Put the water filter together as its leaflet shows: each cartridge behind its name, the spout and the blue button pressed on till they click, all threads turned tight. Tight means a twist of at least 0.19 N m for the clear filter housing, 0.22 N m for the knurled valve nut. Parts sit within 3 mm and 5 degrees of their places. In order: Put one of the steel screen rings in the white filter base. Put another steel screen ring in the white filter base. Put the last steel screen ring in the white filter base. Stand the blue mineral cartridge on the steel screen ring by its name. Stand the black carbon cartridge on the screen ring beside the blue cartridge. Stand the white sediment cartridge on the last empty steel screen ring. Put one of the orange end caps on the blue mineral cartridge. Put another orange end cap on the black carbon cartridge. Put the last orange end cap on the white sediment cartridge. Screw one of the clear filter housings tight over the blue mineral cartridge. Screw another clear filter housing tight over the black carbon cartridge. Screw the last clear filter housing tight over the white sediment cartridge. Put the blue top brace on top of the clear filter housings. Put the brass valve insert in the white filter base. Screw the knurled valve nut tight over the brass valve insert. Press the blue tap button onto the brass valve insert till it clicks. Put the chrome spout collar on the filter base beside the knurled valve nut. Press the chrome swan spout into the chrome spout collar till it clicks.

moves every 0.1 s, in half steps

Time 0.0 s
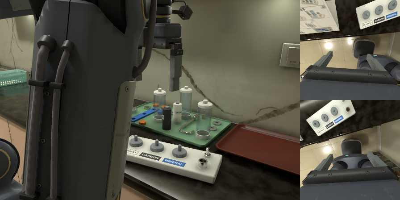C518 R503533379500600500566500425110e489491304 L439541438500600500566500425110e387494381

R498498496 L498498496
R500494496 L498494496
R501484497e500484500 L499482498e500484500
R499470498e500466500 L501468497e500466500
R498456496e500456500 L501456497e500456500
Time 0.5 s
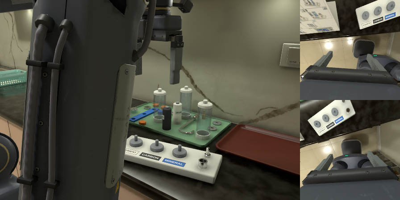C518 R503530379500600500566500425110e489488304 L439537438500600500566500425110e387491381

R498446496e499458503 L500446496e500458500
R501446497e499460503 L498446496e501458502
R501454497e500458500 L498454496e500458500
R500456496e502458499 L499456498e500458500
R498460496e501460497 L501460497e500460500
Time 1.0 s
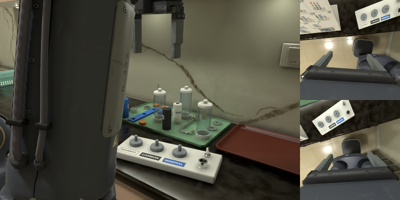C518 R503517379500600500566500425110e489476305 L439524438500600500566500425110e387479381

R498458496e499458498 L500458496e500458500
R498458496e500458500 L498456496e499458498
R498458496e500458500 L498458496e499458498
R501466497e499458498 L498466496e499458498
R501478497e500464496 L500476496e499466498
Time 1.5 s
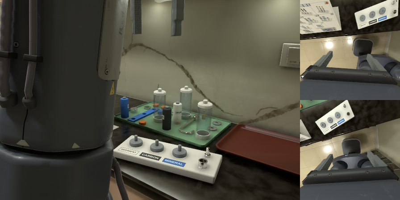C518 R503506379500600500566500425110e489465304 L439513438500600500566500425110e387468381

hold
R498498496 L499498498
L499498498
R498496496
hold
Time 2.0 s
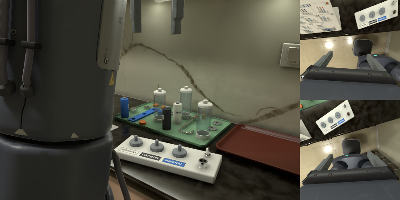C518 R503505379500600500566500425110e489463304 L439513438500600500566500425110e387466381

B500500499
B499502495
B497505487
B496509479
B495512472
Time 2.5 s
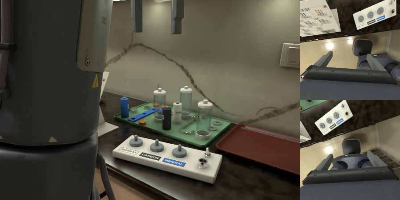C518 R503505377500600500563500422110e487463303 L442513439500600500562500422110e387466383

B494514466
B492517458
B491520451
B490523445
B489525441
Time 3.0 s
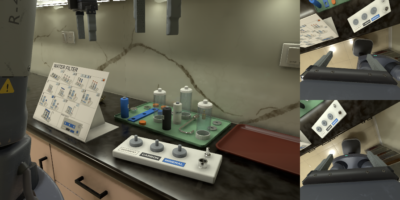C518 R503505369500600500548500412110e474463299 L453513441500600500548500412110e389466395

B488527435
B488529430
B487531425
B487532422
B487533421
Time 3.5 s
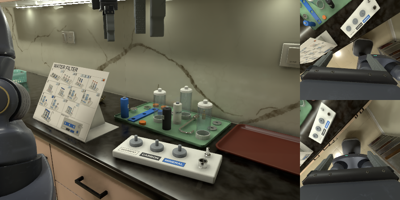C518 R499505357500600500522500402110e453463297 L471513439500600500522500402110e397466413

B486534419
B485535416
B486534417
B486535416
B486535416
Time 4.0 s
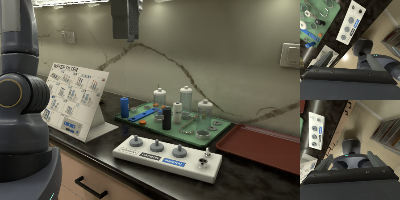C518 R491505345500600500491500400110e429463303 L490513432500600500490500400110e411466429

B486534418
B486534420
B487531425
B488531426
B488528431
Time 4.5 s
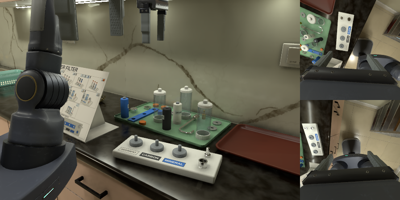C518 R482505337500600500465500406110e409463314 L504513421500600500465500406110e429466441

B489526437
B489525441
B490522447
B492519452
B493516461
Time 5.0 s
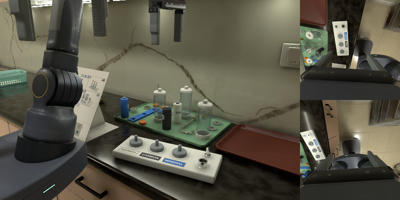C518 R473505333500600500446500416110e397463326 L512513411500600500446500416110e443466445

B494514468
B495510475
B497507482
B498504490
hold
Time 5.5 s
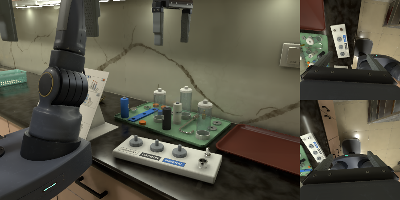C518 R469505332500600500439500421110e393463331 L515513406500600500439500421110e449466446

hold
hold
E513501
E539504
E573508
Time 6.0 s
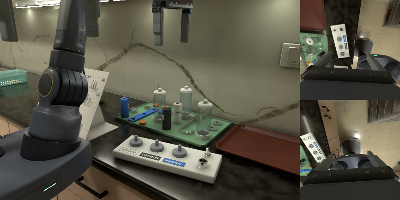C518 R469505332500600500439500421110e393463331 L515513406500600500439500421110e449466446

E605512
E625514
E632515
E624514
E601511
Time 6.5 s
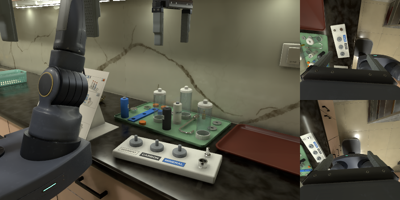C518 R469505332500600500439500421110e393463331 L515513406500600500439500421110e449466446

E566507
hold
hold
hold
hold
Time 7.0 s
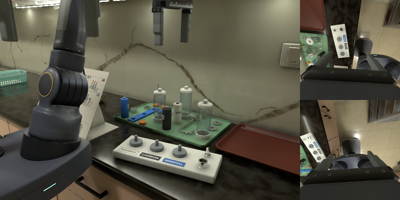C518 R469505332500600500439500421110e393463331 L515513406500600500439500421110e449466446

hold
hold
L511512513500498500460
L526528529500494500460
L546546546500488500460
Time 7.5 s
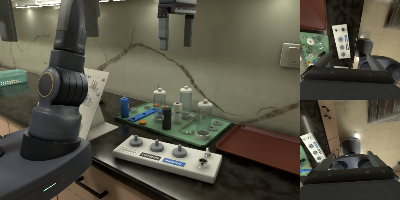C518 R469505332500600500439500421110e393463331 L519517410499600500441500419110e450466446

L561560559500486500500
L571572569501484498500
L575574574500482497461
L577576575500482497500
L578576576501482498500
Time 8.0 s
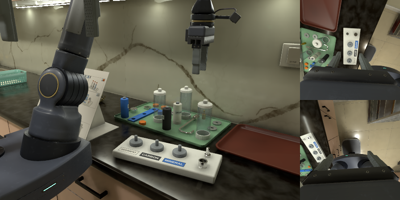C518 R469505332500600500439500421110e393463331 L540537429499600500455499411058e461467439

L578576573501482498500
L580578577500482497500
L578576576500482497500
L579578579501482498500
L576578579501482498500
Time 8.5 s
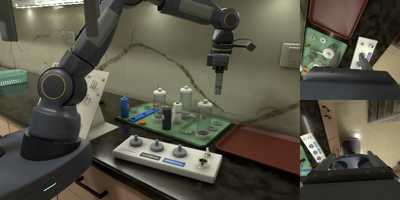C518 R469505332500600500439500421110e393463331 L562559450499600500470500405058e485477435

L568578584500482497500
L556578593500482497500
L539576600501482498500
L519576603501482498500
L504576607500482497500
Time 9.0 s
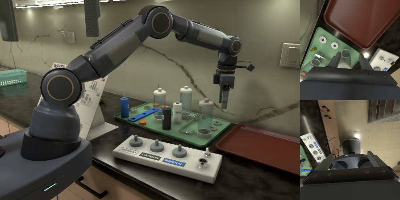C518 R469505332500600500439500421110e392463331 L573580476499600500487500401058e504499443

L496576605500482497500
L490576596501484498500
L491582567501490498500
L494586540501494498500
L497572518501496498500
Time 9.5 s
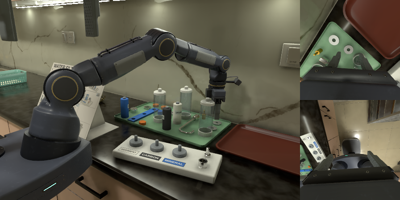C518 R469505331500600500439500421110e393463331 L572598495501600499497499400058e508517455

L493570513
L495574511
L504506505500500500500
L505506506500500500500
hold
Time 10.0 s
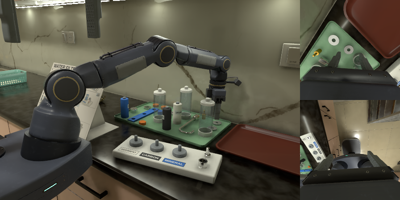C518 R470505332500600500439500421110e393463331 L573599496498600494498494400058e509523458

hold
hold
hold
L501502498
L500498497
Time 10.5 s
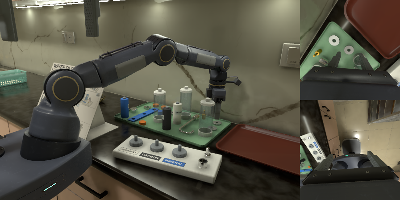C518 R469505332500600500439500421110e393463331 L573599496499600495498495400058e509522458

L498498499
L498496499
L498492499
L500474497
L500448497
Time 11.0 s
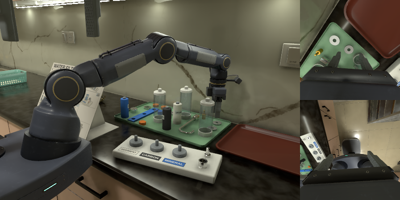C518 R470505332500600500439500421110e393463331 L573596495499600496498496400058e509520457

L497416498501504498500
L496396499501508498500
L496398499501514498500
L494422498500520497500
L496450499499536494500
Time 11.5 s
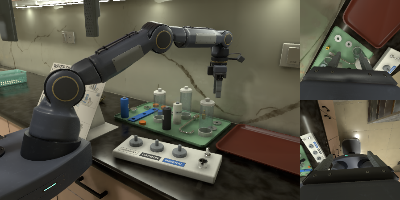C518 R469505332500600500439500421110e393463331 L573574495501600497487497401058e505511456

L496472502500554490500
L494488501498572489500
L494492501498582489500
L493494500495586489500
L494492498493586490500
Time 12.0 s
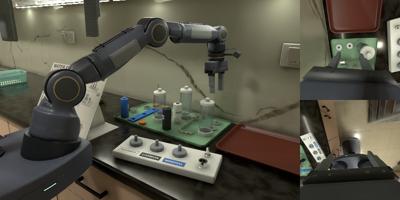C518 R469505332500600500439500421110e393463331 L572570495507599492429499430058e502507459

L493494500491584491500
L493498500491574491500
L493502500492558494500
L493502500495536496500
L494500498498518499500
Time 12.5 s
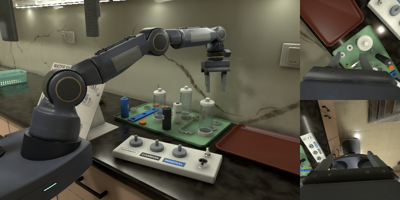C518 R470505332500600500439500421110e393463331 L571570496504598481401501484058e503515464

hold
hold
hold
hold
hold
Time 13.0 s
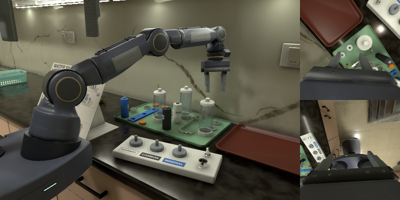C518 R469505332500600500439500421110e393463331 L571570496504598481401501485058e503516464

hold
L495496496
hold
hold
hold
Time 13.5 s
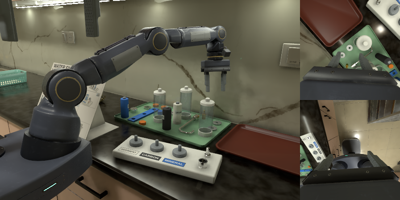C518 R469505332500600500439500421110e393463331 L571570495504598481401501485058e503515463

L497514500
L498532503
L499554504
L500568503498500499500
L497584500
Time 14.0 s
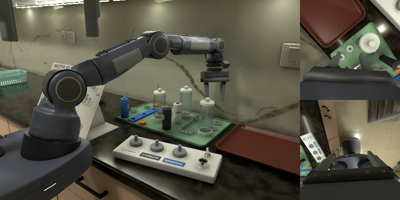C518 R469505332500600500439500421110e393463331 L571583496504598480401501485058e503518464

L497590500500500500500
L498596499
L498594499
L497578500
L497564500
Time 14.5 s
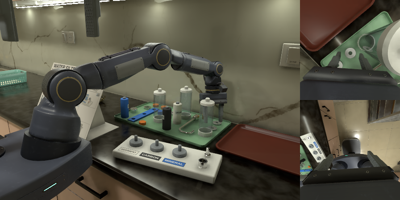C518 R470505332500600500439500421110e393463331 L572606496503598480401500485058e505528466

L497546500
L497530500
L497512500
hold
hold
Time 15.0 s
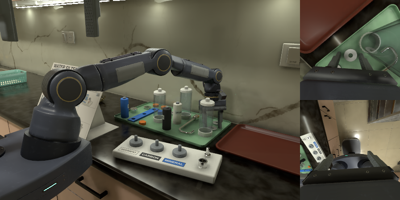C518 R469505332500600500439500421110e393463331 L571614496504598480401501485058e506533467

hold
hold
L497498500500500500460
L497498500500500500460
L496498499500500500460
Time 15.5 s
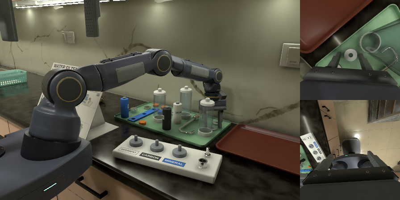C518 R469505332500600500439500421110e393463331 L572614496504598480401501485058e506534467

L497496498
hold
L498498499500500500460
L497498500500500500490
L496498499500500500490
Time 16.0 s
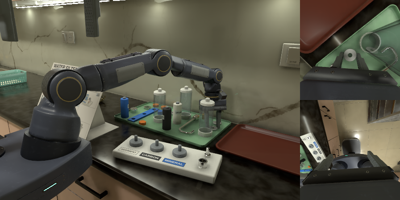C518 R469505332500600500439500421110e393463331 L572614496503598480401500485041e506534467

L496494499500500500490
L496478499
L494456501
L490428503500498500500
L484410505500494500500
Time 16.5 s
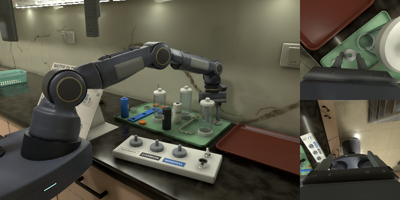C518 R470505332500600500439500421110e393463331 L571603497504598481401500483041e505528466

L467416515500486500500
L446434527498478499500
L422446543498468499500
L406450548500460500500e446412503
L405462535500460500500
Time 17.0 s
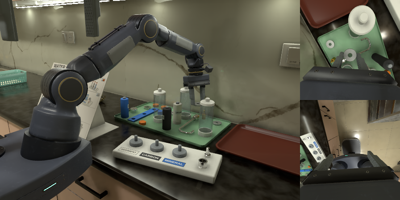C518 R469505332500600500439500421110e393463331 L553587506510598482410501457041e493504468

L417476509500464500500
L429490471499464502500
L445498433500464500500
L460506402500460500500
L465512384499454502500
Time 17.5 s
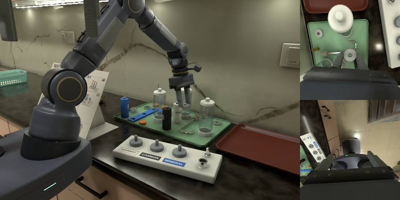C518 R469505332500600500439500421110e393463331 L539586495516598486428502431041e482485458

L470516377499452502500
L472516378499452502500
L473514377499452502500
L473514380500452500500
L473514380500452500500
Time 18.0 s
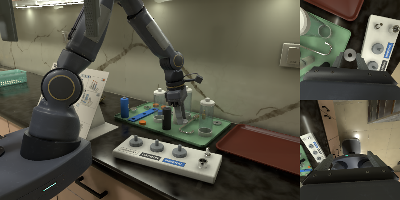C518 R469505332500600500439500421110e393463331 L532590462520598494466501406041e473473445

L472514381498452499500
L475514391498456499500
L478514398497460500500
L483516424497470500500
L488516455500480500500
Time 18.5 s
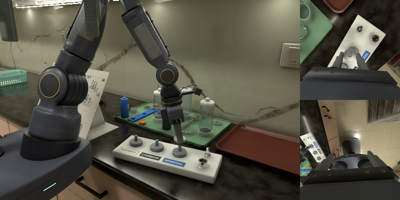C518 R470505332500600500439500421110e393463331 L526596433521598502504501400041e474470434

L492510480500490500500
hold
hold
hold
hold
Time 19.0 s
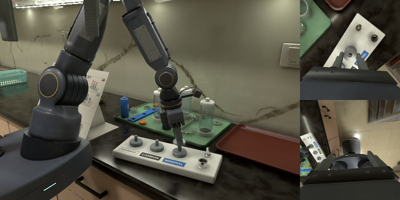C518 R469505332500600500439500421110e393463331 L526597432520598502507501400041e475471431

L501500496
L502502494
L501506496
L498508499
L497510500
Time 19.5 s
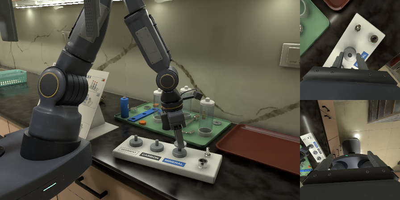C518 R469505332500600500439500421110e393463331 L526598431521598502506501400041e477471430

L497510500
L497510500
L497508500
L497510500
L498510499
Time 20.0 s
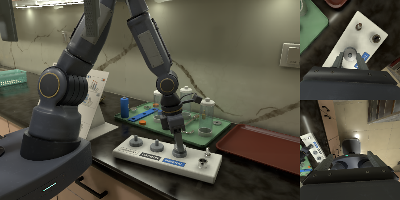C518 R469505332500600500439500421110e393463331 L526602431520598502507501400041e480473430

L498510499
L498508499
L497508500
hold
L497502500
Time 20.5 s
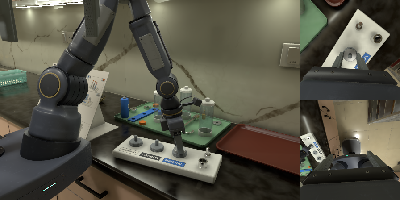C518 R469505332500600500439500421110e393463331 L526603431521598502506501400041e483474430

hold
hold
L497498500
hold
hold
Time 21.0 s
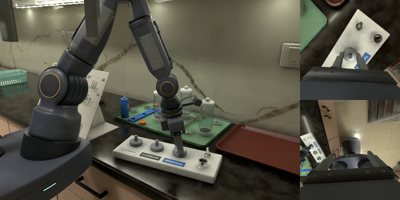C518 R470505332500600500439500421110e393463331 L526603431521598502506501400041e482474430

hold
L498498499500500500517
hold
hold
L497498500
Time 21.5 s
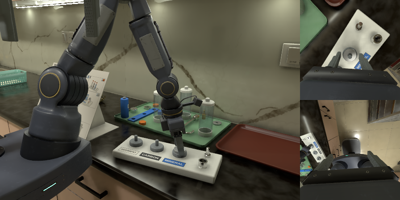C518 R469505332500600500439500421110e393463331 L526603431520598502506501400058e483474429

hold
hold
L497490500
L499472502
L506452512501498498500
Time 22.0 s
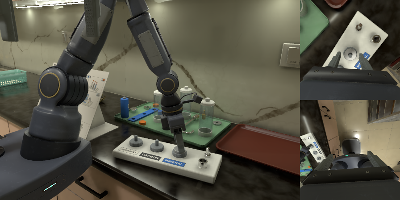C518 R470505332500600500439500421110e393463331 L527600432521598502507501400058e480473430

L524434535500496497500
L541426559501492496500
L555426581501490496500
L562428592501488496500
L566426597500488493500
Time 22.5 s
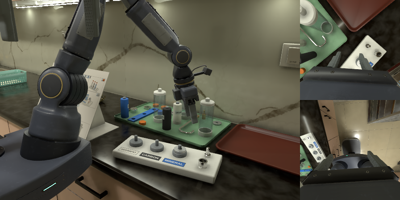C518 R470505332500600500439500421110e393463331 L541580451524597504515500401058e471469437

L565430594500488493500
L564434596502488494500
L568446601503486492500
L572468606503486492500
L574486610503486492500
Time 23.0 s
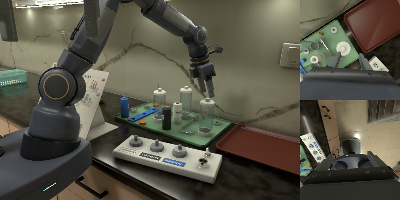C518 R469505332500600500439500421110e393463331 L560567479529595509527500404058e479475440

L574500610503486492500
L570516605503488492500
L563548594503488492500
L553576580503490492500
L545588567502492494500
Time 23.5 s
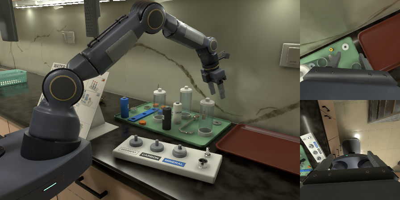C518 R469505332500600500439500421110e393463331 L576577502532594513536500407058e498495450

L534580552502492494500
L521566535
L512540518
L504516508501498498500
hold
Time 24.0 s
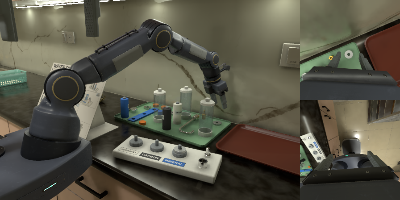C518 R469505332500600500439500421110e392463331 L582592511534593515540500408058e505510456

hold
hold
L494512501
L492530501
L492552501
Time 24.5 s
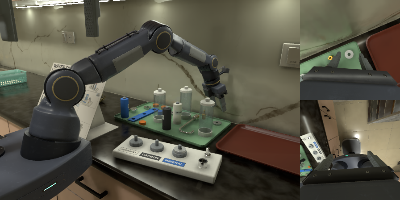C518 R469505332500600500439500421110e393463331 L582596511534593515540500408058e505511456

L494564501
L496566502
L497558500
L497542498
L498526499
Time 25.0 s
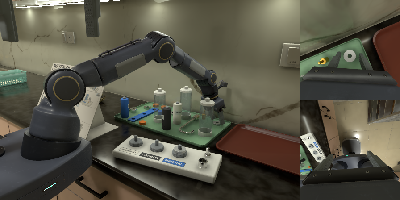C518 R470505332500600500439500421110e393463331 L581611511534593515540500409058e508519458

L497512500
L497502500
hold
hold
hold
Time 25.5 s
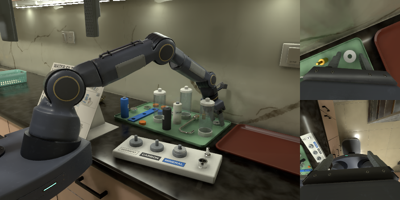C518 R469505332500600500439500421110e392463331 L581613511534593515540500409058e508521459

hold
hold
L496496502
hold
hold
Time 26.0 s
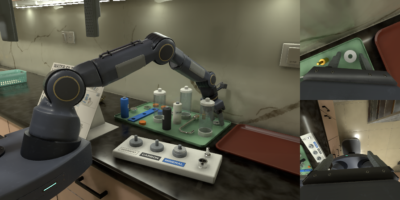C518 R469505332500600500439500421110e393463331 L581613512534593515540500409058e508521459

L498498499
hold
L498498499500500500460
L497498500500500500460
L497498500500500500460
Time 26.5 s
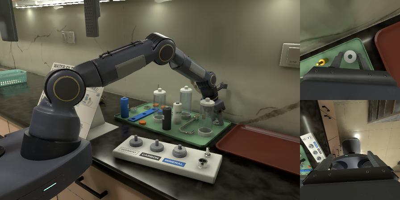C518 R469505332500600500439500421110e393463331 L581613512534593515540500409042e508521459

L496498499500500500460
L497496498500500500490
L498496499501500498490
L497484500501500498490
L496464499
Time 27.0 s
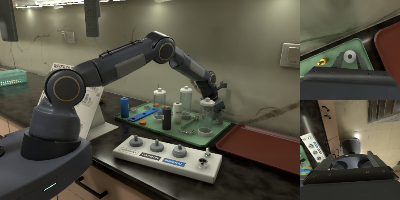C518 R470505332500600500439500421110e393463331 L581612512534593516540500409040e508520459

L494432495
L490400493
L482382484499498502500
L468376469499496502500
L453380456500494500500
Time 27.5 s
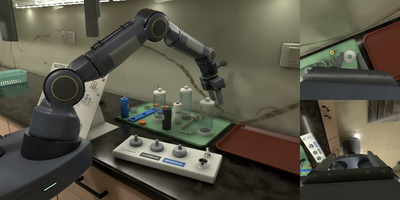C518 R469505332500600500439500421110e393463331 L578587508534593516542500409040e501501453

L441390445500492500500
L428412433499490502500
L416448422499488502500
L407478413499488502500
L401496409500486500500
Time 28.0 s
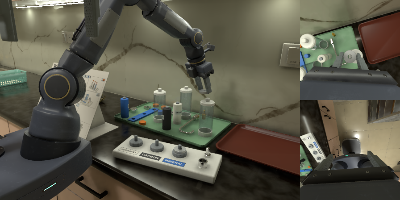C518 R469505332500600500439500421110e393463331 L556568487533592520551500414040e481476440

L399514407500486500500
L402536407499486502500
L407550413499488502500
L409556414500488500500
L407556413500488500500
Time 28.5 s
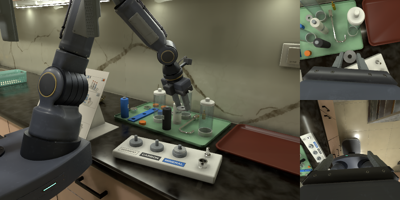C518 R470505332500600500439500421110e393463331 L531580463530592524561500421040e463467437

L407554413499488502500e487492481
L410552416499488502500
L418550419500488500500
L432544436500490500500
L453536456498492499500
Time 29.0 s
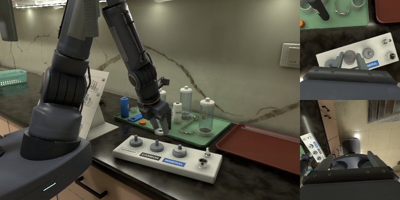C518 R469505332500600500439500421110e393463331 L510593443527592526568501427040e467466418

L474524478
L487512493
L496502499
hold
hold
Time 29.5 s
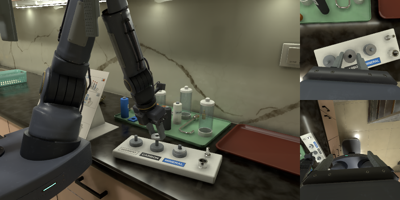C518 R469505332500600500439500421110e393463331 L508596441527593526569500428040e471469404

hold
hold
L499500502
hold
hold
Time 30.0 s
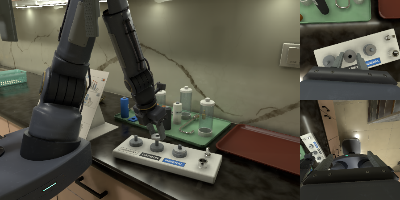C518 R469505332500600500439500421110e393463331 L508596442527593526569500428040e471469404

L498498499
hold
hold
L497500498
L497502498
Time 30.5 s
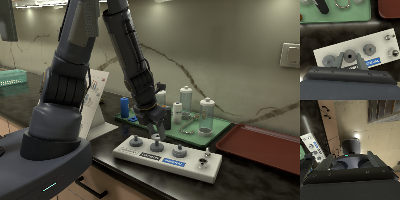C518 R469505332500600500439500421110e393463331 L508596441527593526569500428040e472469404

L497506498
L496510499
L497510500
L497510500
L497510500
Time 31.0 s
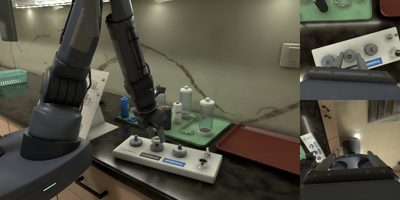C518 R469505332500600500439500421110e393463331 L508599441527593526569500428040e476473397

L498510499
L498510499
L497510500
L497510500e515514489
L497510500e514514491
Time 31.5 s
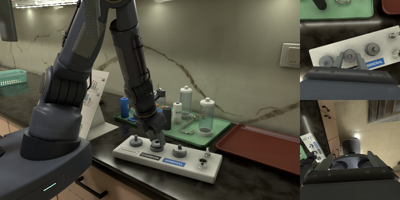C518 R469505332500600500439500421110e393463331 L508602441527593526569500428040e481478391

L497510500e515516486
L498508499e515516483
L497504500
L497498500
hold
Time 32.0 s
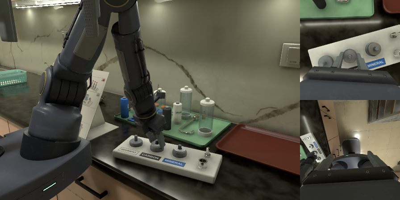C518 R469505332500600500439500421110e393462331 L508603441527593526569500428040e482480389

hold
hold
hold
hold
L498498499500500500518
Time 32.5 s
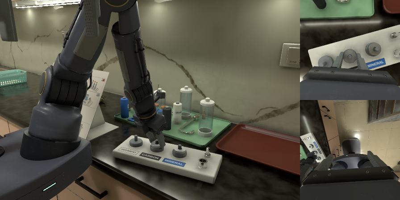C518 R469505332500600500439500421110e393462331 L508603441527593526569500428040e482480389

hold
hold
hold
hold
hold
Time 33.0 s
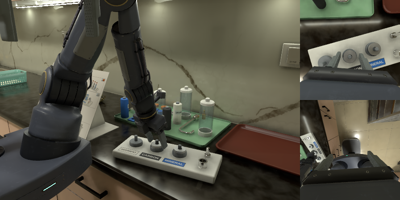C518 R469505332500600500439500421110e393462331 L508603441527593526569500428058e482480390

L498488503
L498468506
L502454518500504500500
L508452540499508502500
L515456555499510502500e421454687
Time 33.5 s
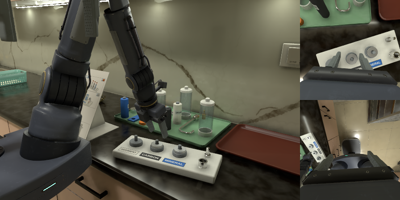C518 R469505332500600500439500421110e393462331 L510594447528593524566500425058e471468412

L518458567499512502500e417478677
L516462573498514503500
L517462579498516503500
L519462583500516503500e456506557
L521462584500518503500e458514561
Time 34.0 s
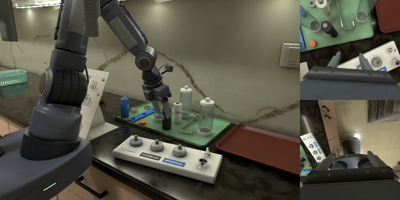C518 R469505332500600500439500421110e393463331 L515583468528594519556500417058e452466445

L523458591498520503500e450526583
L523454605498520503500e444540598
L524452614499522504500
L526450615498524506500
L527452616498524506500
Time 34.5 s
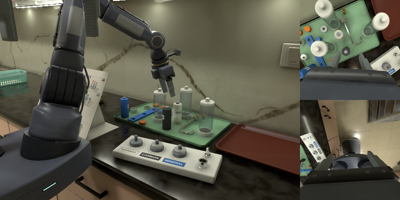C518 R469505332500600500439500421110e393463331 L522571497527596510537499407058e439478471

L527464620501524506500
L527478623501524506500
L527492626501524506500
L527502623501524506500
L527506616502522504500
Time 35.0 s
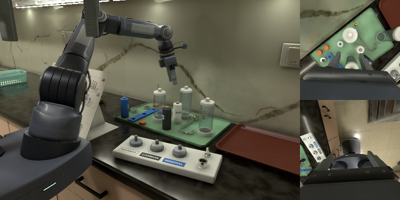C518 R469505332500600500439500421110e393463331 L530568530523597503515499401058e446500490

L523506598502518504500
L514508569500512503500
L508506543502508501500
L503500520
L499496504
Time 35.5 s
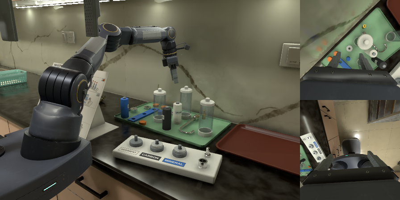C518 R469505332500600500439500421110e393463331 L533571544521598501506500400058e459514495

hold
hold
hold
L498514499501502506500
L496532499499506512500
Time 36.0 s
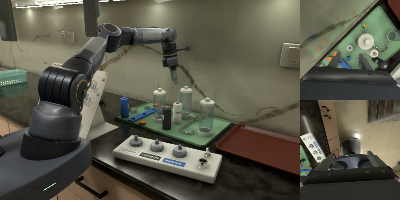C518 R469505332500600500439500421110e393463331 L533573544518598501505500400058e459514495

L493552500500508517500
L491568499501510523500
L491582499501508523500
L493590500500506517500
L496594499500504510500
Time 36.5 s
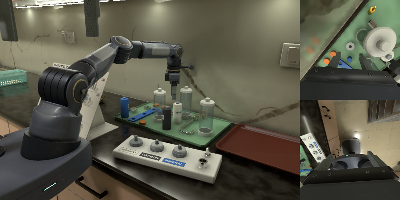C518 R469505332500600500439500421110e393463331 L531594544501600500498500400058e469526495

L498592499
L498580499
L497566498
L497546498
L498528499
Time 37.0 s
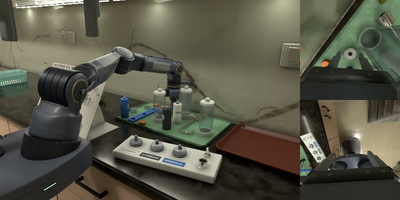C518 R469505332500600500439500421110e393463331 L531612544500600500498500400058e470537497

L497512500
L497502500
hold
hold
L498498499500500500460
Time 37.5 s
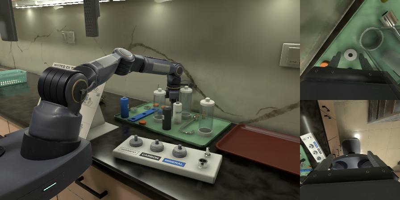C518 R469505332500600500439500421110e393463331 L531614544500600500498500400058e471538497

L498498499500500500460
L498498499500500500460
hold
hold
L497498498500500500460
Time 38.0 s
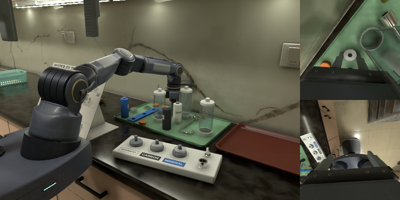C518 R469505332500600500439500421110e393463331 L531614544500600500498500400041e471538496

L497498498500500500490
L498498499500500500490
L498486499501500498490
L498466499
L496436499
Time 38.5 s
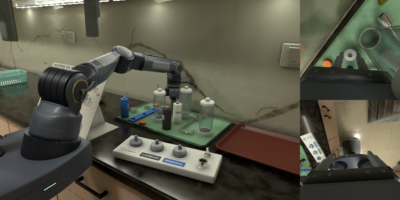C518 R469505332500600500439500421110e393463331 L531611544500600501498501400041e470536497

L497410498
L494390488
L485382472
L477384456499498502500
L474388447
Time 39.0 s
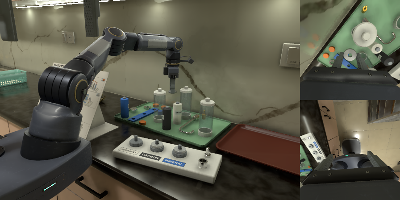C518 R469505332500600500439500421110e393463331 L528580537500600501499501400041e463518495

L468410432498498499500e449410475
L459436414498498499500
L451466398497496500500
L446484387
L444506386497496500500
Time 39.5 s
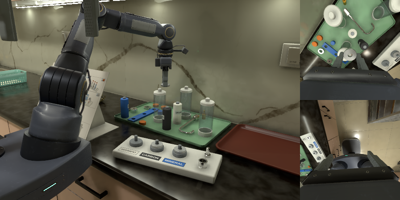C518 R469505332500600500439500421110e393463331 L517568512500600501501501400041e447494486

L445522384
L447536385498496499500
L448544388
L448546391498498499500
L446548390497496500500
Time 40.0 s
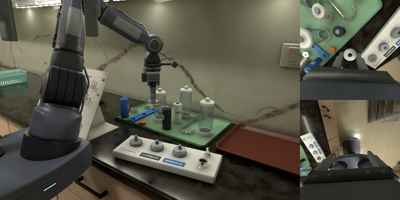C518 R469505332500600500439500421110e393463331 L503579482500600501504501400041e438479472

L450546392
L450546392500498500500
L450546395500498500500e519474464
L453544404498496499500
L463538421
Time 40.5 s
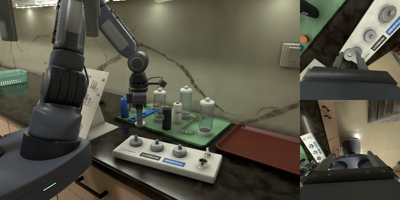C518 R469505332500600500439500421110e393463331 L491591457500600501507501400041e442471461

L474532447
L485522472
hold
hold
hold
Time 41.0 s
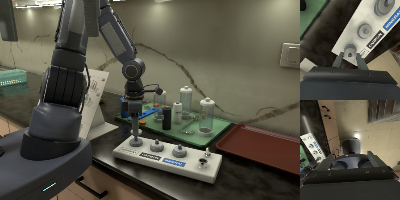C518 R469505332500600500439500421110e393463331 L488596450500600500507500400041e448470457

hold
hold
L498500499
L497502498
L497506500
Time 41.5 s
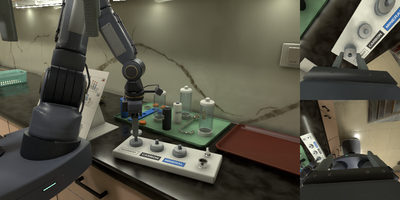C518 R469505332500600500439500421110e393463331 L488597450500600500507500400041e449470457

L497508500
L498510499
L498510499
L498510499
L497510500
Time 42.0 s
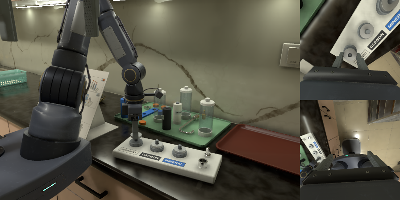C518 R469505332500600500439500421110e393463331 L487600450500600500507500400041e451472460

L499510502
L500510500
L500510500
L500510500
L500510500
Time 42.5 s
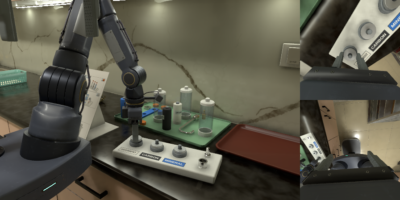C518 R469505332500600500439500421110e393463331 L487603450500600500507500400041e453475464

L499510502
L499506502
L500502500
hold
hold
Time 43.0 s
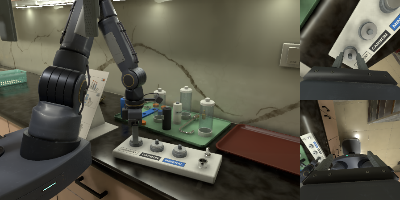C518 R469505332500600500439500421110e393463331 L487604450500600500507500400041e454476466

L498498499
hold
hold
hold
L497500500500500500515
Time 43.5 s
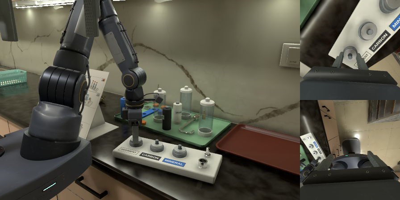C518 R469505332500600500439500421110e393463331 L488604450500600500507500400041e454476465

hold
hold
hold
L498498499
hold
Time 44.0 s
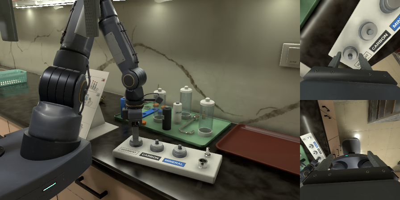C518 R469505332500600500439500421110e393463331 L488604450500600500507500400056e454476466

L498494499
L498478503500496500500
L496460505500494500500
L495460511500488500500e481460434
L494468515500480500500e485470445
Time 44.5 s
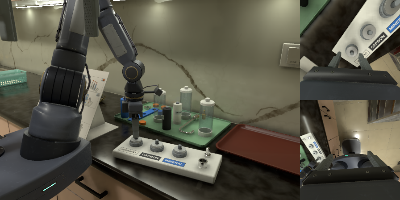C518 R469505332500600500439500421110e393463331 L487598451500600500513500401056e450470456

L494474518500476500500e477484474
L492474519500476500500e464492496
L491470523500472500500e448500514
L488458541500450500500e429504520
L486448561500428500500e425502505
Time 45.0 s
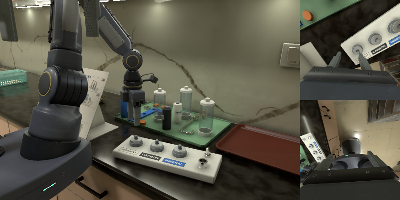C518 R469505332500600500439500421110e393463331 L486589458500600500542500409056e438468455

L482444569501418498500
L481442570500412500500
L483442572500412500500
L483442572500412500500
L483444572500412500500e491492479
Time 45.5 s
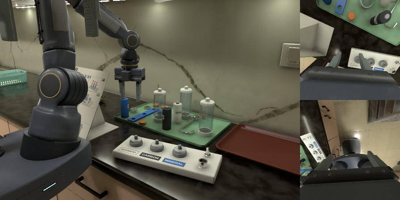C518 R469505332500600500439500421110e393463331 L482574477500600500594500467056e425467451

L483446572500412500500e504492481
L483458572500412500500e524490480
L482474569500414500500e546488484
L482488569500416500500e565490488
L483494572502414501500e584494489
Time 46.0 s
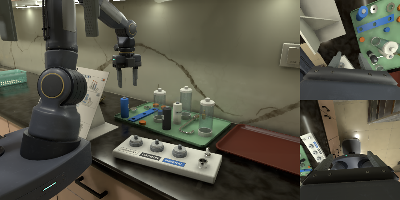C518 R469505332500600500439500421110e393462331 L477565498500600500584500554056e434465446

L485500558502426501500e605500484
L486498549500436500500e647510471
L486498549500440500500e666530475
L490508555503436500500e646552502
L486520561501428498500
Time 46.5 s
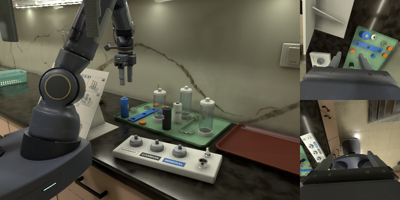C518 R470505332500600500439500421110e393463331 L474565511499600500543500591056e470471442

L484536567501420498500
L481552570501416498500
L482558566500418500500
L484554560500424500500
L487544545501442498500
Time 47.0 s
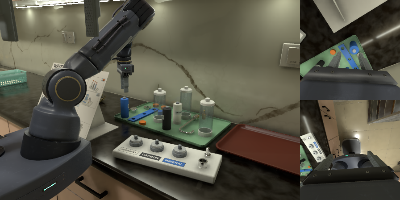C518 R469505332500600500439500421110e393463331 L470578530499600499469501595056e490493459

L491534530501460498500
L495518516503480500500
hold
L498498499
L497496498500500500500
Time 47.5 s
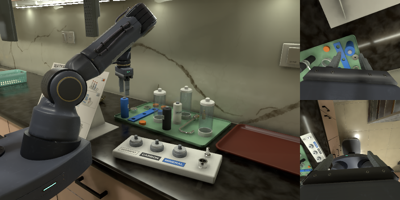C518 R469505332500600500439500421110e393463331 L469583534500600500452500588056e492498464

hold
L497500500
L498512499
L499526494
L497542493
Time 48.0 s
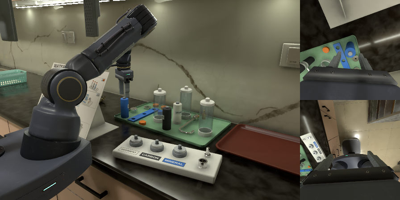C518 R469505332500600500439500421110e393463331 L469587533500600500452500588056e492499464

L497552498
L497546500
L497532500
L497516498
hold
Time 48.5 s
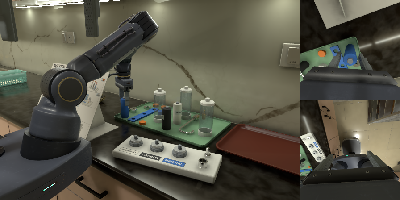C518 R469505332500600500439500421110e393463331 L469597533500600500452500588056e494504467

hold
hold
L498500499500500500460
L498500499500500500460
L498498499500500500460
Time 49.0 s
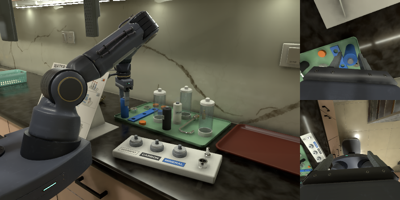C518 R469505332500600500439500421110e393463331 L469597533500600500452500588044e494504467

L498498499501500498460
L498498499501500498490
L498498499500500500490
L498496499500500500490
L502482494500502500500
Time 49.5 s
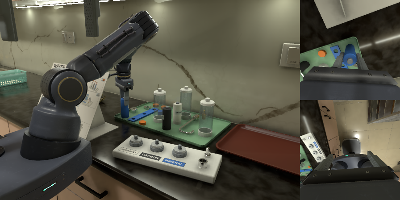C518 R469505332500600500439500421110e393463331 L469596533500600500452500588039e494504467

L507464483500508500500
L523456455500520500500e505458452
L541458423500534500500
L553464403500542500500
L558466392498546499500
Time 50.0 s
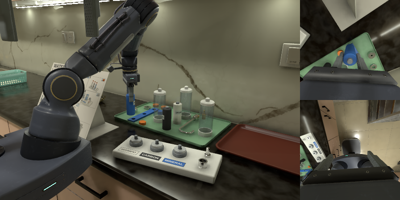C518 R469505332500600500439500421110e393462331 L478587518500600501473499596039e493490451

L562470387497550500500
L560472386499550502500e438424418
L561474388500548500500e408422443
L556476395498546499500e388432478
L554480398498546499500e384450510
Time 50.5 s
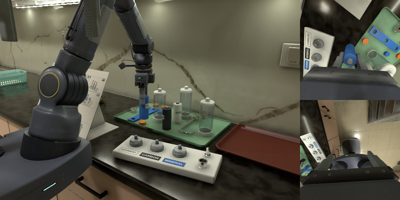C518 R469505332500600500439500421110e393463331 L494580489500600501518499598039e473470434

L556484395498546499500e384468545
L560484393500546500500e407488561
L561484391500548500500e456500537
L562486387500550500500e506500492
L563492382500552500500e536498457
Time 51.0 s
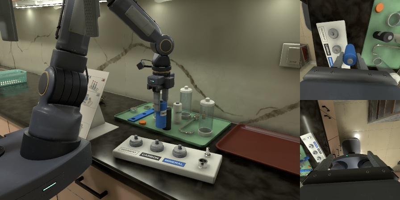C518 R469505332500600500439500421110e393463331 L513577456500600500563500578039e456465441

L562494384498550499500
L556498392498546499500
L550504407498540499500
L534510436500530500500
L519512464500518500500
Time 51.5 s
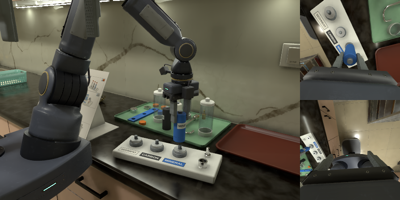C518 R470505332500600500439500421110e393463331 L526578433500600501586500550039e468466426

L506506485
hold
hold
hold
hold
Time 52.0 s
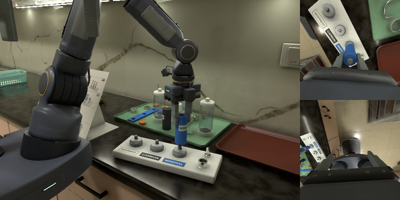C518 R469505332500600500439500421110e393463331 L527579431500600500587500549039e469467424

hold
hold
L496496502
hold
hold
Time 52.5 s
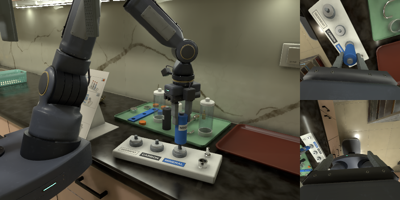C518 R469505332500600500439500421110e393463331 L527579432500600500587500549039e469467425

hold
L497498498
L495500496
L495502496
L494506498
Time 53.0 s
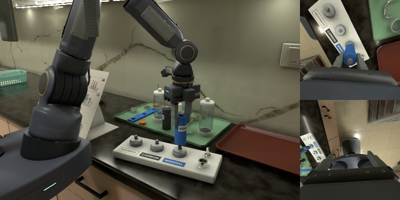C518 R469505332500600500439500421110e393463331 L526579431500600500587500549039e469467424

L496508499
L497510500
L498508499
L498508499
L497508500
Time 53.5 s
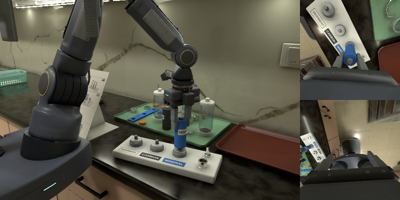C518 R469505332500600500439500421110e393463331 L526583431500600500587500549039e472468423

L497510500
L497508500
L496508499
L496504499
hold
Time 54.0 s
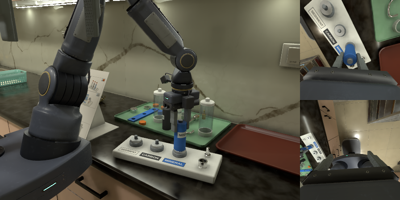C518 R469505332500600500439500421110e393462331 L526585431500600500587500549039e474469422

hold
hold
L498500499500500500517
hold
hold
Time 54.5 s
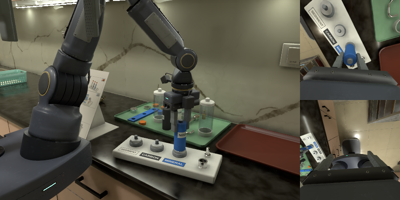C518 R469505332500600500439500421110e393462331 L526585431500600500587500549040e474469422

hold
hold
hold
L497488500
L497470500
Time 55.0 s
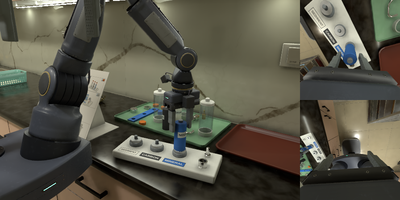C518 R470505332500600500439500421110e393463331 L526584431500600500587500549056e473468422

L496452505
L496442512
L495450531
L491472560
L490492589
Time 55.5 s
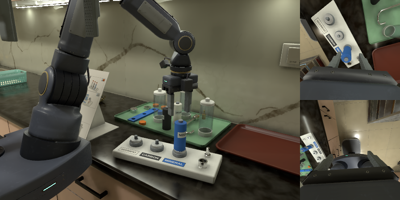C518 R469505332500600500439500421110e393463331 L525573441500600500587500549056e465466430

L488506609
L486512618
L485514623
L486516625501502498500
L486516625
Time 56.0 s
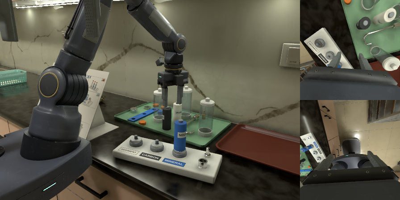C518 R470505332500600500439500421110e393463331 L522577474500600500587500549056e474470433

L486518618
L486520611
L488520588
L491520560
L493516534
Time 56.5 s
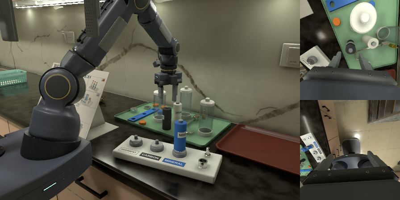C518 R469505332500600500439500421110e393463331 L520583497500600500588500548056e487480440

L495506514
hold
hold
hold
L497514498
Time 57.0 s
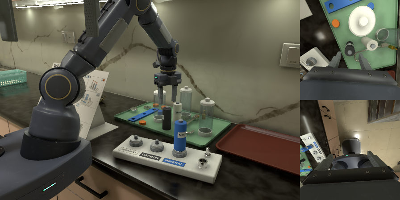C518 R469505332500600500439500421110e393463331 L520584498500600500588500548056e488481441

L497532498
L497546498
L496550499
L497544500
L497528500
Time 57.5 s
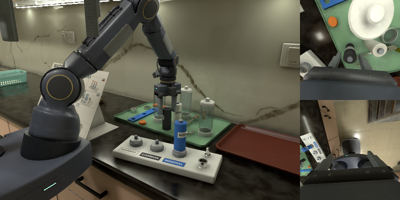C518 R470505332500600500439500421110e393463331 L520596498500600500587500548056e493486443

L497514498
hold
hold
hold
L499498502500500500460
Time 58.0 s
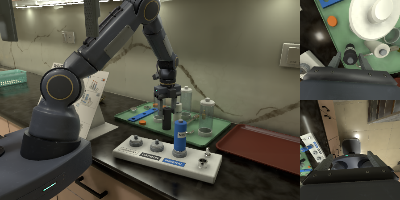C518 R469505332500600500439500421110e393463331 L520597498500600500588500548056e494487444

L497498500500500500460
L497498500500500500460
L497498500500500500460
L497498500500500500490
L498498499500500500490
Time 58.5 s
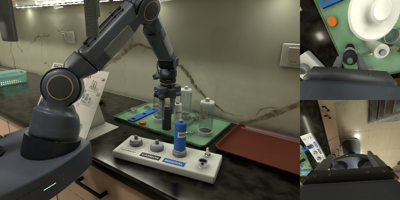C518 R469505332500600500439500421110e393463331 L520597498500600500588500548039e494487444

L497486493500500500490
L495468484
L488454459
L479446426
L475446398
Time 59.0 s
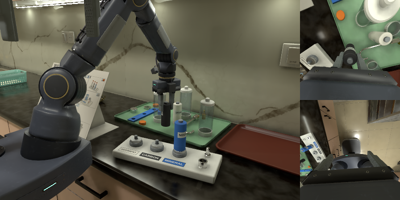C518 R469505332500600500439500421110e393462331 L517587486500600501588500548039e486478438

L473452387
L471458380e388444498
L469464376e375456533
L469472376
L471482383498498499500
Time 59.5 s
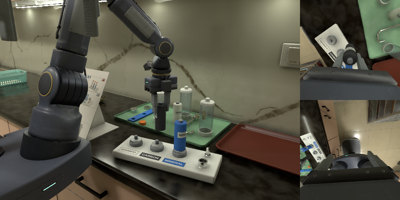C518 R469505332500600500439500421110e393462331 L510578454500600500588500548039e457465441

L477492399
L483504428
L488508459
L493504483
hold
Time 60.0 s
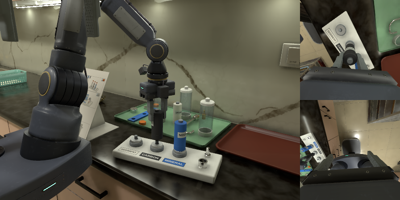C518 R469505332500600500439500421110e393463331 L507579440500600500587500549039e451466446

hold
hold
hold
L497500500
L497504500
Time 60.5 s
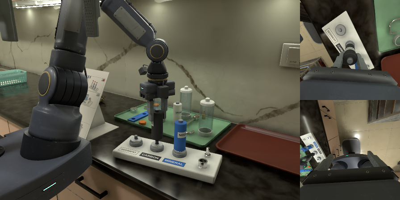C518 R469505332500600500439500421110e393463331 L507579440500600500587500549039e451466446

L497508500
L498508499
L498510499
L497510500
L497510500
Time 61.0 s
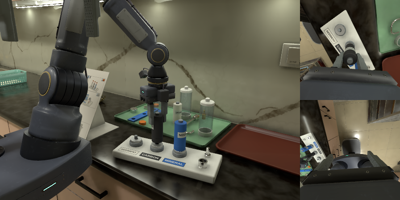C518 R469505332500600500439500421110e393462331 L507582440500600500587500549039e454465443

L496508499
L496508499
L497510500
L498508499
L498504499
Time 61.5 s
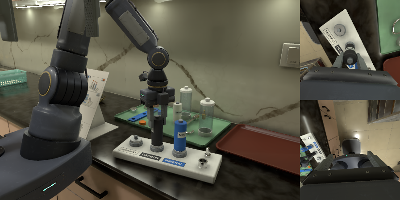C518 R469505332500600500439500421110e393462331 L507585440500600500587500549039e458465440

hold
hold
L497498500500500500500
hold
hold
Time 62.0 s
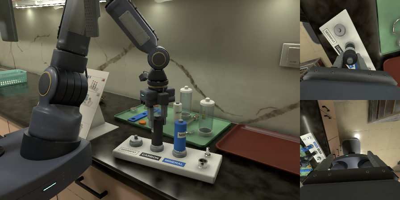C518 R469505332500600500439500421110e393463331 L507585440500600500587500549039e458465440

hold
hold
L498498499500500500517
hold
hold
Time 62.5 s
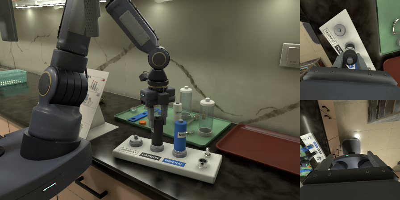C518 R469505332500600500439500421110e393463331 L507585440500600500587500549045e458465439

hold
hold
hold
L497490500
L496468499
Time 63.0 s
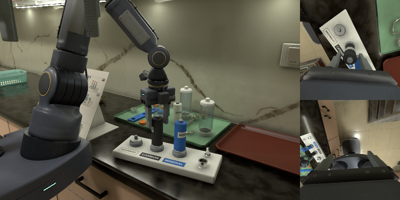C518 R470505332500600500439500421110e393463331 L507584440500600500587500549056e457465440

L498448506
L502436518
L512442541
L525464575
L535486602
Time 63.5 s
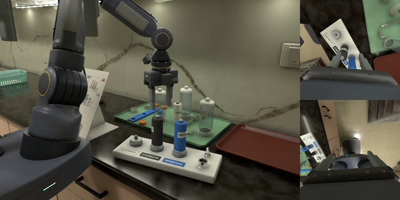C518 R469505332500600500439500421110e393463331 L511571452500600499587500549056e447466449

L541496621
L542498626
L543498625
L542500619501502498500
L542502626
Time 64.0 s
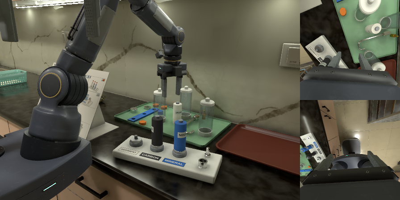C518 R470505332500600500439500421110e393462331 L522571482499600500587501549056e477472433

L540502625
L539506617
L534510603
L523514574
L513514544
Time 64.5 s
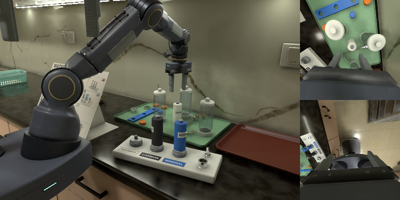C518 R470505332500600500439500421110e393462331 L533574513499600499587501548056e496491447

L505508516
hold
hold
hold
hold
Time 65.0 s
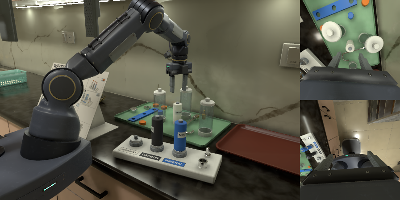C518 R469505332500600500439500421110e393462331 L533575514500600500587500548056e497493448

L497512500
L497530500
L496552499
L496566499
L494568501
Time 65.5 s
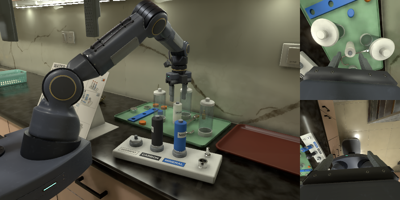C518 R469505332500600500439500421110e393462331 L533588514500600500587500548056e500497450

L497560500
L498546499
L498530499
L497512500
hold
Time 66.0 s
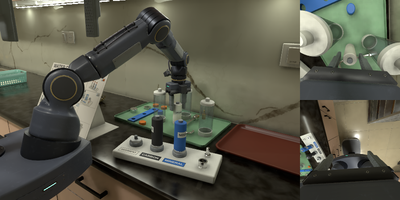C518 R469505332500600500439500421110e393462331 L533597514500600500587500549056e503502451

hold
hold
L497498498500500500460
L497498498500500500460
L497498500500500500460
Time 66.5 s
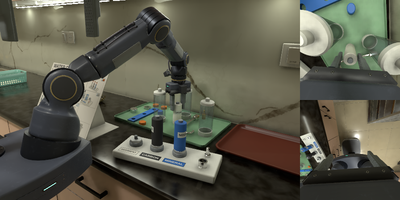C518 R469505332500600500439500421110e393462331 L533597514500600500587500549047e503502451

L497496500501500498460
L497498500501500498490
L497498500500500500490
L495488496500500500490
L491472489
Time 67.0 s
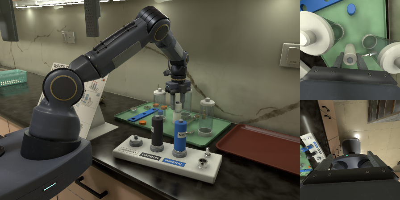C518 R470505332500600500439500421110e393462331 L533595514500600500587500548039e502501451

L477458471e485460472
L458452445
L445452423
L437454410
L432460406
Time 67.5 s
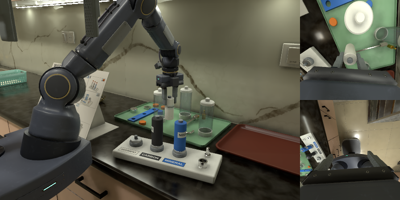C518 R469505332500600500439500421110e393462331 L522585498501600501587499548039e491483439

L428464401
L427470403
L434476410e368442516
L434482410498498503500e338460563
L431488408e334484587
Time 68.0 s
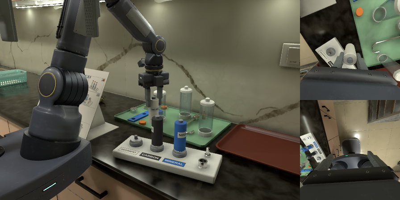C518 R469505332500600500439500421110e393463331 L503578470500600500587500549039e458466441

L430488405500500500500e351502570
L436492412501500498500e390508539
L443500419e425508522
L457508440e461504509
L474512464e487502501
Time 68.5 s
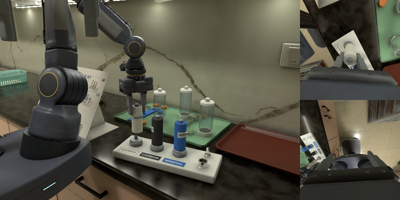C518 R469505332500600500439500421110e393462331 L488578450500600500587500549039e431467452

L489508485
hold
hold
L497500500
hold
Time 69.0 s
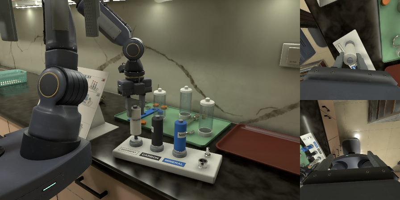C518 R469505332500600500439500421110e393462331 L488579449500600500587500549039e431467451

L498504499
L498506499
L498508499
L498510499
L498510499
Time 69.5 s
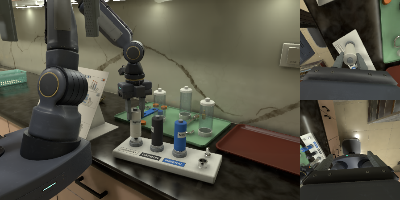C518 R469505332500600500439500421110e393462331 L488582449500600500587500549039e433466451

L498510499
L497510500
L497510500
L498510499
L498508499
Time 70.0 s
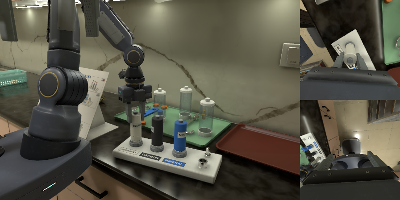C518 R469505332500600500439500421110e393462331 L488585449500600500587500549039e438466449

L497504500
hold
hold
L497498500
hold
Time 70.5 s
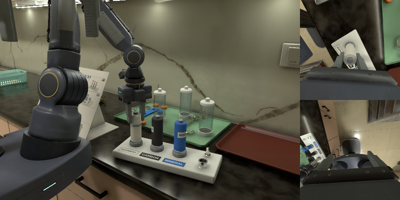C518 R469505332500600500439500421110e393462331 L488585449500600500587500549039e438466449

hold
L498498499
L498500499500500500511
hold
hold
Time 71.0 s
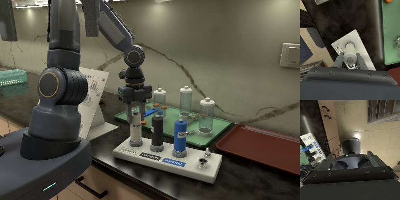C518 R469505332500600500439500421110e393462331 L488585449500600500587500549040e438466449

hold
hold
hold
L498492499
L498474499
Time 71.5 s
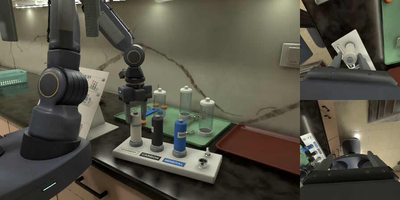C518 R469505332500600500439500421110e393462331 L488584449500600500587500549050e438466449

L499454502500502500500
L503438510500506500500
L517438524500516500500
L538462550500534500500
L552490567500548500500
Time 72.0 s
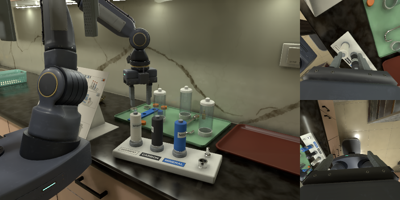C518 R469505332500600500439500421110e393462331 L494571457500600500595500532050e429468453

L551512566500546500500e572494495
L543522560500542500500e582492483
L536526556500540500500
L526522556501536498500
L515518555504532498500e618502415
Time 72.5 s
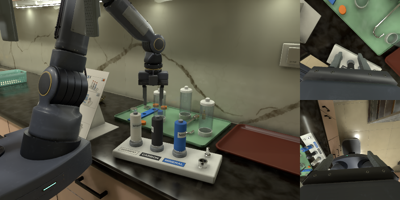C518 R469505332500600500439500421110e393462331 L504577473500600499600500496050e454465443

L506520556504532498500e605516440
L502524556501530498500
L497524559498534499500
L481532575500544500500
L463542589500554500500
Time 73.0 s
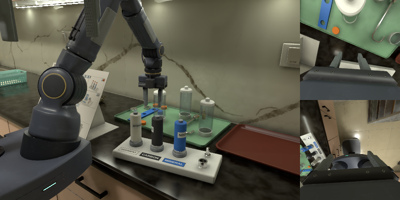C518 R469505332500600500439500421110e393462331 L504584489500600500594500466050e477472438

L450544593501558498500
L443544592501558498500
L454536570501544498500
L469530547500530500500
L484516523502516501500
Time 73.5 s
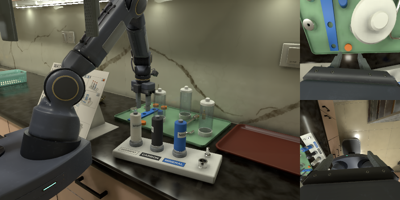C518 R469505332500600500439500421110e393462331 L493596509500600499570499429050e484483452

L493506507
hold
hold
L497510500
L496526502
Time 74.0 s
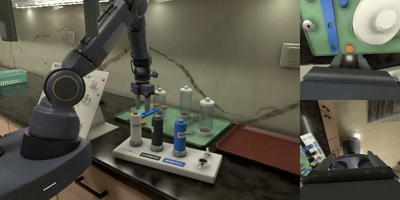C518 R469505332500600500439500421110e393462331 L493598510500600500569500428050e485484454

L496542502
L496550502
L497552500
L497548500
L497536500
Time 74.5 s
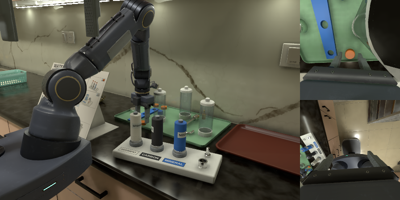C518 R469505332500600500439500421110e393462331 L492611510500600500569500428050e490492459

L498524499
hold
L498502499
hold
hold
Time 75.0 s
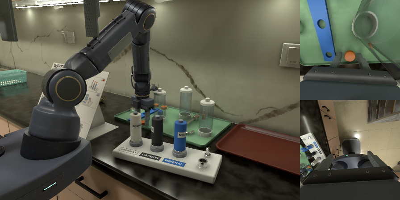C518 R469505332500600500439500421110e393462331 L492614510500600500569500428050e491494461

hold
L498498499501500498460
L498498499501500498460
L497498500500500500460
L497498500
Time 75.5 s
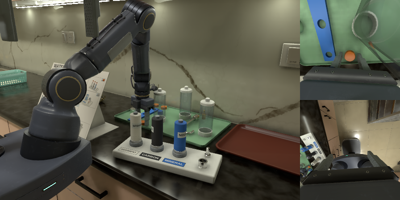C518 R469505332500600500439500421110e393462331 L492614510500600500569500428040e491494461

L498498499500500500460
L498498499498500499467
L498494499
L498478496500500500500
L501460488
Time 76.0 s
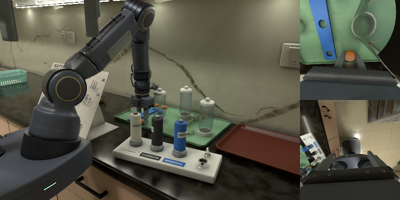C518 R469505332500600500439500421110e393462331 L492612510500600500569500428033e490493460

L512448467
L522442442
L531440419
L539440402
L541440396e454444430
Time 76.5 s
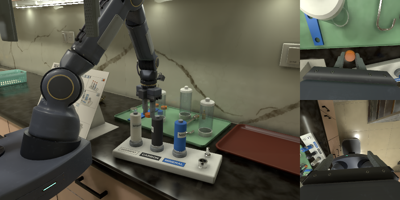C518 R469505332500600500439500421110e393462331 L500597493500600500569500428033e483478445

L541440396e446448441
L543440393
L543442396
L543444396
L543444393498498499500
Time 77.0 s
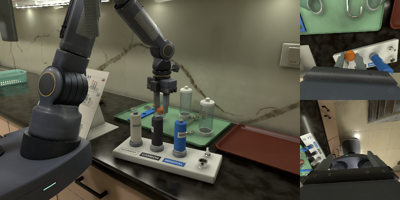C518 R469505332500600500439500421110e393462331 L513580462500600500569500428033e465467436

L543446393
L543452393
L542466394
L536486405
L527500428
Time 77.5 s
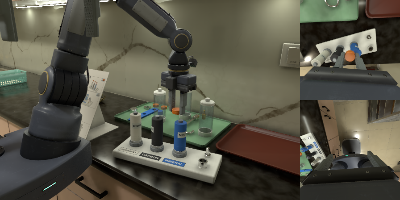C518 R469505332500600500439500421110e393462331 L524572435500600500570500428033e461465435

L516510455
L507508480
hold
hold
hold
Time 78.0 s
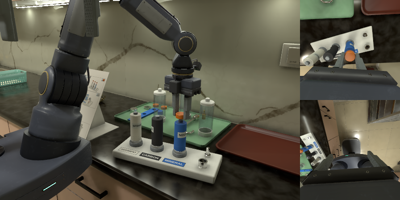C518 R469505332500600500439500421110e393462331 L526573431500600500570499428033e464465430

hold
L497500500502500501500
L498502503
L499504502
L497508500
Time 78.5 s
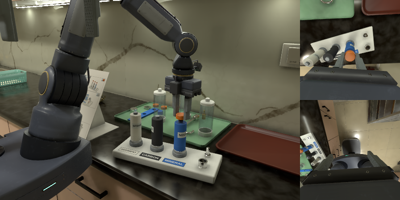C518 R469505332500600500439500421110e393462331 L526574431500600500570500428033e465466429

L496510499
L497510500
L497510500
L497510500
L496506499
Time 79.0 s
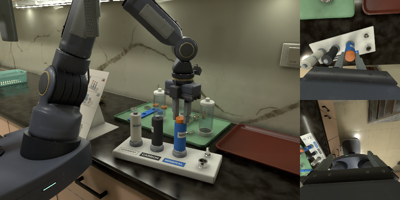C518 R469505332500600500439500421110e393462331 L526577431500600500570500428033e468466428

L496502499
hold
hold
L497502500500500500512
hold
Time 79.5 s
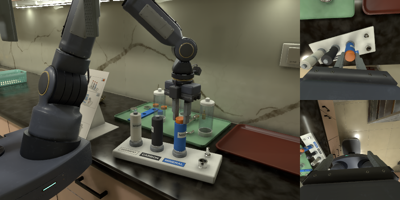C518 R469505332500600500439500421110e393462331 L526577431500600500570500428033e468466427

hold
hold
hold
hold
L496490499500500500500
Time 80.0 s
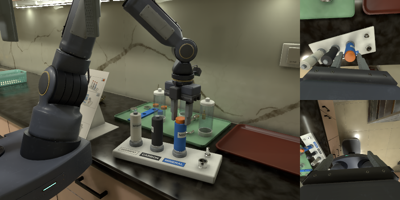C518 R469505332500600500439500421110e393462331 L526578431500600500570500428045e468466427

L497470500
L497456510
L497460532501498498500
L494470560505496496500
L494482594506496495500
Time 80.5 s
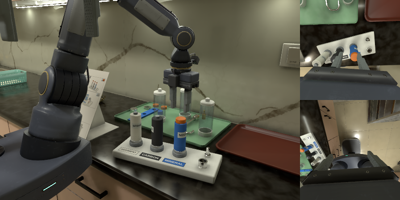C518 R469505332500600500439500421110e393462331 L526570438501600502571501429045e462465434

L493492619507496493500
L492496630507496493500
L493496633509496491500
L492496635509496491500
L492496637509494491500
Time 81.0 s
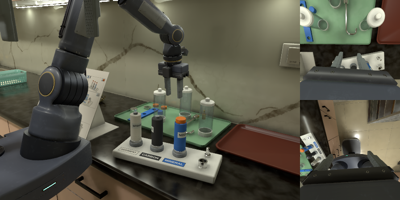C518 R469505332500600500439500421110e393462331 L524568476508599509574500433045e463466437

L492496635509494491500
L492494637510496493500
L492494635510496493500
L490496636509496491500
L492500635509496491500
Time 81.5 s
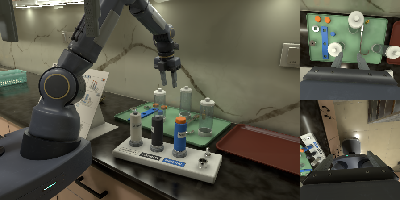C518 R469505332500600500439500421110e393462331 L523568514514597517577500436045e479474440

L492508635510494493500
L493530626510494493500
L493550619509496491500
L492566613509496491500
L493572609507496493500
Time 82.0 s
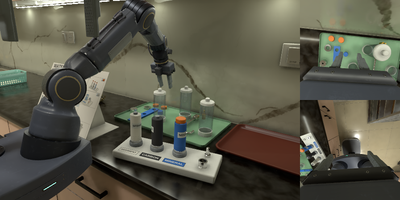C518 R469505332500600500439500421110e393462331 L521580547519595525580500439045e490493459

L493572601507496493500
L495564585507496493500
L497548559
L499532536504500498500
L499514514
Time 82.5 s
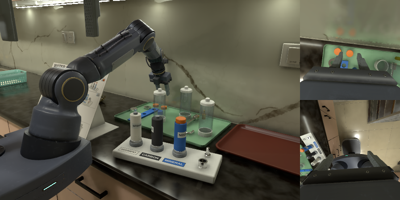C518 R469505332500600500439500421110e392462331 L520594565522593529580500441045e491511475

hold
L500498497
hold
L500502497
L500514497
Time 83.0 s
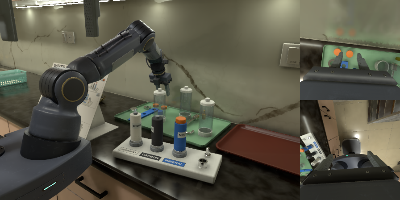C518 R469505332500600500439500421110e393462331 L521594565522593530581500441045e491512475

L500532497
L498548499
L498558499e509536509
L498558499e510538507
L500552497
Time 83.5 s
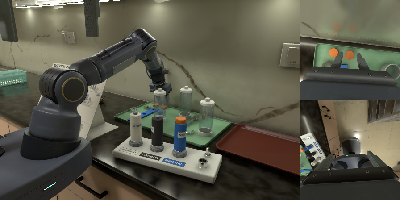C518 R469505332500600500439500421110e393462331 L521607564522593530581500441045e493519477

L498536499
L497522498
L498510499
hold
hold
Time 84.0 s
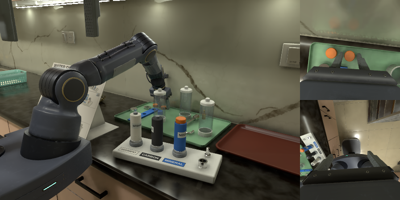C518 R469505332500600500439500421110e393462331 L521613564522593530581500441045e493523479

hold
hold
hold
hold
hold
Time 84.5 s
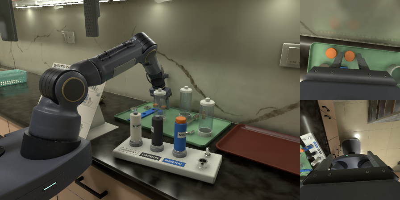C518 R469505332500600500439500421110e393462331 L521613564522593530581500441045e493523479

L498496499500498500460
L498496499500498500460
L498498499501500498460
hold
L497498498500500500464
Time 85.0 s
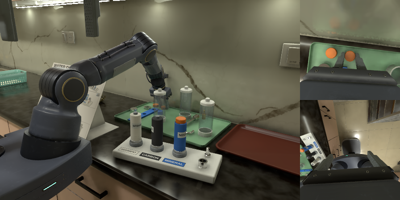C518 R469505332500600500439500421110e393462331 L521613564522593530581500441033e493522478

hold
L497492498
L498472496
L498446489
L496416478
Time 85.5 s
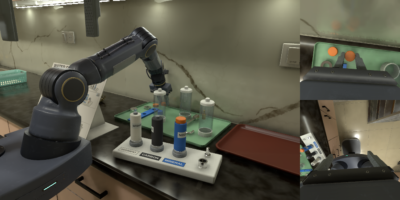C518 R469505332500600500439500421110e393462331 L521605562522593530581500441033e493518476

L493398465
L493390445
L489392426
L487398412
L486410406
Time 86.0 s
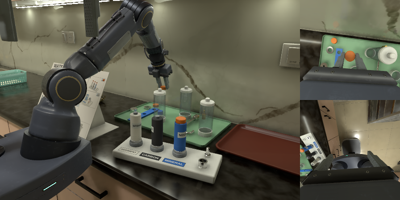C518 R469505332500600500439500421110e393462331 L519577545522592531581500441033e489492460

L487424395e459414416
L486446386
L485472378
L483492377
L486500389e406452479
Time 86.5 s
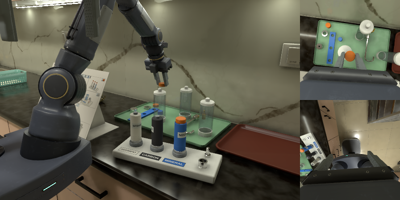C518 R469505332500600500439500421110e393462331 L515568514522593530581500441033e472471440

L488502400e399464503
L487500405e396476521
L487502399
L486500396500498500500
L486500389
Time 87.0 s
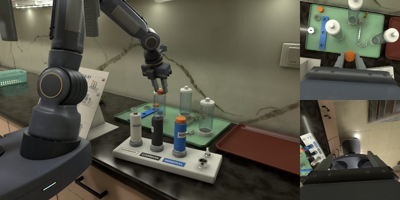C518 R469505332500600500439500421110e393462331 L513569486522593530581500442033e445464445

L485502378
L484504368
L484504368
L484506372
L485506381
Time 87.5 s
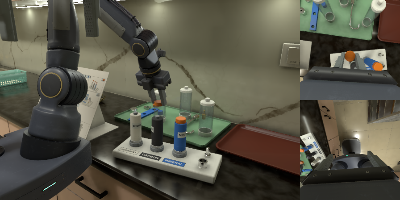C518 R469505332500600500439500421110e393462331 L509570452522592531581500442033e437465447

L488510407
L492514440
L495512466
hold
L497500498
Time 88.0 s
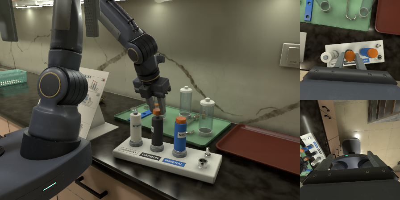C518 R469505332500600500439500421110e393462331 L508572441522593530581500442033e442465446

hold
hold
L497500500
L496502502
L496506502
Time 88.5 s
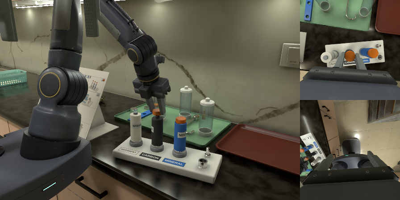C518 R469505332500600500439500421110e393462331 L508573441522593530581500442033e443465446

L497508500
L497508500
L497510500
L497510500
L498510499
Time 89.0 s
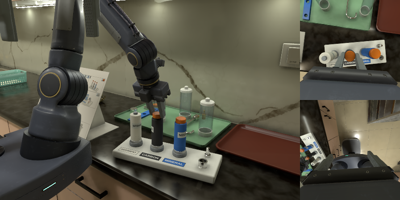C518 R469505332500600500439500421110e393462331 L508576441522593530581500442033e445465445

L498510499
L496506499
hold
hold
L497498500500500500500
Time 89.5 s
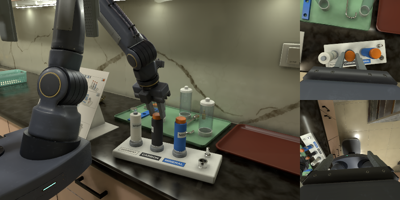C518 R469505332500600500439500421110e393462331 L508576441522593531581500442033e446465445

hold
hold
hold
L498498499500500500517
hold
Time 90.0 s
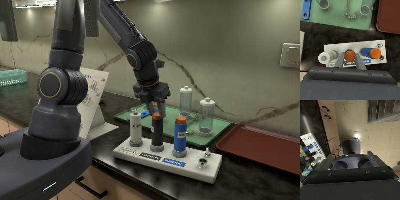C518 R469505332500600500439500421110e393462331 L508576441522593530581500442033e446465445

hold
hold
hold
L496486502
L496468505
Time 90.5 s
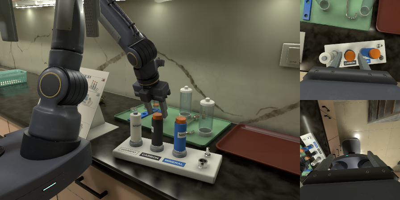C518 R469505332500600500439500421110e393462331 L508575441522593531581500442050e445465445

L497460518
L498464540
L499478573
L501490602
L499494618
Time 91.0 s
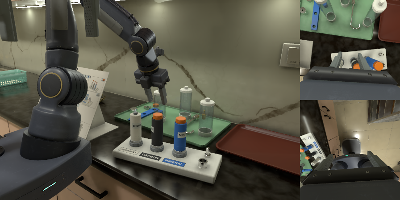C518 R469505332500600500439500421110e393462331 L508568456522593530581500442050e435465447

L499496628500500500500
L498496632
L500496633
L499496620
L501498604
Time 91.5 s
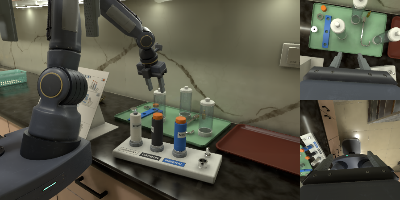C518 R469505332500600500439500421110e393462331 L508568493522593529581499442050e440465446

L501498594500500500500
L499498576
L500494562
L500494552503500500500
L499496549e577520482
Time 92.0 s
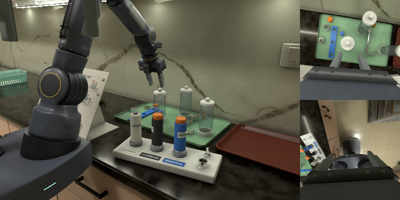C518 R469505332500600500439500421110e393462331 L509567512521593530582500442050e462466440

L499500553e572526495
L500500569e575536512
L499498593e576550535
L500506606501502498500e568562556
L498522609
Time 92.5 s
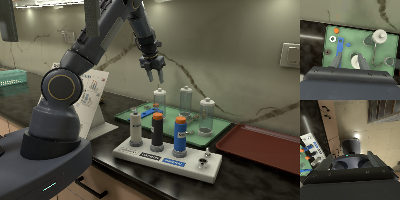C518 R470505332500600500439500421110e393462331 L509569535522593530581500441050e482478446

L498544605
L499570598
L497588589
L498596588
L499592583
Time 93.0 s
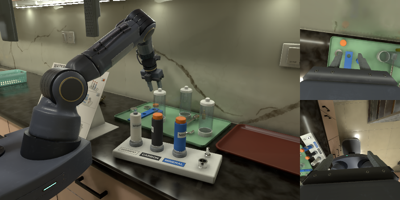C518 R469505332500600500439500421110e393462331 L509590561522593529581500441050e491503469

L498588578
L500572562
L501552543
L500530524
L501510508
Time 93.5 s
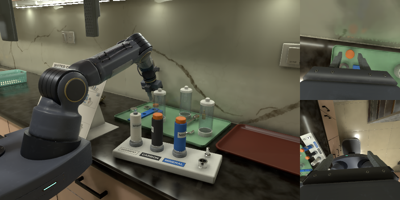C518 R469505332500600500439500421110e393462331 L509606574522593530581500441050e488523483

hold
hold
hold
L498508499
L500516500
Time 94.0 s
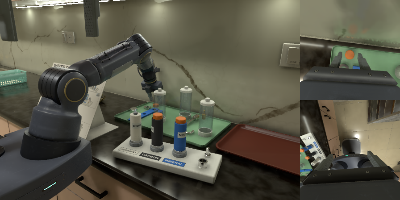C518 R469505332500600500439500421110e393462331 L510607574522593530581500441050e488524483

L500524500
L498524499
L498522499
L498514499
hold
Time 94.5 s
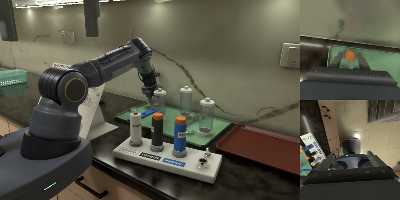C518 R469505332500600500439500421110e393462331 L510613574522593530581500441050e489528484

hold
L498498499
hold
L498498499500500500460
L498498499500500500460
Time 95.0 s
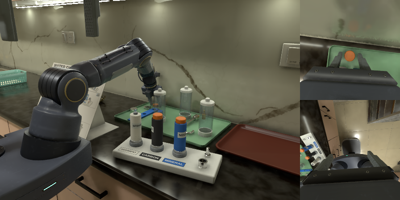C518 R469505332500600500439500421110e393462331 L510613574522593530581500441050e489528484

L498498499500500500460
L498498499500500500460
L497498500500500500467
hold
L497494498
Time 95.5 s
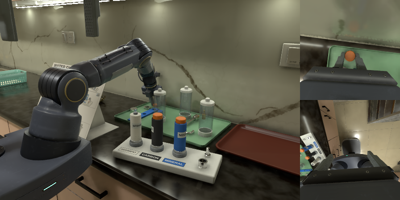C518 R469505332500600500439500421110e393462331 L510613574522593530581500441033e488528484

L494476491e507484490
L490454480500496500500e512462479
L476434455500492500500e516424457
L461422427500488500500e514396439
L454416410500484500500
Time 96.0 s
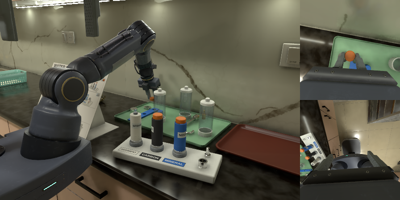C518 R469505332500600500439500421110e392462331 L504598562520592532585500447033e491512475

L453418402499482502500
L455420391499482502500
L460428388499482502500
L469440389497482500500
L478452398497482500500
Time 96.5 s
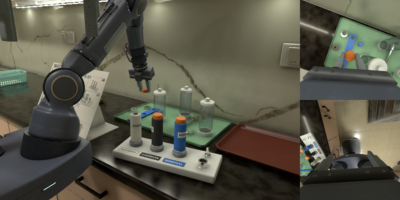C518 R469505332500600500439500421110e393462331 L495580534515593535592500462033e485483451

L485464408499484502500
L490478419499486502500
L492490430500488500500
L492492433500488500500
L492492430500490500500e492484440
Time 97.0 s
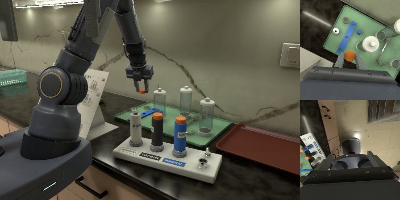C518 R469505332500600500439500421110e393462331 L493575515511593536596500472033e475471435

L492492423499488502500e516496420
L493492421499488502500e529506405
L494490417500486500500
L492488398500484500500
L490486374500480500500e501528345
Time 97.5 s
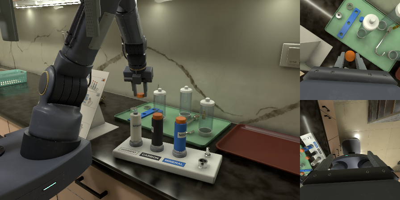C518 R469505332500600500439500421110e393462331 L491573489505593537599500486033e479472409

L488486363500478500500e488546326
L488488363500478500500
L489492371499480502500
L488496383497482500500e439566372
L490504411497486500500e436536422
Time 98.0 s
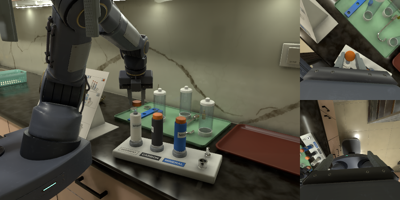C518 R469505332500600500439500421110e393462331 L489570455499593538600499505033e469489365

L491512447499492502500e455510467
L495510476499496502500e478502489
L497504493
hold
hold
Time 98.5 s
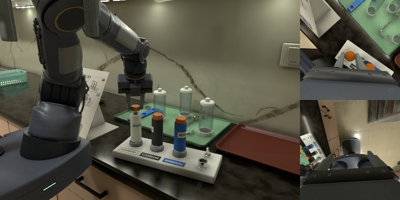C518 R469505332500600500439500421110e393462331 L488572450497593537600500508033e463490360

hold
hold
L499500502
hold
hold
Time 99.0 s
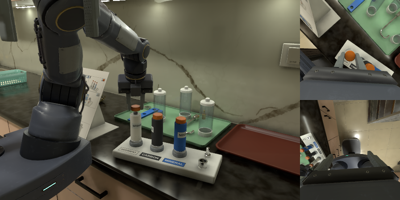C518 R469505332500600500439500421110e393462331 L488572450497593537600500508033e463490360

hold
L499500502
L498502503
L496504502
L496508502
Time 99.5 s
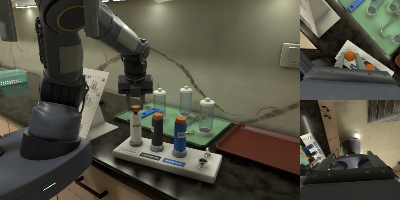C518 R469505332500600500439500421110e393462331 L488573450497593537600500508033e463490361

L497510500
L497510500
L498510499
L500510500
L499510502
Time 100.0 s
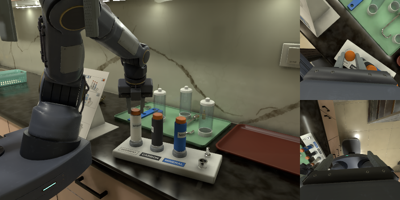C518 R469505332500600500439500421110e393462331 L488576450497593537600500508033e465490361

L497506500
hold
hold
L499500502500500500500
hold
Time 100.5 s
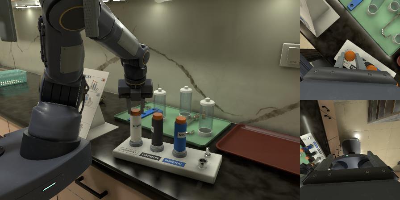C518 R469505332500600500439500421110e393462331 L488576450497592538600500508033e465490361

hold
hold
hold
hold
hold
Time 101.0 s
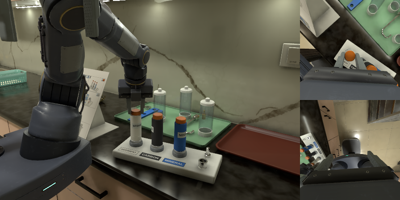C518 R469505332500600500439500421110e393462331 L488576450497593538600500508033e465490362

hold
hold
L497500500500500500540
L497500500500500500540
L499500502500500500540
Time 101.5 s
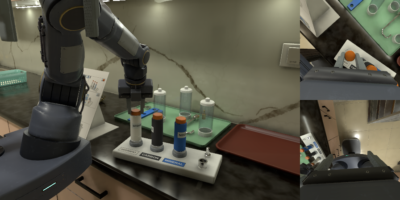C518 R469505332500600500439500421110e393462331 L488576450497592538600500508033e465490361

L499500502500500500540
L497500500500500500540
L497498500500500500531
hold
hold
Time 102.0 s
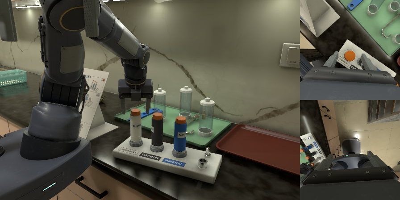C518 R469505332500600500439500421110e393462331 L488576450497593538600500508073e465490361

L499490502498500499500
L502474504
L516462509496500499500
L539460518493500500500
L565468532490500500500
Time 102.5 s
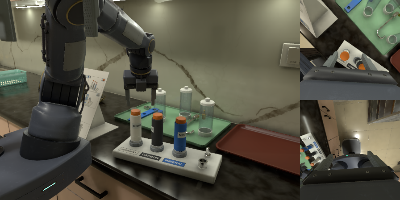C518 R469505332500600500439500421110e393462331 L493570452498594535600500508075e466487364

L592480544486500499500
L607486550484500498500
L615486556482500497500
L615488553482500497500e576500597
L615488553482500497500e574514595
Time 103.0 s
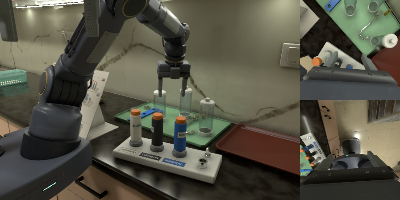C518 R469505332500600500439500421110e393462331 L524565467497598519600501508075e487484388

L616492551482502497500e573524600
L613498552482502497500e571536600
L610504550484500495500e567550598
L605512549484500495500e563562597
L586516538485502497500e551562583
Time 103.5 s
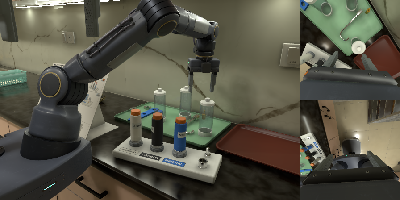C518 R470505332500600500439500421110e392462331 L554566480499600504600501507075e505495415

L558520525490500497500
L532516513495500496500
L512508504
hold
hold
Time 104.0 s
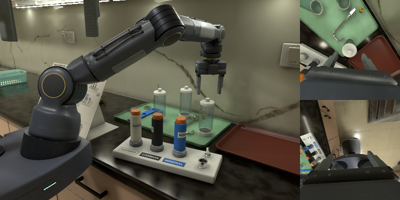C518 R469505332500600500439500421110e392462331 L561569483500600500600500507075e510502423

hold
L496512499
L494526498
L496542499
L496552499
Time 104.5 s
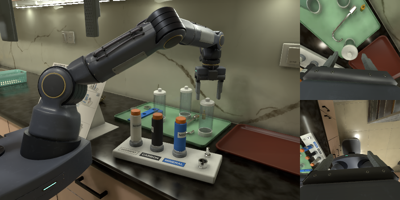C518 R469505332500600500439500421110e392462331 L560576483500600500600500507075e511504423

L496556499
L497550500
L497536500
L496524499
L497510500
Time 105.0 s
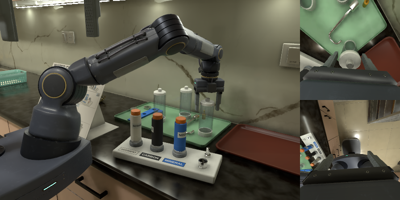C518 R469505332500600500439500421110e392462331 L560587483500600500600500507075e513508423

hold
hold
hold
hold
hold
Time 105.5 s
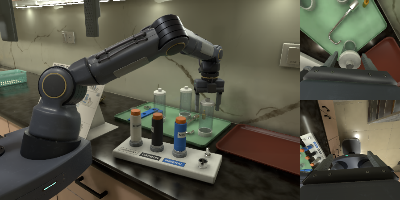C518 R469505332500600500439500421110e392462331 L560587483500600500600500507075e514508423

L497496498
hold
hold
hold
L497496500498500499460
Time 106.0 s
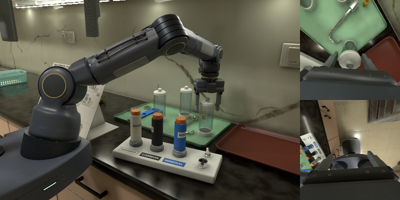C518 R469505332500600500439500421110e392462331 L560587483500600500600500507075e513508423

L497496500498500499460
L496498499500500500460
Le504508495
L498498499500500500460
L497498500500500500490
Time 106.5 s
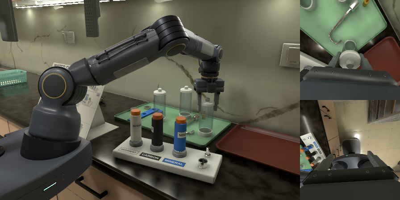C518 R469505332500600500439500421110e392462331 L560587483500600500600500507057e514509422

L495488496500498500490
L491472491500494500490
L484452478500484500500
L470434459500468500500
L461424442500454500500e466448438
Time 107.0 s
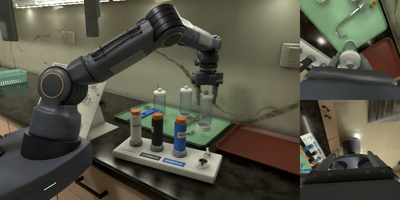C518 R470505332500600500439500421110e392462331 L557578478500600500598500520057e510502417

L452416430500446500500e458446425
L448414425500442500500
L448416425499442502500
L448416425499440502500
L449416424499440502500e448476425
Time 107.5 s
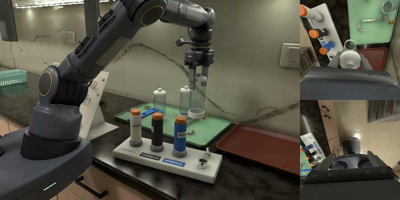C518 R469505332500600500439500421110e393462331 L543554457501600500570500571057e496488397

L449424427499442502500e453490424
L449438424499440502500
L447460423499438502500
L447482423500440503500
L455496433500448503500
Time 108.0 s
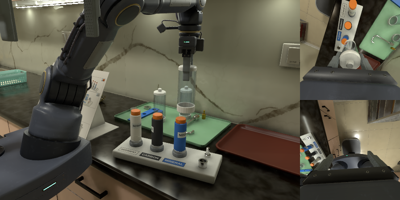C518 R469505332500600500439500421110e393462331 L531543438500600500527500596057e483488377

L466504451500462500500
L479506470500478500500
L491502489500490500500
hold
hold
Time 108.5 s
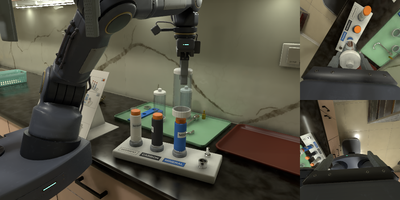C518 R469505332500600500439500421110e393462331 L527544431500600500508500600057e479491369

hold
L497498500
hold
L497500500
hold
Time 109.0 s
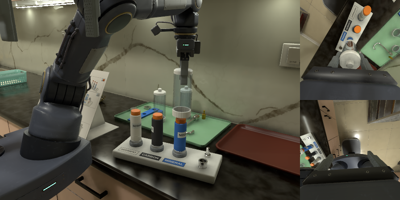C518 R469505332500600500439500421110e393462331 L527544431500600500508500600057e479491369

hold
hold
L494512501
L494530501e509516491
L497550500
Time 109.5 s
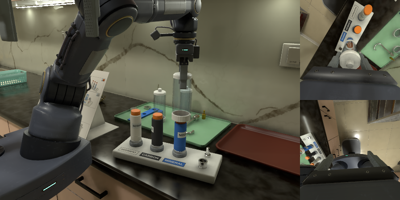C518 R469505332500600500439500421110e393462331 L526549431500600500508500600057e480493368

L497564500
L497572500
L496576499
L496574499e520532490
L498568499
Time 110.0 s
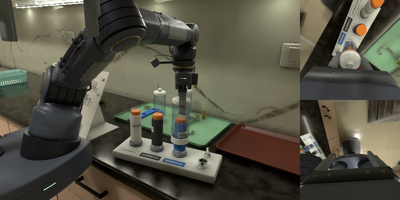C518 R469505332500600500439500421110e393462331 L526567431500600500508500600057e485500366

L500552500
L497536500
L496520499
L497512500
L497508500
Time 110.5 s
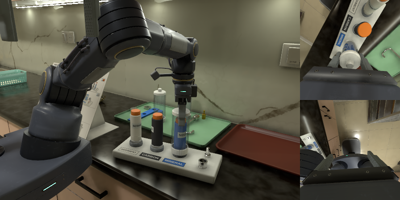C518 R469505332500600500439500421110e392462331 L526578431500600500508500600057e487503365

L497506500
hold
L497502500
hold
hold
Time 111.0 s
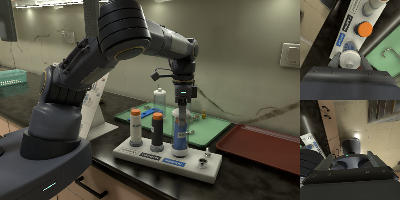C518 R469505332500600500439500421110e393462331 L527578431500600500508500600057e487503365

L497502500500548500500
L497502500500598500500e489466519
L497502500500618500500
L497502500500618500500
L497502500500620500500e484452533
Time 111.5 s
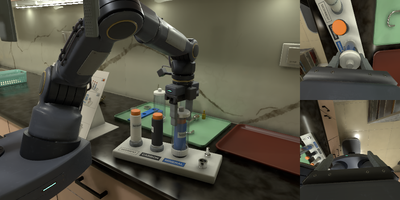C518 R469505332500600500439500421110e393462331 L526578431500600500583500556057e484494371

L497502500500620500500
L497502500500618500500
L497502500500618500500e482454546
L497502500500618500500
L497502500500620500500
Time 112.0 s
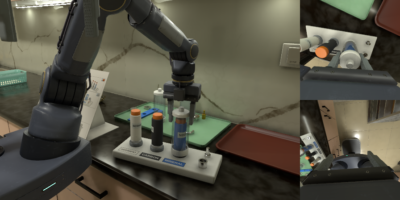C518 R469505332500600500439500421110e393462331 L526578431500600500593500463057e479481382

L497502500500620500500e484458560
L497502500499618502500
L497502500499618502500
L497502500499616502500e486472567
L497502500499618502500
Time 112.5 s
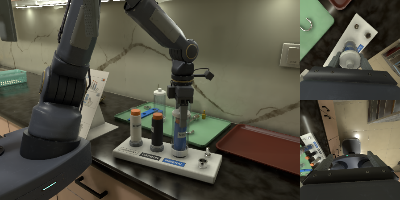C518 R469505332500600500439500421110e393462331 L526578431500600500498500400057e474471399

L497502500500618500500e488482565
L497502500500620500500
L497502500500618500500
L497502500500616500500e495492555
L497502500500616500500
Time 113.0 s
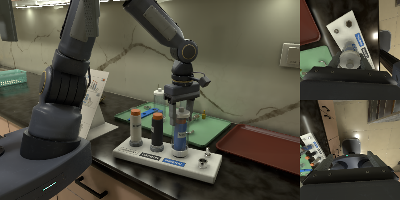C518 R469505332500600500439500421110e393462331 L526579431500600500410500456057e470467416

L497502500500620500500
L498502499500618500500
L498502499500618500500
L498502499500618500500e500502524
L498502499500620500500
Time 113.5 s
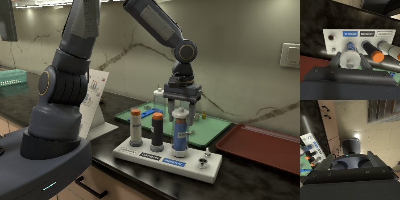C518 R469505332500600500439500421110e393462331 L526579431500600500420500560057e469467427

L498502499500612500500
L498502499500582500500
L498502499500546500500
L497502500500534500500
L497502500500530500500
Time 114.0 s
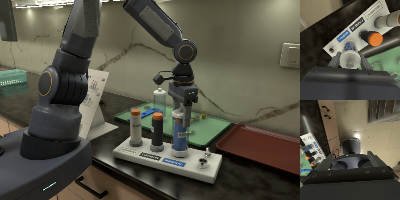C518 R469505332500600500439500421110e393462331 L526579431500600500464500593057e469467430

L497502500500528500500
L498502499500528500500
L498502499500528500500
L498502499500528500500e501504523
L497502500500520500500
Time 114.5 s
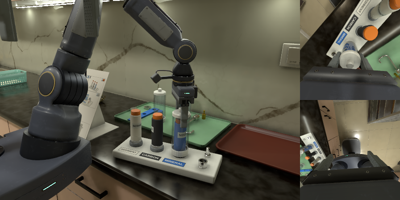C518 R469505332500600500439500421110e393462331 L526579431500600500489500599057e469467433

hold
hold
hold
L497498500
hold
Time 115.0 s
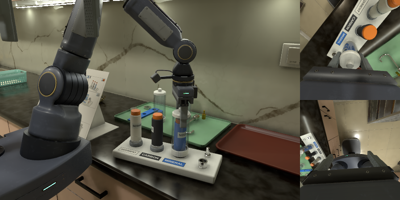C518 R469505332500600500439500421110e393462331 L526579431500600500493500600057e468467434

hold
hold
L497498500500500500510
hold
hold
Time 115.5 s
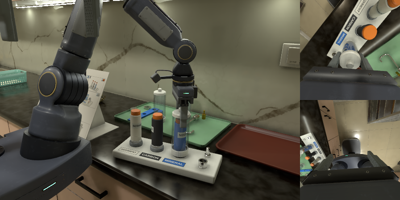C518 R469505332500600500439500421110e393462331 L526579431500600500493500600057e468467434

hold
L497498500500488500500
L498500499500448500500
L497502498500408500500
L496502499500390500500
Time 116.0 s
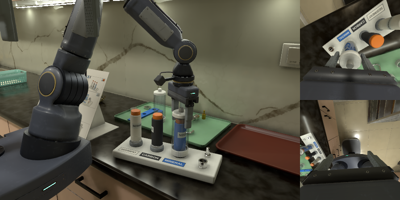C518 R469505332500600500439500421110e393462331 L527579431500600500448500585067e469467433

L496500499500386500500
L496498499500388500500
L497498500500388500500
L497498500500386500500e502498480
L497498500500384500500
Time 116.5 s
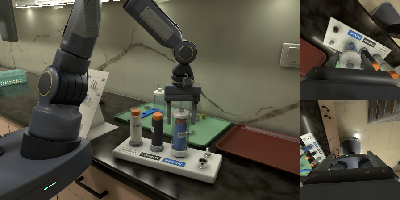C518 R469505332500600500439500421110e393462331 L526579431500600500400500507067e469467430

L497498498500386500500
L496498499500388500500
L497498500500388500500
L497498500500386500500e507500466
L498498499500388500500
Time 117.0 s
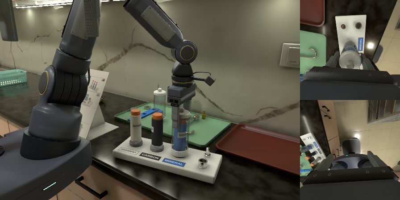C518 R469505332500600500439500421110e393462331 L526579431500600500454500411067e470467424

L498498499500388500500
L497498500500386500500
L496498499500386500500e509506450
L496498499500388500500
L497500500500388500500
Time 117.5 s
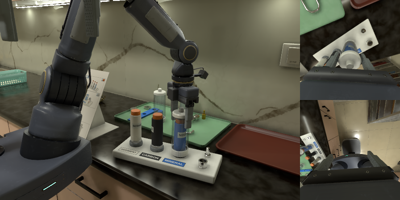C518 R469505332500600500439500421110e393462331 L526579431500600500555500417067e472468412

L497500500500384500500e514518436
L497498500498384499500
L497498500498388499500
L497498500500390500500e519530432
L497498500500388500500
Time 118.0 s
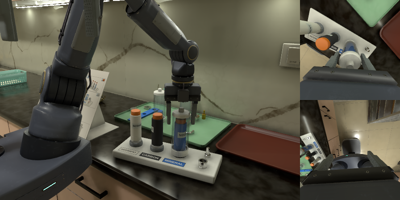C518 R469505332500600500439500421110e393462331 L526579431500600500600500498067e476473395

L498498499500386500500
L497500500500386500500
L497500500500386500500
L497498500500388500500
L497498500500386500500
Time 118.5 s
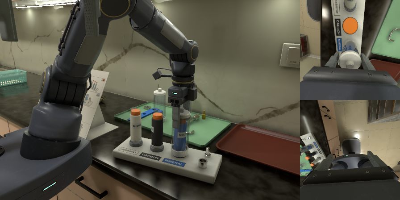C518 R469505332500600500439500421110e393462331 L526579431500600500542500591067e480484379

L497498500500386500500e521552454
L497500500500396500500
L497500500500438500500
L497498500500478500500
hold
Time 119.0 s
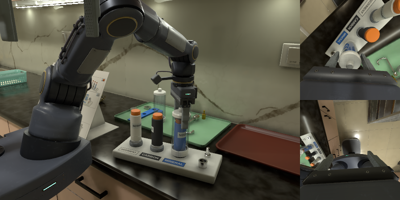C518 R469505332500600500439500421110e393462331 L526579431500600500482500598067e484493371

hold
L497498500500502500460
L497498500500500500460
L497500500500500500460
hold
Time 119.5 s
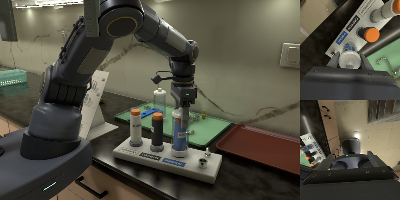C518 R469505332500600500439500421110e393462331 L526579431500600500483500599057e484493372

L497498500500500500460
L497498500500500500490
L497498500500512500490
L497498500500552500490
L497498500500592500500e486464529
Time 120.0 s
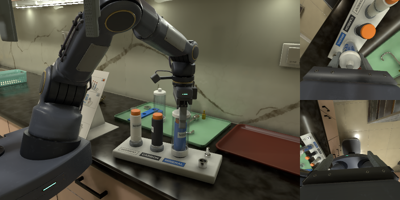C518 R469505332500600500439500421110e393462331 L526579431500600500509500600057e483491373

L497498500500610500500
L497498500498614499500
L497498500498616499500
L497498500498614499500e483460552
L497498500498614499500
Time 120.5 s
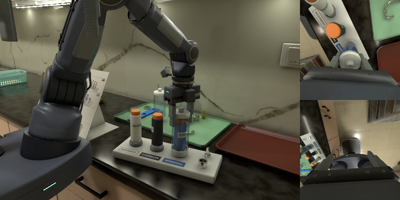C518 R469505332500600500439500421110e393462331 L526579431500600500592500540057e478479385

L497498500498616499500
L497498500498612499500
L497498500498614499500
L497498500498614499500
L497498500500614500500
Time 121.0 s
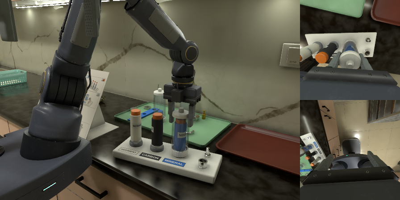C518 R469505332500600500439500421110e393462331 L526580431500600500585500447057e473470403

L497498500499612502500
L497498500499614502500e492488556
L497498500499616502500
L497498500500614500500
L497498500500614500500
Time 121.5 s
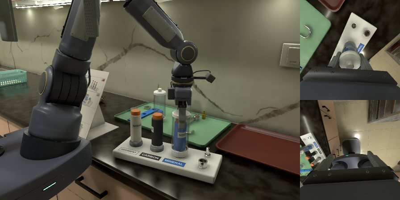C518 R469505332500600500439500421110e393462331 L526580431500600500483500401057e471467419

L497498500500614500500
L497498500500612500500e498500526
L497498500500614500500
L497498500500614500500
L497498500500612500500
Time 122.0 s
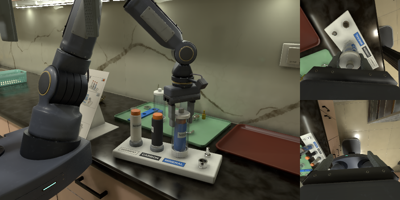C518 R469505332500600500439500421110e393462331 L526580431500600500410500457057e470467428

L497498500500616500500
L497498500500614500500
L497498500501614498500
L497498500501614498500
L497498500501616498500
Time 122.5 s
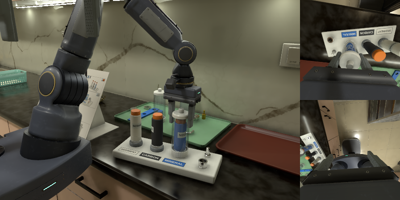C518 R469505332500600500439500421110e393462331 L526580431500600500426500567057e469467433

L497498500501606498500
L497498500501572498500
L497498500501544498500
L497498500501530498500
L497498500501526498500
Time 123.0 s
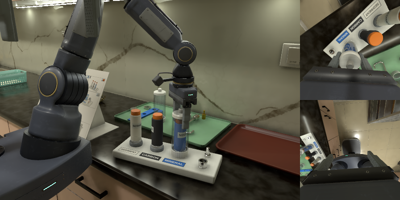C518 R469505332500600500439500421110e393462331 L526580431500600500469500595057e469468434

L497498500501524498500
L497498500501524498500
L497498500500526497500
L497498500500526500500
L497498500501522498500e497504518
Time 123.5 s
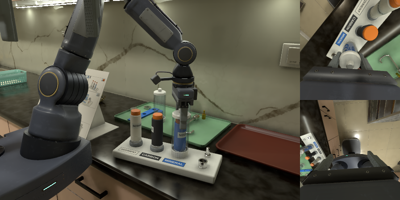C518 R469505332500600500439500421110e393462331 L526580431500600500494500600057e469468435

L497498500500512497500
hold
hold
L497498500500500497510
hold
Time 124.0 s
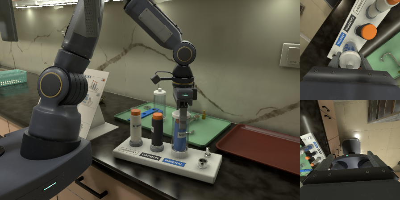C518 R469505332500600500439500421110e393462331 L526580431500600500498500600057e469468437

hold
hold
L498498499500496500500
L498498499500460500500
L498498499500416500500
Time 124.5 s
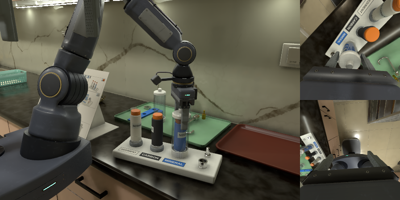C518 R469505332500600500439500421110e393462331 L526580431500600500485500599067e469468437

L498498499500392500500
L498498499500384500500
L498498499500382500500
L496498499500384500500
L497498500501382498500
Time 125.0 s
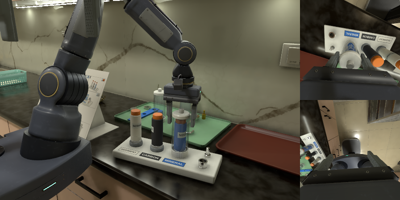C518 R469505332500600500439500421110e393462331 L526580431500600500407500537067e469468435

L497498500500384500500
L496498499500384500500
L497498498500386500500
L498498499500386500500
L497498500500384500500
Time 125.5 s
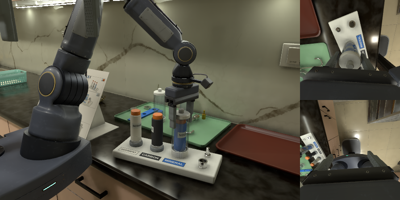C518 R469505332500600500439500421110e393462331 L527580431500600500431500427067e469467433

L497498500500384500500
L497498500500384500500
L498498499498384499500
L497498498498384499500e502498477
L496498499500386500500
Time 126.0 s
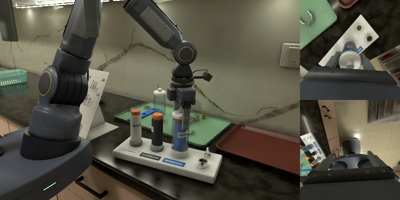C518 R469505332500600500439500421110e393462331 L526580431500600500522500403067e469467429

L497498500500384500500
L497498500500386500500
L497498500500384500500
L498498499500386500500
L498498499500384500500
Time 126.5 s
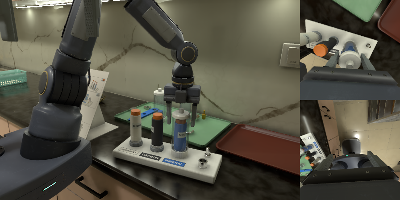C518 R469505332500600500439500421110e393462331 L526580431500600500597500474067e471467421

L496498499500384500500
L496498499500384500500
L497498500500388500500
L497498500500386500500
L497500500500384500500
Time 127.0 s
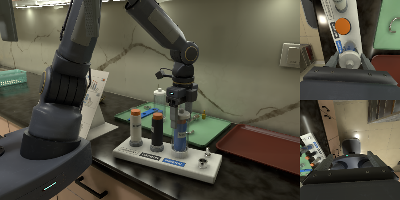C518 R469505332500600500439500421110e393462331 L526580431500600500559500581067e473469407

L496500499500386500500
L497498500501386498500
L498498499500388500500
L498498499500426500500
L497498500500470500500
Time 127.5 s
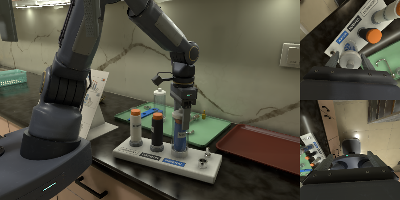C518 R469505332500600500439500421110e393462331 L527580431500600500478500597067e477476391

hold
hold
L497500500501502498460
L497500500501500498460
L497498500500500500460
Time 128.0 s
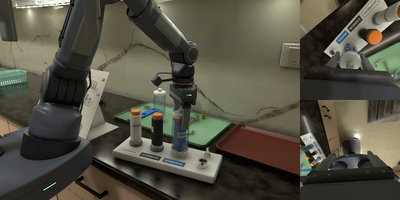C518 R469505332500600500439500421110e393462331 L526580431500600500475500597058e477476391

L497496500500500500460
L498498499500500500490
L498498499500500500490
L498498499500504500490
L497498500500540500500
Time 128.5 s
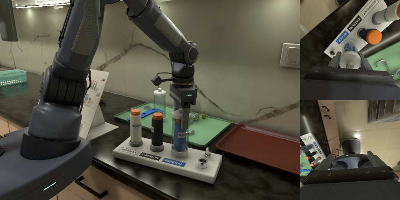C518 R469505332500600500439500421110e393462331 L526580431500600500479500598057e477476391

L497498500500584500500
L497498500500608500500
L497498500500614500500
L497498500500614500500
L497498500500614500500
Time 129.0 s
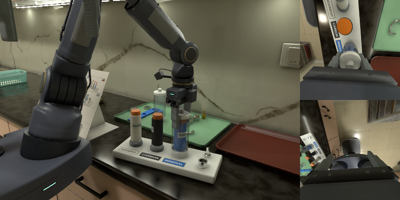C518 R469505332500600500439500421110e393462331 L526580431500600500564500577057e473469406

L498498499500614500500
L498498499500614500500
L498498499500614500500
L498498499500614500500
L498498499498614499500
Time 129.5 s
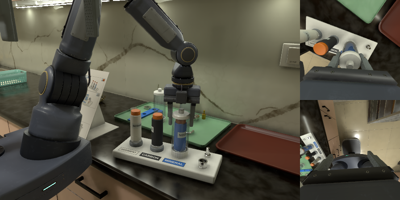C518 R469505332500600500439500421110e393462331 L526580431500600501598500481057e471467420

L497498500500614500500
L497498500500612500500
L497498500500614500500
L497498500500616500500
L497498500500616500500
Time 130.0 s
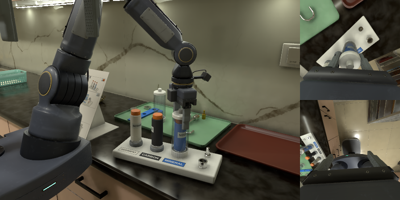C518 R469505332500600500439500421110e393462331 L526581431501600500530500405057e470467429

L497498500500614500500
L497498500500614500500
L497498500500614500500
L497498500500614500500
L497498500500616500500
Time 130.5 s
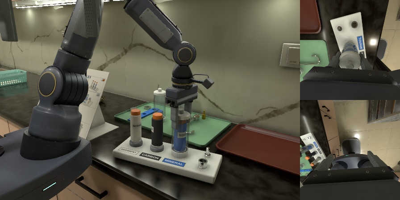C518 R469505332500600500439500421110e393462331 L526581431500600499423500436057e469468433

L497498500501616498500
L497498500501612498500
L497498500501616498500
L499498502501616498500
L499498502501614498500
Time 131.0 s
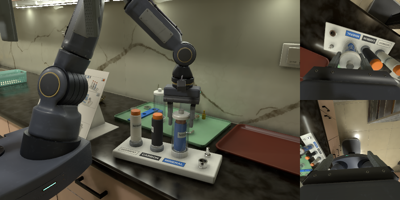C518 R469505332500600500439500421110e393462331 L526581431500600499407500537057e469468436

L499498502501604498500
L499496502501588498500
L499496502501574498500
L499496502501560498500
L499496502500548497500
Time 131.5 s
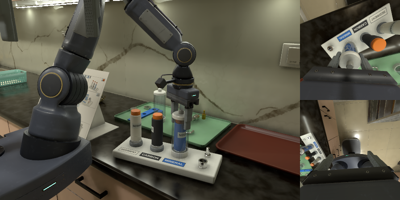C518 R469505332500600500439500421110e393462331 L526581431499600500454500589057e469469437

L499496502500536497500
L499496502500524497500
hold
hold
L497498500500500500500
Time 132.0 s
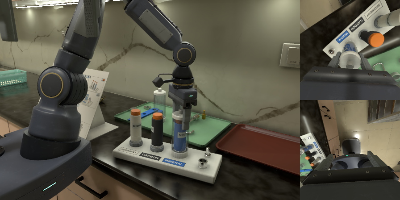C518 R469505332500600500439500421110e393462331 L526581431499600500466500594057e469469438

hold
hold
hold
hold
hold
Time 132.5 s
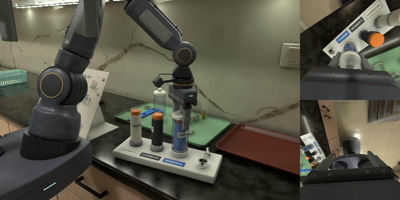C518 R469505332500600500439500421110e393462331 L526581431499600500466500594057e469469438

hold
hold
hold
L497498500500500500511
hold
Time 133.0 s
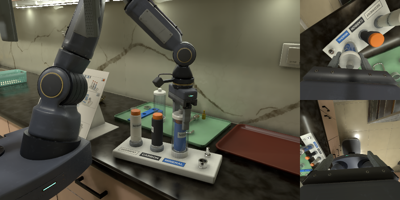C518 R469505332500600500439500421110e393462331 L526581431499600500466500594057e469469438

hold
hold
hold
hold
L497490498
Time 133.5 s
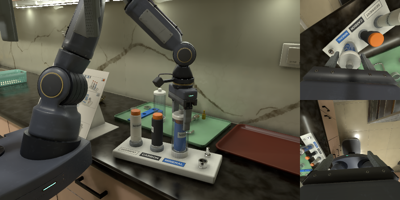C518 R469505332500600500439500421110e393462331 L526581431499600500466500594068e469469438

L498470499500500497500
L499446502
L496424505500498500500
L494424518500490500500
L491440543500476500500
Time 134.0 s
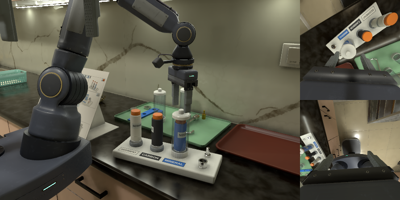C518 R469505332500600500439500421110e393462331 L526565434501600500461501592068e460466441

L486462571500460500500
L483484599500446500500
L480498616500436500500
L479504621500432500500
L480506624500432500500
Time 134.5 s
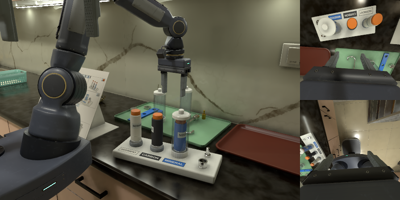C518 R469505332500600500439500421110e393462331 L522562459501600499423501563068e456465442

L478508622502432501500
L478508622502432501500
L480506624500430500500
L478506622500432500500
L479508625502432501500
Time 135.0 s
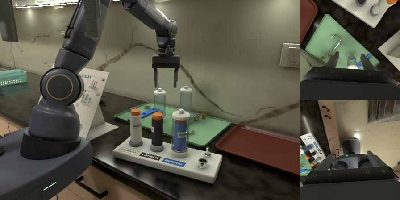C518 R469505332500600500439500421110e393462331 L517565493500600499400500503068e469470443

L480508616503436500500
L480510609501438498500
L483512589501450498500
L488514561500466500500
L493510534500480500500
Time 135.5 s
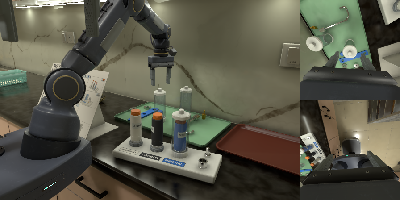C518 R469505332500600500439500421110e393462331 L513568519500600499411500455068e483481452

L495504514
hold
hold
hold
hold
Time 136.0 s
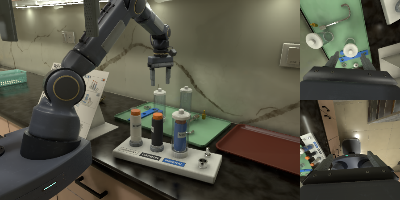C518 R469505332500600500439500421110e393462331 L513569521500600500412500452068e483483454

hold
hold
L498498499
hold
hold
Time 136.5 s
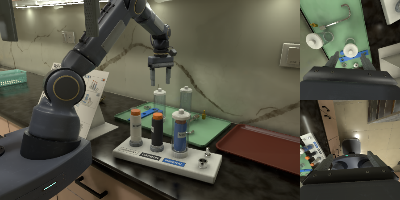C518 R469505332500600500439500421110e393462331 L513569521500600500412500452068e483483454

hold
L497512498500500500507
L495526496
L497542498
L498552499
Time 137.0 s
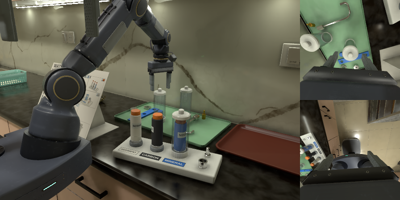C518 R469505332500600500439500421110e393462331 L513576520500600499412500452075e485484454

L497556500
L496550499
L496536499
L498522499
L498510499
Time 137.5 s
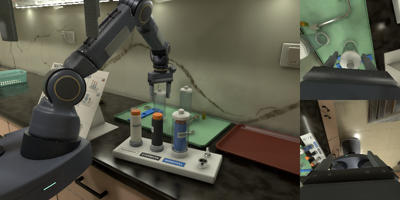C518 R469505332500600500439500421110e393462331 L513587520500600499412500452075e488489457

hold
L497498500
L497498500
L497498500501500498460
L497498500501500498460
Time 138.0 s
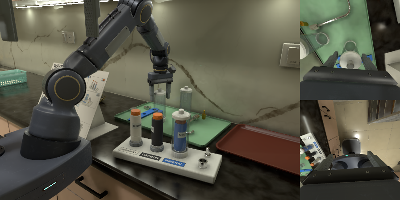C518 R469505332500600500439500421110e393462331 L513587520501600500412501452074e488489457

L498498499500500500460
L498498499500500500460
L498498499500500500490
L497498500500500500490
L497496498500498500490
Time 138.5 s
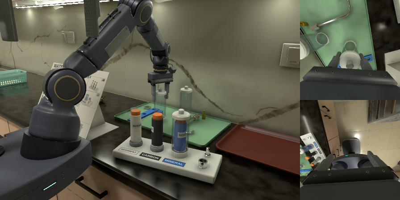C518 R469505332500600500439500421110e393462331 L513587520500600500412500452057e488489457

L496480492500490500500
L496462485500478500500
L495454472500458500500
L493454458500438500500
L495456449500424500500e484466454
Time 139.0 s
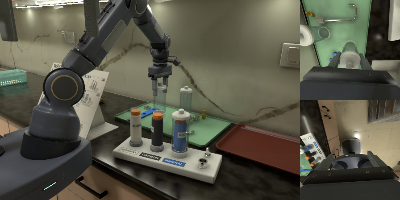C518 R469505332500600500439500421110e393462331 L512577513500600501436501423057e485482451

L494456444500416500500e481464452
L494460444498416499500
L493462445498416499500
L492462443497412500500
L492462443499412502500
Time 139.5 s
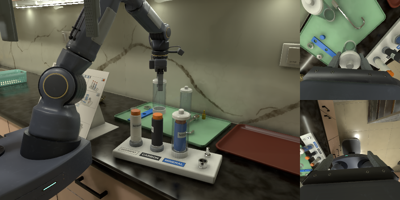C518 R469505332500600500439500421110e393462331 L511567498500600500511500401057e476472440

L493464445500416500500
L493464445498416499500
L491466447498420499500
L492472453497430500500
L494472454497430500500
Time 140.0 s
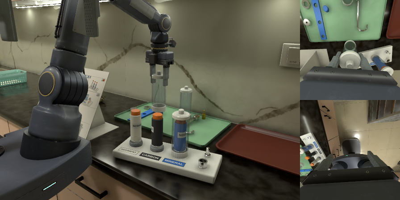C518 R469505332500600500439500421110e393462331 L510559484500600500574500433057e455465442

L495468449500422500500e422502543
L494462444500414500500
L492462443500412500500
L492466443498414499500
L494466444498414499500
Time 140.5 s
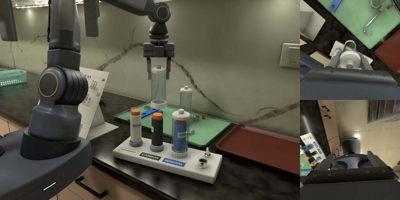C518 R469505332500600500439500421110e393462331 L509551471500600500600500497057e438466449

L492464443500414500500
L492466443500414500500
L494472444498414499500
L494480444498412499500
L494488444498414499500
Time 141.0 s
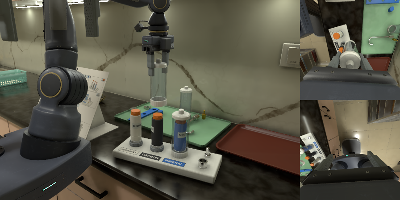C518 R469505332500600500439500421110e393462331 L508543454501600501565499576057e432465448

L492494443497416500500
L494498451499426502500
L495498469500450500500
L496498482500470500500
L495498486498480499500
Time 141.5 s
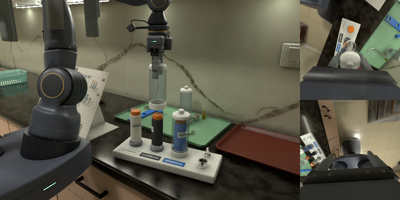C518 R469505332500600500439500421110e393462331 L507543445500600500521500598057e431465447

L496498485498480499500e498494482
L498498486500480500500e503486455
L497498488500480500500e504482439
L495500486500480500500e506484433
L496504485500480500500e509488430
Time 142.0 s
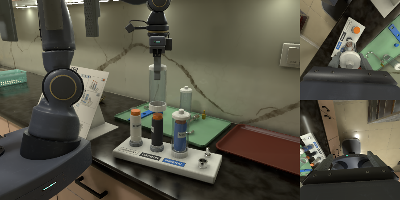C518 R469505332500600500439500421110e393462331 L507543441500600500502500600057e432462435

L496506485500478500500e513490428
L497504490500486500500e510494453
L497500498500494500500
hold
hold
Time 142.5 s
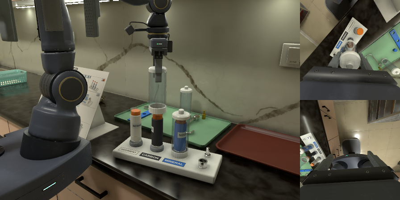C518 R469505332500600500439500421110e393462331 L507544440500600500493500600057e434460425

hold
hold
hold
L496498502
hold
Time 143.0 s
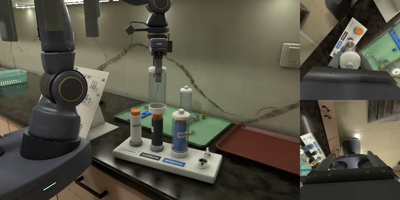C518 R469505332500600500439500421110e393462331 L507544440500600500494500600057e434460425

hold
hold
L497514500e506500492
L497530500e514498488
L497550500e523498489
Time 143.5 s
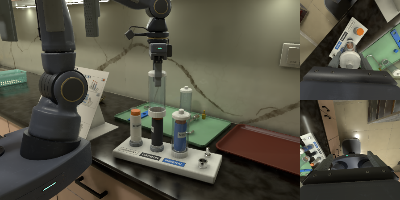C518 R469505332500600500439500421110e393462331 L507549440500600500494500600057e436460424

L497564500e532498493
L497574500e539502501
L497576500e542504513
L497574500e541506529
L497568500e542506530
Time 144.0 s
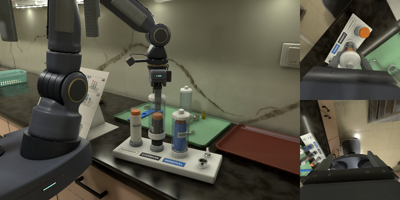C518 R469505332500600500439500421110e393462331 L507570440500600500494500600057e446461427

L497550500e535506516
L497536500e528504505
L498522499e519504501
L498512499e510502500
L497508500e508502499
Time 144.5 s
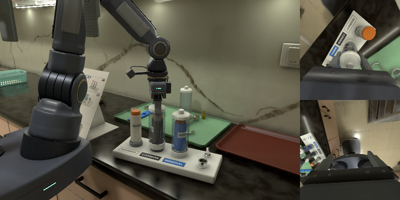C518 R469505332500600500439500421110e393462331 L507578440500600500494500600057e453462430

L497506500e507500500
hold
hold
hold
L497502500501548498500
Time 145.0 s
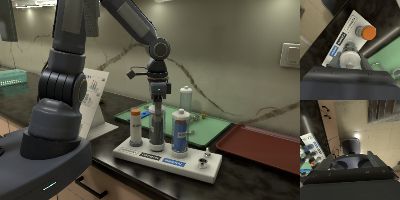C518 R469505332500600500439500421110e393462331 L507578440500600500497500600057e454462430

L497502500501598498500
L497502500501616498500e491504536
L499502502501620498500
L499502502501618498500
L499502502501618498500
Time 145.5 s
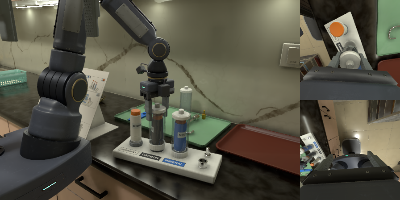C518 R469505332500600500439500421110e393462331 L507578441500600500581500559057e453463437

L499502502501618498500
L499502502501616498500
L498502499501618498500
L498502499501618498500
L498502499501622498500
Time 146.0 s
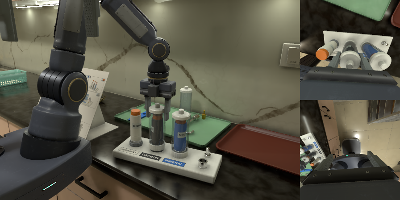C518 R469505332500600500439500421110e393462331 L507578441500600500590500456057e453464438

L498502499500620500500
L498502499500618500500
L497502500500618500500
L496502499500616500500
L496502499500618500500
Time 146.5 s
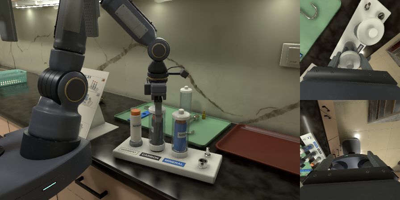C518 R469505332500600500439500421110e393462331 L507578440500600500491500400057e453464439

L496502499500620500500
L496502499500618500500
L496502499500616500500
L496502499500618500500
L496502499500618500500
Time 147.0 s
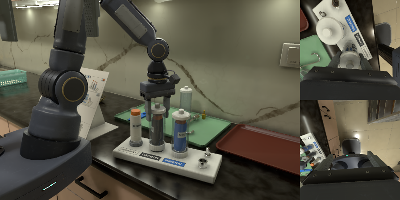C518 R469505332500600500439500421110e393462331 L507579440500600500407500463057e452464439

L494502501500620500500
L494502501500618500500
L496502502502620501500
L496502502502620501500
L496502502503620500500
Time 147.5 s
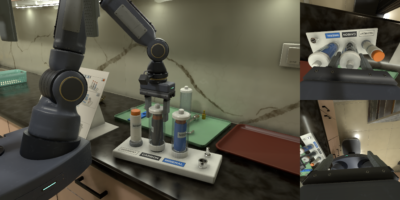C518 R469505332500600500439500421110e393462331 L507579440500600500424500565057e452464440

L496502502503620500500
L496502502503612500500
L496502502501570498500
L497502500501524498500
hold
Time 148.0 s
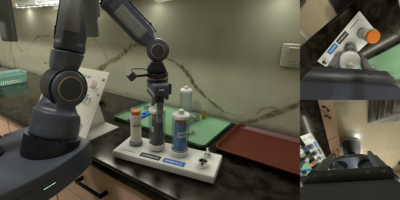C518 R469505332500600500439500421110e393462331 L507579440500600500478500597057e452464440

hold
L497498500500500500500
hold
hold
hold
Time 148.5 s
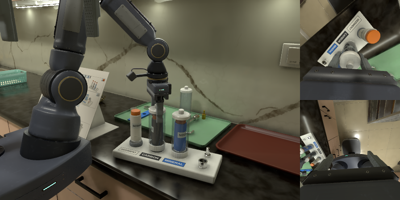C518 R469505332500600500439500421110e393462331 L507579440500600500478500598057e452464440

L497498500500500500510
hold
hold
hold
hold
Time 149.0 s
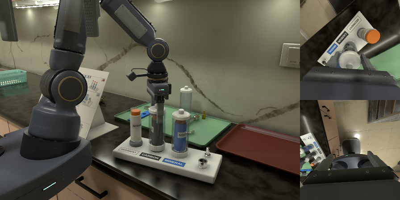C518 R469505332500600500439500421110e393462331 L507579440500600500478500597067e452464440

hold
L498500499501484498500
L497502500501440498500
L497502500500402500500
L497500500500386500500
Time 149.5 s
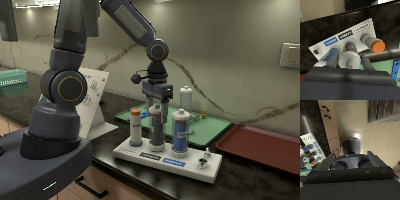C518 R469505332500600500439500421110e393462331 L507579440500600500433500574067e452464440

L498498499500384500500
L498498499500386500500
L497498500500384500500
L497498500500384500500
L498498499498384499500
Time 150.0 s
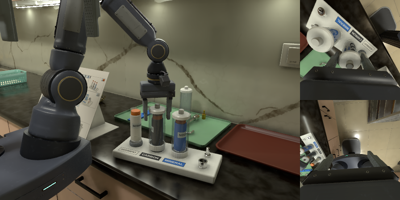C518 R469505332500600500439500421110e393462331 L507579440500600500403500476067e452464440

L498498499498386499500
L497498500500382500500
L497498500500384500500
L497500500500386500500
L496500499500386500500
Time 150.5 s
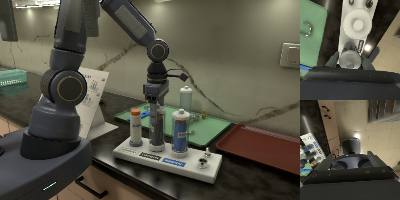C518 R469505332500600500439500421110e393462331 L507579440500600500475500403067e452464440

L497498498500384500500
L498498499500384500500
L497498500500384500500
L497498500500382500500
L497498500500386497500
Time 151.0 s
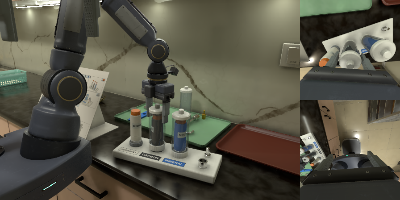C518 R469505332500600500439500421110e393462331 L507579440500600500574500433067e453464441

L497498500500386497500
L498498499500404500500
L498498499500446500500
hold
hold
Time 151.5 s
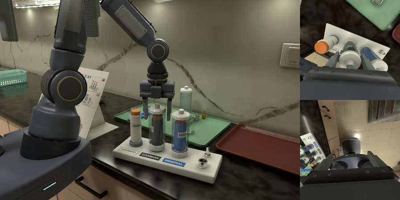C518 R469505332500600500439500421110e393462331 L507579440500600500598500482067e452464441

L496500499500500500460
L497500500500500500460
L497498500500500500460
L497498500500500500460
L496498499500504500490
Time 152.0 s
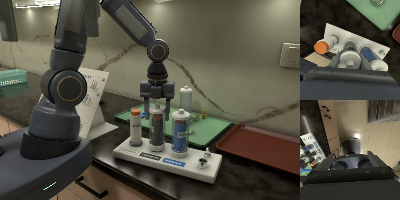C518 R469505332500600500439500421110e393462331 L507579440500600500598500482057e453464441

L496498499500540500490
L496498499500584500490
L496498499500608500500
L496498499500616500500
L496498499500618500500
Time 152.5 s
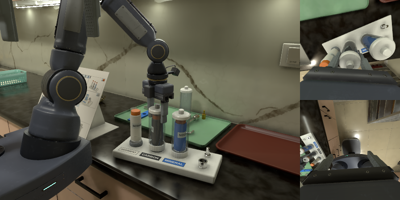C518 R470505332500600500439500421110e393462331 L507579440500600500561500421057e452464441

L496498499500616500500
L496498499500614500500
L496498499500616500500
L496498499500614500500
L497498500502616501500
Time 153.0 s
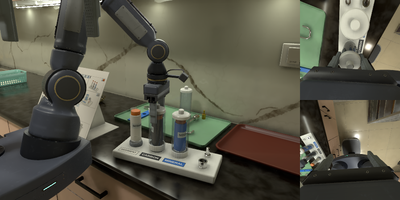C518 R470505332500600500439500421110e393462331 L507580440500600500449500414057e453464441

L497498500502618501500
L496498502500618500500
L496498502501616498500
L497498500501616498500
L497498500501618498500
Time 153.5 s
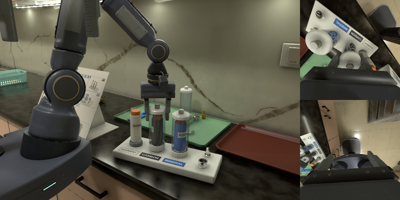C518 R470505332500600500439500421110e393462331 L507580440500600500400500493057e453464441

L497498500501618498500
L497498500501614498500
L497498500501616498500
L497498500501616498500
L497498500501612498500
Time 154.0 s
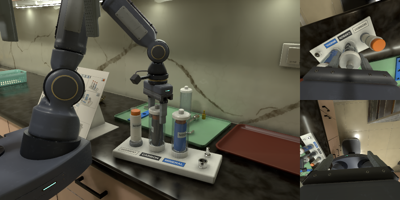C518 R469505332500600500439500421110e393462331 L507580440500600500458500591057e453464442

L497498500501576498500
L497498500501530498500
hold
hold
L497498500501500498510
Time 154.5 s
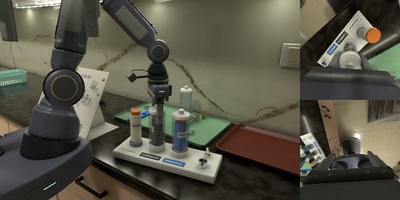C518 R469505332500600500439500421110e393462331 L507580440500600500480500598057e453464442

hold
hold
hold
hold
hold
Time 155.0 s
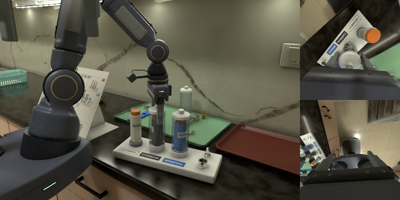C518 R469505332500600500439500421110e393462331 L507580440500600500480500598067e453464442

L498498499500496500500
L497498500500460500500
L497498500498416499500
L497498500498392499500
L497498500500384500500
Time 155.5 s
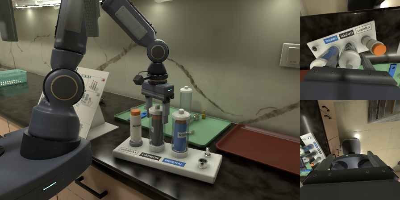C518 R469505332500600500439500421110e393462331 L507580440500600500433500574067e453464441

L497498498500386500500
L497498498500386500500
L497498500500386500500
L497498500500382500500
L497498500500386500500
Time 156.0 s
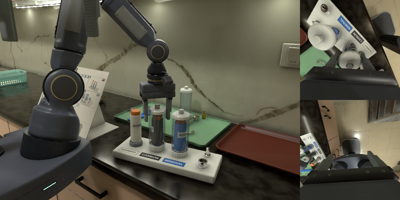C518 R469505332500600500439500421110e393462331 L507580440500600500403500476067e453464441

L497498500500386500500
L498498499500386500500
L498498499500384500500
L497500500498386499500
L497500500498386499500
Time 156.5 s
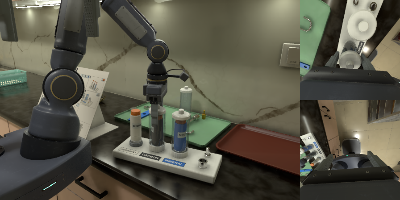C518 R469505332500600500439500421110e393462331 L507580440501600500485500401067e453464441

L497498500500386500500
L497498500500386500500
L496498499500384500500
L496498499500382500500
L498498499500384500500
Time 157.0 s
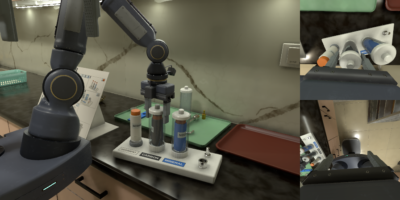C518 R469505332500600500439500421110e393462331 L507580440500600500581500441067e453464441

L498498499500390500500
L498498499500424500500
L497498500500470497500
hold
L496498499500500500500
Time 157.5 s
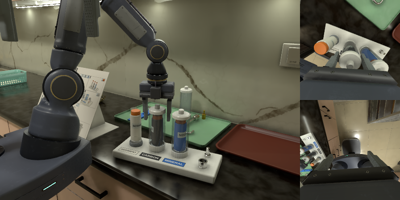C518 R469505332500600500439500421110e393462331 L507580440501600500598499482067e452464441

hold
L498498499500502500460
L497498500500502500460
L497498500500500500460
hold
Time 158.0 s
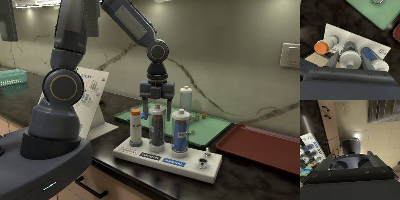C518 R469505332500600500439500421110e393462331 L507580440500600500598500481060e453464441

hold
L496500499500500500490
L496500499500504500490
L496500499500538500490
L496500499500584500500
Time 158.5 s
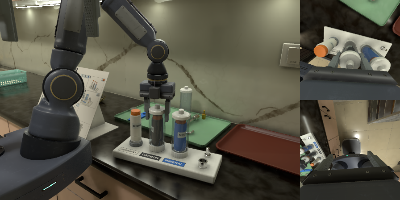C518 R469505332500600500439500421110e393462331 L507580440500600500596500471057e453464441

L496500499500610500500
L496500499500616500500
L496500499500616500500
L496500499500616500500
L496500499500614500500
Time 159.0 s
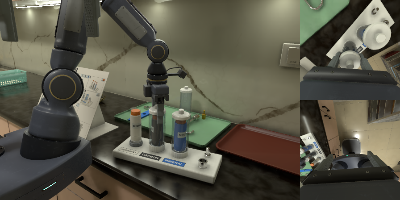C518 R469505332500600500439500421110e393462331 L507580440500600500511500401057e453464442

L496500499500616500500
L496500499500616500500
L496500499500618500500
L494500501500618500500
L496500502500616500500
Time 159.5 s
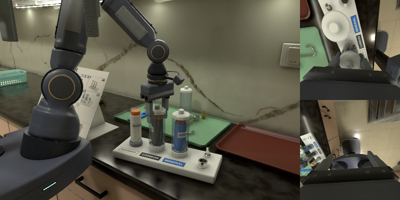C518 R469505332500600500439500421110e393462331 L507580440500600500424500435057e453464442

L496500502500618500500
L496500502500614500500
L497500500500616500500
L497500500500614500500
L497500500500616500500
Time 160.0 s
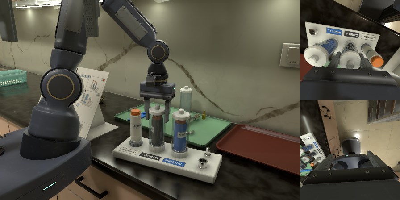C518 R469505332500600500439500421110e393462331 L507580440500600500407500537057e453465442

L497500500500616500500
L497500500500614500500
L497500500500614500500
L497500500500576500500
L497500500500530500500
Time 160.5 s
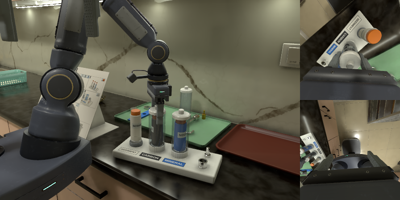C518 R469505332500600500439500421110e393462331 L507580440499600500480500598057e453465442

hold
hold
L497500500500500500510
hold
hold
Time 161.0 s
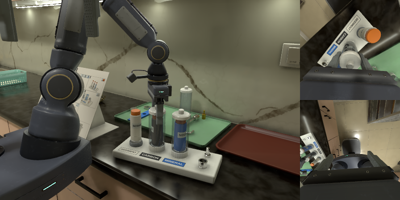C518 R469505332500600500439500421110e393462331 L507580440499600500481500598065e453465442

hold
hold
hold
L498498499501482498500
L498498499501438498500
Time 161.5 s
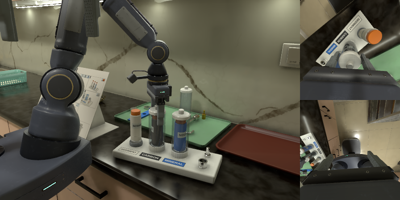C518 R469505332500600500439500421110e393462331 L507580440500600501471499596067e453465442

L497498500500400500500
L497498500498384499500
L497498500498386499500
L496498499500384500500
L497498500500384500500
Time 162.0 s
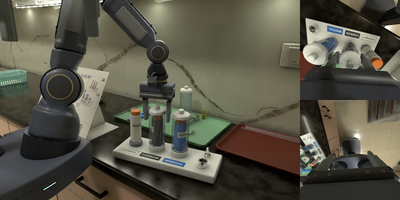C518 R469505332500600500439500421110e393462331 L507580440500600500402500520067e453465442

L498498499500384500500
L497498500500386500500
L497498500500384500500
L496498499500384500500
L497498498500384500500
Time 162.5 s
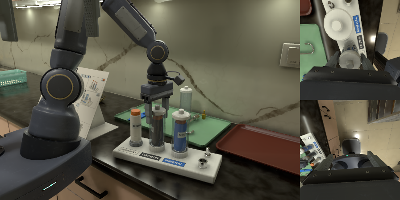C518 R469505332500600500439500421110e393462331 L507580440500600500436500423067e453465442

L498498499500384500500
L497498500500384500500
L497498500498386499500
L497498500498382499500
L497500500500384500500
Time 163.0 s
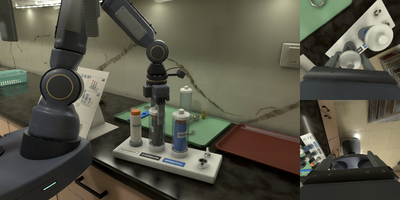C518 R469505332500600500439500421110e393462331 L507580440500600500539500408067e453465442

L498500499500382500500
L498498499500386500500
L496498499500384500500
L496498499500402500500
L498498499500446500500
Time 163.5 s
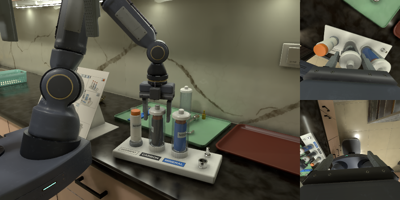C518 R469505332500600500439500421110e393462331 L507580440500600500598500480067e453465442

L498498499
hold
hold
L497498500500500497460
L497498500501500498460
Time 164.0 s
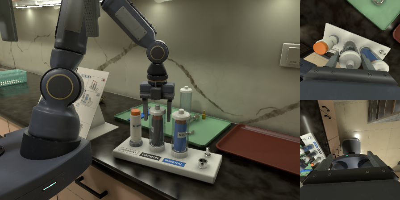C518 R469505332500600500439500421110e393462331 L507580440501600500598499483067e453465442

L497498500500500500460
L498498499500500500460
L496498499500500500490
L496498499500500500490
L496498499500518500490
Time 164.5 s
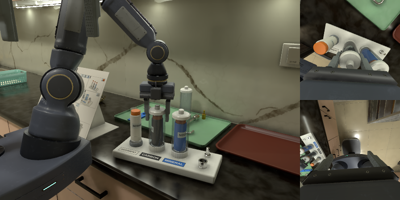C518 R470505332500600500439500421110e393462331 L507580440500600501598500481057e453465442

L496498499500560500500
L496500499500596500500
L496500499500610500500
L496500499500612500500
L496500499500610500500
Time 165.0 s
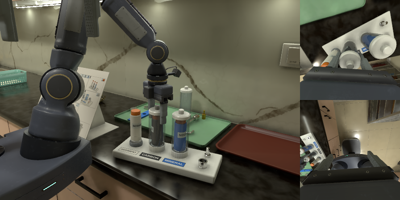C518 R470505332500600500439500421110e393462331 L507580440501600500546500411057e453465442

L496500499500612500500
L496500499502612501500
L496500499502612501500
L497500500502612501500
L497500500503612500500
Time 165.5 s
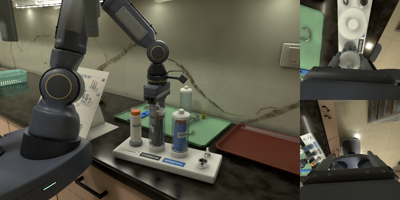C518 R469505332500600500439500421110e393462331 L507580440500600499445500416057e453465442

L496500502501612498500
L496500502501610498500
L497500500501610498500
L497500500501614498500
L497500500501612498500
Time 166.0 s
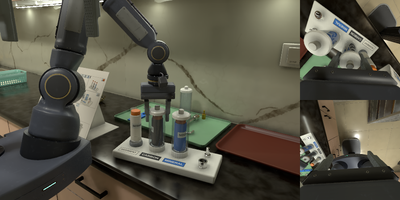C518 R469505332500600500439500421110e393462331 L507581440500600499400500506057e454465442

L497500500501606498500
L497498500501594498500
L497498500501582498500
L497498500501566498500
L497498500501554498500
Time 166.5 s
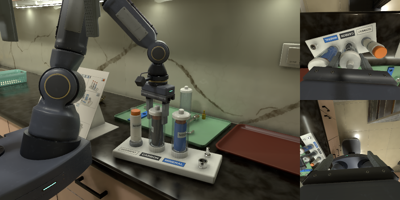C518 R469505332500600500439500421110e393462331 L507581440499600500432500573057e454465442

L497498500501542498500
L497498500501530498500
L497498500500516497500
hold
hold
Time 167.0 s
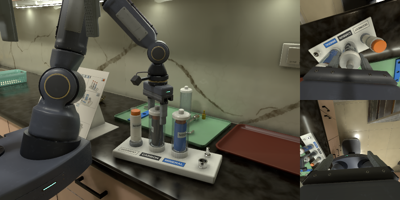C518 R469505332500600500439500421110e393462331 L507581440499600500445500584057e454465442

L497498500500502497511
hold
hold
hold
L498498499500502500500
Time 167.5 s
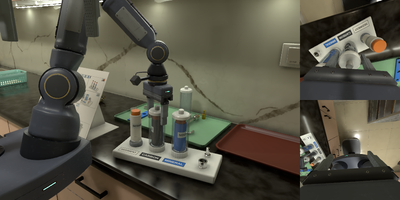C518 R469505332500600500439500421110e393462331 L507581440500600500446500584068e453465442

L498482499
L497460500
L498438503501498498500
L500428510500494500500
L511444533500486500500
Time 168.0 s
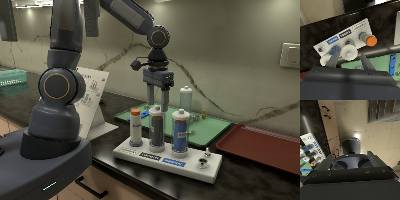C518 R469505332500600500439500421110e393462331 L508567442500600500444500583068e445463442

L524468559500474500500
L537490586500460500500
L546498607500452500500
L549500620500446500500
L549498624500444500500
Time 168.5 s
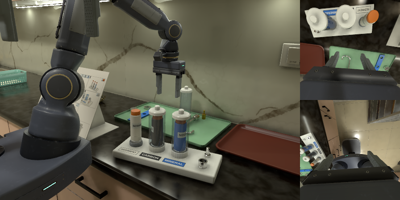C518 R469505332500600500439500421110e393462331 L518565465500600500418500557068e456465442

L548498621501446498500
L549498624501446498500e581540529
L550500622501444498500e580550540
L550500625501444498500
L550500622501444498500
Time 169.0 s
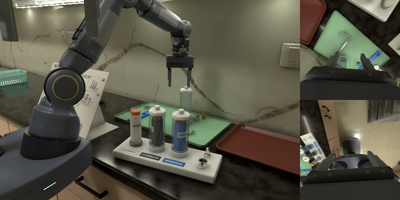C518 R469505332500600500439500421110e393462331 L534565502500600499400500504068e478477450

L550500622501444498500
L545502609501450498500
L540506595500458500500
L533508578501466498500
L523514556501474498500
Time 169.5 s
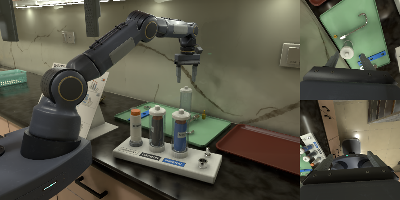C518 R470505332500600500439500421110e392462331 L545567528500600500406500465068e493503467

L513512534501484498500
L504506515
hold
hold
hold
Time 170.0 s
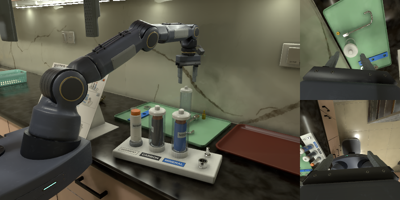C518 R469505332500600500439500421110e392462331 L546569531501600500408500460068e494511472

hold
L496510499500498500507
L494526498
L494542498
L497552498
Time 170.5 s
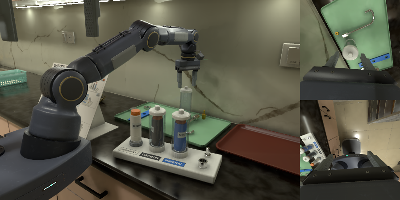C518 R469505332500600500439500421110e392462331 L546576531500600500409500459075e495511471

L498556499
L497552500
L497538500
L496524499
hold
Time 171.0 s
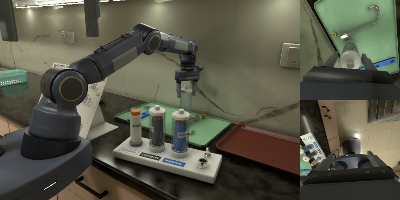C518 R469505332500600500439500421110e392462331 L546587531500600500409500459075e496514472

L498500499
hold
hold
L496498499500500500460
L496498499500500500460
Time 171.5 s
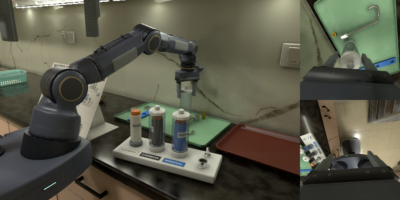C518 R469505332500600500439500421110e392462331 L546587531500600500409500459075e496514472

L497498500500500500460
hold
L496498499500500500460
L496498499500500500460
L497494498500500500490
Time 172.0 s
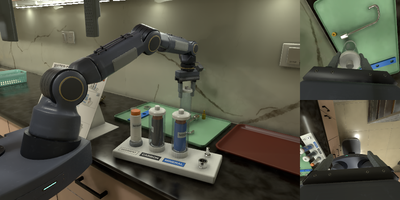C518 R469505332500600500439500421110e392462331 L546587531500600500409500459057e496514472

L493480493500490500490
L486462485501478498490
L478454472501456498500
L470454459500438500500
L464456451499424502500
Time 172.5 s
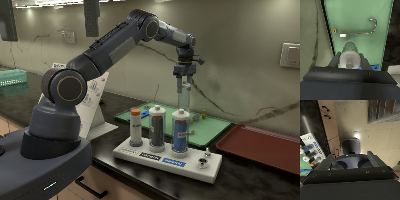C518 R469505332500600500439500421110e392462331 L541578524501600500430501428057e494502465

L459458448499416502500
L460460446500414500500e483438446
L460462446500416500500
L460462446498414499500
L459464448497416500500
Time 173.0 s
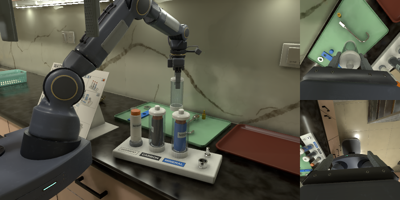C518 R469505332500600500439500421110e393462331 L531568510501600501503501400057e487484451

L460466446499416502500
L460468446499414502500
L460468446498414499500
L460468446498414499500
L460468446499414502500
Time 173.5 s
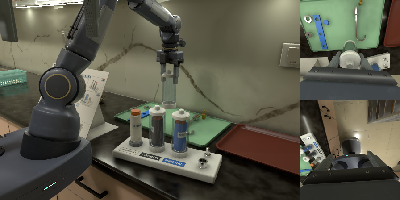C518 R469505332500600500439500421110e393462331 L521560495501600501574500433057e473472442

L460468446499414502500
L460470446500414500500
L460470446498412499500
L460470446498412499500
L460470446499414502500
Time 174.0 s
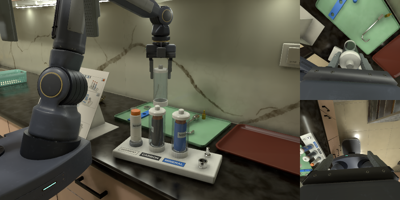C518 R469505332500600500439500421110e393462331 L510552481500600501600500507057e449465444

L461470447499414502500
L461470447498414499500
L460470446498412499500
L458470445500412500500
L458474445500412500500
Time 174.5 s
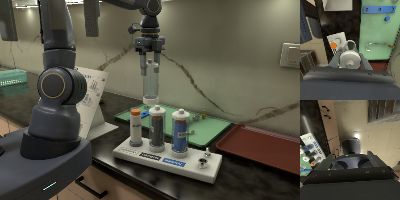C518 R469505332500600500439500421110e393462331 L500545467500600501564499577057e429465446

L460478446498414499500
L460486446497414500500
L461494447499418502500
L470498459500434500500e476494461
L479500470500454500500e488492455
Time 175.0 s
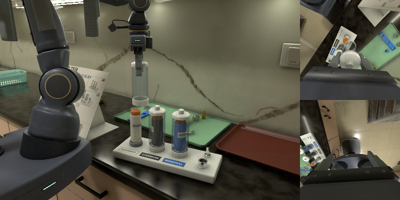C518 R469505332500600500439500421110e393462331 L491542454500600501499499600057e417464438

L482500477497462500500e496490448
L484500478498464499500e504488426
L484502478500468500500e513488411
L486506482500472500500e519492415
L491504491500484500500e514496451
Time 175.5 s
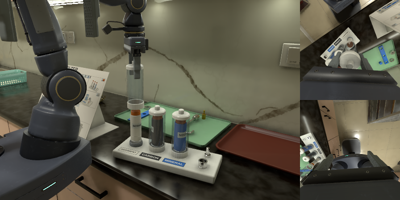C518 R469505332500600500439500421110e393462331 L488544449500600500470500595057e419462419

L497500498e505500484
hold
hold
L496512502e510498493
L496530502e522496484
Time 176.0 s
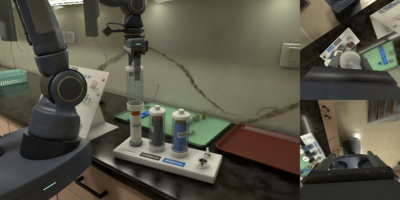C518 R469505332500600500439500421110e393462331 L488546449500600500470500595057e421462416

L496550502e533494482
L497564500e542494486
L498574499e549494494
L497578500e558496502
L497574500e557498509
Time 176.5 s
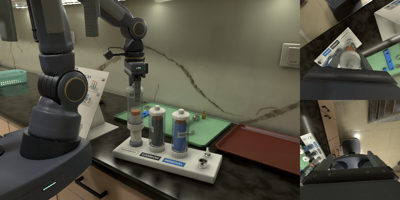C518 R469505332500600500439500421110e393462331 L488565449500600500470500595057e433460414

L497566500e553500516
L497552500e544500517
L497534500e529500518
L498522499e517500517
L498512499e508502513
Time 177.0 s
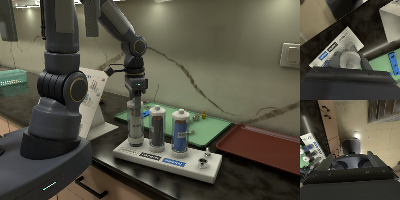C518 R469505332500600500439500421110e393462331 L488577449500600500470500595057e444460419

L497508500e506502509
L497506500
L497504500
hold
hold
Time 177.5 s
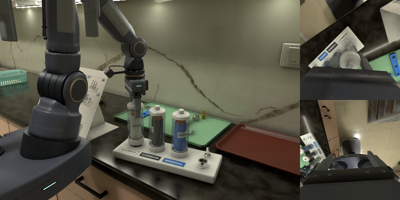C518 R469505332500600500439500421110e393462331 L488578449500600500470500595057e445460421

L496500499501546498500
L497500500501592498500
L497500500501612498500
L497500500501612498500
L497500500501610498500
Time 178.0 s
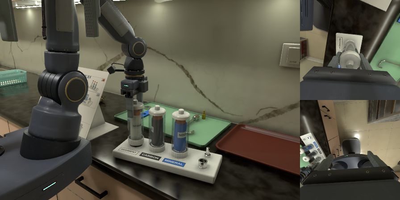C518 R469505332500600500439500421110e393462331 L488578450500600500552500585057e442460425

L497500500501612498500
L497500500501612498500
L498500499501612498500
L498500499501612498500
L498500499501614498500
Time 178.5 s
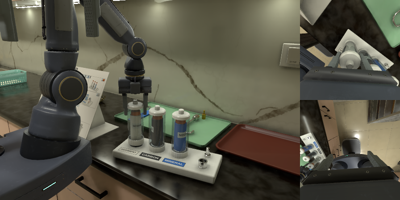C518 R469505332500600500439500421110e393462331 L488578450500600500600500497057e440461430

L498500499501610498500e497502508
L498500499498610499500
L498500499498612499500
L497500498498612499500
L497500498498612499500
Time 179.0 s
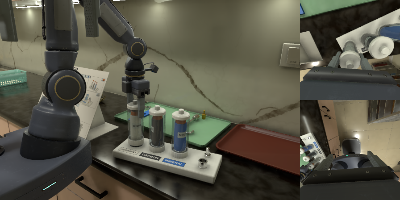C518 R469505332500600500439500421110e393462331 L488578450500600500548500413057e439461433

L497500498500612500500
L496500499500610500500
L496500499500610500500
L496500499500610500500
L496500499500612500500
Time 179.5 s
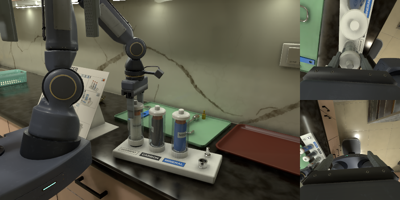C518 R469505332500600500439500421110e393462331 L488578449500600500449500414057e437462437

L496500499500612500500e498502506
L496500499500610500500
L496500499500610500500
L496500499500610500500
L494500501500612500500
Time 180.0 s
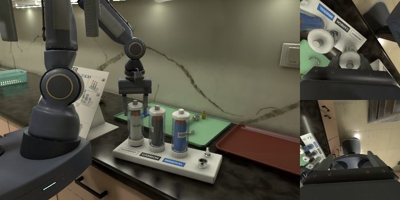C518 R469505332500600500439500421110e393462331 L488579449500600500401500490057e436462439

L496500502500612500500
L496500502500610500500
L496500502500612500500
L496500502500610500500
L497500500501602498500e497502508
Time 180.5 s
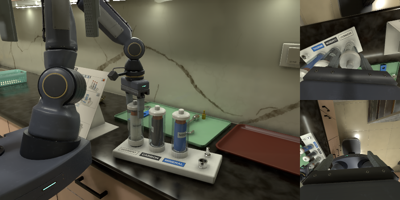C518 R469505332500600500439500421110e393462331 L488579449500600500440500580057e434463444

L497500500501568498500
hold
L497500500
hold
L497498500500500500500
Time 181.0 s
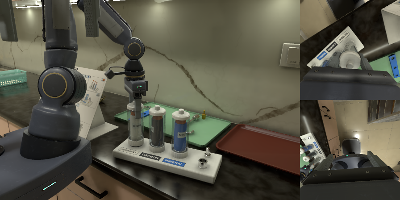C518 R469505332500600500439500421110e393462331 L488579449500600500467500594057e434463444

hold
hold
hold
hold
hold
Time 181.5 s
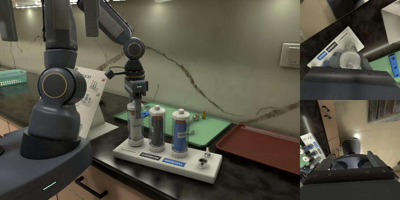C518 R469505332500600500439500421110e393462331 L488579449500600500467500594057e434463444

hold
hold
L497498500500500500510
hold
hold
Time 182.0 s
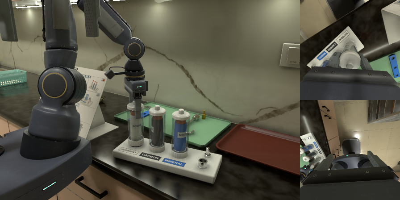C518 R469505332500600500439500421110e393462331 L488579449500600500467500594057e434463444

hold
hold
hold
hold
L498500499500470500500
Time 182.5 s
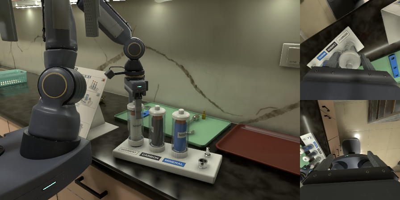C518 R469505332500600500439500421110e393462331 L488579449500600500467500594067e434463444

L498500499500422500500
L498500499500392500500
L498500499500388500500
L497500500500386500500
L497500500500384500500
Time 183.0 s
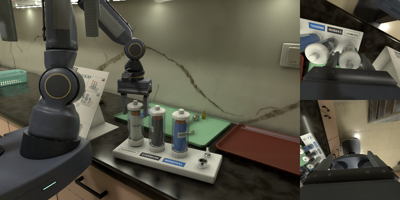C518 R469505332500600500439500421110e393462331 L488579450500600500402500522067e435463441

L498498499500384500500
L498498499500384500500
L497498500500384500500
L497500500500384500500
L498500499500384500500
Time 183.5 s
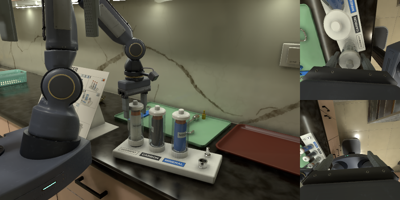C518 R469505332500600500439500421110e393462331 L488579449500600500434500424067e437462438

L498498499500384500500
L497498500500384500500e507496483
L497498500500386500500
L498500499500386500500
L498498499498386499500
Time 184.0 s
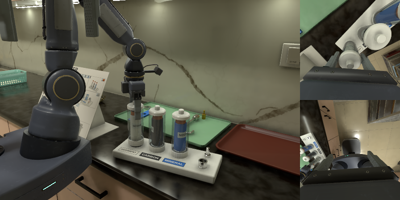C518 R469505332500600500439500421110e393462331 L488579449500600500536500407067e439461434

L497498500498388499500
L497498500500388500500
L498500499500384500500
L498500499500386500500
L498498499500384500500
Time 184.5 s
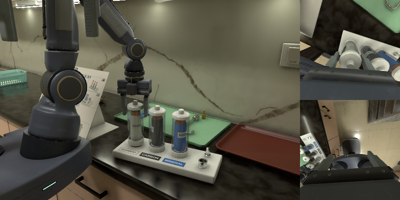C518 R469505332500600500439500421110e393462331 L488579449500600500599500486067e440461432

L497498500500386500500e508498481
L497498500500384500500
L498498499501384498500
L498498499501384498500
L497500500498384499500
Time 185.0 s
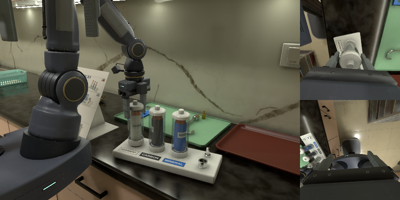C518 R469505332500600500439500421110e393462331 L488579449500600500559500581067e442460427

L497500500498384499500
L497498500500384500500
L498498499500404500500
L498498499500432500500
L497498500500448500500
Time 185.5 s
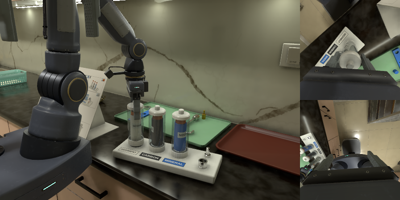C518 R469505332500600500439500421110e393462331 L488579449500600500476500597067e444460424

L497498500500454500500e509500484
L497498500500456500500e517500473
L497500500500468500500e517502473
hold
hold
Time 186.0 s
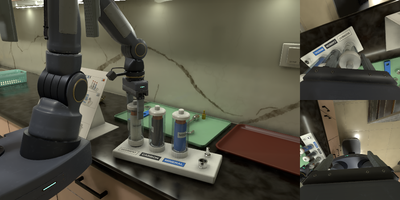C518 R469505332500600500439500421110e393462331 L488579449500600500451500587067e447461419

hold
L497498500500500500460
L498498499500500500460
L498498499501500498460
L497500500501500498460
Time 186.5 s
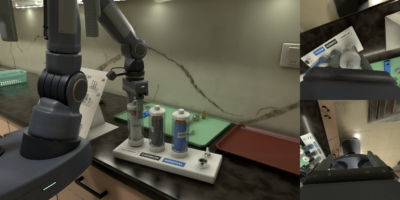C518 R469505332500600500439500421110e393462331 L488579449500600500451500587057e447460419

L497500500500500500490
L497500500500500500490
L497500500500514500490
L497500500500556500500
L497500500500596500500
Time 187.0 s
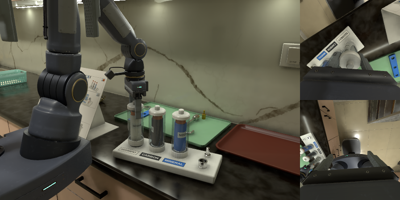C518 R469505332500600500439500421110e393462331 L488579449500600500477500597057e446460420

L497500500500614500500
L497500500500616500500
L497500500500616500500
L497500500500612500500
L498500499500612500500
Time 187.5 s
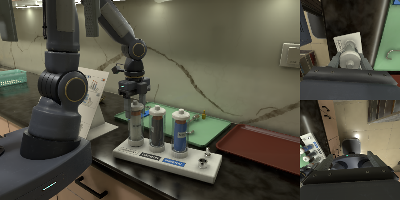C518 R469505332500600500439500421110e393462331 L488579450500600500575500566057e443460427

L498500499500614500500
L498500499500614500500e496500509
L498500499500614500500
L496500499501614498500
L496500499501616498500
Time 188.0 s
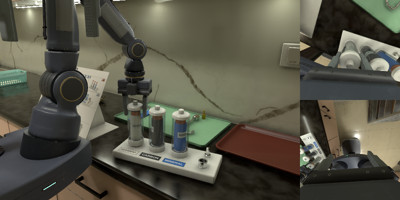C518 R469505332500600500439500421110e393462331 L488579450500600500594500467057e441461430

L496500499501616498500
L496500499501616498500
L496500499501616498500
L496500499501614498500
L496500499501614498500
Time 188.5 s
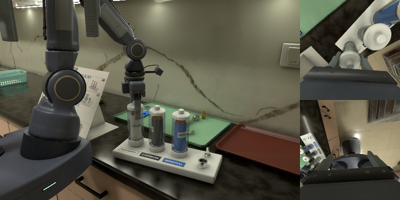C518 R469505332500600500439500421110e393462331 L488579449500600500514500401057e439461434

L496500499501614498500e498500506
L496500499501614498500
L496500499501616498500
L496500499501616498500
L496500502500616500500
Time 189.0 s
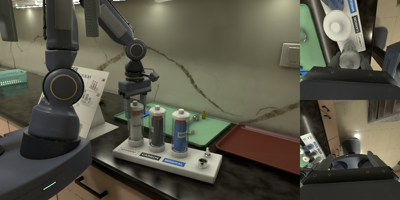C518 R469505332500600500439500421110e393462331 L488580449500600500420500440057e438461437

L496500502500614500500
L496500502500614500500
L497500500500614500500
L497500500500616500500
L497500500500616500500e495502506
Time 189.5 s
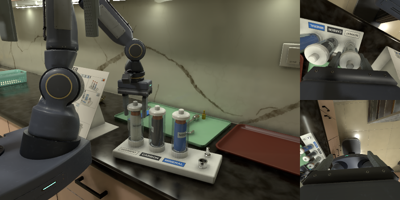C518 R469505332500600500439500421110e393462331 L488580449500600500409500543057e437462440

L497500500500614500500
L497500500500612500500
L497500500500600500500
L497500500500556500500
L497500500500520500500
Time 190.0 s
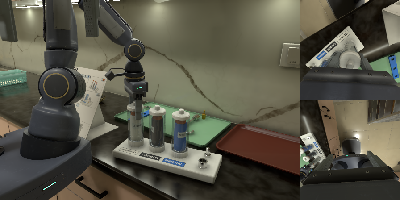C518 R469505332500600500439500421110e393462331 L488580449500600500466500594057e436463442

hold
hold
L497498500500500500510
hold
hold
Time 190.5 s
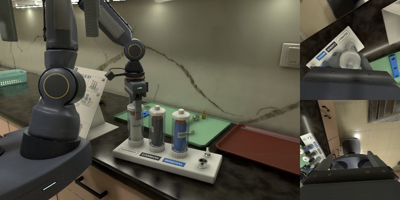C518 R469505332500600500439500421110e393462331 L488580449500600500466500594063e435463442

hold
hold
hold
L498500499500486500500
L498500499500442500500
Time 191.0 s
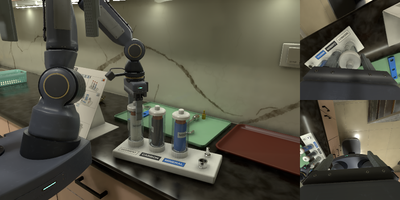C518 R469505332500600500439500421110e393462331 L488580449500600500457500590067e436463442

L498498499500404500500
L497498500500390500500
L497498500500386500500
L498500499500382500500
L498500499500384500500e509496484
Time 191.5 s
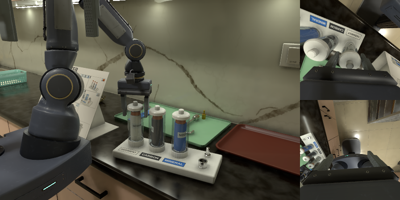C518 R469505332500600500439500421110e393462331 L488580449500600500400500508067e437462440

L498498499500388500500
L497498500500384500500
L497498500500386500500
L498500499500384500500
L498500499500386500500
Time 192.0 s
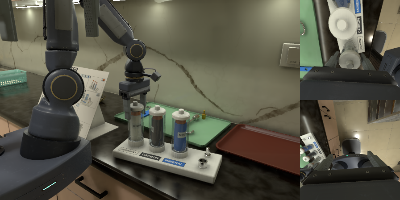C518 R469505332500600500439500421110e393462331 L488580449500600500445500416067e439462436

L497498500500384500500
L497498500500386500500
L498498499500386500500
L498498499500386500500e509496484
L498498499500384500500
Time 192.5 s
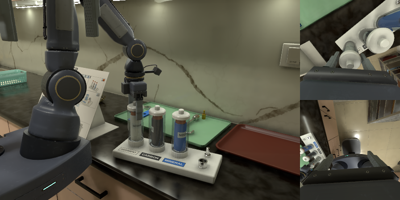C518 R469505332500600500439500421110e393462331 L488580450500600500548500412067e440461433

L497500500500384500500
L497500500501386498500
L497498500501386498500
L498498499498388499500
L498498499498384499500
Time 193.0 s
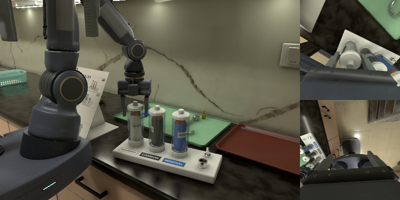C518 R469505332500600500439500421110e393462331 L488580449500600500599500490067e442461430

L498500499500386500500
L497498500500384500500
L497498500500384500500e510498480
L498498499500388500500
L498500499500386500500
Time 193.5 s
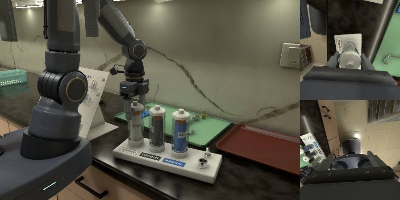C518 R469505332500600500439500421110e393462331 L488580449500600500547500588067e444460426

L497500500500386500500
L497498500501390498500
L498498499501404498500
L497498500500418500500
L497500500498434499500e518500476
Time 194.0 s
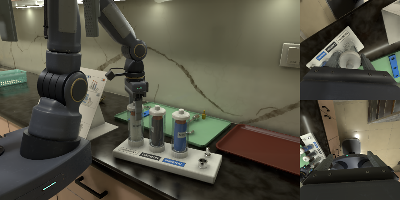C518 R469505332500600500439500421110e393462331 L488580450500600500460500592067e446460423

L497500500500460500500
L497498500500488500500
L498498499
hold
L497498500500500500460
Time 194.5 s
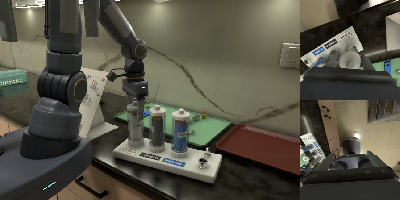C518 R469505332500600500439500421110e393462331 L488580449500600500450500587067e448460420

L497498500500500500460
L497498500500500500460
L497500500500500500460
L497500500500500500490
L497500500500500500490
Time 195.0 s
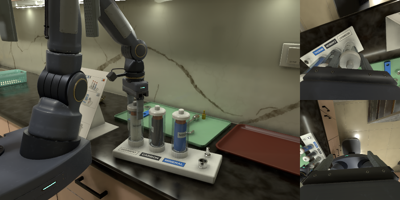C518 R469505332500600500439500421110e393462331 L488580449500600500450500587057e448460420

L497500500500512500490
L497500500500552500500
L497500500500590500500
L497500500500608500500
L497500500500612500500
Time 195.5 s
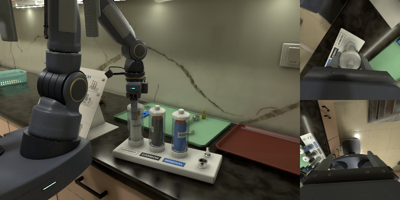C518 R469505332500600500439500421110e393462331 L488580449500600500515500599057e446460424

L497500500501612498500
L497500500501610498500
L497500500500612500500
L497500500500614500500
L497500500501612498500
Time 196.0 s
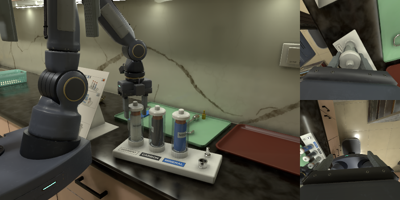C518 R469505332500600500439500421110e393462331 L488580450500600500593500536057e443460429

L497500500500612500500
L497500500500610500500e496502505
L496500499500612500500
L496500499500610500500
L496500499500612500500
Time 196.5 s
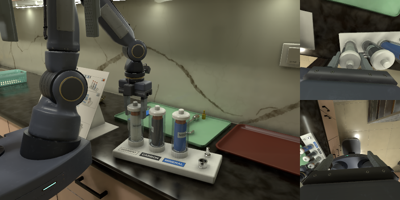C518 R469505332500600500439500421110e393462331 L488580450500600500579500438057e442461431

L496500499500614500500
L496500499500614500500
L496500499500610500500
L496500499500612500500
L496500499500610500500
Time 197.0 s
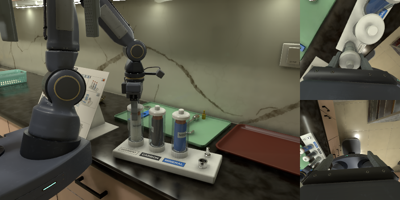C518 R469505332500600500439500421110e393462331 L488580449500600500486500401057e440461434

L496500499500610500500
L496500499500614500500
L496500499500614500500e499500504
L497500500500612500500
L497500500500610500500
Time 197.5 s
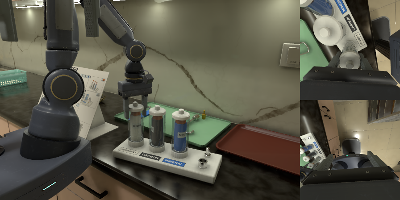C518 R469505332500600500439500421110e393462331 L488580449500600500407500463057e439462437

L497500500500612500500
L497500500500608500500
L497500500500600500500
L497498500500586500500
L497498500500570500500
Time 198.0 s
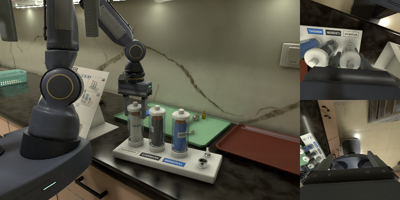C518 R469505332500600500439500421110e393462331 L488580449500600500413500550057e438462439

L497498500500556500500
L497498500500544500500
L497498500500534500500
L497498500500518500500
hold
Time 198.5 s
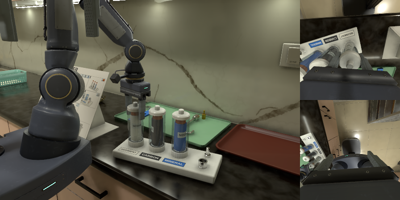C518 R469505332500600500439500421110e393462331 L488581449500600500431500573057e437462441

hold
L497498500500502500511
hold
hold
hold
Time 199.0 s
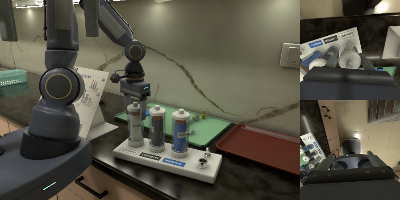C518 R469505332500600500439500421110e393462331 L488580450500600500432500573068e437462441

L497494500
L498474499
L497452500e455498490
L496436505500494500500e445500485
L498434513500484500500
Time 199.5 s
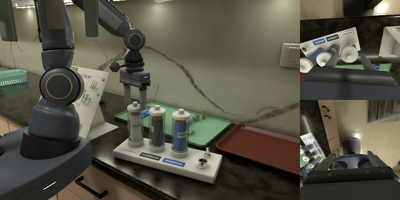C518 R469505332500600500439500421110e393462331 L488570450500600500430500571068e429462439

L501452530500468500500
L502478548500448500500
L504498567500430500500
L505510578500418500500
L505524582500412500500
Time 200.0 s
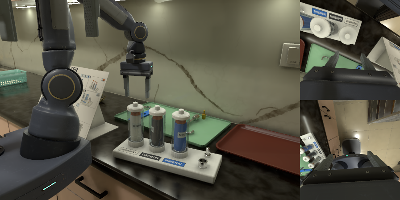C518 R469505332500600500439500421110e393462331 L489567467500600500402500519068e432462436

L503534581500414500500
L503540581500414500500
L503544581501412498500
L504544584503412500500
L504542584502412501500
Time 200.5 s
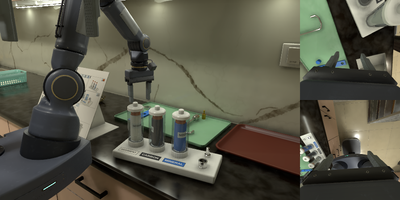C518 R469505332500600500439500421110e393462331 L491579489500600500420500440068e455465442

L503542581500412500500
L504542580501414498500
L502544583501412498500
L502542583500414500500e563556550
L503542581500414500500
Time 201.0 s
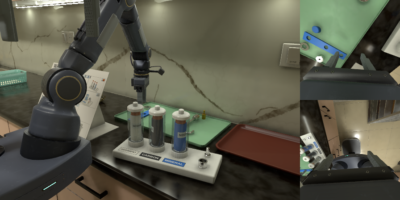C518 R469505332500600500439500421110e393462331 L492590509500600499481499402068e476478454

L504542580501414498500
L504542580501414498500
L503542581500414500500
L502542576500418500500
L502540566502428501500
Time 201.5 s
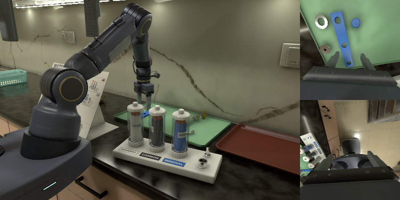C518 R469505332500600500439500421110e393462331 L493603533500600499563500422068e488498468

L502534548503446500500
L501526533501464498500
L499512514501484498500
L498502503
hold
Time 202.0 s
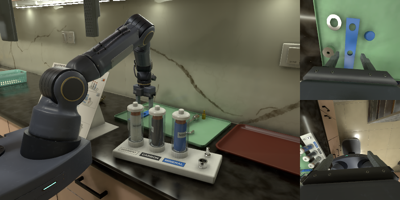C518 R469505332500600500439500421110e392462331 L494608539500600500579500438068e490507473

L498498499500500500500
hold
hold
L498498499500500500486
hold
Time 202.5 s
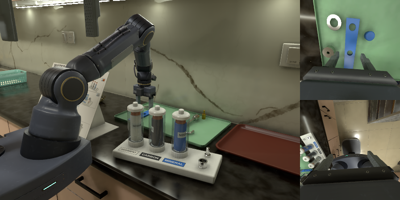C518 R469505332500600500439500421110e393462331 L494608539500600500579500438068e490507473

hold
hold
hold
hold
L497500500
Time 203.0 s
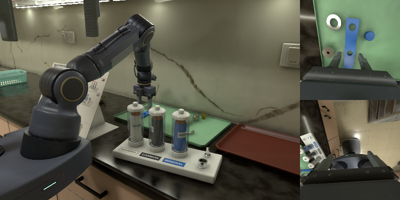C518 R469505332500600500439500421110e393462331 L494608539500600500579500438054e491507473

L496514499
L497526498
L497528498
L498522499
L498512499
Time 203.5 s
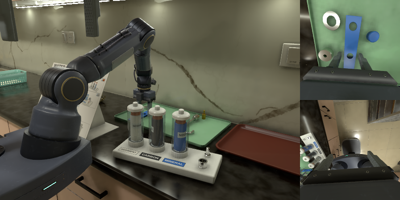C518 R469505332500600500439500421110e393462331 L494614539500600500579500438054e491510474

hold
hold
hold
hold
L498498499
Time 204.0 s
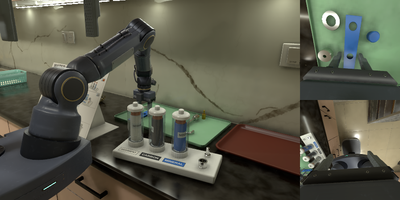C518 R469505332500600500439500421110e393462331 L494614539500600500579500438054e491510475

L500498497
hold
hold
L497498500500500500460
L497498500500500500460
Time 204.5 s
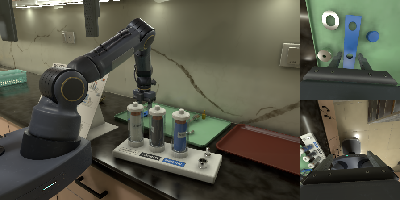C518 R469505332500600500439500421110e393462331 L494614539500600500579500438054e491510474

L498498499501500498460
L498498499501500498460
L498498499500500500462
hold
hold
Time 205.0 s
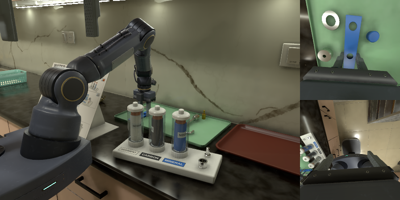C518 R469505332500600500439500421110e393462331 L494614539500600500579500438037e491510474

L500484497
L499464494500502500500
L502448474500510500500
L504438446500520500500
L509434420500530500500
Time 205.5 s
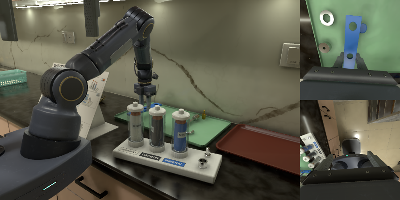C518 R469505332500600500439500421110e392462331 L495603531500600501572500430037e490500468

L512432398500540500500
L512434388499544502500
L511436385499546502500
L513436386499544502500
L514434385498544499500
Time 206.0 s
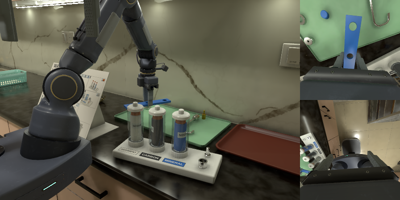C518 R469505332500600500439500421110e393462331 L499585501500600501538501408037e478476449

L513434383498546499500
L512436388499544502500
L514436389499544502500
L514436389499544502500
L513440386500544500500
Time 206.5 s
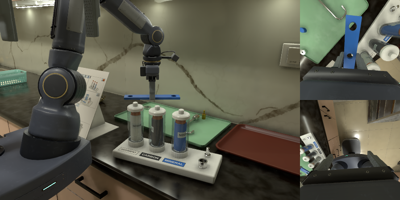C518 R469505332500600500439500421110e393462331 L504568470500600500497500400037e448464443

L514446382500546500500
L513464386500544500500
L514484389499544502500
L511500407497536500500
L506510437498524499500
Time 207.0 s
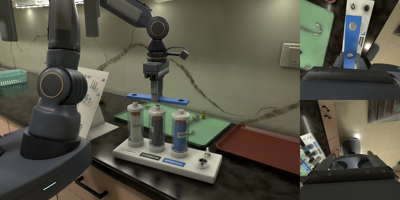C518 R469505332500600500439500421110e393462331 L507563443500600500460500408037e439464446

L501510464498514499500
hold
hold
L498498499
L497498500
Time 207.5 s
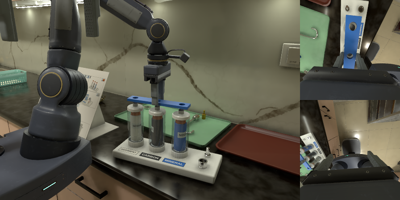C518 R469505332500600500439500421110e393462331 L508564440500600500457500410037e441464446

L498502503
L498504503
L497508500
L497510500
L497510500
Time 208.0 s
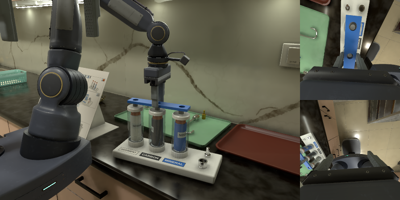C518 R469505332500600500439500421110e393462331 L508566440500600500457500410037e442464446

L497508500
L497508500
L497510500
L498510499
L498510499
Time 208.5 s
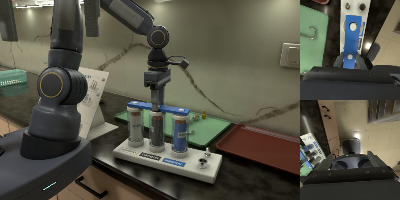C518 R469505332500600500439500421110e393462331 L508569440500600500457500410037e444464445

L497506500
hold
hold
L497498500
hold
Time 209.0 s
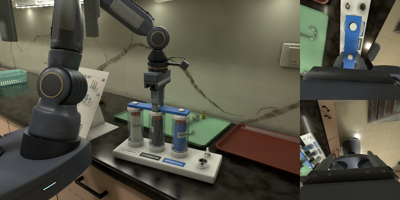C518 R469505332500600500439500421110e393462331 L508570440500600500457500410037e445464445

hold
hold
L498498499500500500510
hold
hold
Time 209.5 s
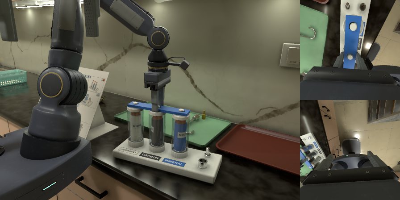C518 R469505332500600500439500421110e393462331 L508570440500600500457500410037e445464445

hold
hold
hold
L497496500
L499480502
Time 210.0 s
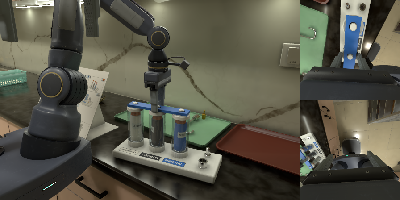C518 R469505332500600500439500421110e393462331 L508569440500600500457500410047e445464445

L501464506501498498500
L514460522500490497500
L529468545496482495500
L552488572496472492500
L566508592498466489500
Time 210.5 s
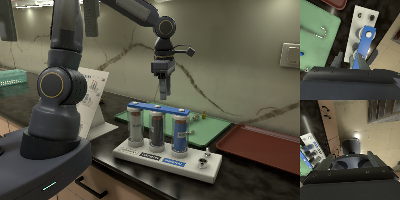C518 R469505332500600500439500421110e393462331 L517563452505600498472500404047e445464444

L574526603499462487500
L574540605498460486500
L571544603499460484500
L572546606501460486500
L572546609503460485500
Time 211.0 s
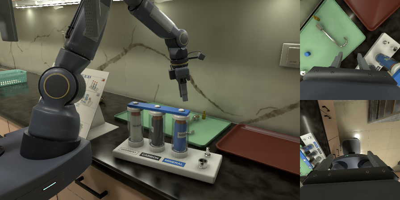C518 R469505332500600500439500421110e393462331 L535572478516599500505500400047e472470441

L572546606503462485500
L573544604503462485500
L572544606503460485500
L573548607505460486500
L570548605507462487500
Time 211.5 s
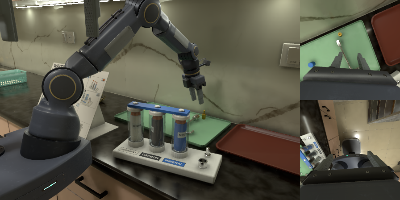C518 R469505332500600500439500421110e392462331 L557587510526596512543500410047e495490449

L564548596507464487500
L557546585507468487500
L542542565507474490500
L525532540505484494500
L512516518502492497500
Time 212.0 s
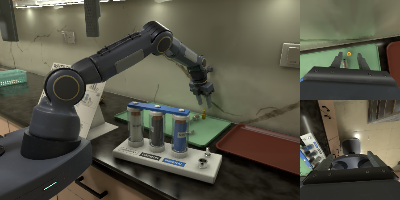C518 R470505332500600500439500421110e392462331 L569597527528593523562500421047e505512458

hold
L497498500
L497498500
L497500500500500500477
L496508499
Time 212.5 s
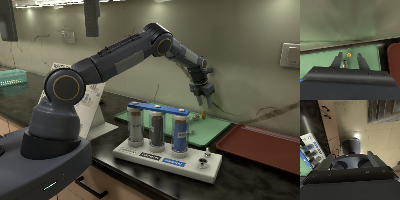C518 R469505332500600500439500421110e392462331 L569598527528593523563500422047e506514458

L494518501
L494530501
L496534502
L496530499
L498520499500500497500
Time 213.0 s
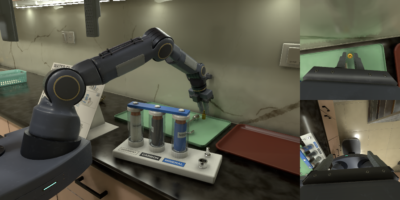C518 R470505332500600500439500421110e392462331 L569606528529593523563500422024e506518459

L498508499
L496502499
hold
hold
L498496499500500500476
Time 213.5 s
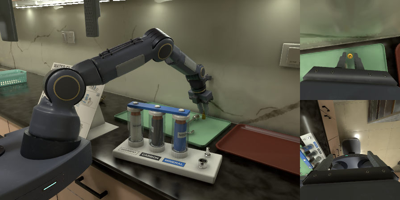C518 R469505332500600500439500421110e392462331 L569607528529593523563500422024e506518460

hold
hold
hold
L497498500
hold
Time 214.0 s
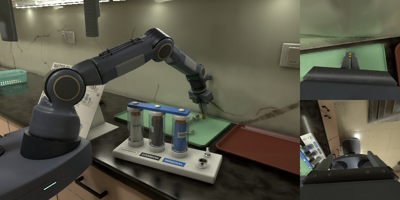C518 R469505332500600500439500421110e392462331 L569607528529593523563500422005e506518460

L498498499
L496484492
L494466481500498500500
L487456453500496500500
L481454424500494500500
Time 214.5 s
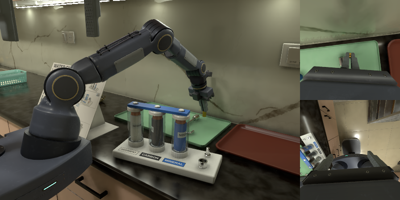C518 R469505332500600500439500421110e392462331 L567601520529593524564500423005e506511455

L475456401500494500500
L472456388500492500500
L471456386502492501500
L471454383500492503500
L471456383499492502500
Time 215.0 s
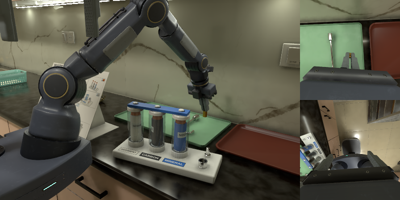C518 R469505332500600500439500421110e392462331 L561590493527593526569500427005e499489434

L473456384500492500500e464448413
L472456386500492500500e461456410
L472456381500490500500
L473458384500490500500
L472456381499492502500
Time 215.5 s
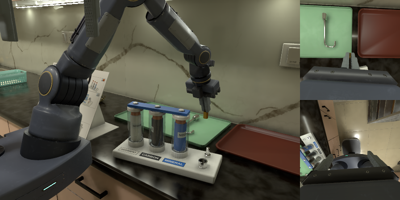C518 R469505332500600500439500421110e393462331 L554578459525593528575499434005e487477411

L471456383500492503500
L473460384502492501500
L474474382500492500500
L474494390500492500500
L476526394500492500500
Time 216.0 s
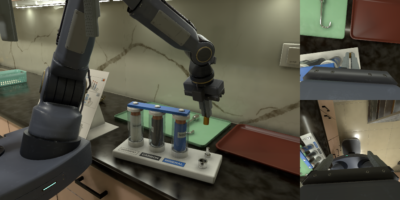C518 R469505332500600500439500421110e393462331 L547572428523593530579500439005e473474390

L477556402500494500500
L483574428500496500500
L487578453
L492564477498498499500
L495546489
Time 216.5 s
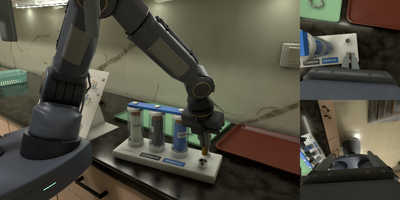C518 R469505332500600500439500421110e392462331 L544591414522593531581500442005e476483375

L497524498
hold
hold
hold
L498498499
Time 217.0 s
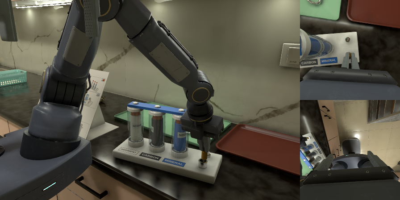C518 R469505332500600500439500421110e392462331 L544593413522593530581500442005e477485375

L497500500
L496502499
L494506501
L497508500
L497508500
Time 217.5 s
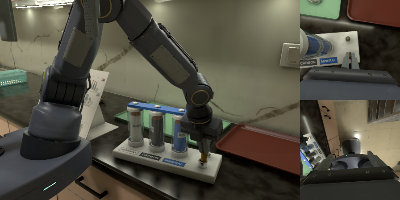C518 R469505332500600500439500421110e392462331 L543595413522593530581500442005e478485375

L497508500
L497512500
L499498502500500500500
hold
L499500502
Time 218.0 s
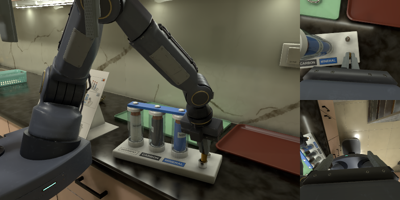C518 R470505332500600500439500421110e393462331 L543595413522593531581500442005e478486374

hold
hold
hold
L497498500499500502500
L497496500
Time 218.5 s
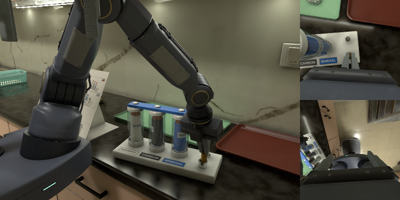C518 R469505332500600500439500421110e393462331 L543595413522593530581500442005e478486374

L497492500
hold
hold
hold
L497500500
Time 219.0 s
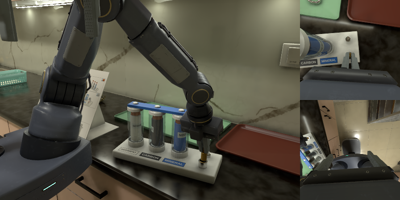C518 R469505332500600500439500421110e392462331 L543594413522593530581500442005e478485375

L497504500
L497508500
L497510500
L497514500
L499498502
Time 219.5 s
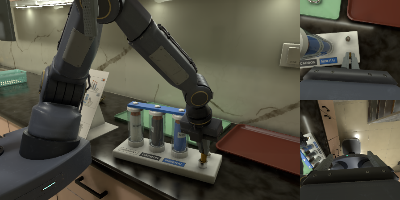C518 R469505332500600500439500421110e392462331 L543595413522592531581500442005e478486374

L499498502
hold
hold
hold
hold
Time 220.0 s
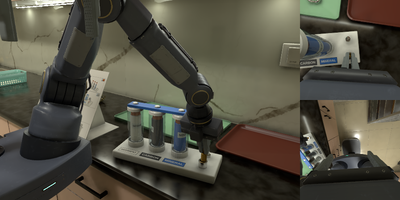C518 R469505332500600500439500421110e393462331 L543595414522593530581500442005e478486375

hold
L498502499
L497508500
L497512500
L500498500500500500500
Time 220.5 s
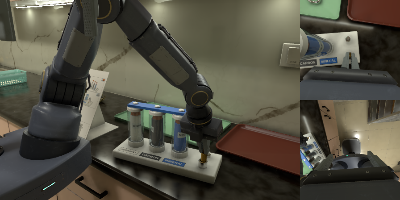C518 R469505332500600500439500421110e392462331 L543595413522592531581500442005e478486374

hold
L499500502
hold
hold
hold
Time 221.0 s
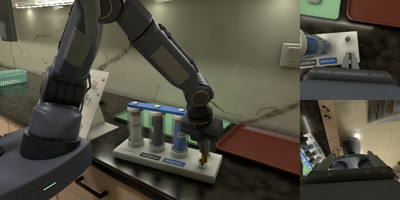C518 R469505332500600500439500421110e393462331 L543595413522593531581500442005e478486374

hold
hold
L496502499
hold
L496504499499500502500
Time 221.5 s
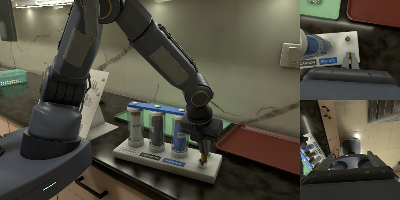C518 R469505332500600500439500421110e392462331 L543595413523592531581499442005e478486374

hold
hold
L496504502
hold
L497504500
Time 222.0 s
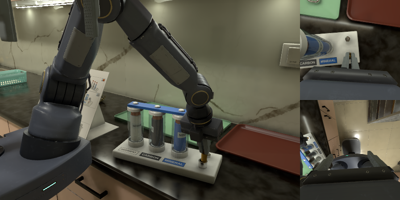C518 R469505332500600500439500421110e393462331 L543595413522593530581499442005e478486375

L498504499
hold
L497504498
L495502496
hold
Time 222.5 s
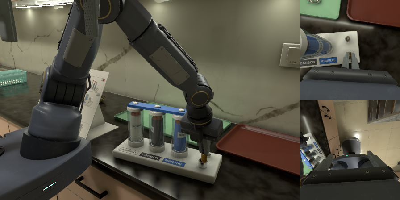C518 R469505332500600500439500421110e393462331 L543595413522593531581500442005e478486374

L496504499
L496504502
L495504504
L496504505
L497504508
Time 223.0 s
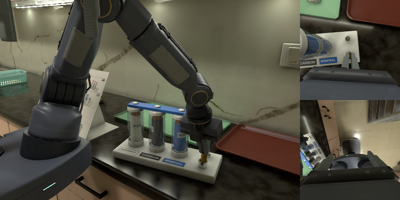C518 R469505332500600500439500421110e393462331 L543595413522593530581499442005e478485375

hold
L500504507
L503504507
hold
L504504505
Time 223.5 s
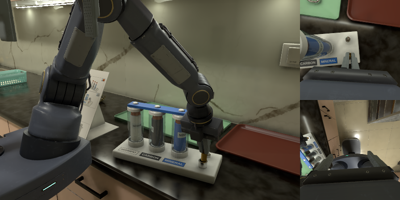C518 R469505332500600500439500421110e392462331 L543595414522593530581500442005e479486375

L503504502
L501504498
L502504494
L500504493
L497504493
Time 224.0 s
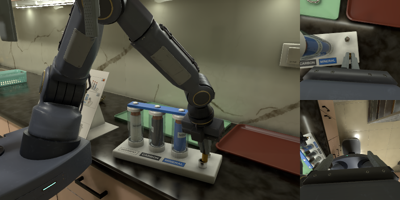C518 R469505332500600500439500421110e393462331 L544595413522593531581500442005e479486374

L495504494
L495502494
L492504497
L491504496
L488504496
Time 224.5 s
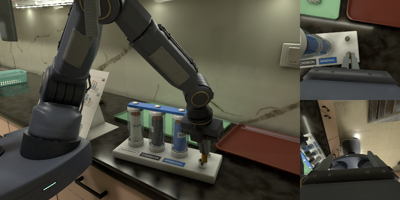C518 R469505332500600500439500421110e393462331 L543595413523592531582499442005e478486374

hold
L491502499
L494504501
L498504503
L497500500
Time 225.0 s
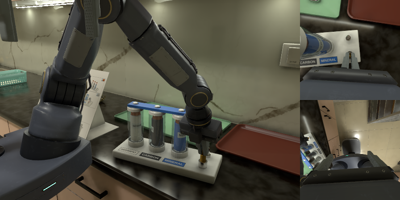C518 R469505332500600500439500421110e393462331 L543596413522593530581500442005e478486374

L497498498
L497502498
L496504499
L497504500
L497504500
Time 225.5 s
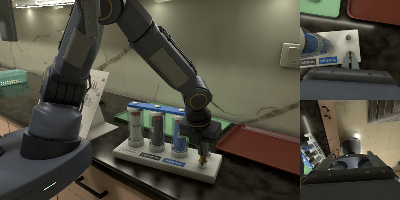C518 R469505332500600500439500421110e392462331 L542597413522593530581500442005e478486374

L497504500502500501500
L497504500
L497504500
L497504500
L497502500
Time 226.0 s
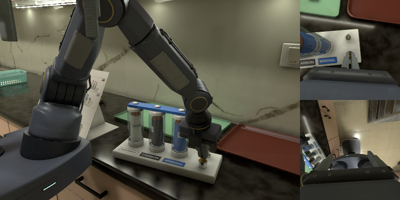C518 R469505332500600500439500421110e392462331 L542598413522593531581501442005e479487373

L497502500
L497504500
L497504500
L497504500
L497504500
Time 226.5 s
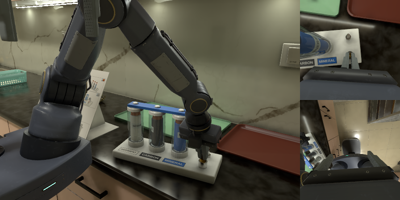C518 R469505332500600500439500421110e392462331 L542599413522593531581500442005e480488373

L497504500
L497506500
hold
hold
L497504500500498503500
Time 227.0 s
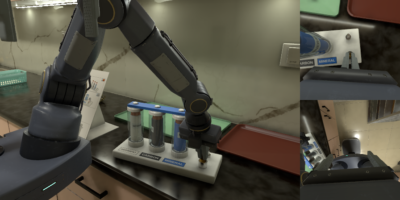C518 R469505332500600500439500421110e393462331 L542599413522592531581501442005e480488373

hold
hold
L497498500500500500500
hold
hold
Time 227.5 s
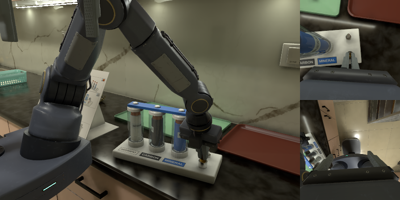C518 R469505332500600500439500421110e393462331 L542599413521593532582501443005e480489373

hold
hold
L499500502
L499504502498500499500
L497506500497500498500
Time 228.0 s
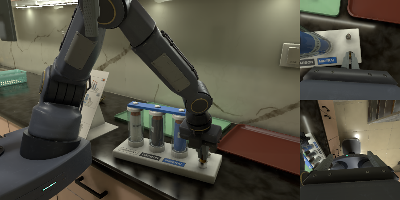C518 R469505332500600500439500421110e392462331 L542599413521593531582500442005e480488373

hold
hold
L499498502
hold
hold
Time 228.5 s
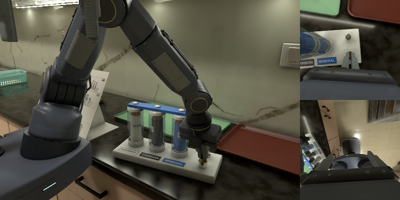C518 R469505332500600500439500421110e393462331 L543599413521593530582500442005e480488374

hold
hold
L498500499501500498540
L498500499501500498540
L498500499500500500540
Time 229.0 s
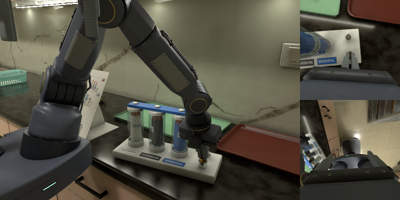C518 R469505332500600500439500421110e392462331 L543599413522593531582500443005e480488373

L497500500500500500540
L497500500500500500540
L497498500500500500536
hold
L500498500
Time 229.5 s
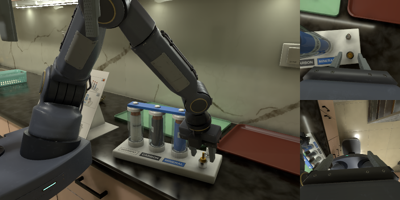C518 R469505332500600500439500421110e393462331 L542599413522593531582500443054e480488373

hold
hold
L497488500
L496470502498500499500
L494438505
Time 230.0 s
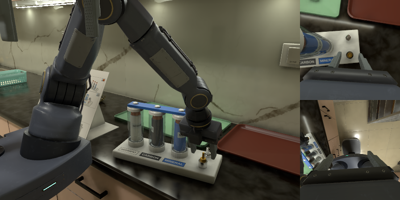C518 R469505332500600500439500421110e392462331 L542595413522593530582499443054e479486374

L493404510500498500500
L493382510499496502500
L492372511499496502500
L488388523499492502500
L480412542499488502500
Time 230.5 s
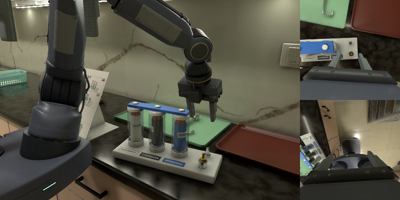C518 R469505332500600500439500421110e393462331 L540566417520594529584499446054e463473382

L468446568498480503500
L453474596495472504500
L445494613493468503500
L442504621492466504500
L441514620492464504500
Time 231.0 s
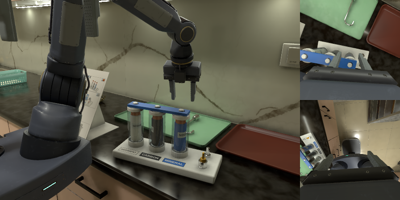C518 R469505332500600500439500421110e393462331 L529561442510596528595499468054e462468394

L439526622493464503500
L443536617493466503500
L443542617492466501500
L446542612493468500500
L449538601493472500500
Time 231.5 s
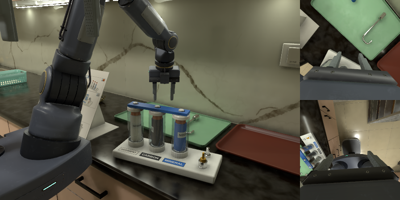C518 R469505332500600500439500421110e393462331 L513573476500598521600500502054e471467414

L452534594493472500500
L456532589494474498500e544524559
L456534592494474498500
L456534592494474498500
L452534594494472498500
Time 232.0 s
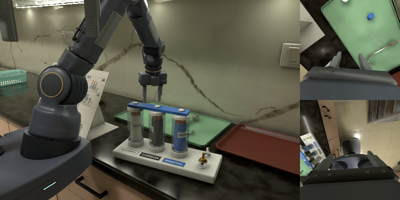C518 R470505332500600500439500421110e393462331 L502582501496599513596500527054e483474432

L450536597494472498500
L448538603495470496500
L446542612494466495500
L444542615494466495500
L444542615494468495500
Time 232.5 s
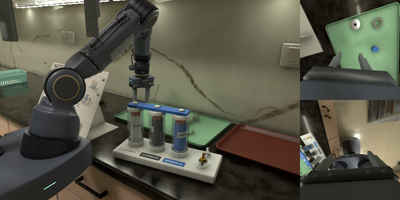C518 R469505332500600500439500421110e393462331 L489594530496600505584500554054e493493456

L446540609495468494500
L451538595495472494500
L462532574496478495500
L477522545500486497500
L490510520501494498500
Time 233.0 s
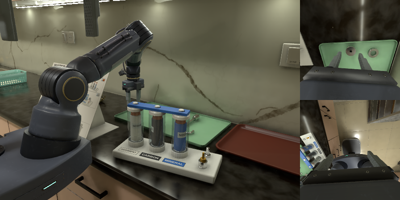C518 R469505332500600500439500421110e392462331 L479603550499600501572500569054e489512478

hold
hold
hold
L498508499
L500520500
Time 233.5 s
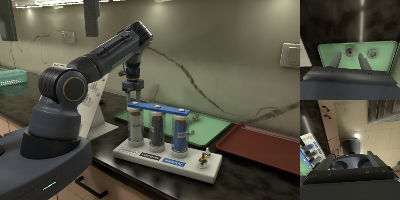C518 R469505332500600500439500421110e392462331 L479604550500600501572500569054e489513478

L500532500
L500534500
L498530499e506524505
L498520499
hold
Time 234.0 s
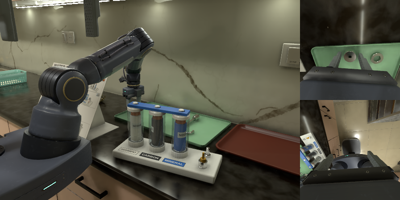C518 R469505332500600500439500421110e392462331 L480612550500600501572500569054e490518480

hold
hold
L497498498500500500460
L498498499500500500460
L498498499500500500460
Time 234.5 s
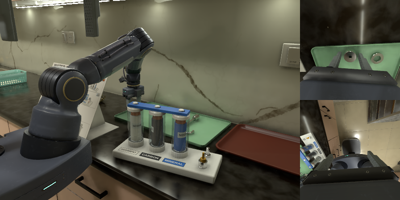C518 R469505332500600500439500421110e392462331 L480612550499600501572500569054e490518480

hold
L498500499500500500460
L498498499500500500461
hold
hold
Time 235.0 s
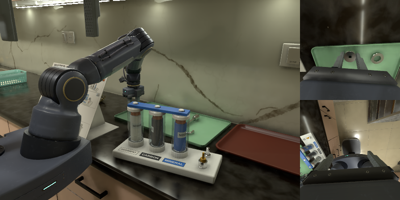C518 R469505332500600500439500421110e392462331 L480612550499600501572500569037e490518480

L500490493
L505474484500498500500
L515460462500494500500
L530452431500492500500
L541450409500490500500
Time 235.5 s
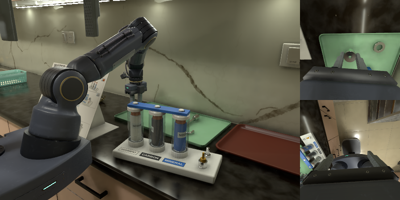C518 R469505332500600500439500421110e392462331 L485604539500600501569499573037e493509472

L548448396500488500500
L550448390498488499500
L548448389497488500500e505432405
L547450391499488502500
L549448387499488502500
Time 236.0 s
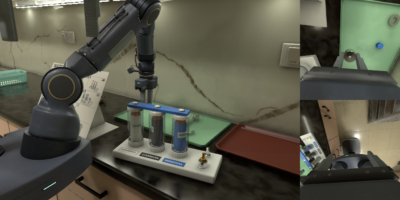C518 R469505332500600500439500421110e393462331 L498590509500600501560499580037e495489447

L547448391500488500500
L548448392498488499500
L548450392497488500500e465456415
L547450391499488502500e468466415
L547450391500490500500e469474413
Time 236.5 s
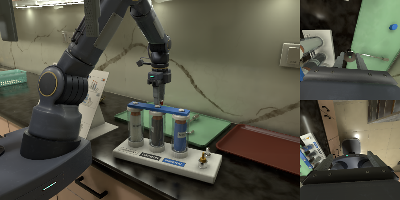C518 R470505332500600500439500421110e393462331 L512577480500600501551499586037e485475424

L551448389500488500500
L548448389499488502500
L548448389498488499500
L549452387498488499500
L550458386500488500500
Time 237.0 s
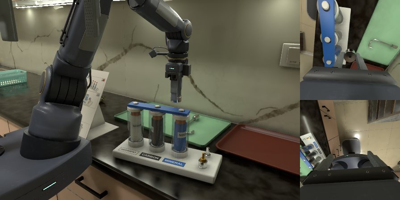C518 R469505332500600500439500421110e393462331 L524564453500600501541499591037e477473399

L552472387500488500500
L553486383498488499500
L547502391498490499500
L538518409498492499500
L529544432498492499500
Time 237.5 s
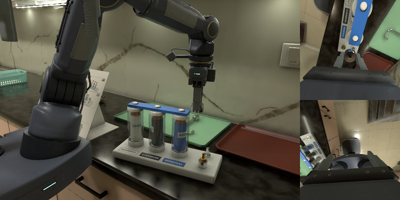C518 R469505332500600500439500421110e393462331 L538563424500600501532499595037e476480381

L521576454500494500500
L516598465500496500500
L512604469498496499500
L508590476e534546480
L503564485
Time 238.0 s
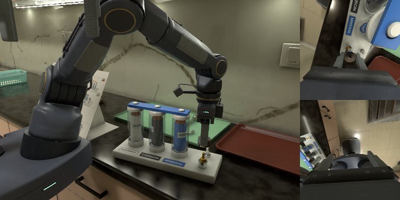C518 R469505332500600500439500421110e392462331 L542589413499600500528500596037e485491375

L500534493
L500512497
L497500500
hold
hold
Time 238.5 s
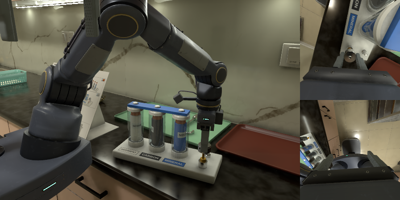C518 R469505332500600500439500421110e392462331 L543592413500600500528500596037e487494374

L497498500
L494500498
L495504496
L497508498
L497510500
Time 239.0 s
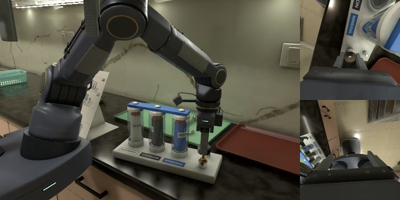C518 R469505332500600500439500421110e392462331 L542593412500600500528500596037e487494374

L497510500
L497508500
L497508500
L497510500
L497510500
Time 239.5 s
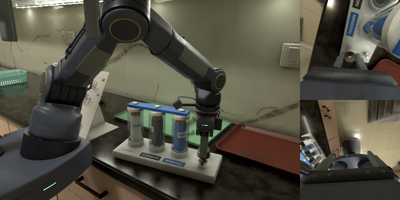C518 R469505332500600500439500421110e392462331 L542596413500600500528500596037e489495374

L497510500
L497510500
L497510500
L497508500
L498508499
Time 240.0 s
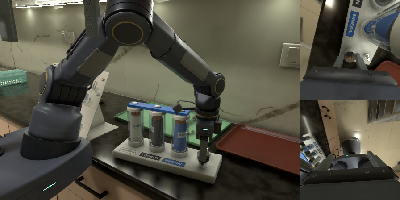C518 R469505332500600500439500421110e392462331 L542599413500600500528500596037e490497374

L498510499
L497510500
L497508500
L497504500
hold
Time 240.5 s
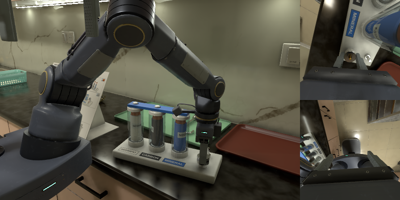C518 R469505332500600500439500421110e392462331 L542601412500600500528500596036e491498374

hold
L497502500500544500500
L497502500500588500500
L497502500500606500500
L497502500500608500500e505478534
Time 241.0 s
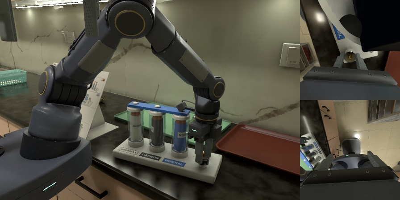C518 R469505332500600500439500421110e392462331 L542601412500600500578500563036e491493379

L497502500500608500500
L497502500500608500500
L497502500500608500500
L497502500500608500500
L497502500502608501500
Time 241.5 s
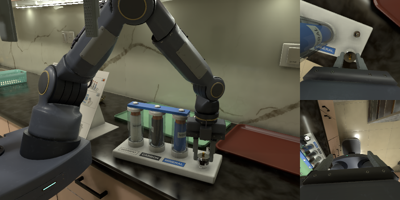C518 R469505332500600500439500421110e392462331 L542602412500600501595500469036e492487390

L497502500502610501500
L497502500499608502500
L497502500499608502500
L497502500499608502500e506494536
L497502500502608501500
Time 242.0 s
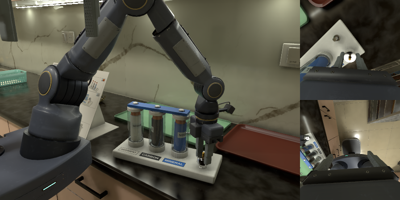C518 R469505332500600500439500421110e393462331 L542602412500600500535500406036e493483402

L497502500502610501500
L497502500500602500500
L497502500500562500500
L497502500500524500500
hold
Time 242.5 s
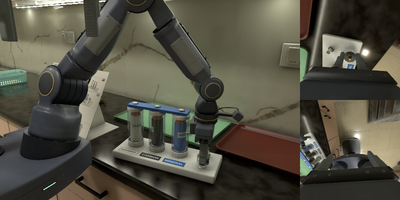C518 R469505332500600500439500421110e393462331 L542602412500600500468500405036e493482409

hold
L497498500
hold
hold
hold
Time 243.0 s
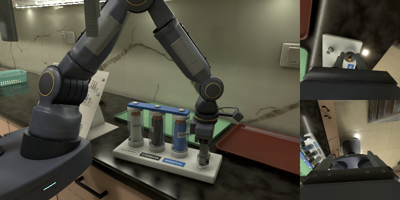C518 R469505332500600500439500421110e393462331 L542602412500600500467500405036e493482409

L497498500500500500510
hold
hold
hold
hold
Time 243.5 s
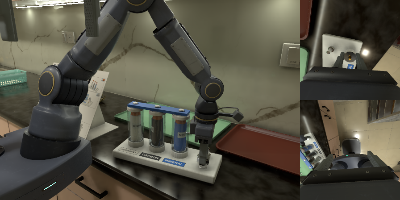C518 R469505332500600500439500421110e392462331 L542602412500600500467500405036e493482409

hold
hold
hold
L498498499500498500500
L498500499500464500500
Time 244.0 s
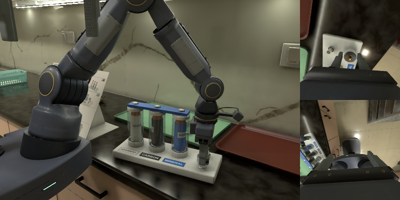C518 R469505332500600500439500421110e392462331 L542602412500600500471500404046e493482409

L497502500500420500500
L497500500500398500500
L497498500500392500500
L497498500500392500500
L498498499501392498500
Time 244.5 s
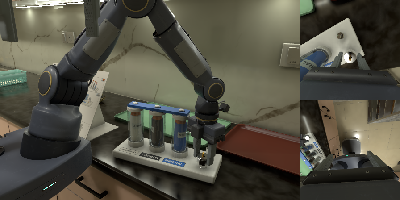C518 R469505332500600500439500421110e393462331 L542602413500600500554500416046e493484400

L498498499501392498500e497518446
L496500499500392500500
L497498500500392500500
L497498500500390500500
L497498500501392498500
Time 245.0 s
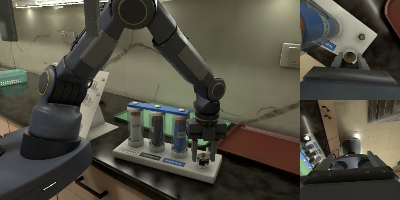C518 R469505332500600500439500421110e392462331 L542602413500600500599500512046e492489387

L497500500501394498500
L497498500500390500500
L497498500500390500500e498534454
L498498499501390498500
L498500499501394498500
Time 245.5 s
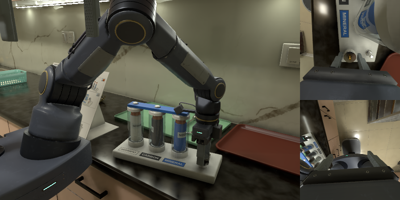C518 R469505332500600500439500421110e392462331 L542602412500600501542499591046e491497375

L497498500500428500500
L497498500500470500500
hold
hold
hold
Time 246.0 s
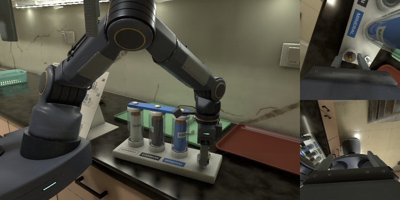C518 R469505332500600500439500421110e392462331 L542602412499600501520499598046e491499373

hold
L497498500500502500460
L497498500500500500460
L497498500498500499460
L497498500498500499460
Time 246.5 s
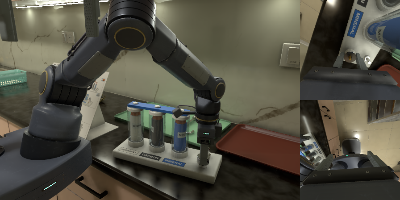C518 R469505332500600500439500421110e392462331 L542602412500600500520500598037e491499373

L499498502500500500490
L499498502500500500490
L499498502500516500490
L499498502500558500500
L499500502500594500500e501478526
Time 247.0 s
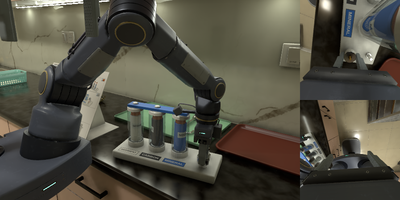C518 R469505332500600500439500421110e392462331 L542602412499600500539500592037e491497375

L499500502500608500500
L499500502500610500500
L499500502500608500500
L499500502500608500500
L499500502500610500500
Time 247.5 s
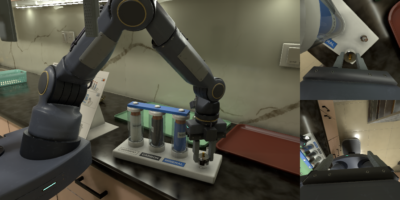C518 R469505332500600500439500421110e392462331 L542602412500600501600500505037e492490385

L499500502500610500500e505480541
L499500502500608500500
L497500500499610502500
L497500500499610502500
L499500502500608500500
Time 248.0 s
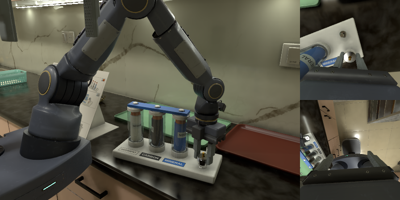C518 R469505332500600500439500421110e392462331 L542602412500600500557500418037e493484398

L499498502500610500500
L499498502500610500500
L499498502500608500500e503496534
L499498502500594500500
L499498502500548500500
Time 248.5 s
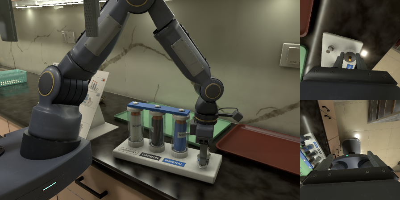C518 R469505332500600500439500421110e392462331 L542602412500600500469500405037e493482409

hold
hold
L499498502500500500510
L499498502500500500509
hold
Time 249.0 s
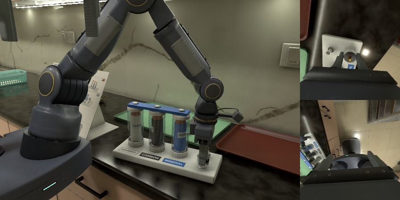C518 R469505332500600500439500421110e392462331 L542602413500600500466500406046e493482409

hold
L497498498500496500500
L497498498500462500500
L496500499500420500500
L496500499500398500500
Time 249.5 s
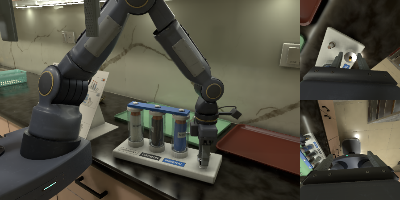C518 R469505332500600500439500421110e393462331 L542602413500600500505500400046e493483406

L498498499500390500500
L498498499500392500500
L497498500500392500500
L497498500501392498500
L497498500501390498500e497520446
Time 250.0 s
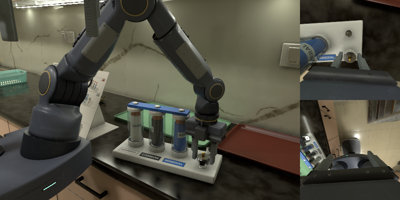C518 R469505332500600500439500421110e392462331 L542602413500600500583500444046e493486395

L497498500500392500500
L497498500500394500500
L498498499500392500500
L498498499500390500500
L497498500501394498500
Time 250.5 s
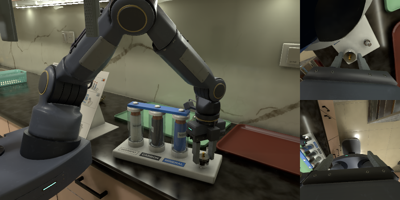C518 R469505332500600500439500421110e392462331 L543602413499600501586500551046e492492382

L497498500501392498500e497532456
L497498500500392500500
L497500500500396500500
L497500500500426500500
hold
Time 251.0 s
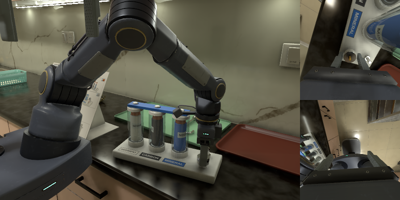C518 R469505332500600500439500421110e392462331 L542602413499600500521500598046e492499373

L497498500501496498500
hold
L497498500500500500500
hold
L498498499500500500460
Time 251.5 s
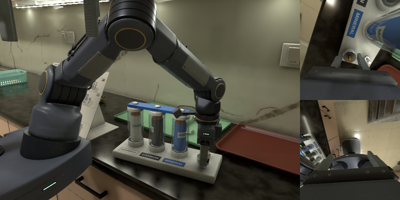C518 R469505332500600500439500421110e392462331 L542602413499600501521499598046e491499373

L498498499500500500460
L497498500500500500460
hold
L497498500500500500460
L497498500500500500490
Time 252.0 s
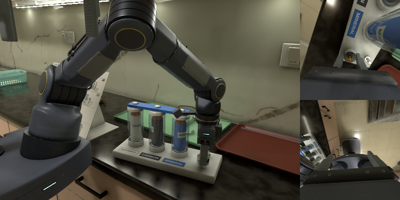C518 R469505332500600500439500421110e392462331 L542602412499600501520499598037e491499373

L497498500500504500490
L497498500500538500490e500494507
L499498502500580500500
L499498502498604499500
L499498502498606499500
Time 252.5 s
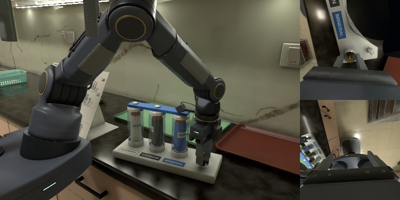C518 R469505332500600500439500421110e392462331 L542602412500600501572500569037e492495377

L499498502500608500500e503474537
L499498502500608500500
L497498500500610500500
L499498502500610500500
L499498502500610500500
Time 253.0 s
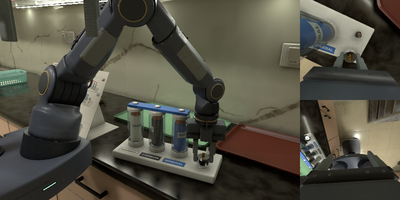C518 R469505332500600500439500421110e392462331 L542602412500600501599500485037e492488389

L499498502500608500500e505484541
L499498502499608502500
L499498502500610500500
L499498502500610500500
L499498502500608500500
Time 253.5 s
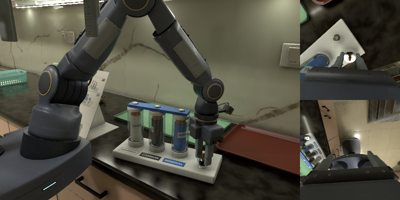C518 R469505332500600500439500421110e392462331 L542603412500600500528500404037e493483401

L499498502500608500500
L499498502500604500500
L499498502500570500500
L499498502500528500500
hold
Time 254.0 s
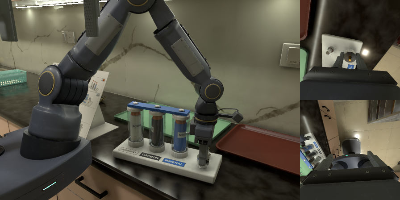C518 R469505332500600500439500421110e392462331 L542603412500600500467500406037e494482410

hold
L499498502500498500510
L499498502500498500509
hold
hold
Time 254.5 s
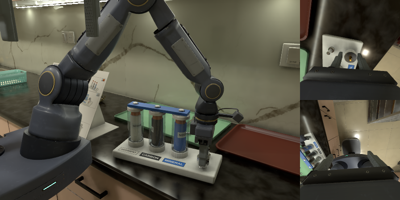C518 R469505332500600500439500421110e392462331 L543602413500600500467500406047e494482410

L497498498500482500500
L497498498500440500500e498504469
L496498499500406500500
L497498498500394500500
L497498500500392500500
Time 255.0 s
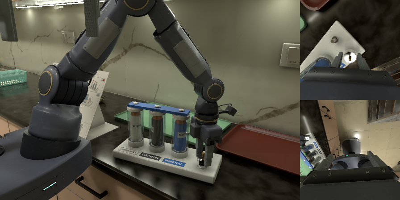C518 R469505332500600500439500421110e392462331 L542602412500600500536500407046e493483403

L497498500500392500500
L497500500500392500500
L498500499500392500500e497520446
L498498499500392500500
L498498499501392498500
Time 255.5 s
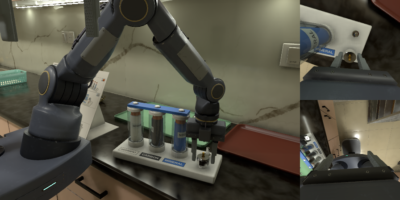C518 R469505332500600500439500421110e392462331 L543603412500600500598500481046e492488390

L497498500501394498500
L496498502500392500500
L497498500500390500500
L497498500500392500500
L498498499500390500500e498534454
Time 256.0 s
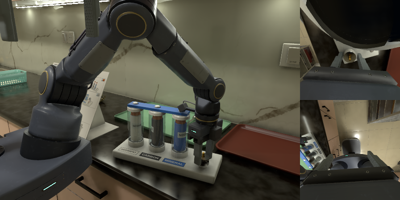C518 R469505332500600500439500421110e392462331 L542602413500600500568500573046e492494379

L497498500500390500500
L497500500500408500500
L497500500500450500500
hold
L498498499500498500500
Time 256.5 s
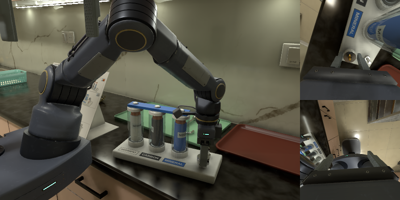C518 R469505332500600500439500421110e392462331 L542603413499600500521500598046e492500373

hold
L497498500
hold
hold
L496498502
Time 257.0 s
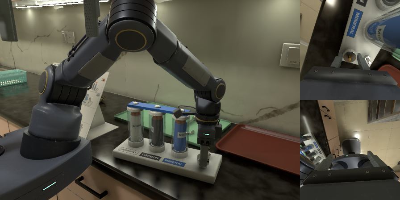C518 R469505332500600500439500421110e392462331 L542603413499600500521500598046e492500373

hold
hold
hold
L497498500501500498460
L497498500501500498460
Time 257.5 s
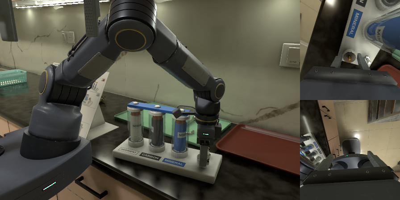C518 R469505332500600500439500421110e392462331 L542603413500600501521499598043e492499373

L498498499500500500460
L499498502500500500463
hold
hold
L499498502500516500500
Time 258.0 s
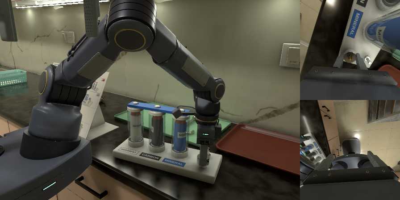C518 R469505332500600500439500421110e392462331 L542603412500600501522499597037e491499372

L499498502500558500500
L499498502500594500500e502478528
L499498502500608500500
L499498502500610500500
L497498500500608500500
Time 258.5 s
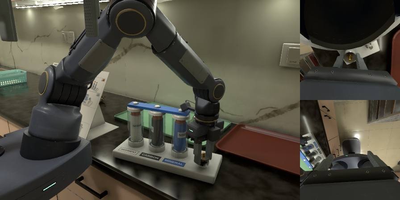C518 R469505332500600500439500421110e392462331 L542603413500600501590499544037e492493380

L497498500500608500500e504476540
L497498500499608502500
L497498500499608502500
L497498500499608502500
L497498500500610500500
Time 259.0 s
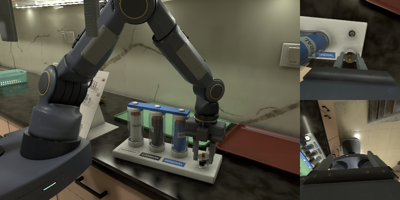C518 R469505332500600500439500421110e392462331 L542603413501600501585500447036e492487392

L496498499500610500500
L496498499500608500500e504488540
L496498499499608502500
L496498499499610502500
L494498501500610500500
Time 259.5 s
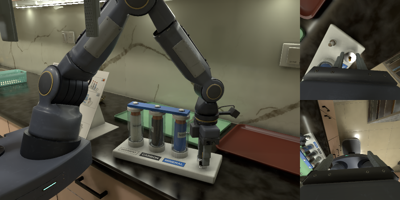C518 R469505332500600500439500421110e392462331 L543603412501600500499500400036e493483404

L494498501500590500500
L496498502500550500500
hold
hold
L497498500500498500510
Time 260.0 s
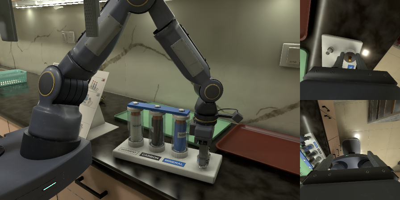C518 R469505332500600500439500421110e392462331 L542603412501600500466500406036e494482410

hold
hold
hold
L497498500
hold
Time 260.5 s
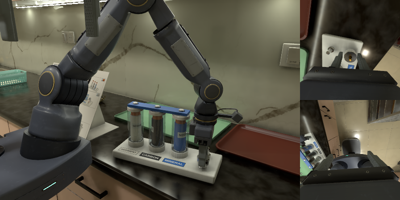C518 R469505332500600500439500421110e392462331 L542603413501600500467500406046e494482410

L497498500500498500500
L497498500500464500500
L498498499500420500500
L497498498500396500500e498510452
L498498499500392500500
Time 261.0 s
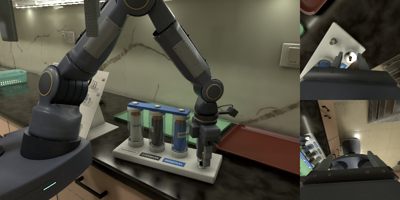C518 R469505332500600500439500421110e393462331 L542603413500600500525500403046e493483404

L497498500500392500500
L497498500500390500500
L497498500500390500500
L498498499500390500500
L497498500500392500500e497522449
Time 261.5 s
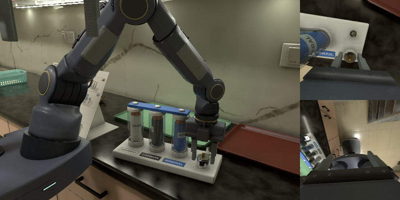C518 R469505332500600500439500421110e393462331 L542603413500600500596500471046e493487392

L497498500500390500500
L497498500501392498500
L497500500501392498500
L496500499500392500500
L497498500500392500500
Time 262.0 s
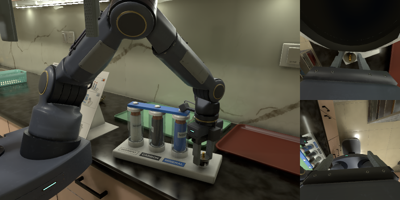C518 R469505332500600500439500421110e392462331 L542603413500600501581500559046e492494379

L498498499500394500500e498534459
L497498500500396500500
L497498500501428498500
L497498500501470498500
hold
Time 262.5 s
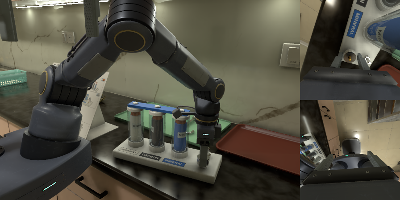C518 R469505332500600500439500421110e392462331 L542603413500600501521499598046e491500372

hold
L500498500500502500460
L500498500500502500460
L497500500500500500460
hold
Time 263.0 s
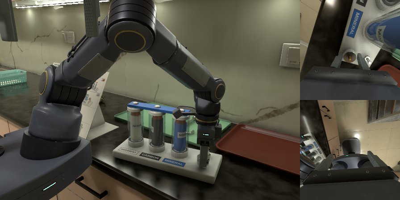C518 R469505332500600500439500421110e392462331 L542603413500600501521499598046e491500372

L497498500
hold
L499498502500500500490
L497498500498500499490
L497498500498504499490
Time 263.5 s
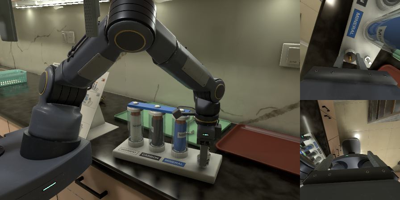C518 R469505332500600500439500421110e392462331 L542603412500600501521499598036e491500372

L497498500500536500500
L499498502500580500500
L499498502500604500500e503476530
L499498502500608500500
L499498502500610500500
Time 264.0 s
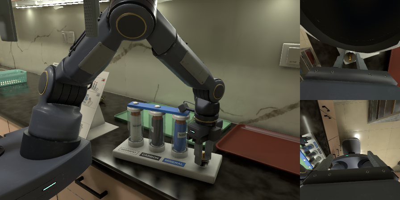C518 R469505332500600500439500421110e392462331 L542603413500600500578500562036e492494378

L498498499500610500500
L498498499500608500500
L498498499500610500500
L497498500500608500500
L497498500498608499500e504482542
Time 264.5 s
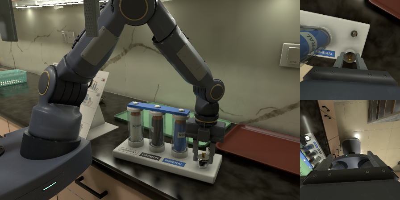C518 R469505332500600500439500421110e392462331 L542603413501600501589500455036e493487391

L497498500498610499500
L497498500500608500500
L496498499500608500500
L496498499500608500500
L496498499500608500500
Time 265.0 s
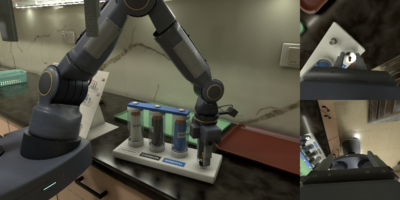C518 R469505332500600500439500421110e392462331 L543603412501600500508500400036e493483403

L496498499500606500500
L497498500500570500500
L496498502500526500500
hold
L496496502500500500500
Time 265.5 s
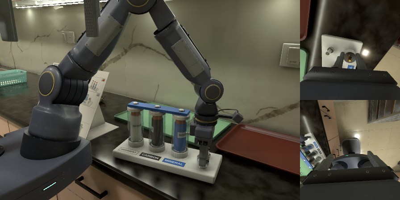C518 R469505332500600500439500421110e392462331 L543603412501600500467500406036e494482409

hold
L497498500
hold
hold
hold
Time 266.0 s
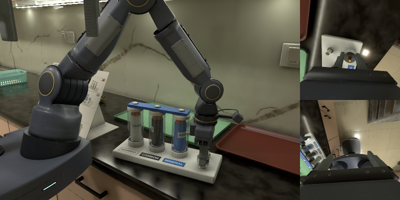C518 R469505332500600500439500421110e392462331 L543603412501600500466500406036e494482409

L497498500500500500500
hold
hold
hold
hold
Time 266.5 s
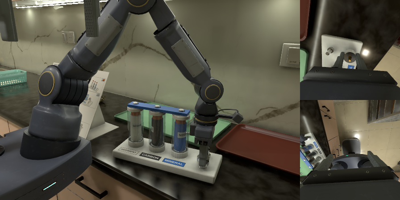C518 R469505332500600500439500421110e392462331 L543603412501600500466500406036e494482409

L497498500500500500510
hold
hold
hold
L498498499500478500500
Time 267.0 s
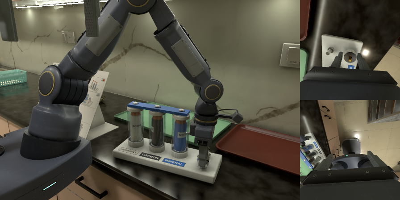C518 R469505332500600500439500421110e392462331 L542603413500600500468500405046e494482409

L497498500500436500500
L496496499500404500500
L496496499500394500500
L497498500500392500500
L499500502500390500500
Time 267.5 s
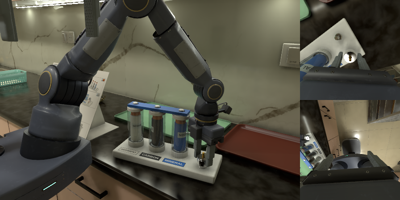C518 R469505332500600500439500421110e392462331 L542603413500600500545500411046e493484400

L498498499500390500500
L498498499500392500500e497518449
L497498500500392500500
L497498500501392498500
L497498500501392498500
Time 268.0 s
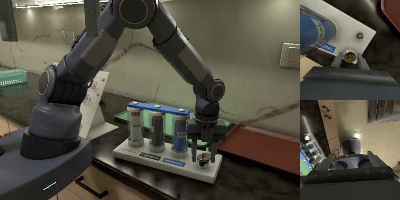C518 R469505332500600500439500421110e392462331 L542603413500600501600500502046e492489388

L497498500500392500500
L497498500500392500500e498532454
L497500500500392500500
L498500499501394498500
L497498500501392498500
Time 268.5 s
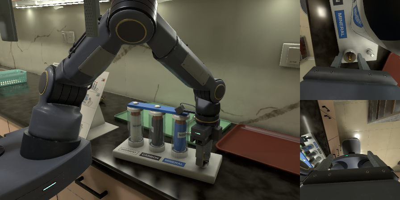C518 R469505332500600500439500421110e392462331 L542603413500600501559499581046e492496376

L497498500500414500500
L497498500500456500500
hold
hold
L497498500500502500460
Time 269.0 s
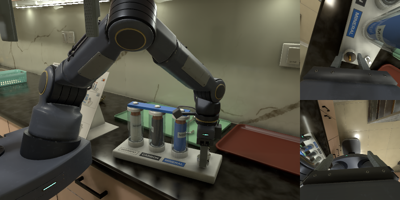C518 R469505332500600500439500421110e392462331 L542603413499600501523499597046e492499373

L497498500500500500460
L497498500498500499460
hold
L499498502500500500490
L499498502500500500490
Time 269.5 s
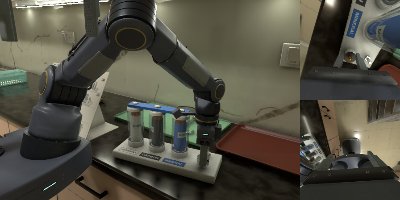C518 R469505332500600500439500421110e392462331 L542603412499600500523500597037e492499373

L499498502500504500490
L499498502500538500500e500496503
L499498502501576498500
L499498502501596498500
L499498502500600500500
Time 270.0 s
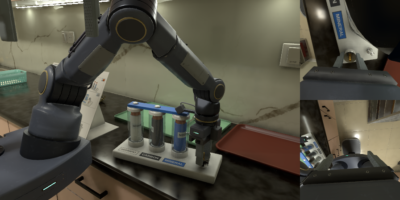C518 R469505332500600500439500421110e392462331 L542603413500600501571500570037e492496377

L499498502500600500500
L497498500500596500500
L497498500500598500500
L497498500500600500500
L497498500500598500500e503482537
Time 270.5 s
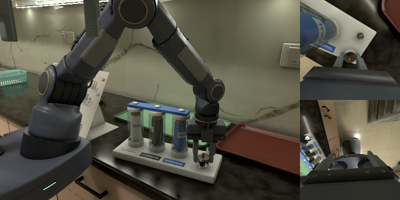C518 R469505332500600500439500421110e392462331 L542603413500600501599500485037e492489388

L497498500498598499500
L497498500500598500500
L497498500500596500500
L497498500500592500500
L497498500500584500500
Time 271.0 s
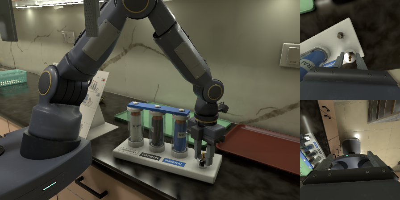C518 R469505332500600500439500421110e392462331 L542603413501600500557500418037e493484399

L497498500500570500500
L497498500500558500500e503498517
L497498500500546500500
L497498500500536500500
L497498500500520500500
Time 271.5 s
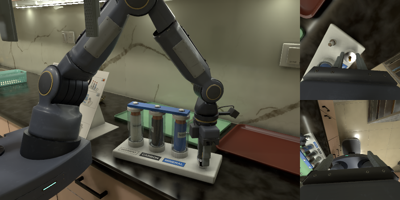C518 R469505332500600500439500421110e392462331 L542603412501600500507500400037e493483404

hold
hold
L497498500500510500500
L497498500500520500500
L497498500500524500500
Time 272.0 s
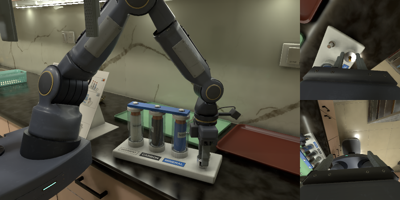C518 R469505332500600500439500421110e392462331 L542603412501600500498500400036e494483405

L497498500500522500500
L497498500500516500500
hold
hold
L497498500500502500511
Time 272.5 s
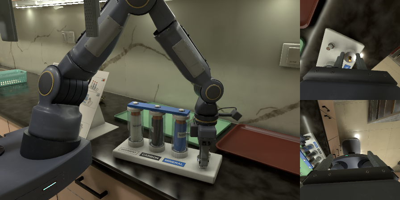C518 R469505332500600500439500421110e392462331 L542603412501600500490500401036e494483407

hold
hold
hold
L498494499
L498476499
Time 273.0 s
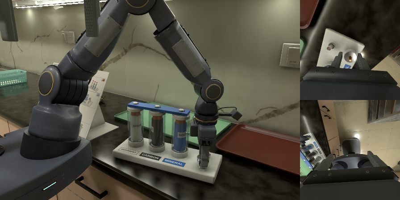C518 R469505332500600500439500421110e392462331 L542602413500600500489500401047e494483407

L496454502
L493424513
L491400523
L491384533
L490384542
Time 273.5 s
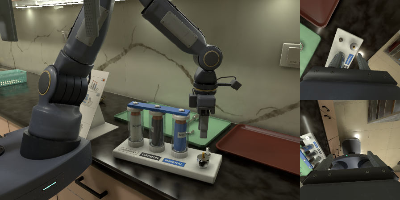C518 R469505332500600500439500421110e392462331 L541581417501600499489500401047e481472414

L488394548
L486416554
L482444576
L477470600
L473498616
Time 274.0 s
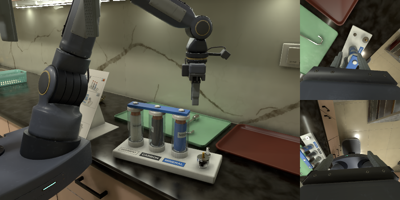C518 R469505332500600500439500421110e393462331 L538562436501600499489499401047e469466428

L471516622
L471532622
L473542616
L473548619
L472550621
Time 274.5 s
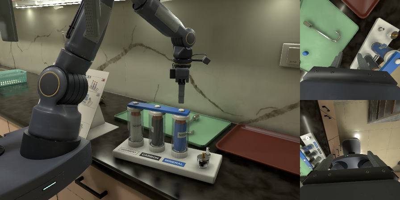C518 R470505332500600500439500421110e393462331 L531572468500600499489499401047e476470433

L472550618e562542523
L472548618
L472548621
L472548618
L473550616
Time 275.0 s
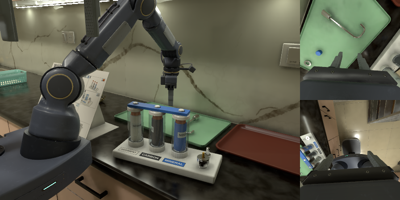C518 R469505332500600500439500421110e392462331 L523587504500600499489499401047e491484444

L473550616
L473548616
L474548614
L475546610
L477542597
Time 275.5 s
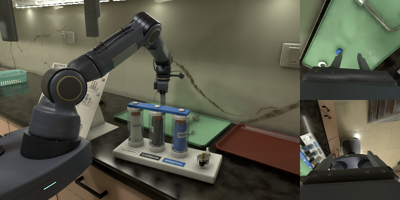C518 R469505332500600500439500421110e392462331 L516601534500600499489499401047e496505466

L484532570
L490524542
L496510519
L498502506
hold
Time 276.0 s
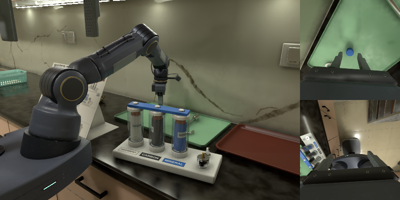C518 R469505332500600500439500421110e392462331 L515605543500600499489500401047e494515474

hold
hold
hold
L500496497
hold
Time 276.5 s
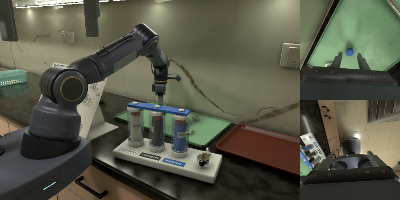C518 R469505332500600500439500421110e392462331 L515605543500600500489500401047e494515474

hold
hold
L497508500502500501497
L497520500
L497528500
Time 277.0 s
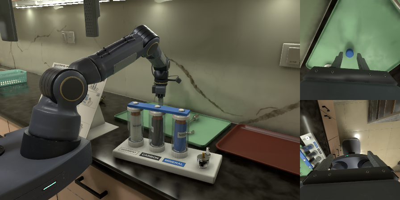C518 R469505332500600500439500421110e392462331 L515608543500600500489500401044e495516474

L499530502
L498526499
L498516499
L497506500e504512501
Le506510499
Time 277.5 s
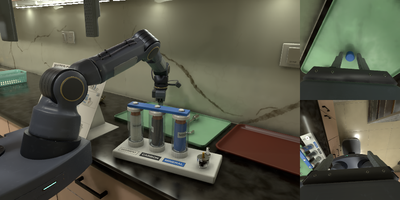C518 R469505332500600500439500421110e392462331 L515613543500600500489500401044e496520475

hold
hold
hold
hold
hold
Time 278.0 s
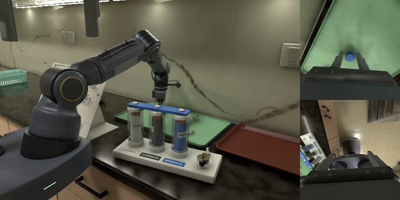C518 R469505332500600500439500421110e392462331 L515613543500600500489500401044e496520475

L496498499
hold
hold
hold
L498498499500500500460
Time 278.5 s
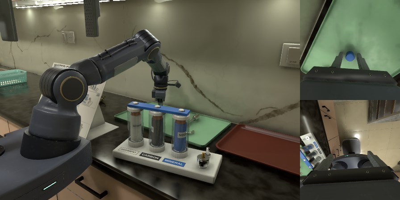C518 R469505332500600500439500421110e392462331 L515613543500600500489500401044e496520475

L498498499500500500460
L497498500500500500460
hold
hold
L498498499500500500467
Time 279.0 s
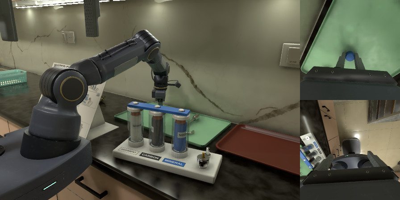C518 R469505332500600500439500421110e392462331 L515613543500600500489500401027e496520475

hold
hold
L499488492
L502470480
L508454454500498500500
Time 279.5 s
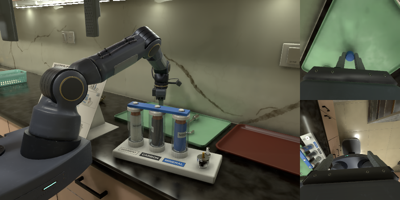C518 R469505332500600500439500421110e392462331 L515609540500600501489500401027e496517473

L515448422
L520444394500498500500
L521442382
L523440376497498500500
L524440374497496500500
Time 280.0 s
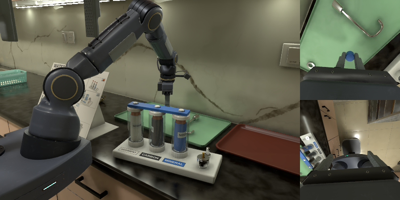C518 R469505332500600500439500421110e392462331 L522594510500600500491500400027e496494453

L523442379e474430420
L523442379499498502500e466436424
L525440377500496500500e456440431
L523440379
L523442379499498502500
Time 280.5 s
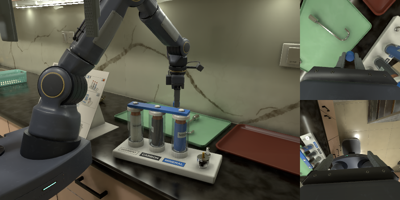C518 R469505332500600500439500421110e393462331 L529579478501600501494501400027e485476434

L525440377499498502500
L523440379
L523440376500496500500
L524448374
L525462373
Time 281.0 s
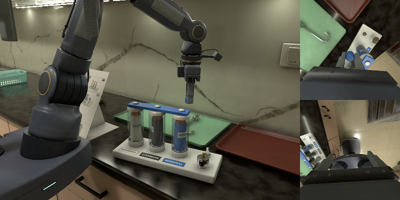C518 R469505332500600500439500421110e393462331 L536564444500600501496501400027e471467426

L523482376497498500500
L520500386497496500500e513504448
L516530406
L512566432
L507592449
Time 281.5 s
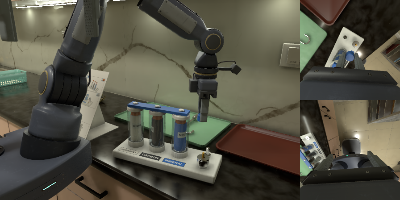C518 R469505332500600500439500421110e393462331 L541573419499600500498500400027e476469413

L506602457
L506594465501498498500
L504566478
L498538489498500499500
hold
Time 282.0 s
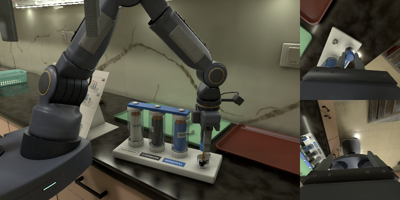C518 R469505332500600500439500421110e392462331 L543592412499600500499500400027e487478404

hold
hold
L498498499
hold
hold
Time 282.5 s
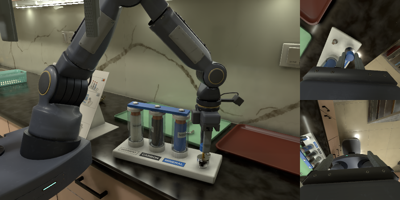C518 R469505332500600500439500421110e392462331 L543592412500600500499500400027e488478404

L496500502
L496502502
L496506499
L496508499
L497510500
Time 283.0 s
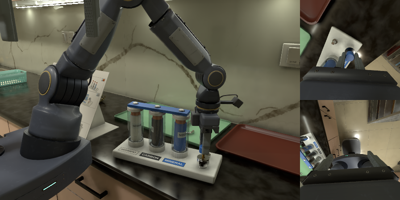C518 R469505332500600500439500421110e392462331 L542594412500600500499500400027e488479404

L497510500
L497508500
L498504499
hold
hold
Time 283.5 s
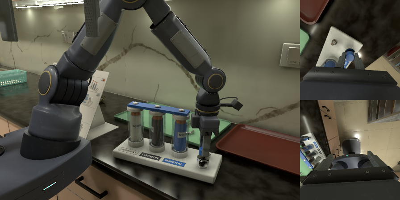C518 R469505332500600500439500421110e392462331 L542596412500600500499500400027e490480404

L497500500
L497504500
L496508499
L497508498
L496512499
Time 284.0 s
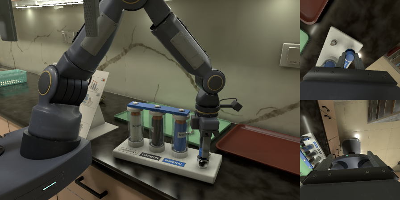C518 R469505332500600500439500421110e392462331 L542597412500600500499500400027e490480404

L497514500
hold
hold
hold
L497504498
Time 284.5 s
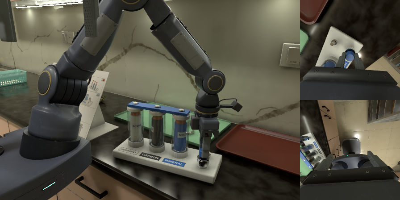C518 R469505332500600500439500421110e393462331 L542597412500600500499500400027e490480404

L497496498
hold
L497494500
hold
hold
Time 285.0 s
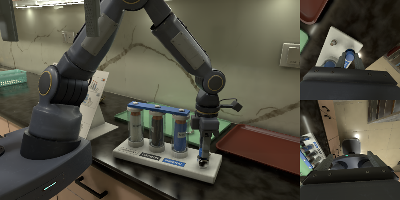C518 R470505332500600500439500421110e393462331 L542597412500600500499500400027e490480404

L497498500
hold
hold
hold
L496498499500500500531
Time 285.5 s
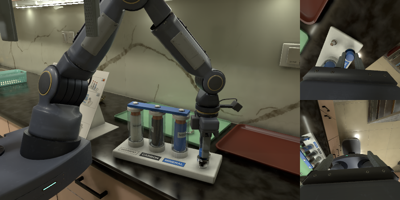C518 R469505332500600500439500421110e392462331 L542597412500600500499500400027e490480404

hold
hold
hold
hold
hold
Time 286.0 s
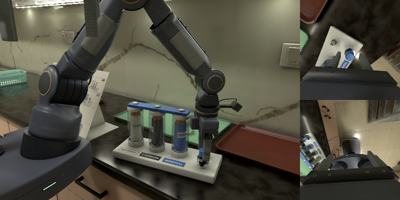C518 R469505332500600500439500421110e392462331 L542597412500600500499500400058e490480404

L499488502
L498468503
L494440508
L493408517
L491388526
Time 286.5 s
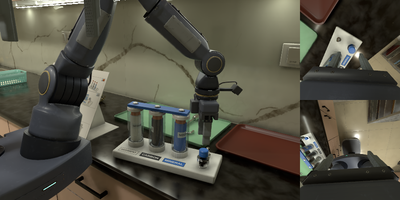C518 R469505332500600500439500421110e392462331 L542582415500600500499500400058e483474408

L489384532
L484400543
L478430561
L472460586
L466482611e473492552
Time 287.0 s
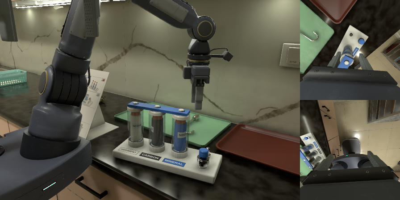C518 R469505332500600500439500421110e393462331 L537562432500600499499499400058e469466422

L460496627e479496546
L460512627e493500534
L460526627e511506523
L461536622e529514511
L462542621
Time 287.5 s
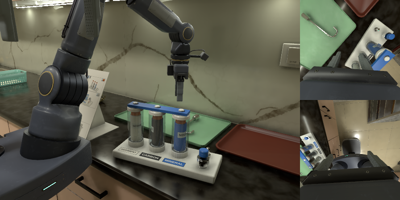C518 R469505332500600500439500421110e393462331 L527569466499600499499499400058e470467431

L461544622
L461544622
L461544625
L461546622
L462544621
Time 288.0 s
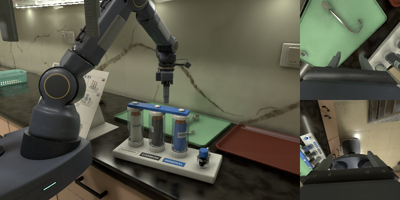C518 R470505332500600500439500421110e393462331 L518580496499600499499499400058e486478440

L461544622
L461544622
L461544622
L461544622
L461544622e503588588
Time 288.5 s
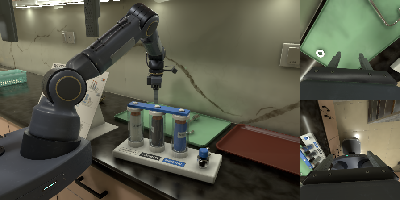C518 R469505332500600500439500421110e393462331 L508593529499600499499499400058e494498462

L462544621e489594591
L463544619502502497500e475600593
L465540613
L471536595503500500500
L478530568
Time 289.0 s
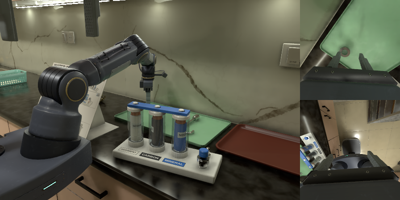C518 R469505332500600500439500421110e392462331 L499605560500600499498499400058e486525486

L490520537
L497508515
hold
hold
hold
hold
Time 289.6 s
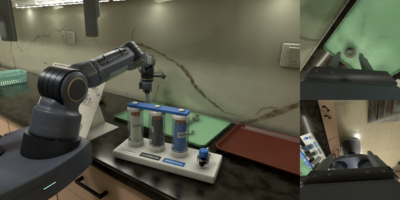C518 R469505332500600500439500421110e392462331 L498608565500600500498500400058e481531490

L497512500
L497526500
L497530498
L498524499
L498512499
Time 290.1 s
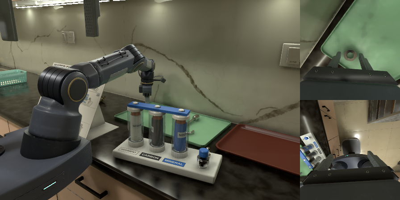C518 R469505332500600500439500421110e392462331 L498613565500600500498500400058e481535491

hold
hold
hold
L498498499500500500460
L498498499500500500460
L498498499500500500460
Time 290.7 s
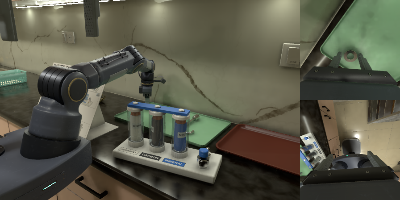C518 R469505332500600500439500421110e392462331 L498614565500600500498500400047e481535491

L497498498500500500460
L497498498500500500460
hold
L503490492
L507472480500498500500
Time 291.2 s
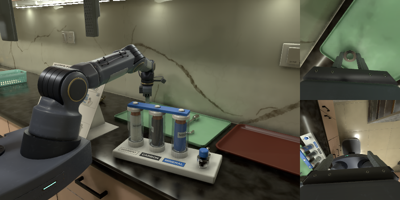C518 R469505332500600500439500421110e392462331 L498613564500600500498500400041e482535491

L516460455500494500500
L527460421500492500500
L538464392500490500500
L542468380500486500500e554414408
L545472377499486502500
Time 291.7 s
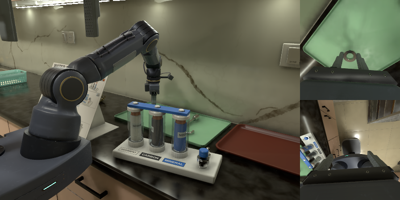C518 R469505332500600500439500421110e392462331 L507604540501600501508501400041e494512473

L546472375497486500500
L546474375497486500500
L545476377500486500500
L548480372500486500500
L545482377499486502500e504458416
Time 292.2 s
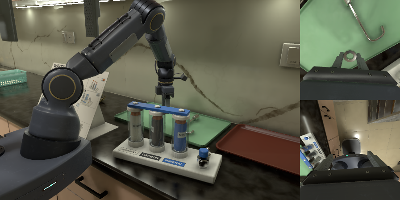C518 R469505332500600500439500421110e393462331 L520598506501600500521500402041e498494449

L543482378499486502500e503464418
L545484377500488500500e497466422
L545486372498486499500e493470424
L544488374498486499500e492480425
L545486372500486500500
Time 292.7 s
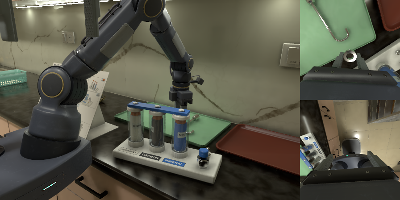C518 R469505332500600500439500421110e393462331 L533594472501600500533500406041e497485427

L546486375499486502500
L543490378499486502500
L547494374498486499500
L543498378498488499500e499510426
L542502384498488499500
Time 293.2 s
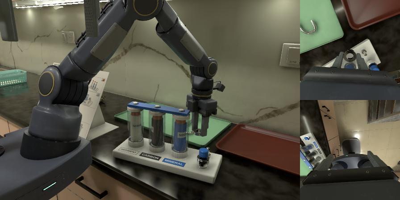C518 R469505332500600500439500421110e393462331 L546593439500600500545500411041e495484407

L531510409500490500500
L518518441500494500500
L509516470
L504508488498498499500
hold
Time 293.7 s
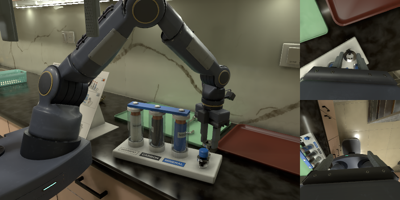C518 R469505332500600500439500421110e392462331 L550597428500600500549500413041e497488398

hold
hold
L496498499
L494500501
L496502502
L497506500
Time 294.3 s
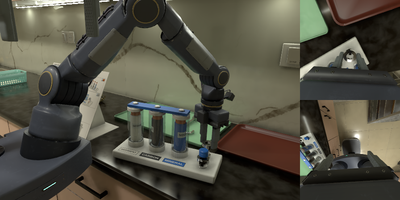C518 R469505332500600500439500421110e392462331 L550597428500600500549500413041e497488398

L497510500
L496510499
L496510499
L498508499
L498508499
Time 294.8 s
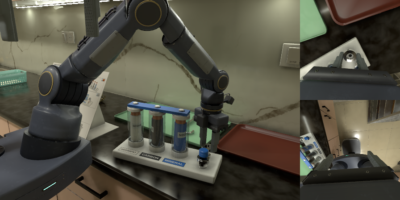C518 R469505332500600500439500421110e392462331 L550600428500600500549500413041e498490398

L497508500
L497510500
L497510500
L498508499
L497508498
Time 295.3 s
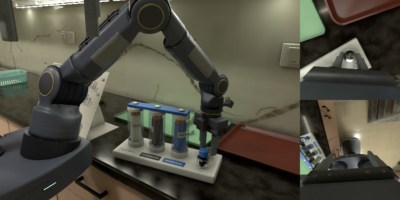C518 R469505332500600500439500421110e392462331 L550604428500600500549500413041e500492398

L498510499
L497510500
L497508500
L497508500
L497510500
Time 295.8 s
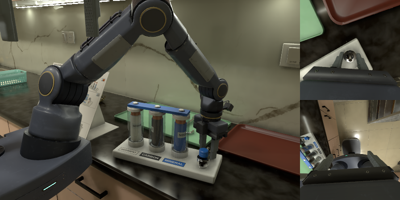C518 R469505332500600500439500421110e392462331 L550607428500600500549500413041e501493399

L497508500
hold
hold
L498500499500500500510
hold
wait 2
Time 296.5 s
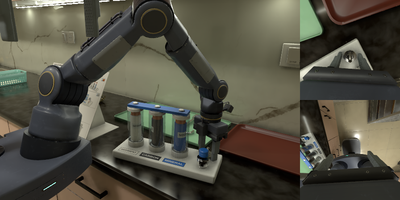C518 R469505332500600500439500421110e392462331 L550608428500600500549500413051e502494399

hold
L496498499
L496490499
L497468500
L497444500e476474492
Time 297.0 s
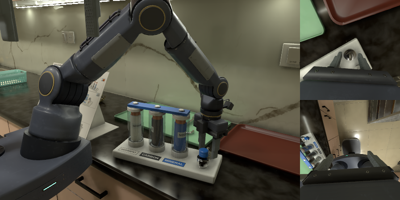C518 R470505332500600500439500421110e392462331 L550605428500600500549500413051e501492399

L497420500
L499418509
L500438527500498500500
L500472554501494498500
L503498588504488498500
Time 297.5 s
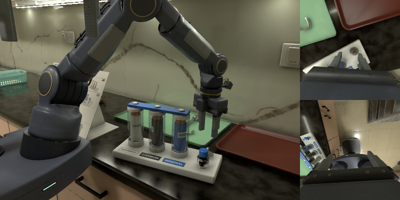C518 R469505332500600500439500421110e392462331 L550589436501600500552500414051e495485401

L506512611506486495500
L508518629509484491500e536528546
L510518633514484488500
L508518639518484486500
L509518635520484480500
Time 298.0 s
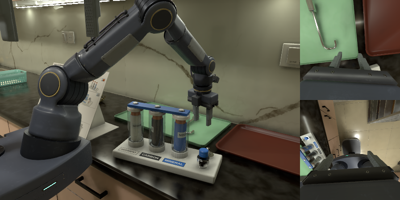C518 R470505332500600500439500421110e392462331 L553595472510599512564503423051e503492415

L509518637523484475500
L513516640527484473500
L514514641531484471500
L513514635532486466500e508526567
L512512630534488463500
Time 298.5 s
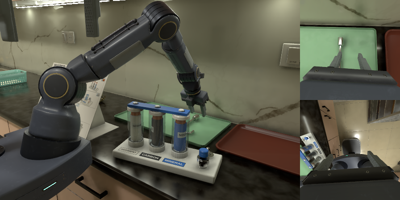C518 R470505332500600500439500421110e392462331 L557600509531586539575503434051e507499432

L510512609531490468500
L504514580523492475500
L502510546515496483500
L503500517507498490500
L502494501502500497500
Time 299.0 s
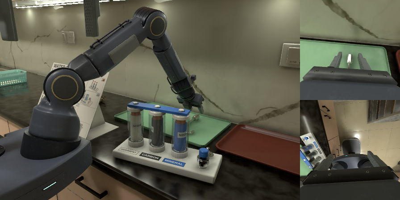C518 R469505332500600500439500421110e392462331 L558603525542573553579500438051e500500454

hold
L500498497
hold
hold
L496510499500500500492
L496524499
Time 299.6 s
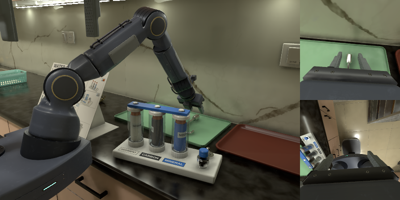C518 R469505332500600500439500421110e393462331 L558603524542573553579500438051e500501455

L496532499
L497534498
L498530499
L498520499
hold
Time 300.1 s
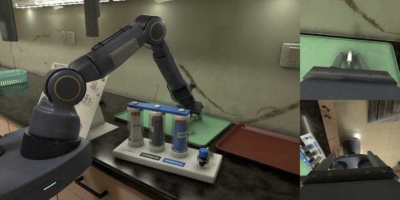C518 R469505332500600500439500421110e393462331 L558612524542574553579500438043e500506461

L496500499
hold
hold
L498498499500500500460
L498498499500500500460
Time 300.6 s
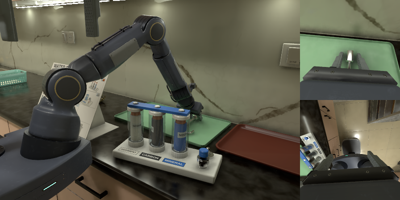C518 R469505332500600500439500421110e392462331 L558612524542573553579500438043e500506461

L498498499500500500460
hold
L497498500501500498463
hold
L496494499500500500500
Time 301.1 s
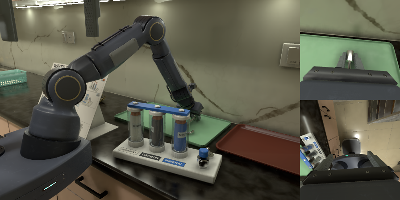C518 R469505332500600500439500421110e392462331 L558612524542573554579500438024e499506462

L498478496497500500500
L497462490496500502500
L495464476489500505500
L495474459483498507500
L495480445477498511500
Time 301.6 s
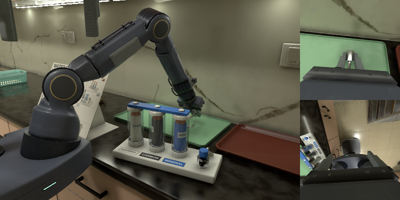C518 R469505332500600500439500421110e392462331 L558606519539579547579498439024e504502448

L493484414463498517500
L487488385451496524500
L482488368443496531500
L481486366442496532500
L482484364444494533500
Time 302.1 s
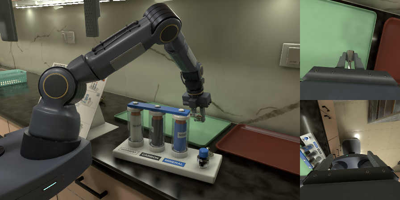C518 R469505332500600500439500421110e392462331 L555602489519598509582489444024e509500430

L484484362443494535500
L483482359441496537500
L483478362443496538500
L482476364443496538500
L483476367446496537500e519536504
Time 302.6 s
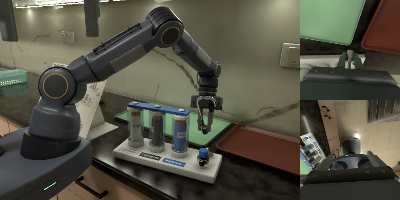C518 R469505332500600500439500421110e392462331 L552597452487591460588492453024e510504429

L484476375449496537500e520540500
L488480387454498533500
L490492419465500524500
L492502453479500515500
L495504476490498507500
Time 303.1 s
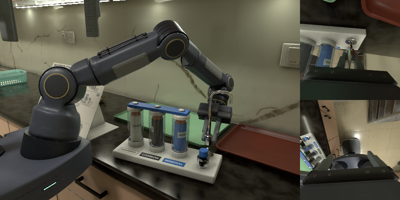C518 R470505332500600500439500421110e392462331 L549594427467566432590500456024e515512429

hold
hold
hold
L498500499
L497502498
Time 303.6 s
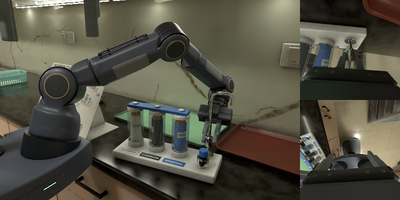C518 R469505332500600500439500421110e392462331 L549594426467564431590500457024e515513429

L494504498
L496506499
L497508500
L498508499
L498508499
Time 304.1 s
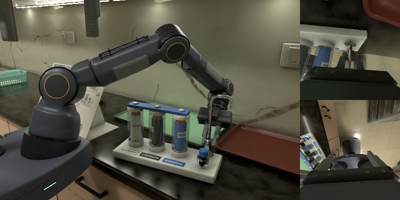C518 R469505332500600500439500421110e392462331 L549597426467564431590500457024e515514429

L497506500
L496504499
hold
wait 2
L498500499
L498504499
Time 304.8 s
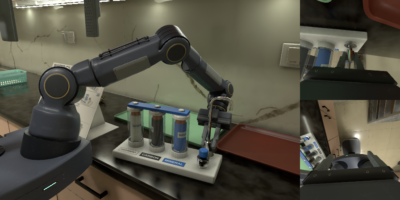C518 R469505332500600500439500421110e392462331 L549598426467564431590500457024e516515430

L497508500
L497510500
L497510500
L498510499
L498508499
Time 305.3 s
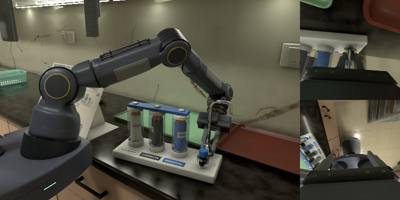C518 R469505332500600500439500421110e392462331 L549602426467564431590500457024e517518430

L497508498
L496512499
L496516499
L496520499
L496524499
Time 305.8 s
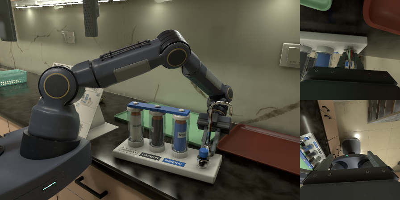C518 R469505332500600500439500421110e393462331 L549602426467563430590500457024e517519431

hold
hold
L497508498
L497494498
L497492498
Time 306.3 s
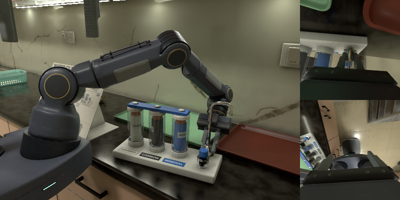C518 R469505332500600500439500421110e393462331 L549602426467563430590500457024e517519431

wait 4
L496496499
hold
hold
hold
L497498500
hold
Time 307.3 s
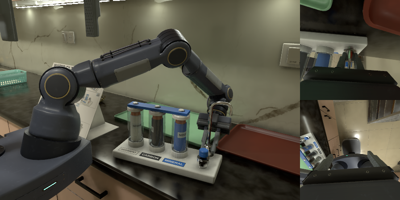C518 R469505332500600500439500421110e392462331 L549602426467564431590500457024e517518430

hold
hold
L497498500500500500519
hold
hold
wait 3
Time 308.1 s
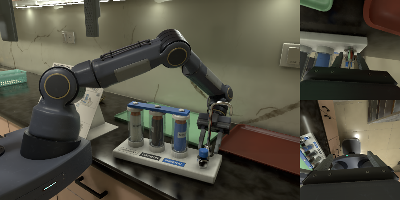C518 R469505332500600500439500421110e392462331 L549602426467564431590500457043e517518431

hold
L501488506
L508472520
L515458538
L521448550
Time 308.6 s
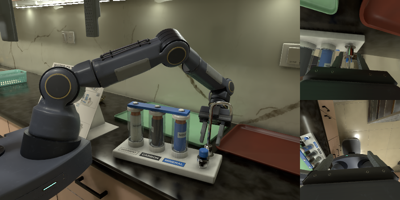C518 R469505332500600500439500421110e392462331 L552596432467564431590500457043e516518433

L520452547
L516464536
L508478520
hold
L497496500
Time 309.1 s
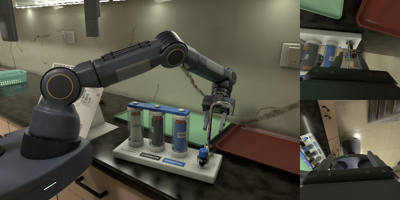C518 R469505332500600500439500421110e392462331 L555590439467564431590500457043e515520439

hold
hold
hold
hold
hold
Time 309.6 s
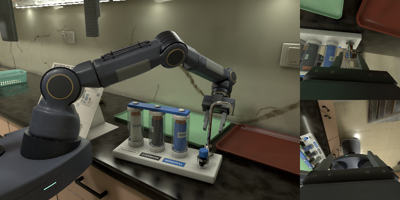C518 R469505332500600500439500421110e392462331 L555590439467564431590500457043e515520439

hold
hold
hold
hold
hold
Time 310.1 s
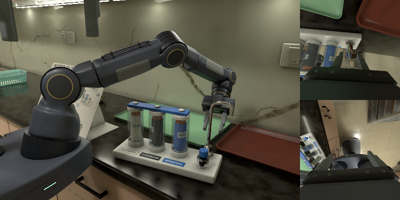C518 R469505332500600500439500421110e392462331 L555590439467564431590500457043e515520439

done
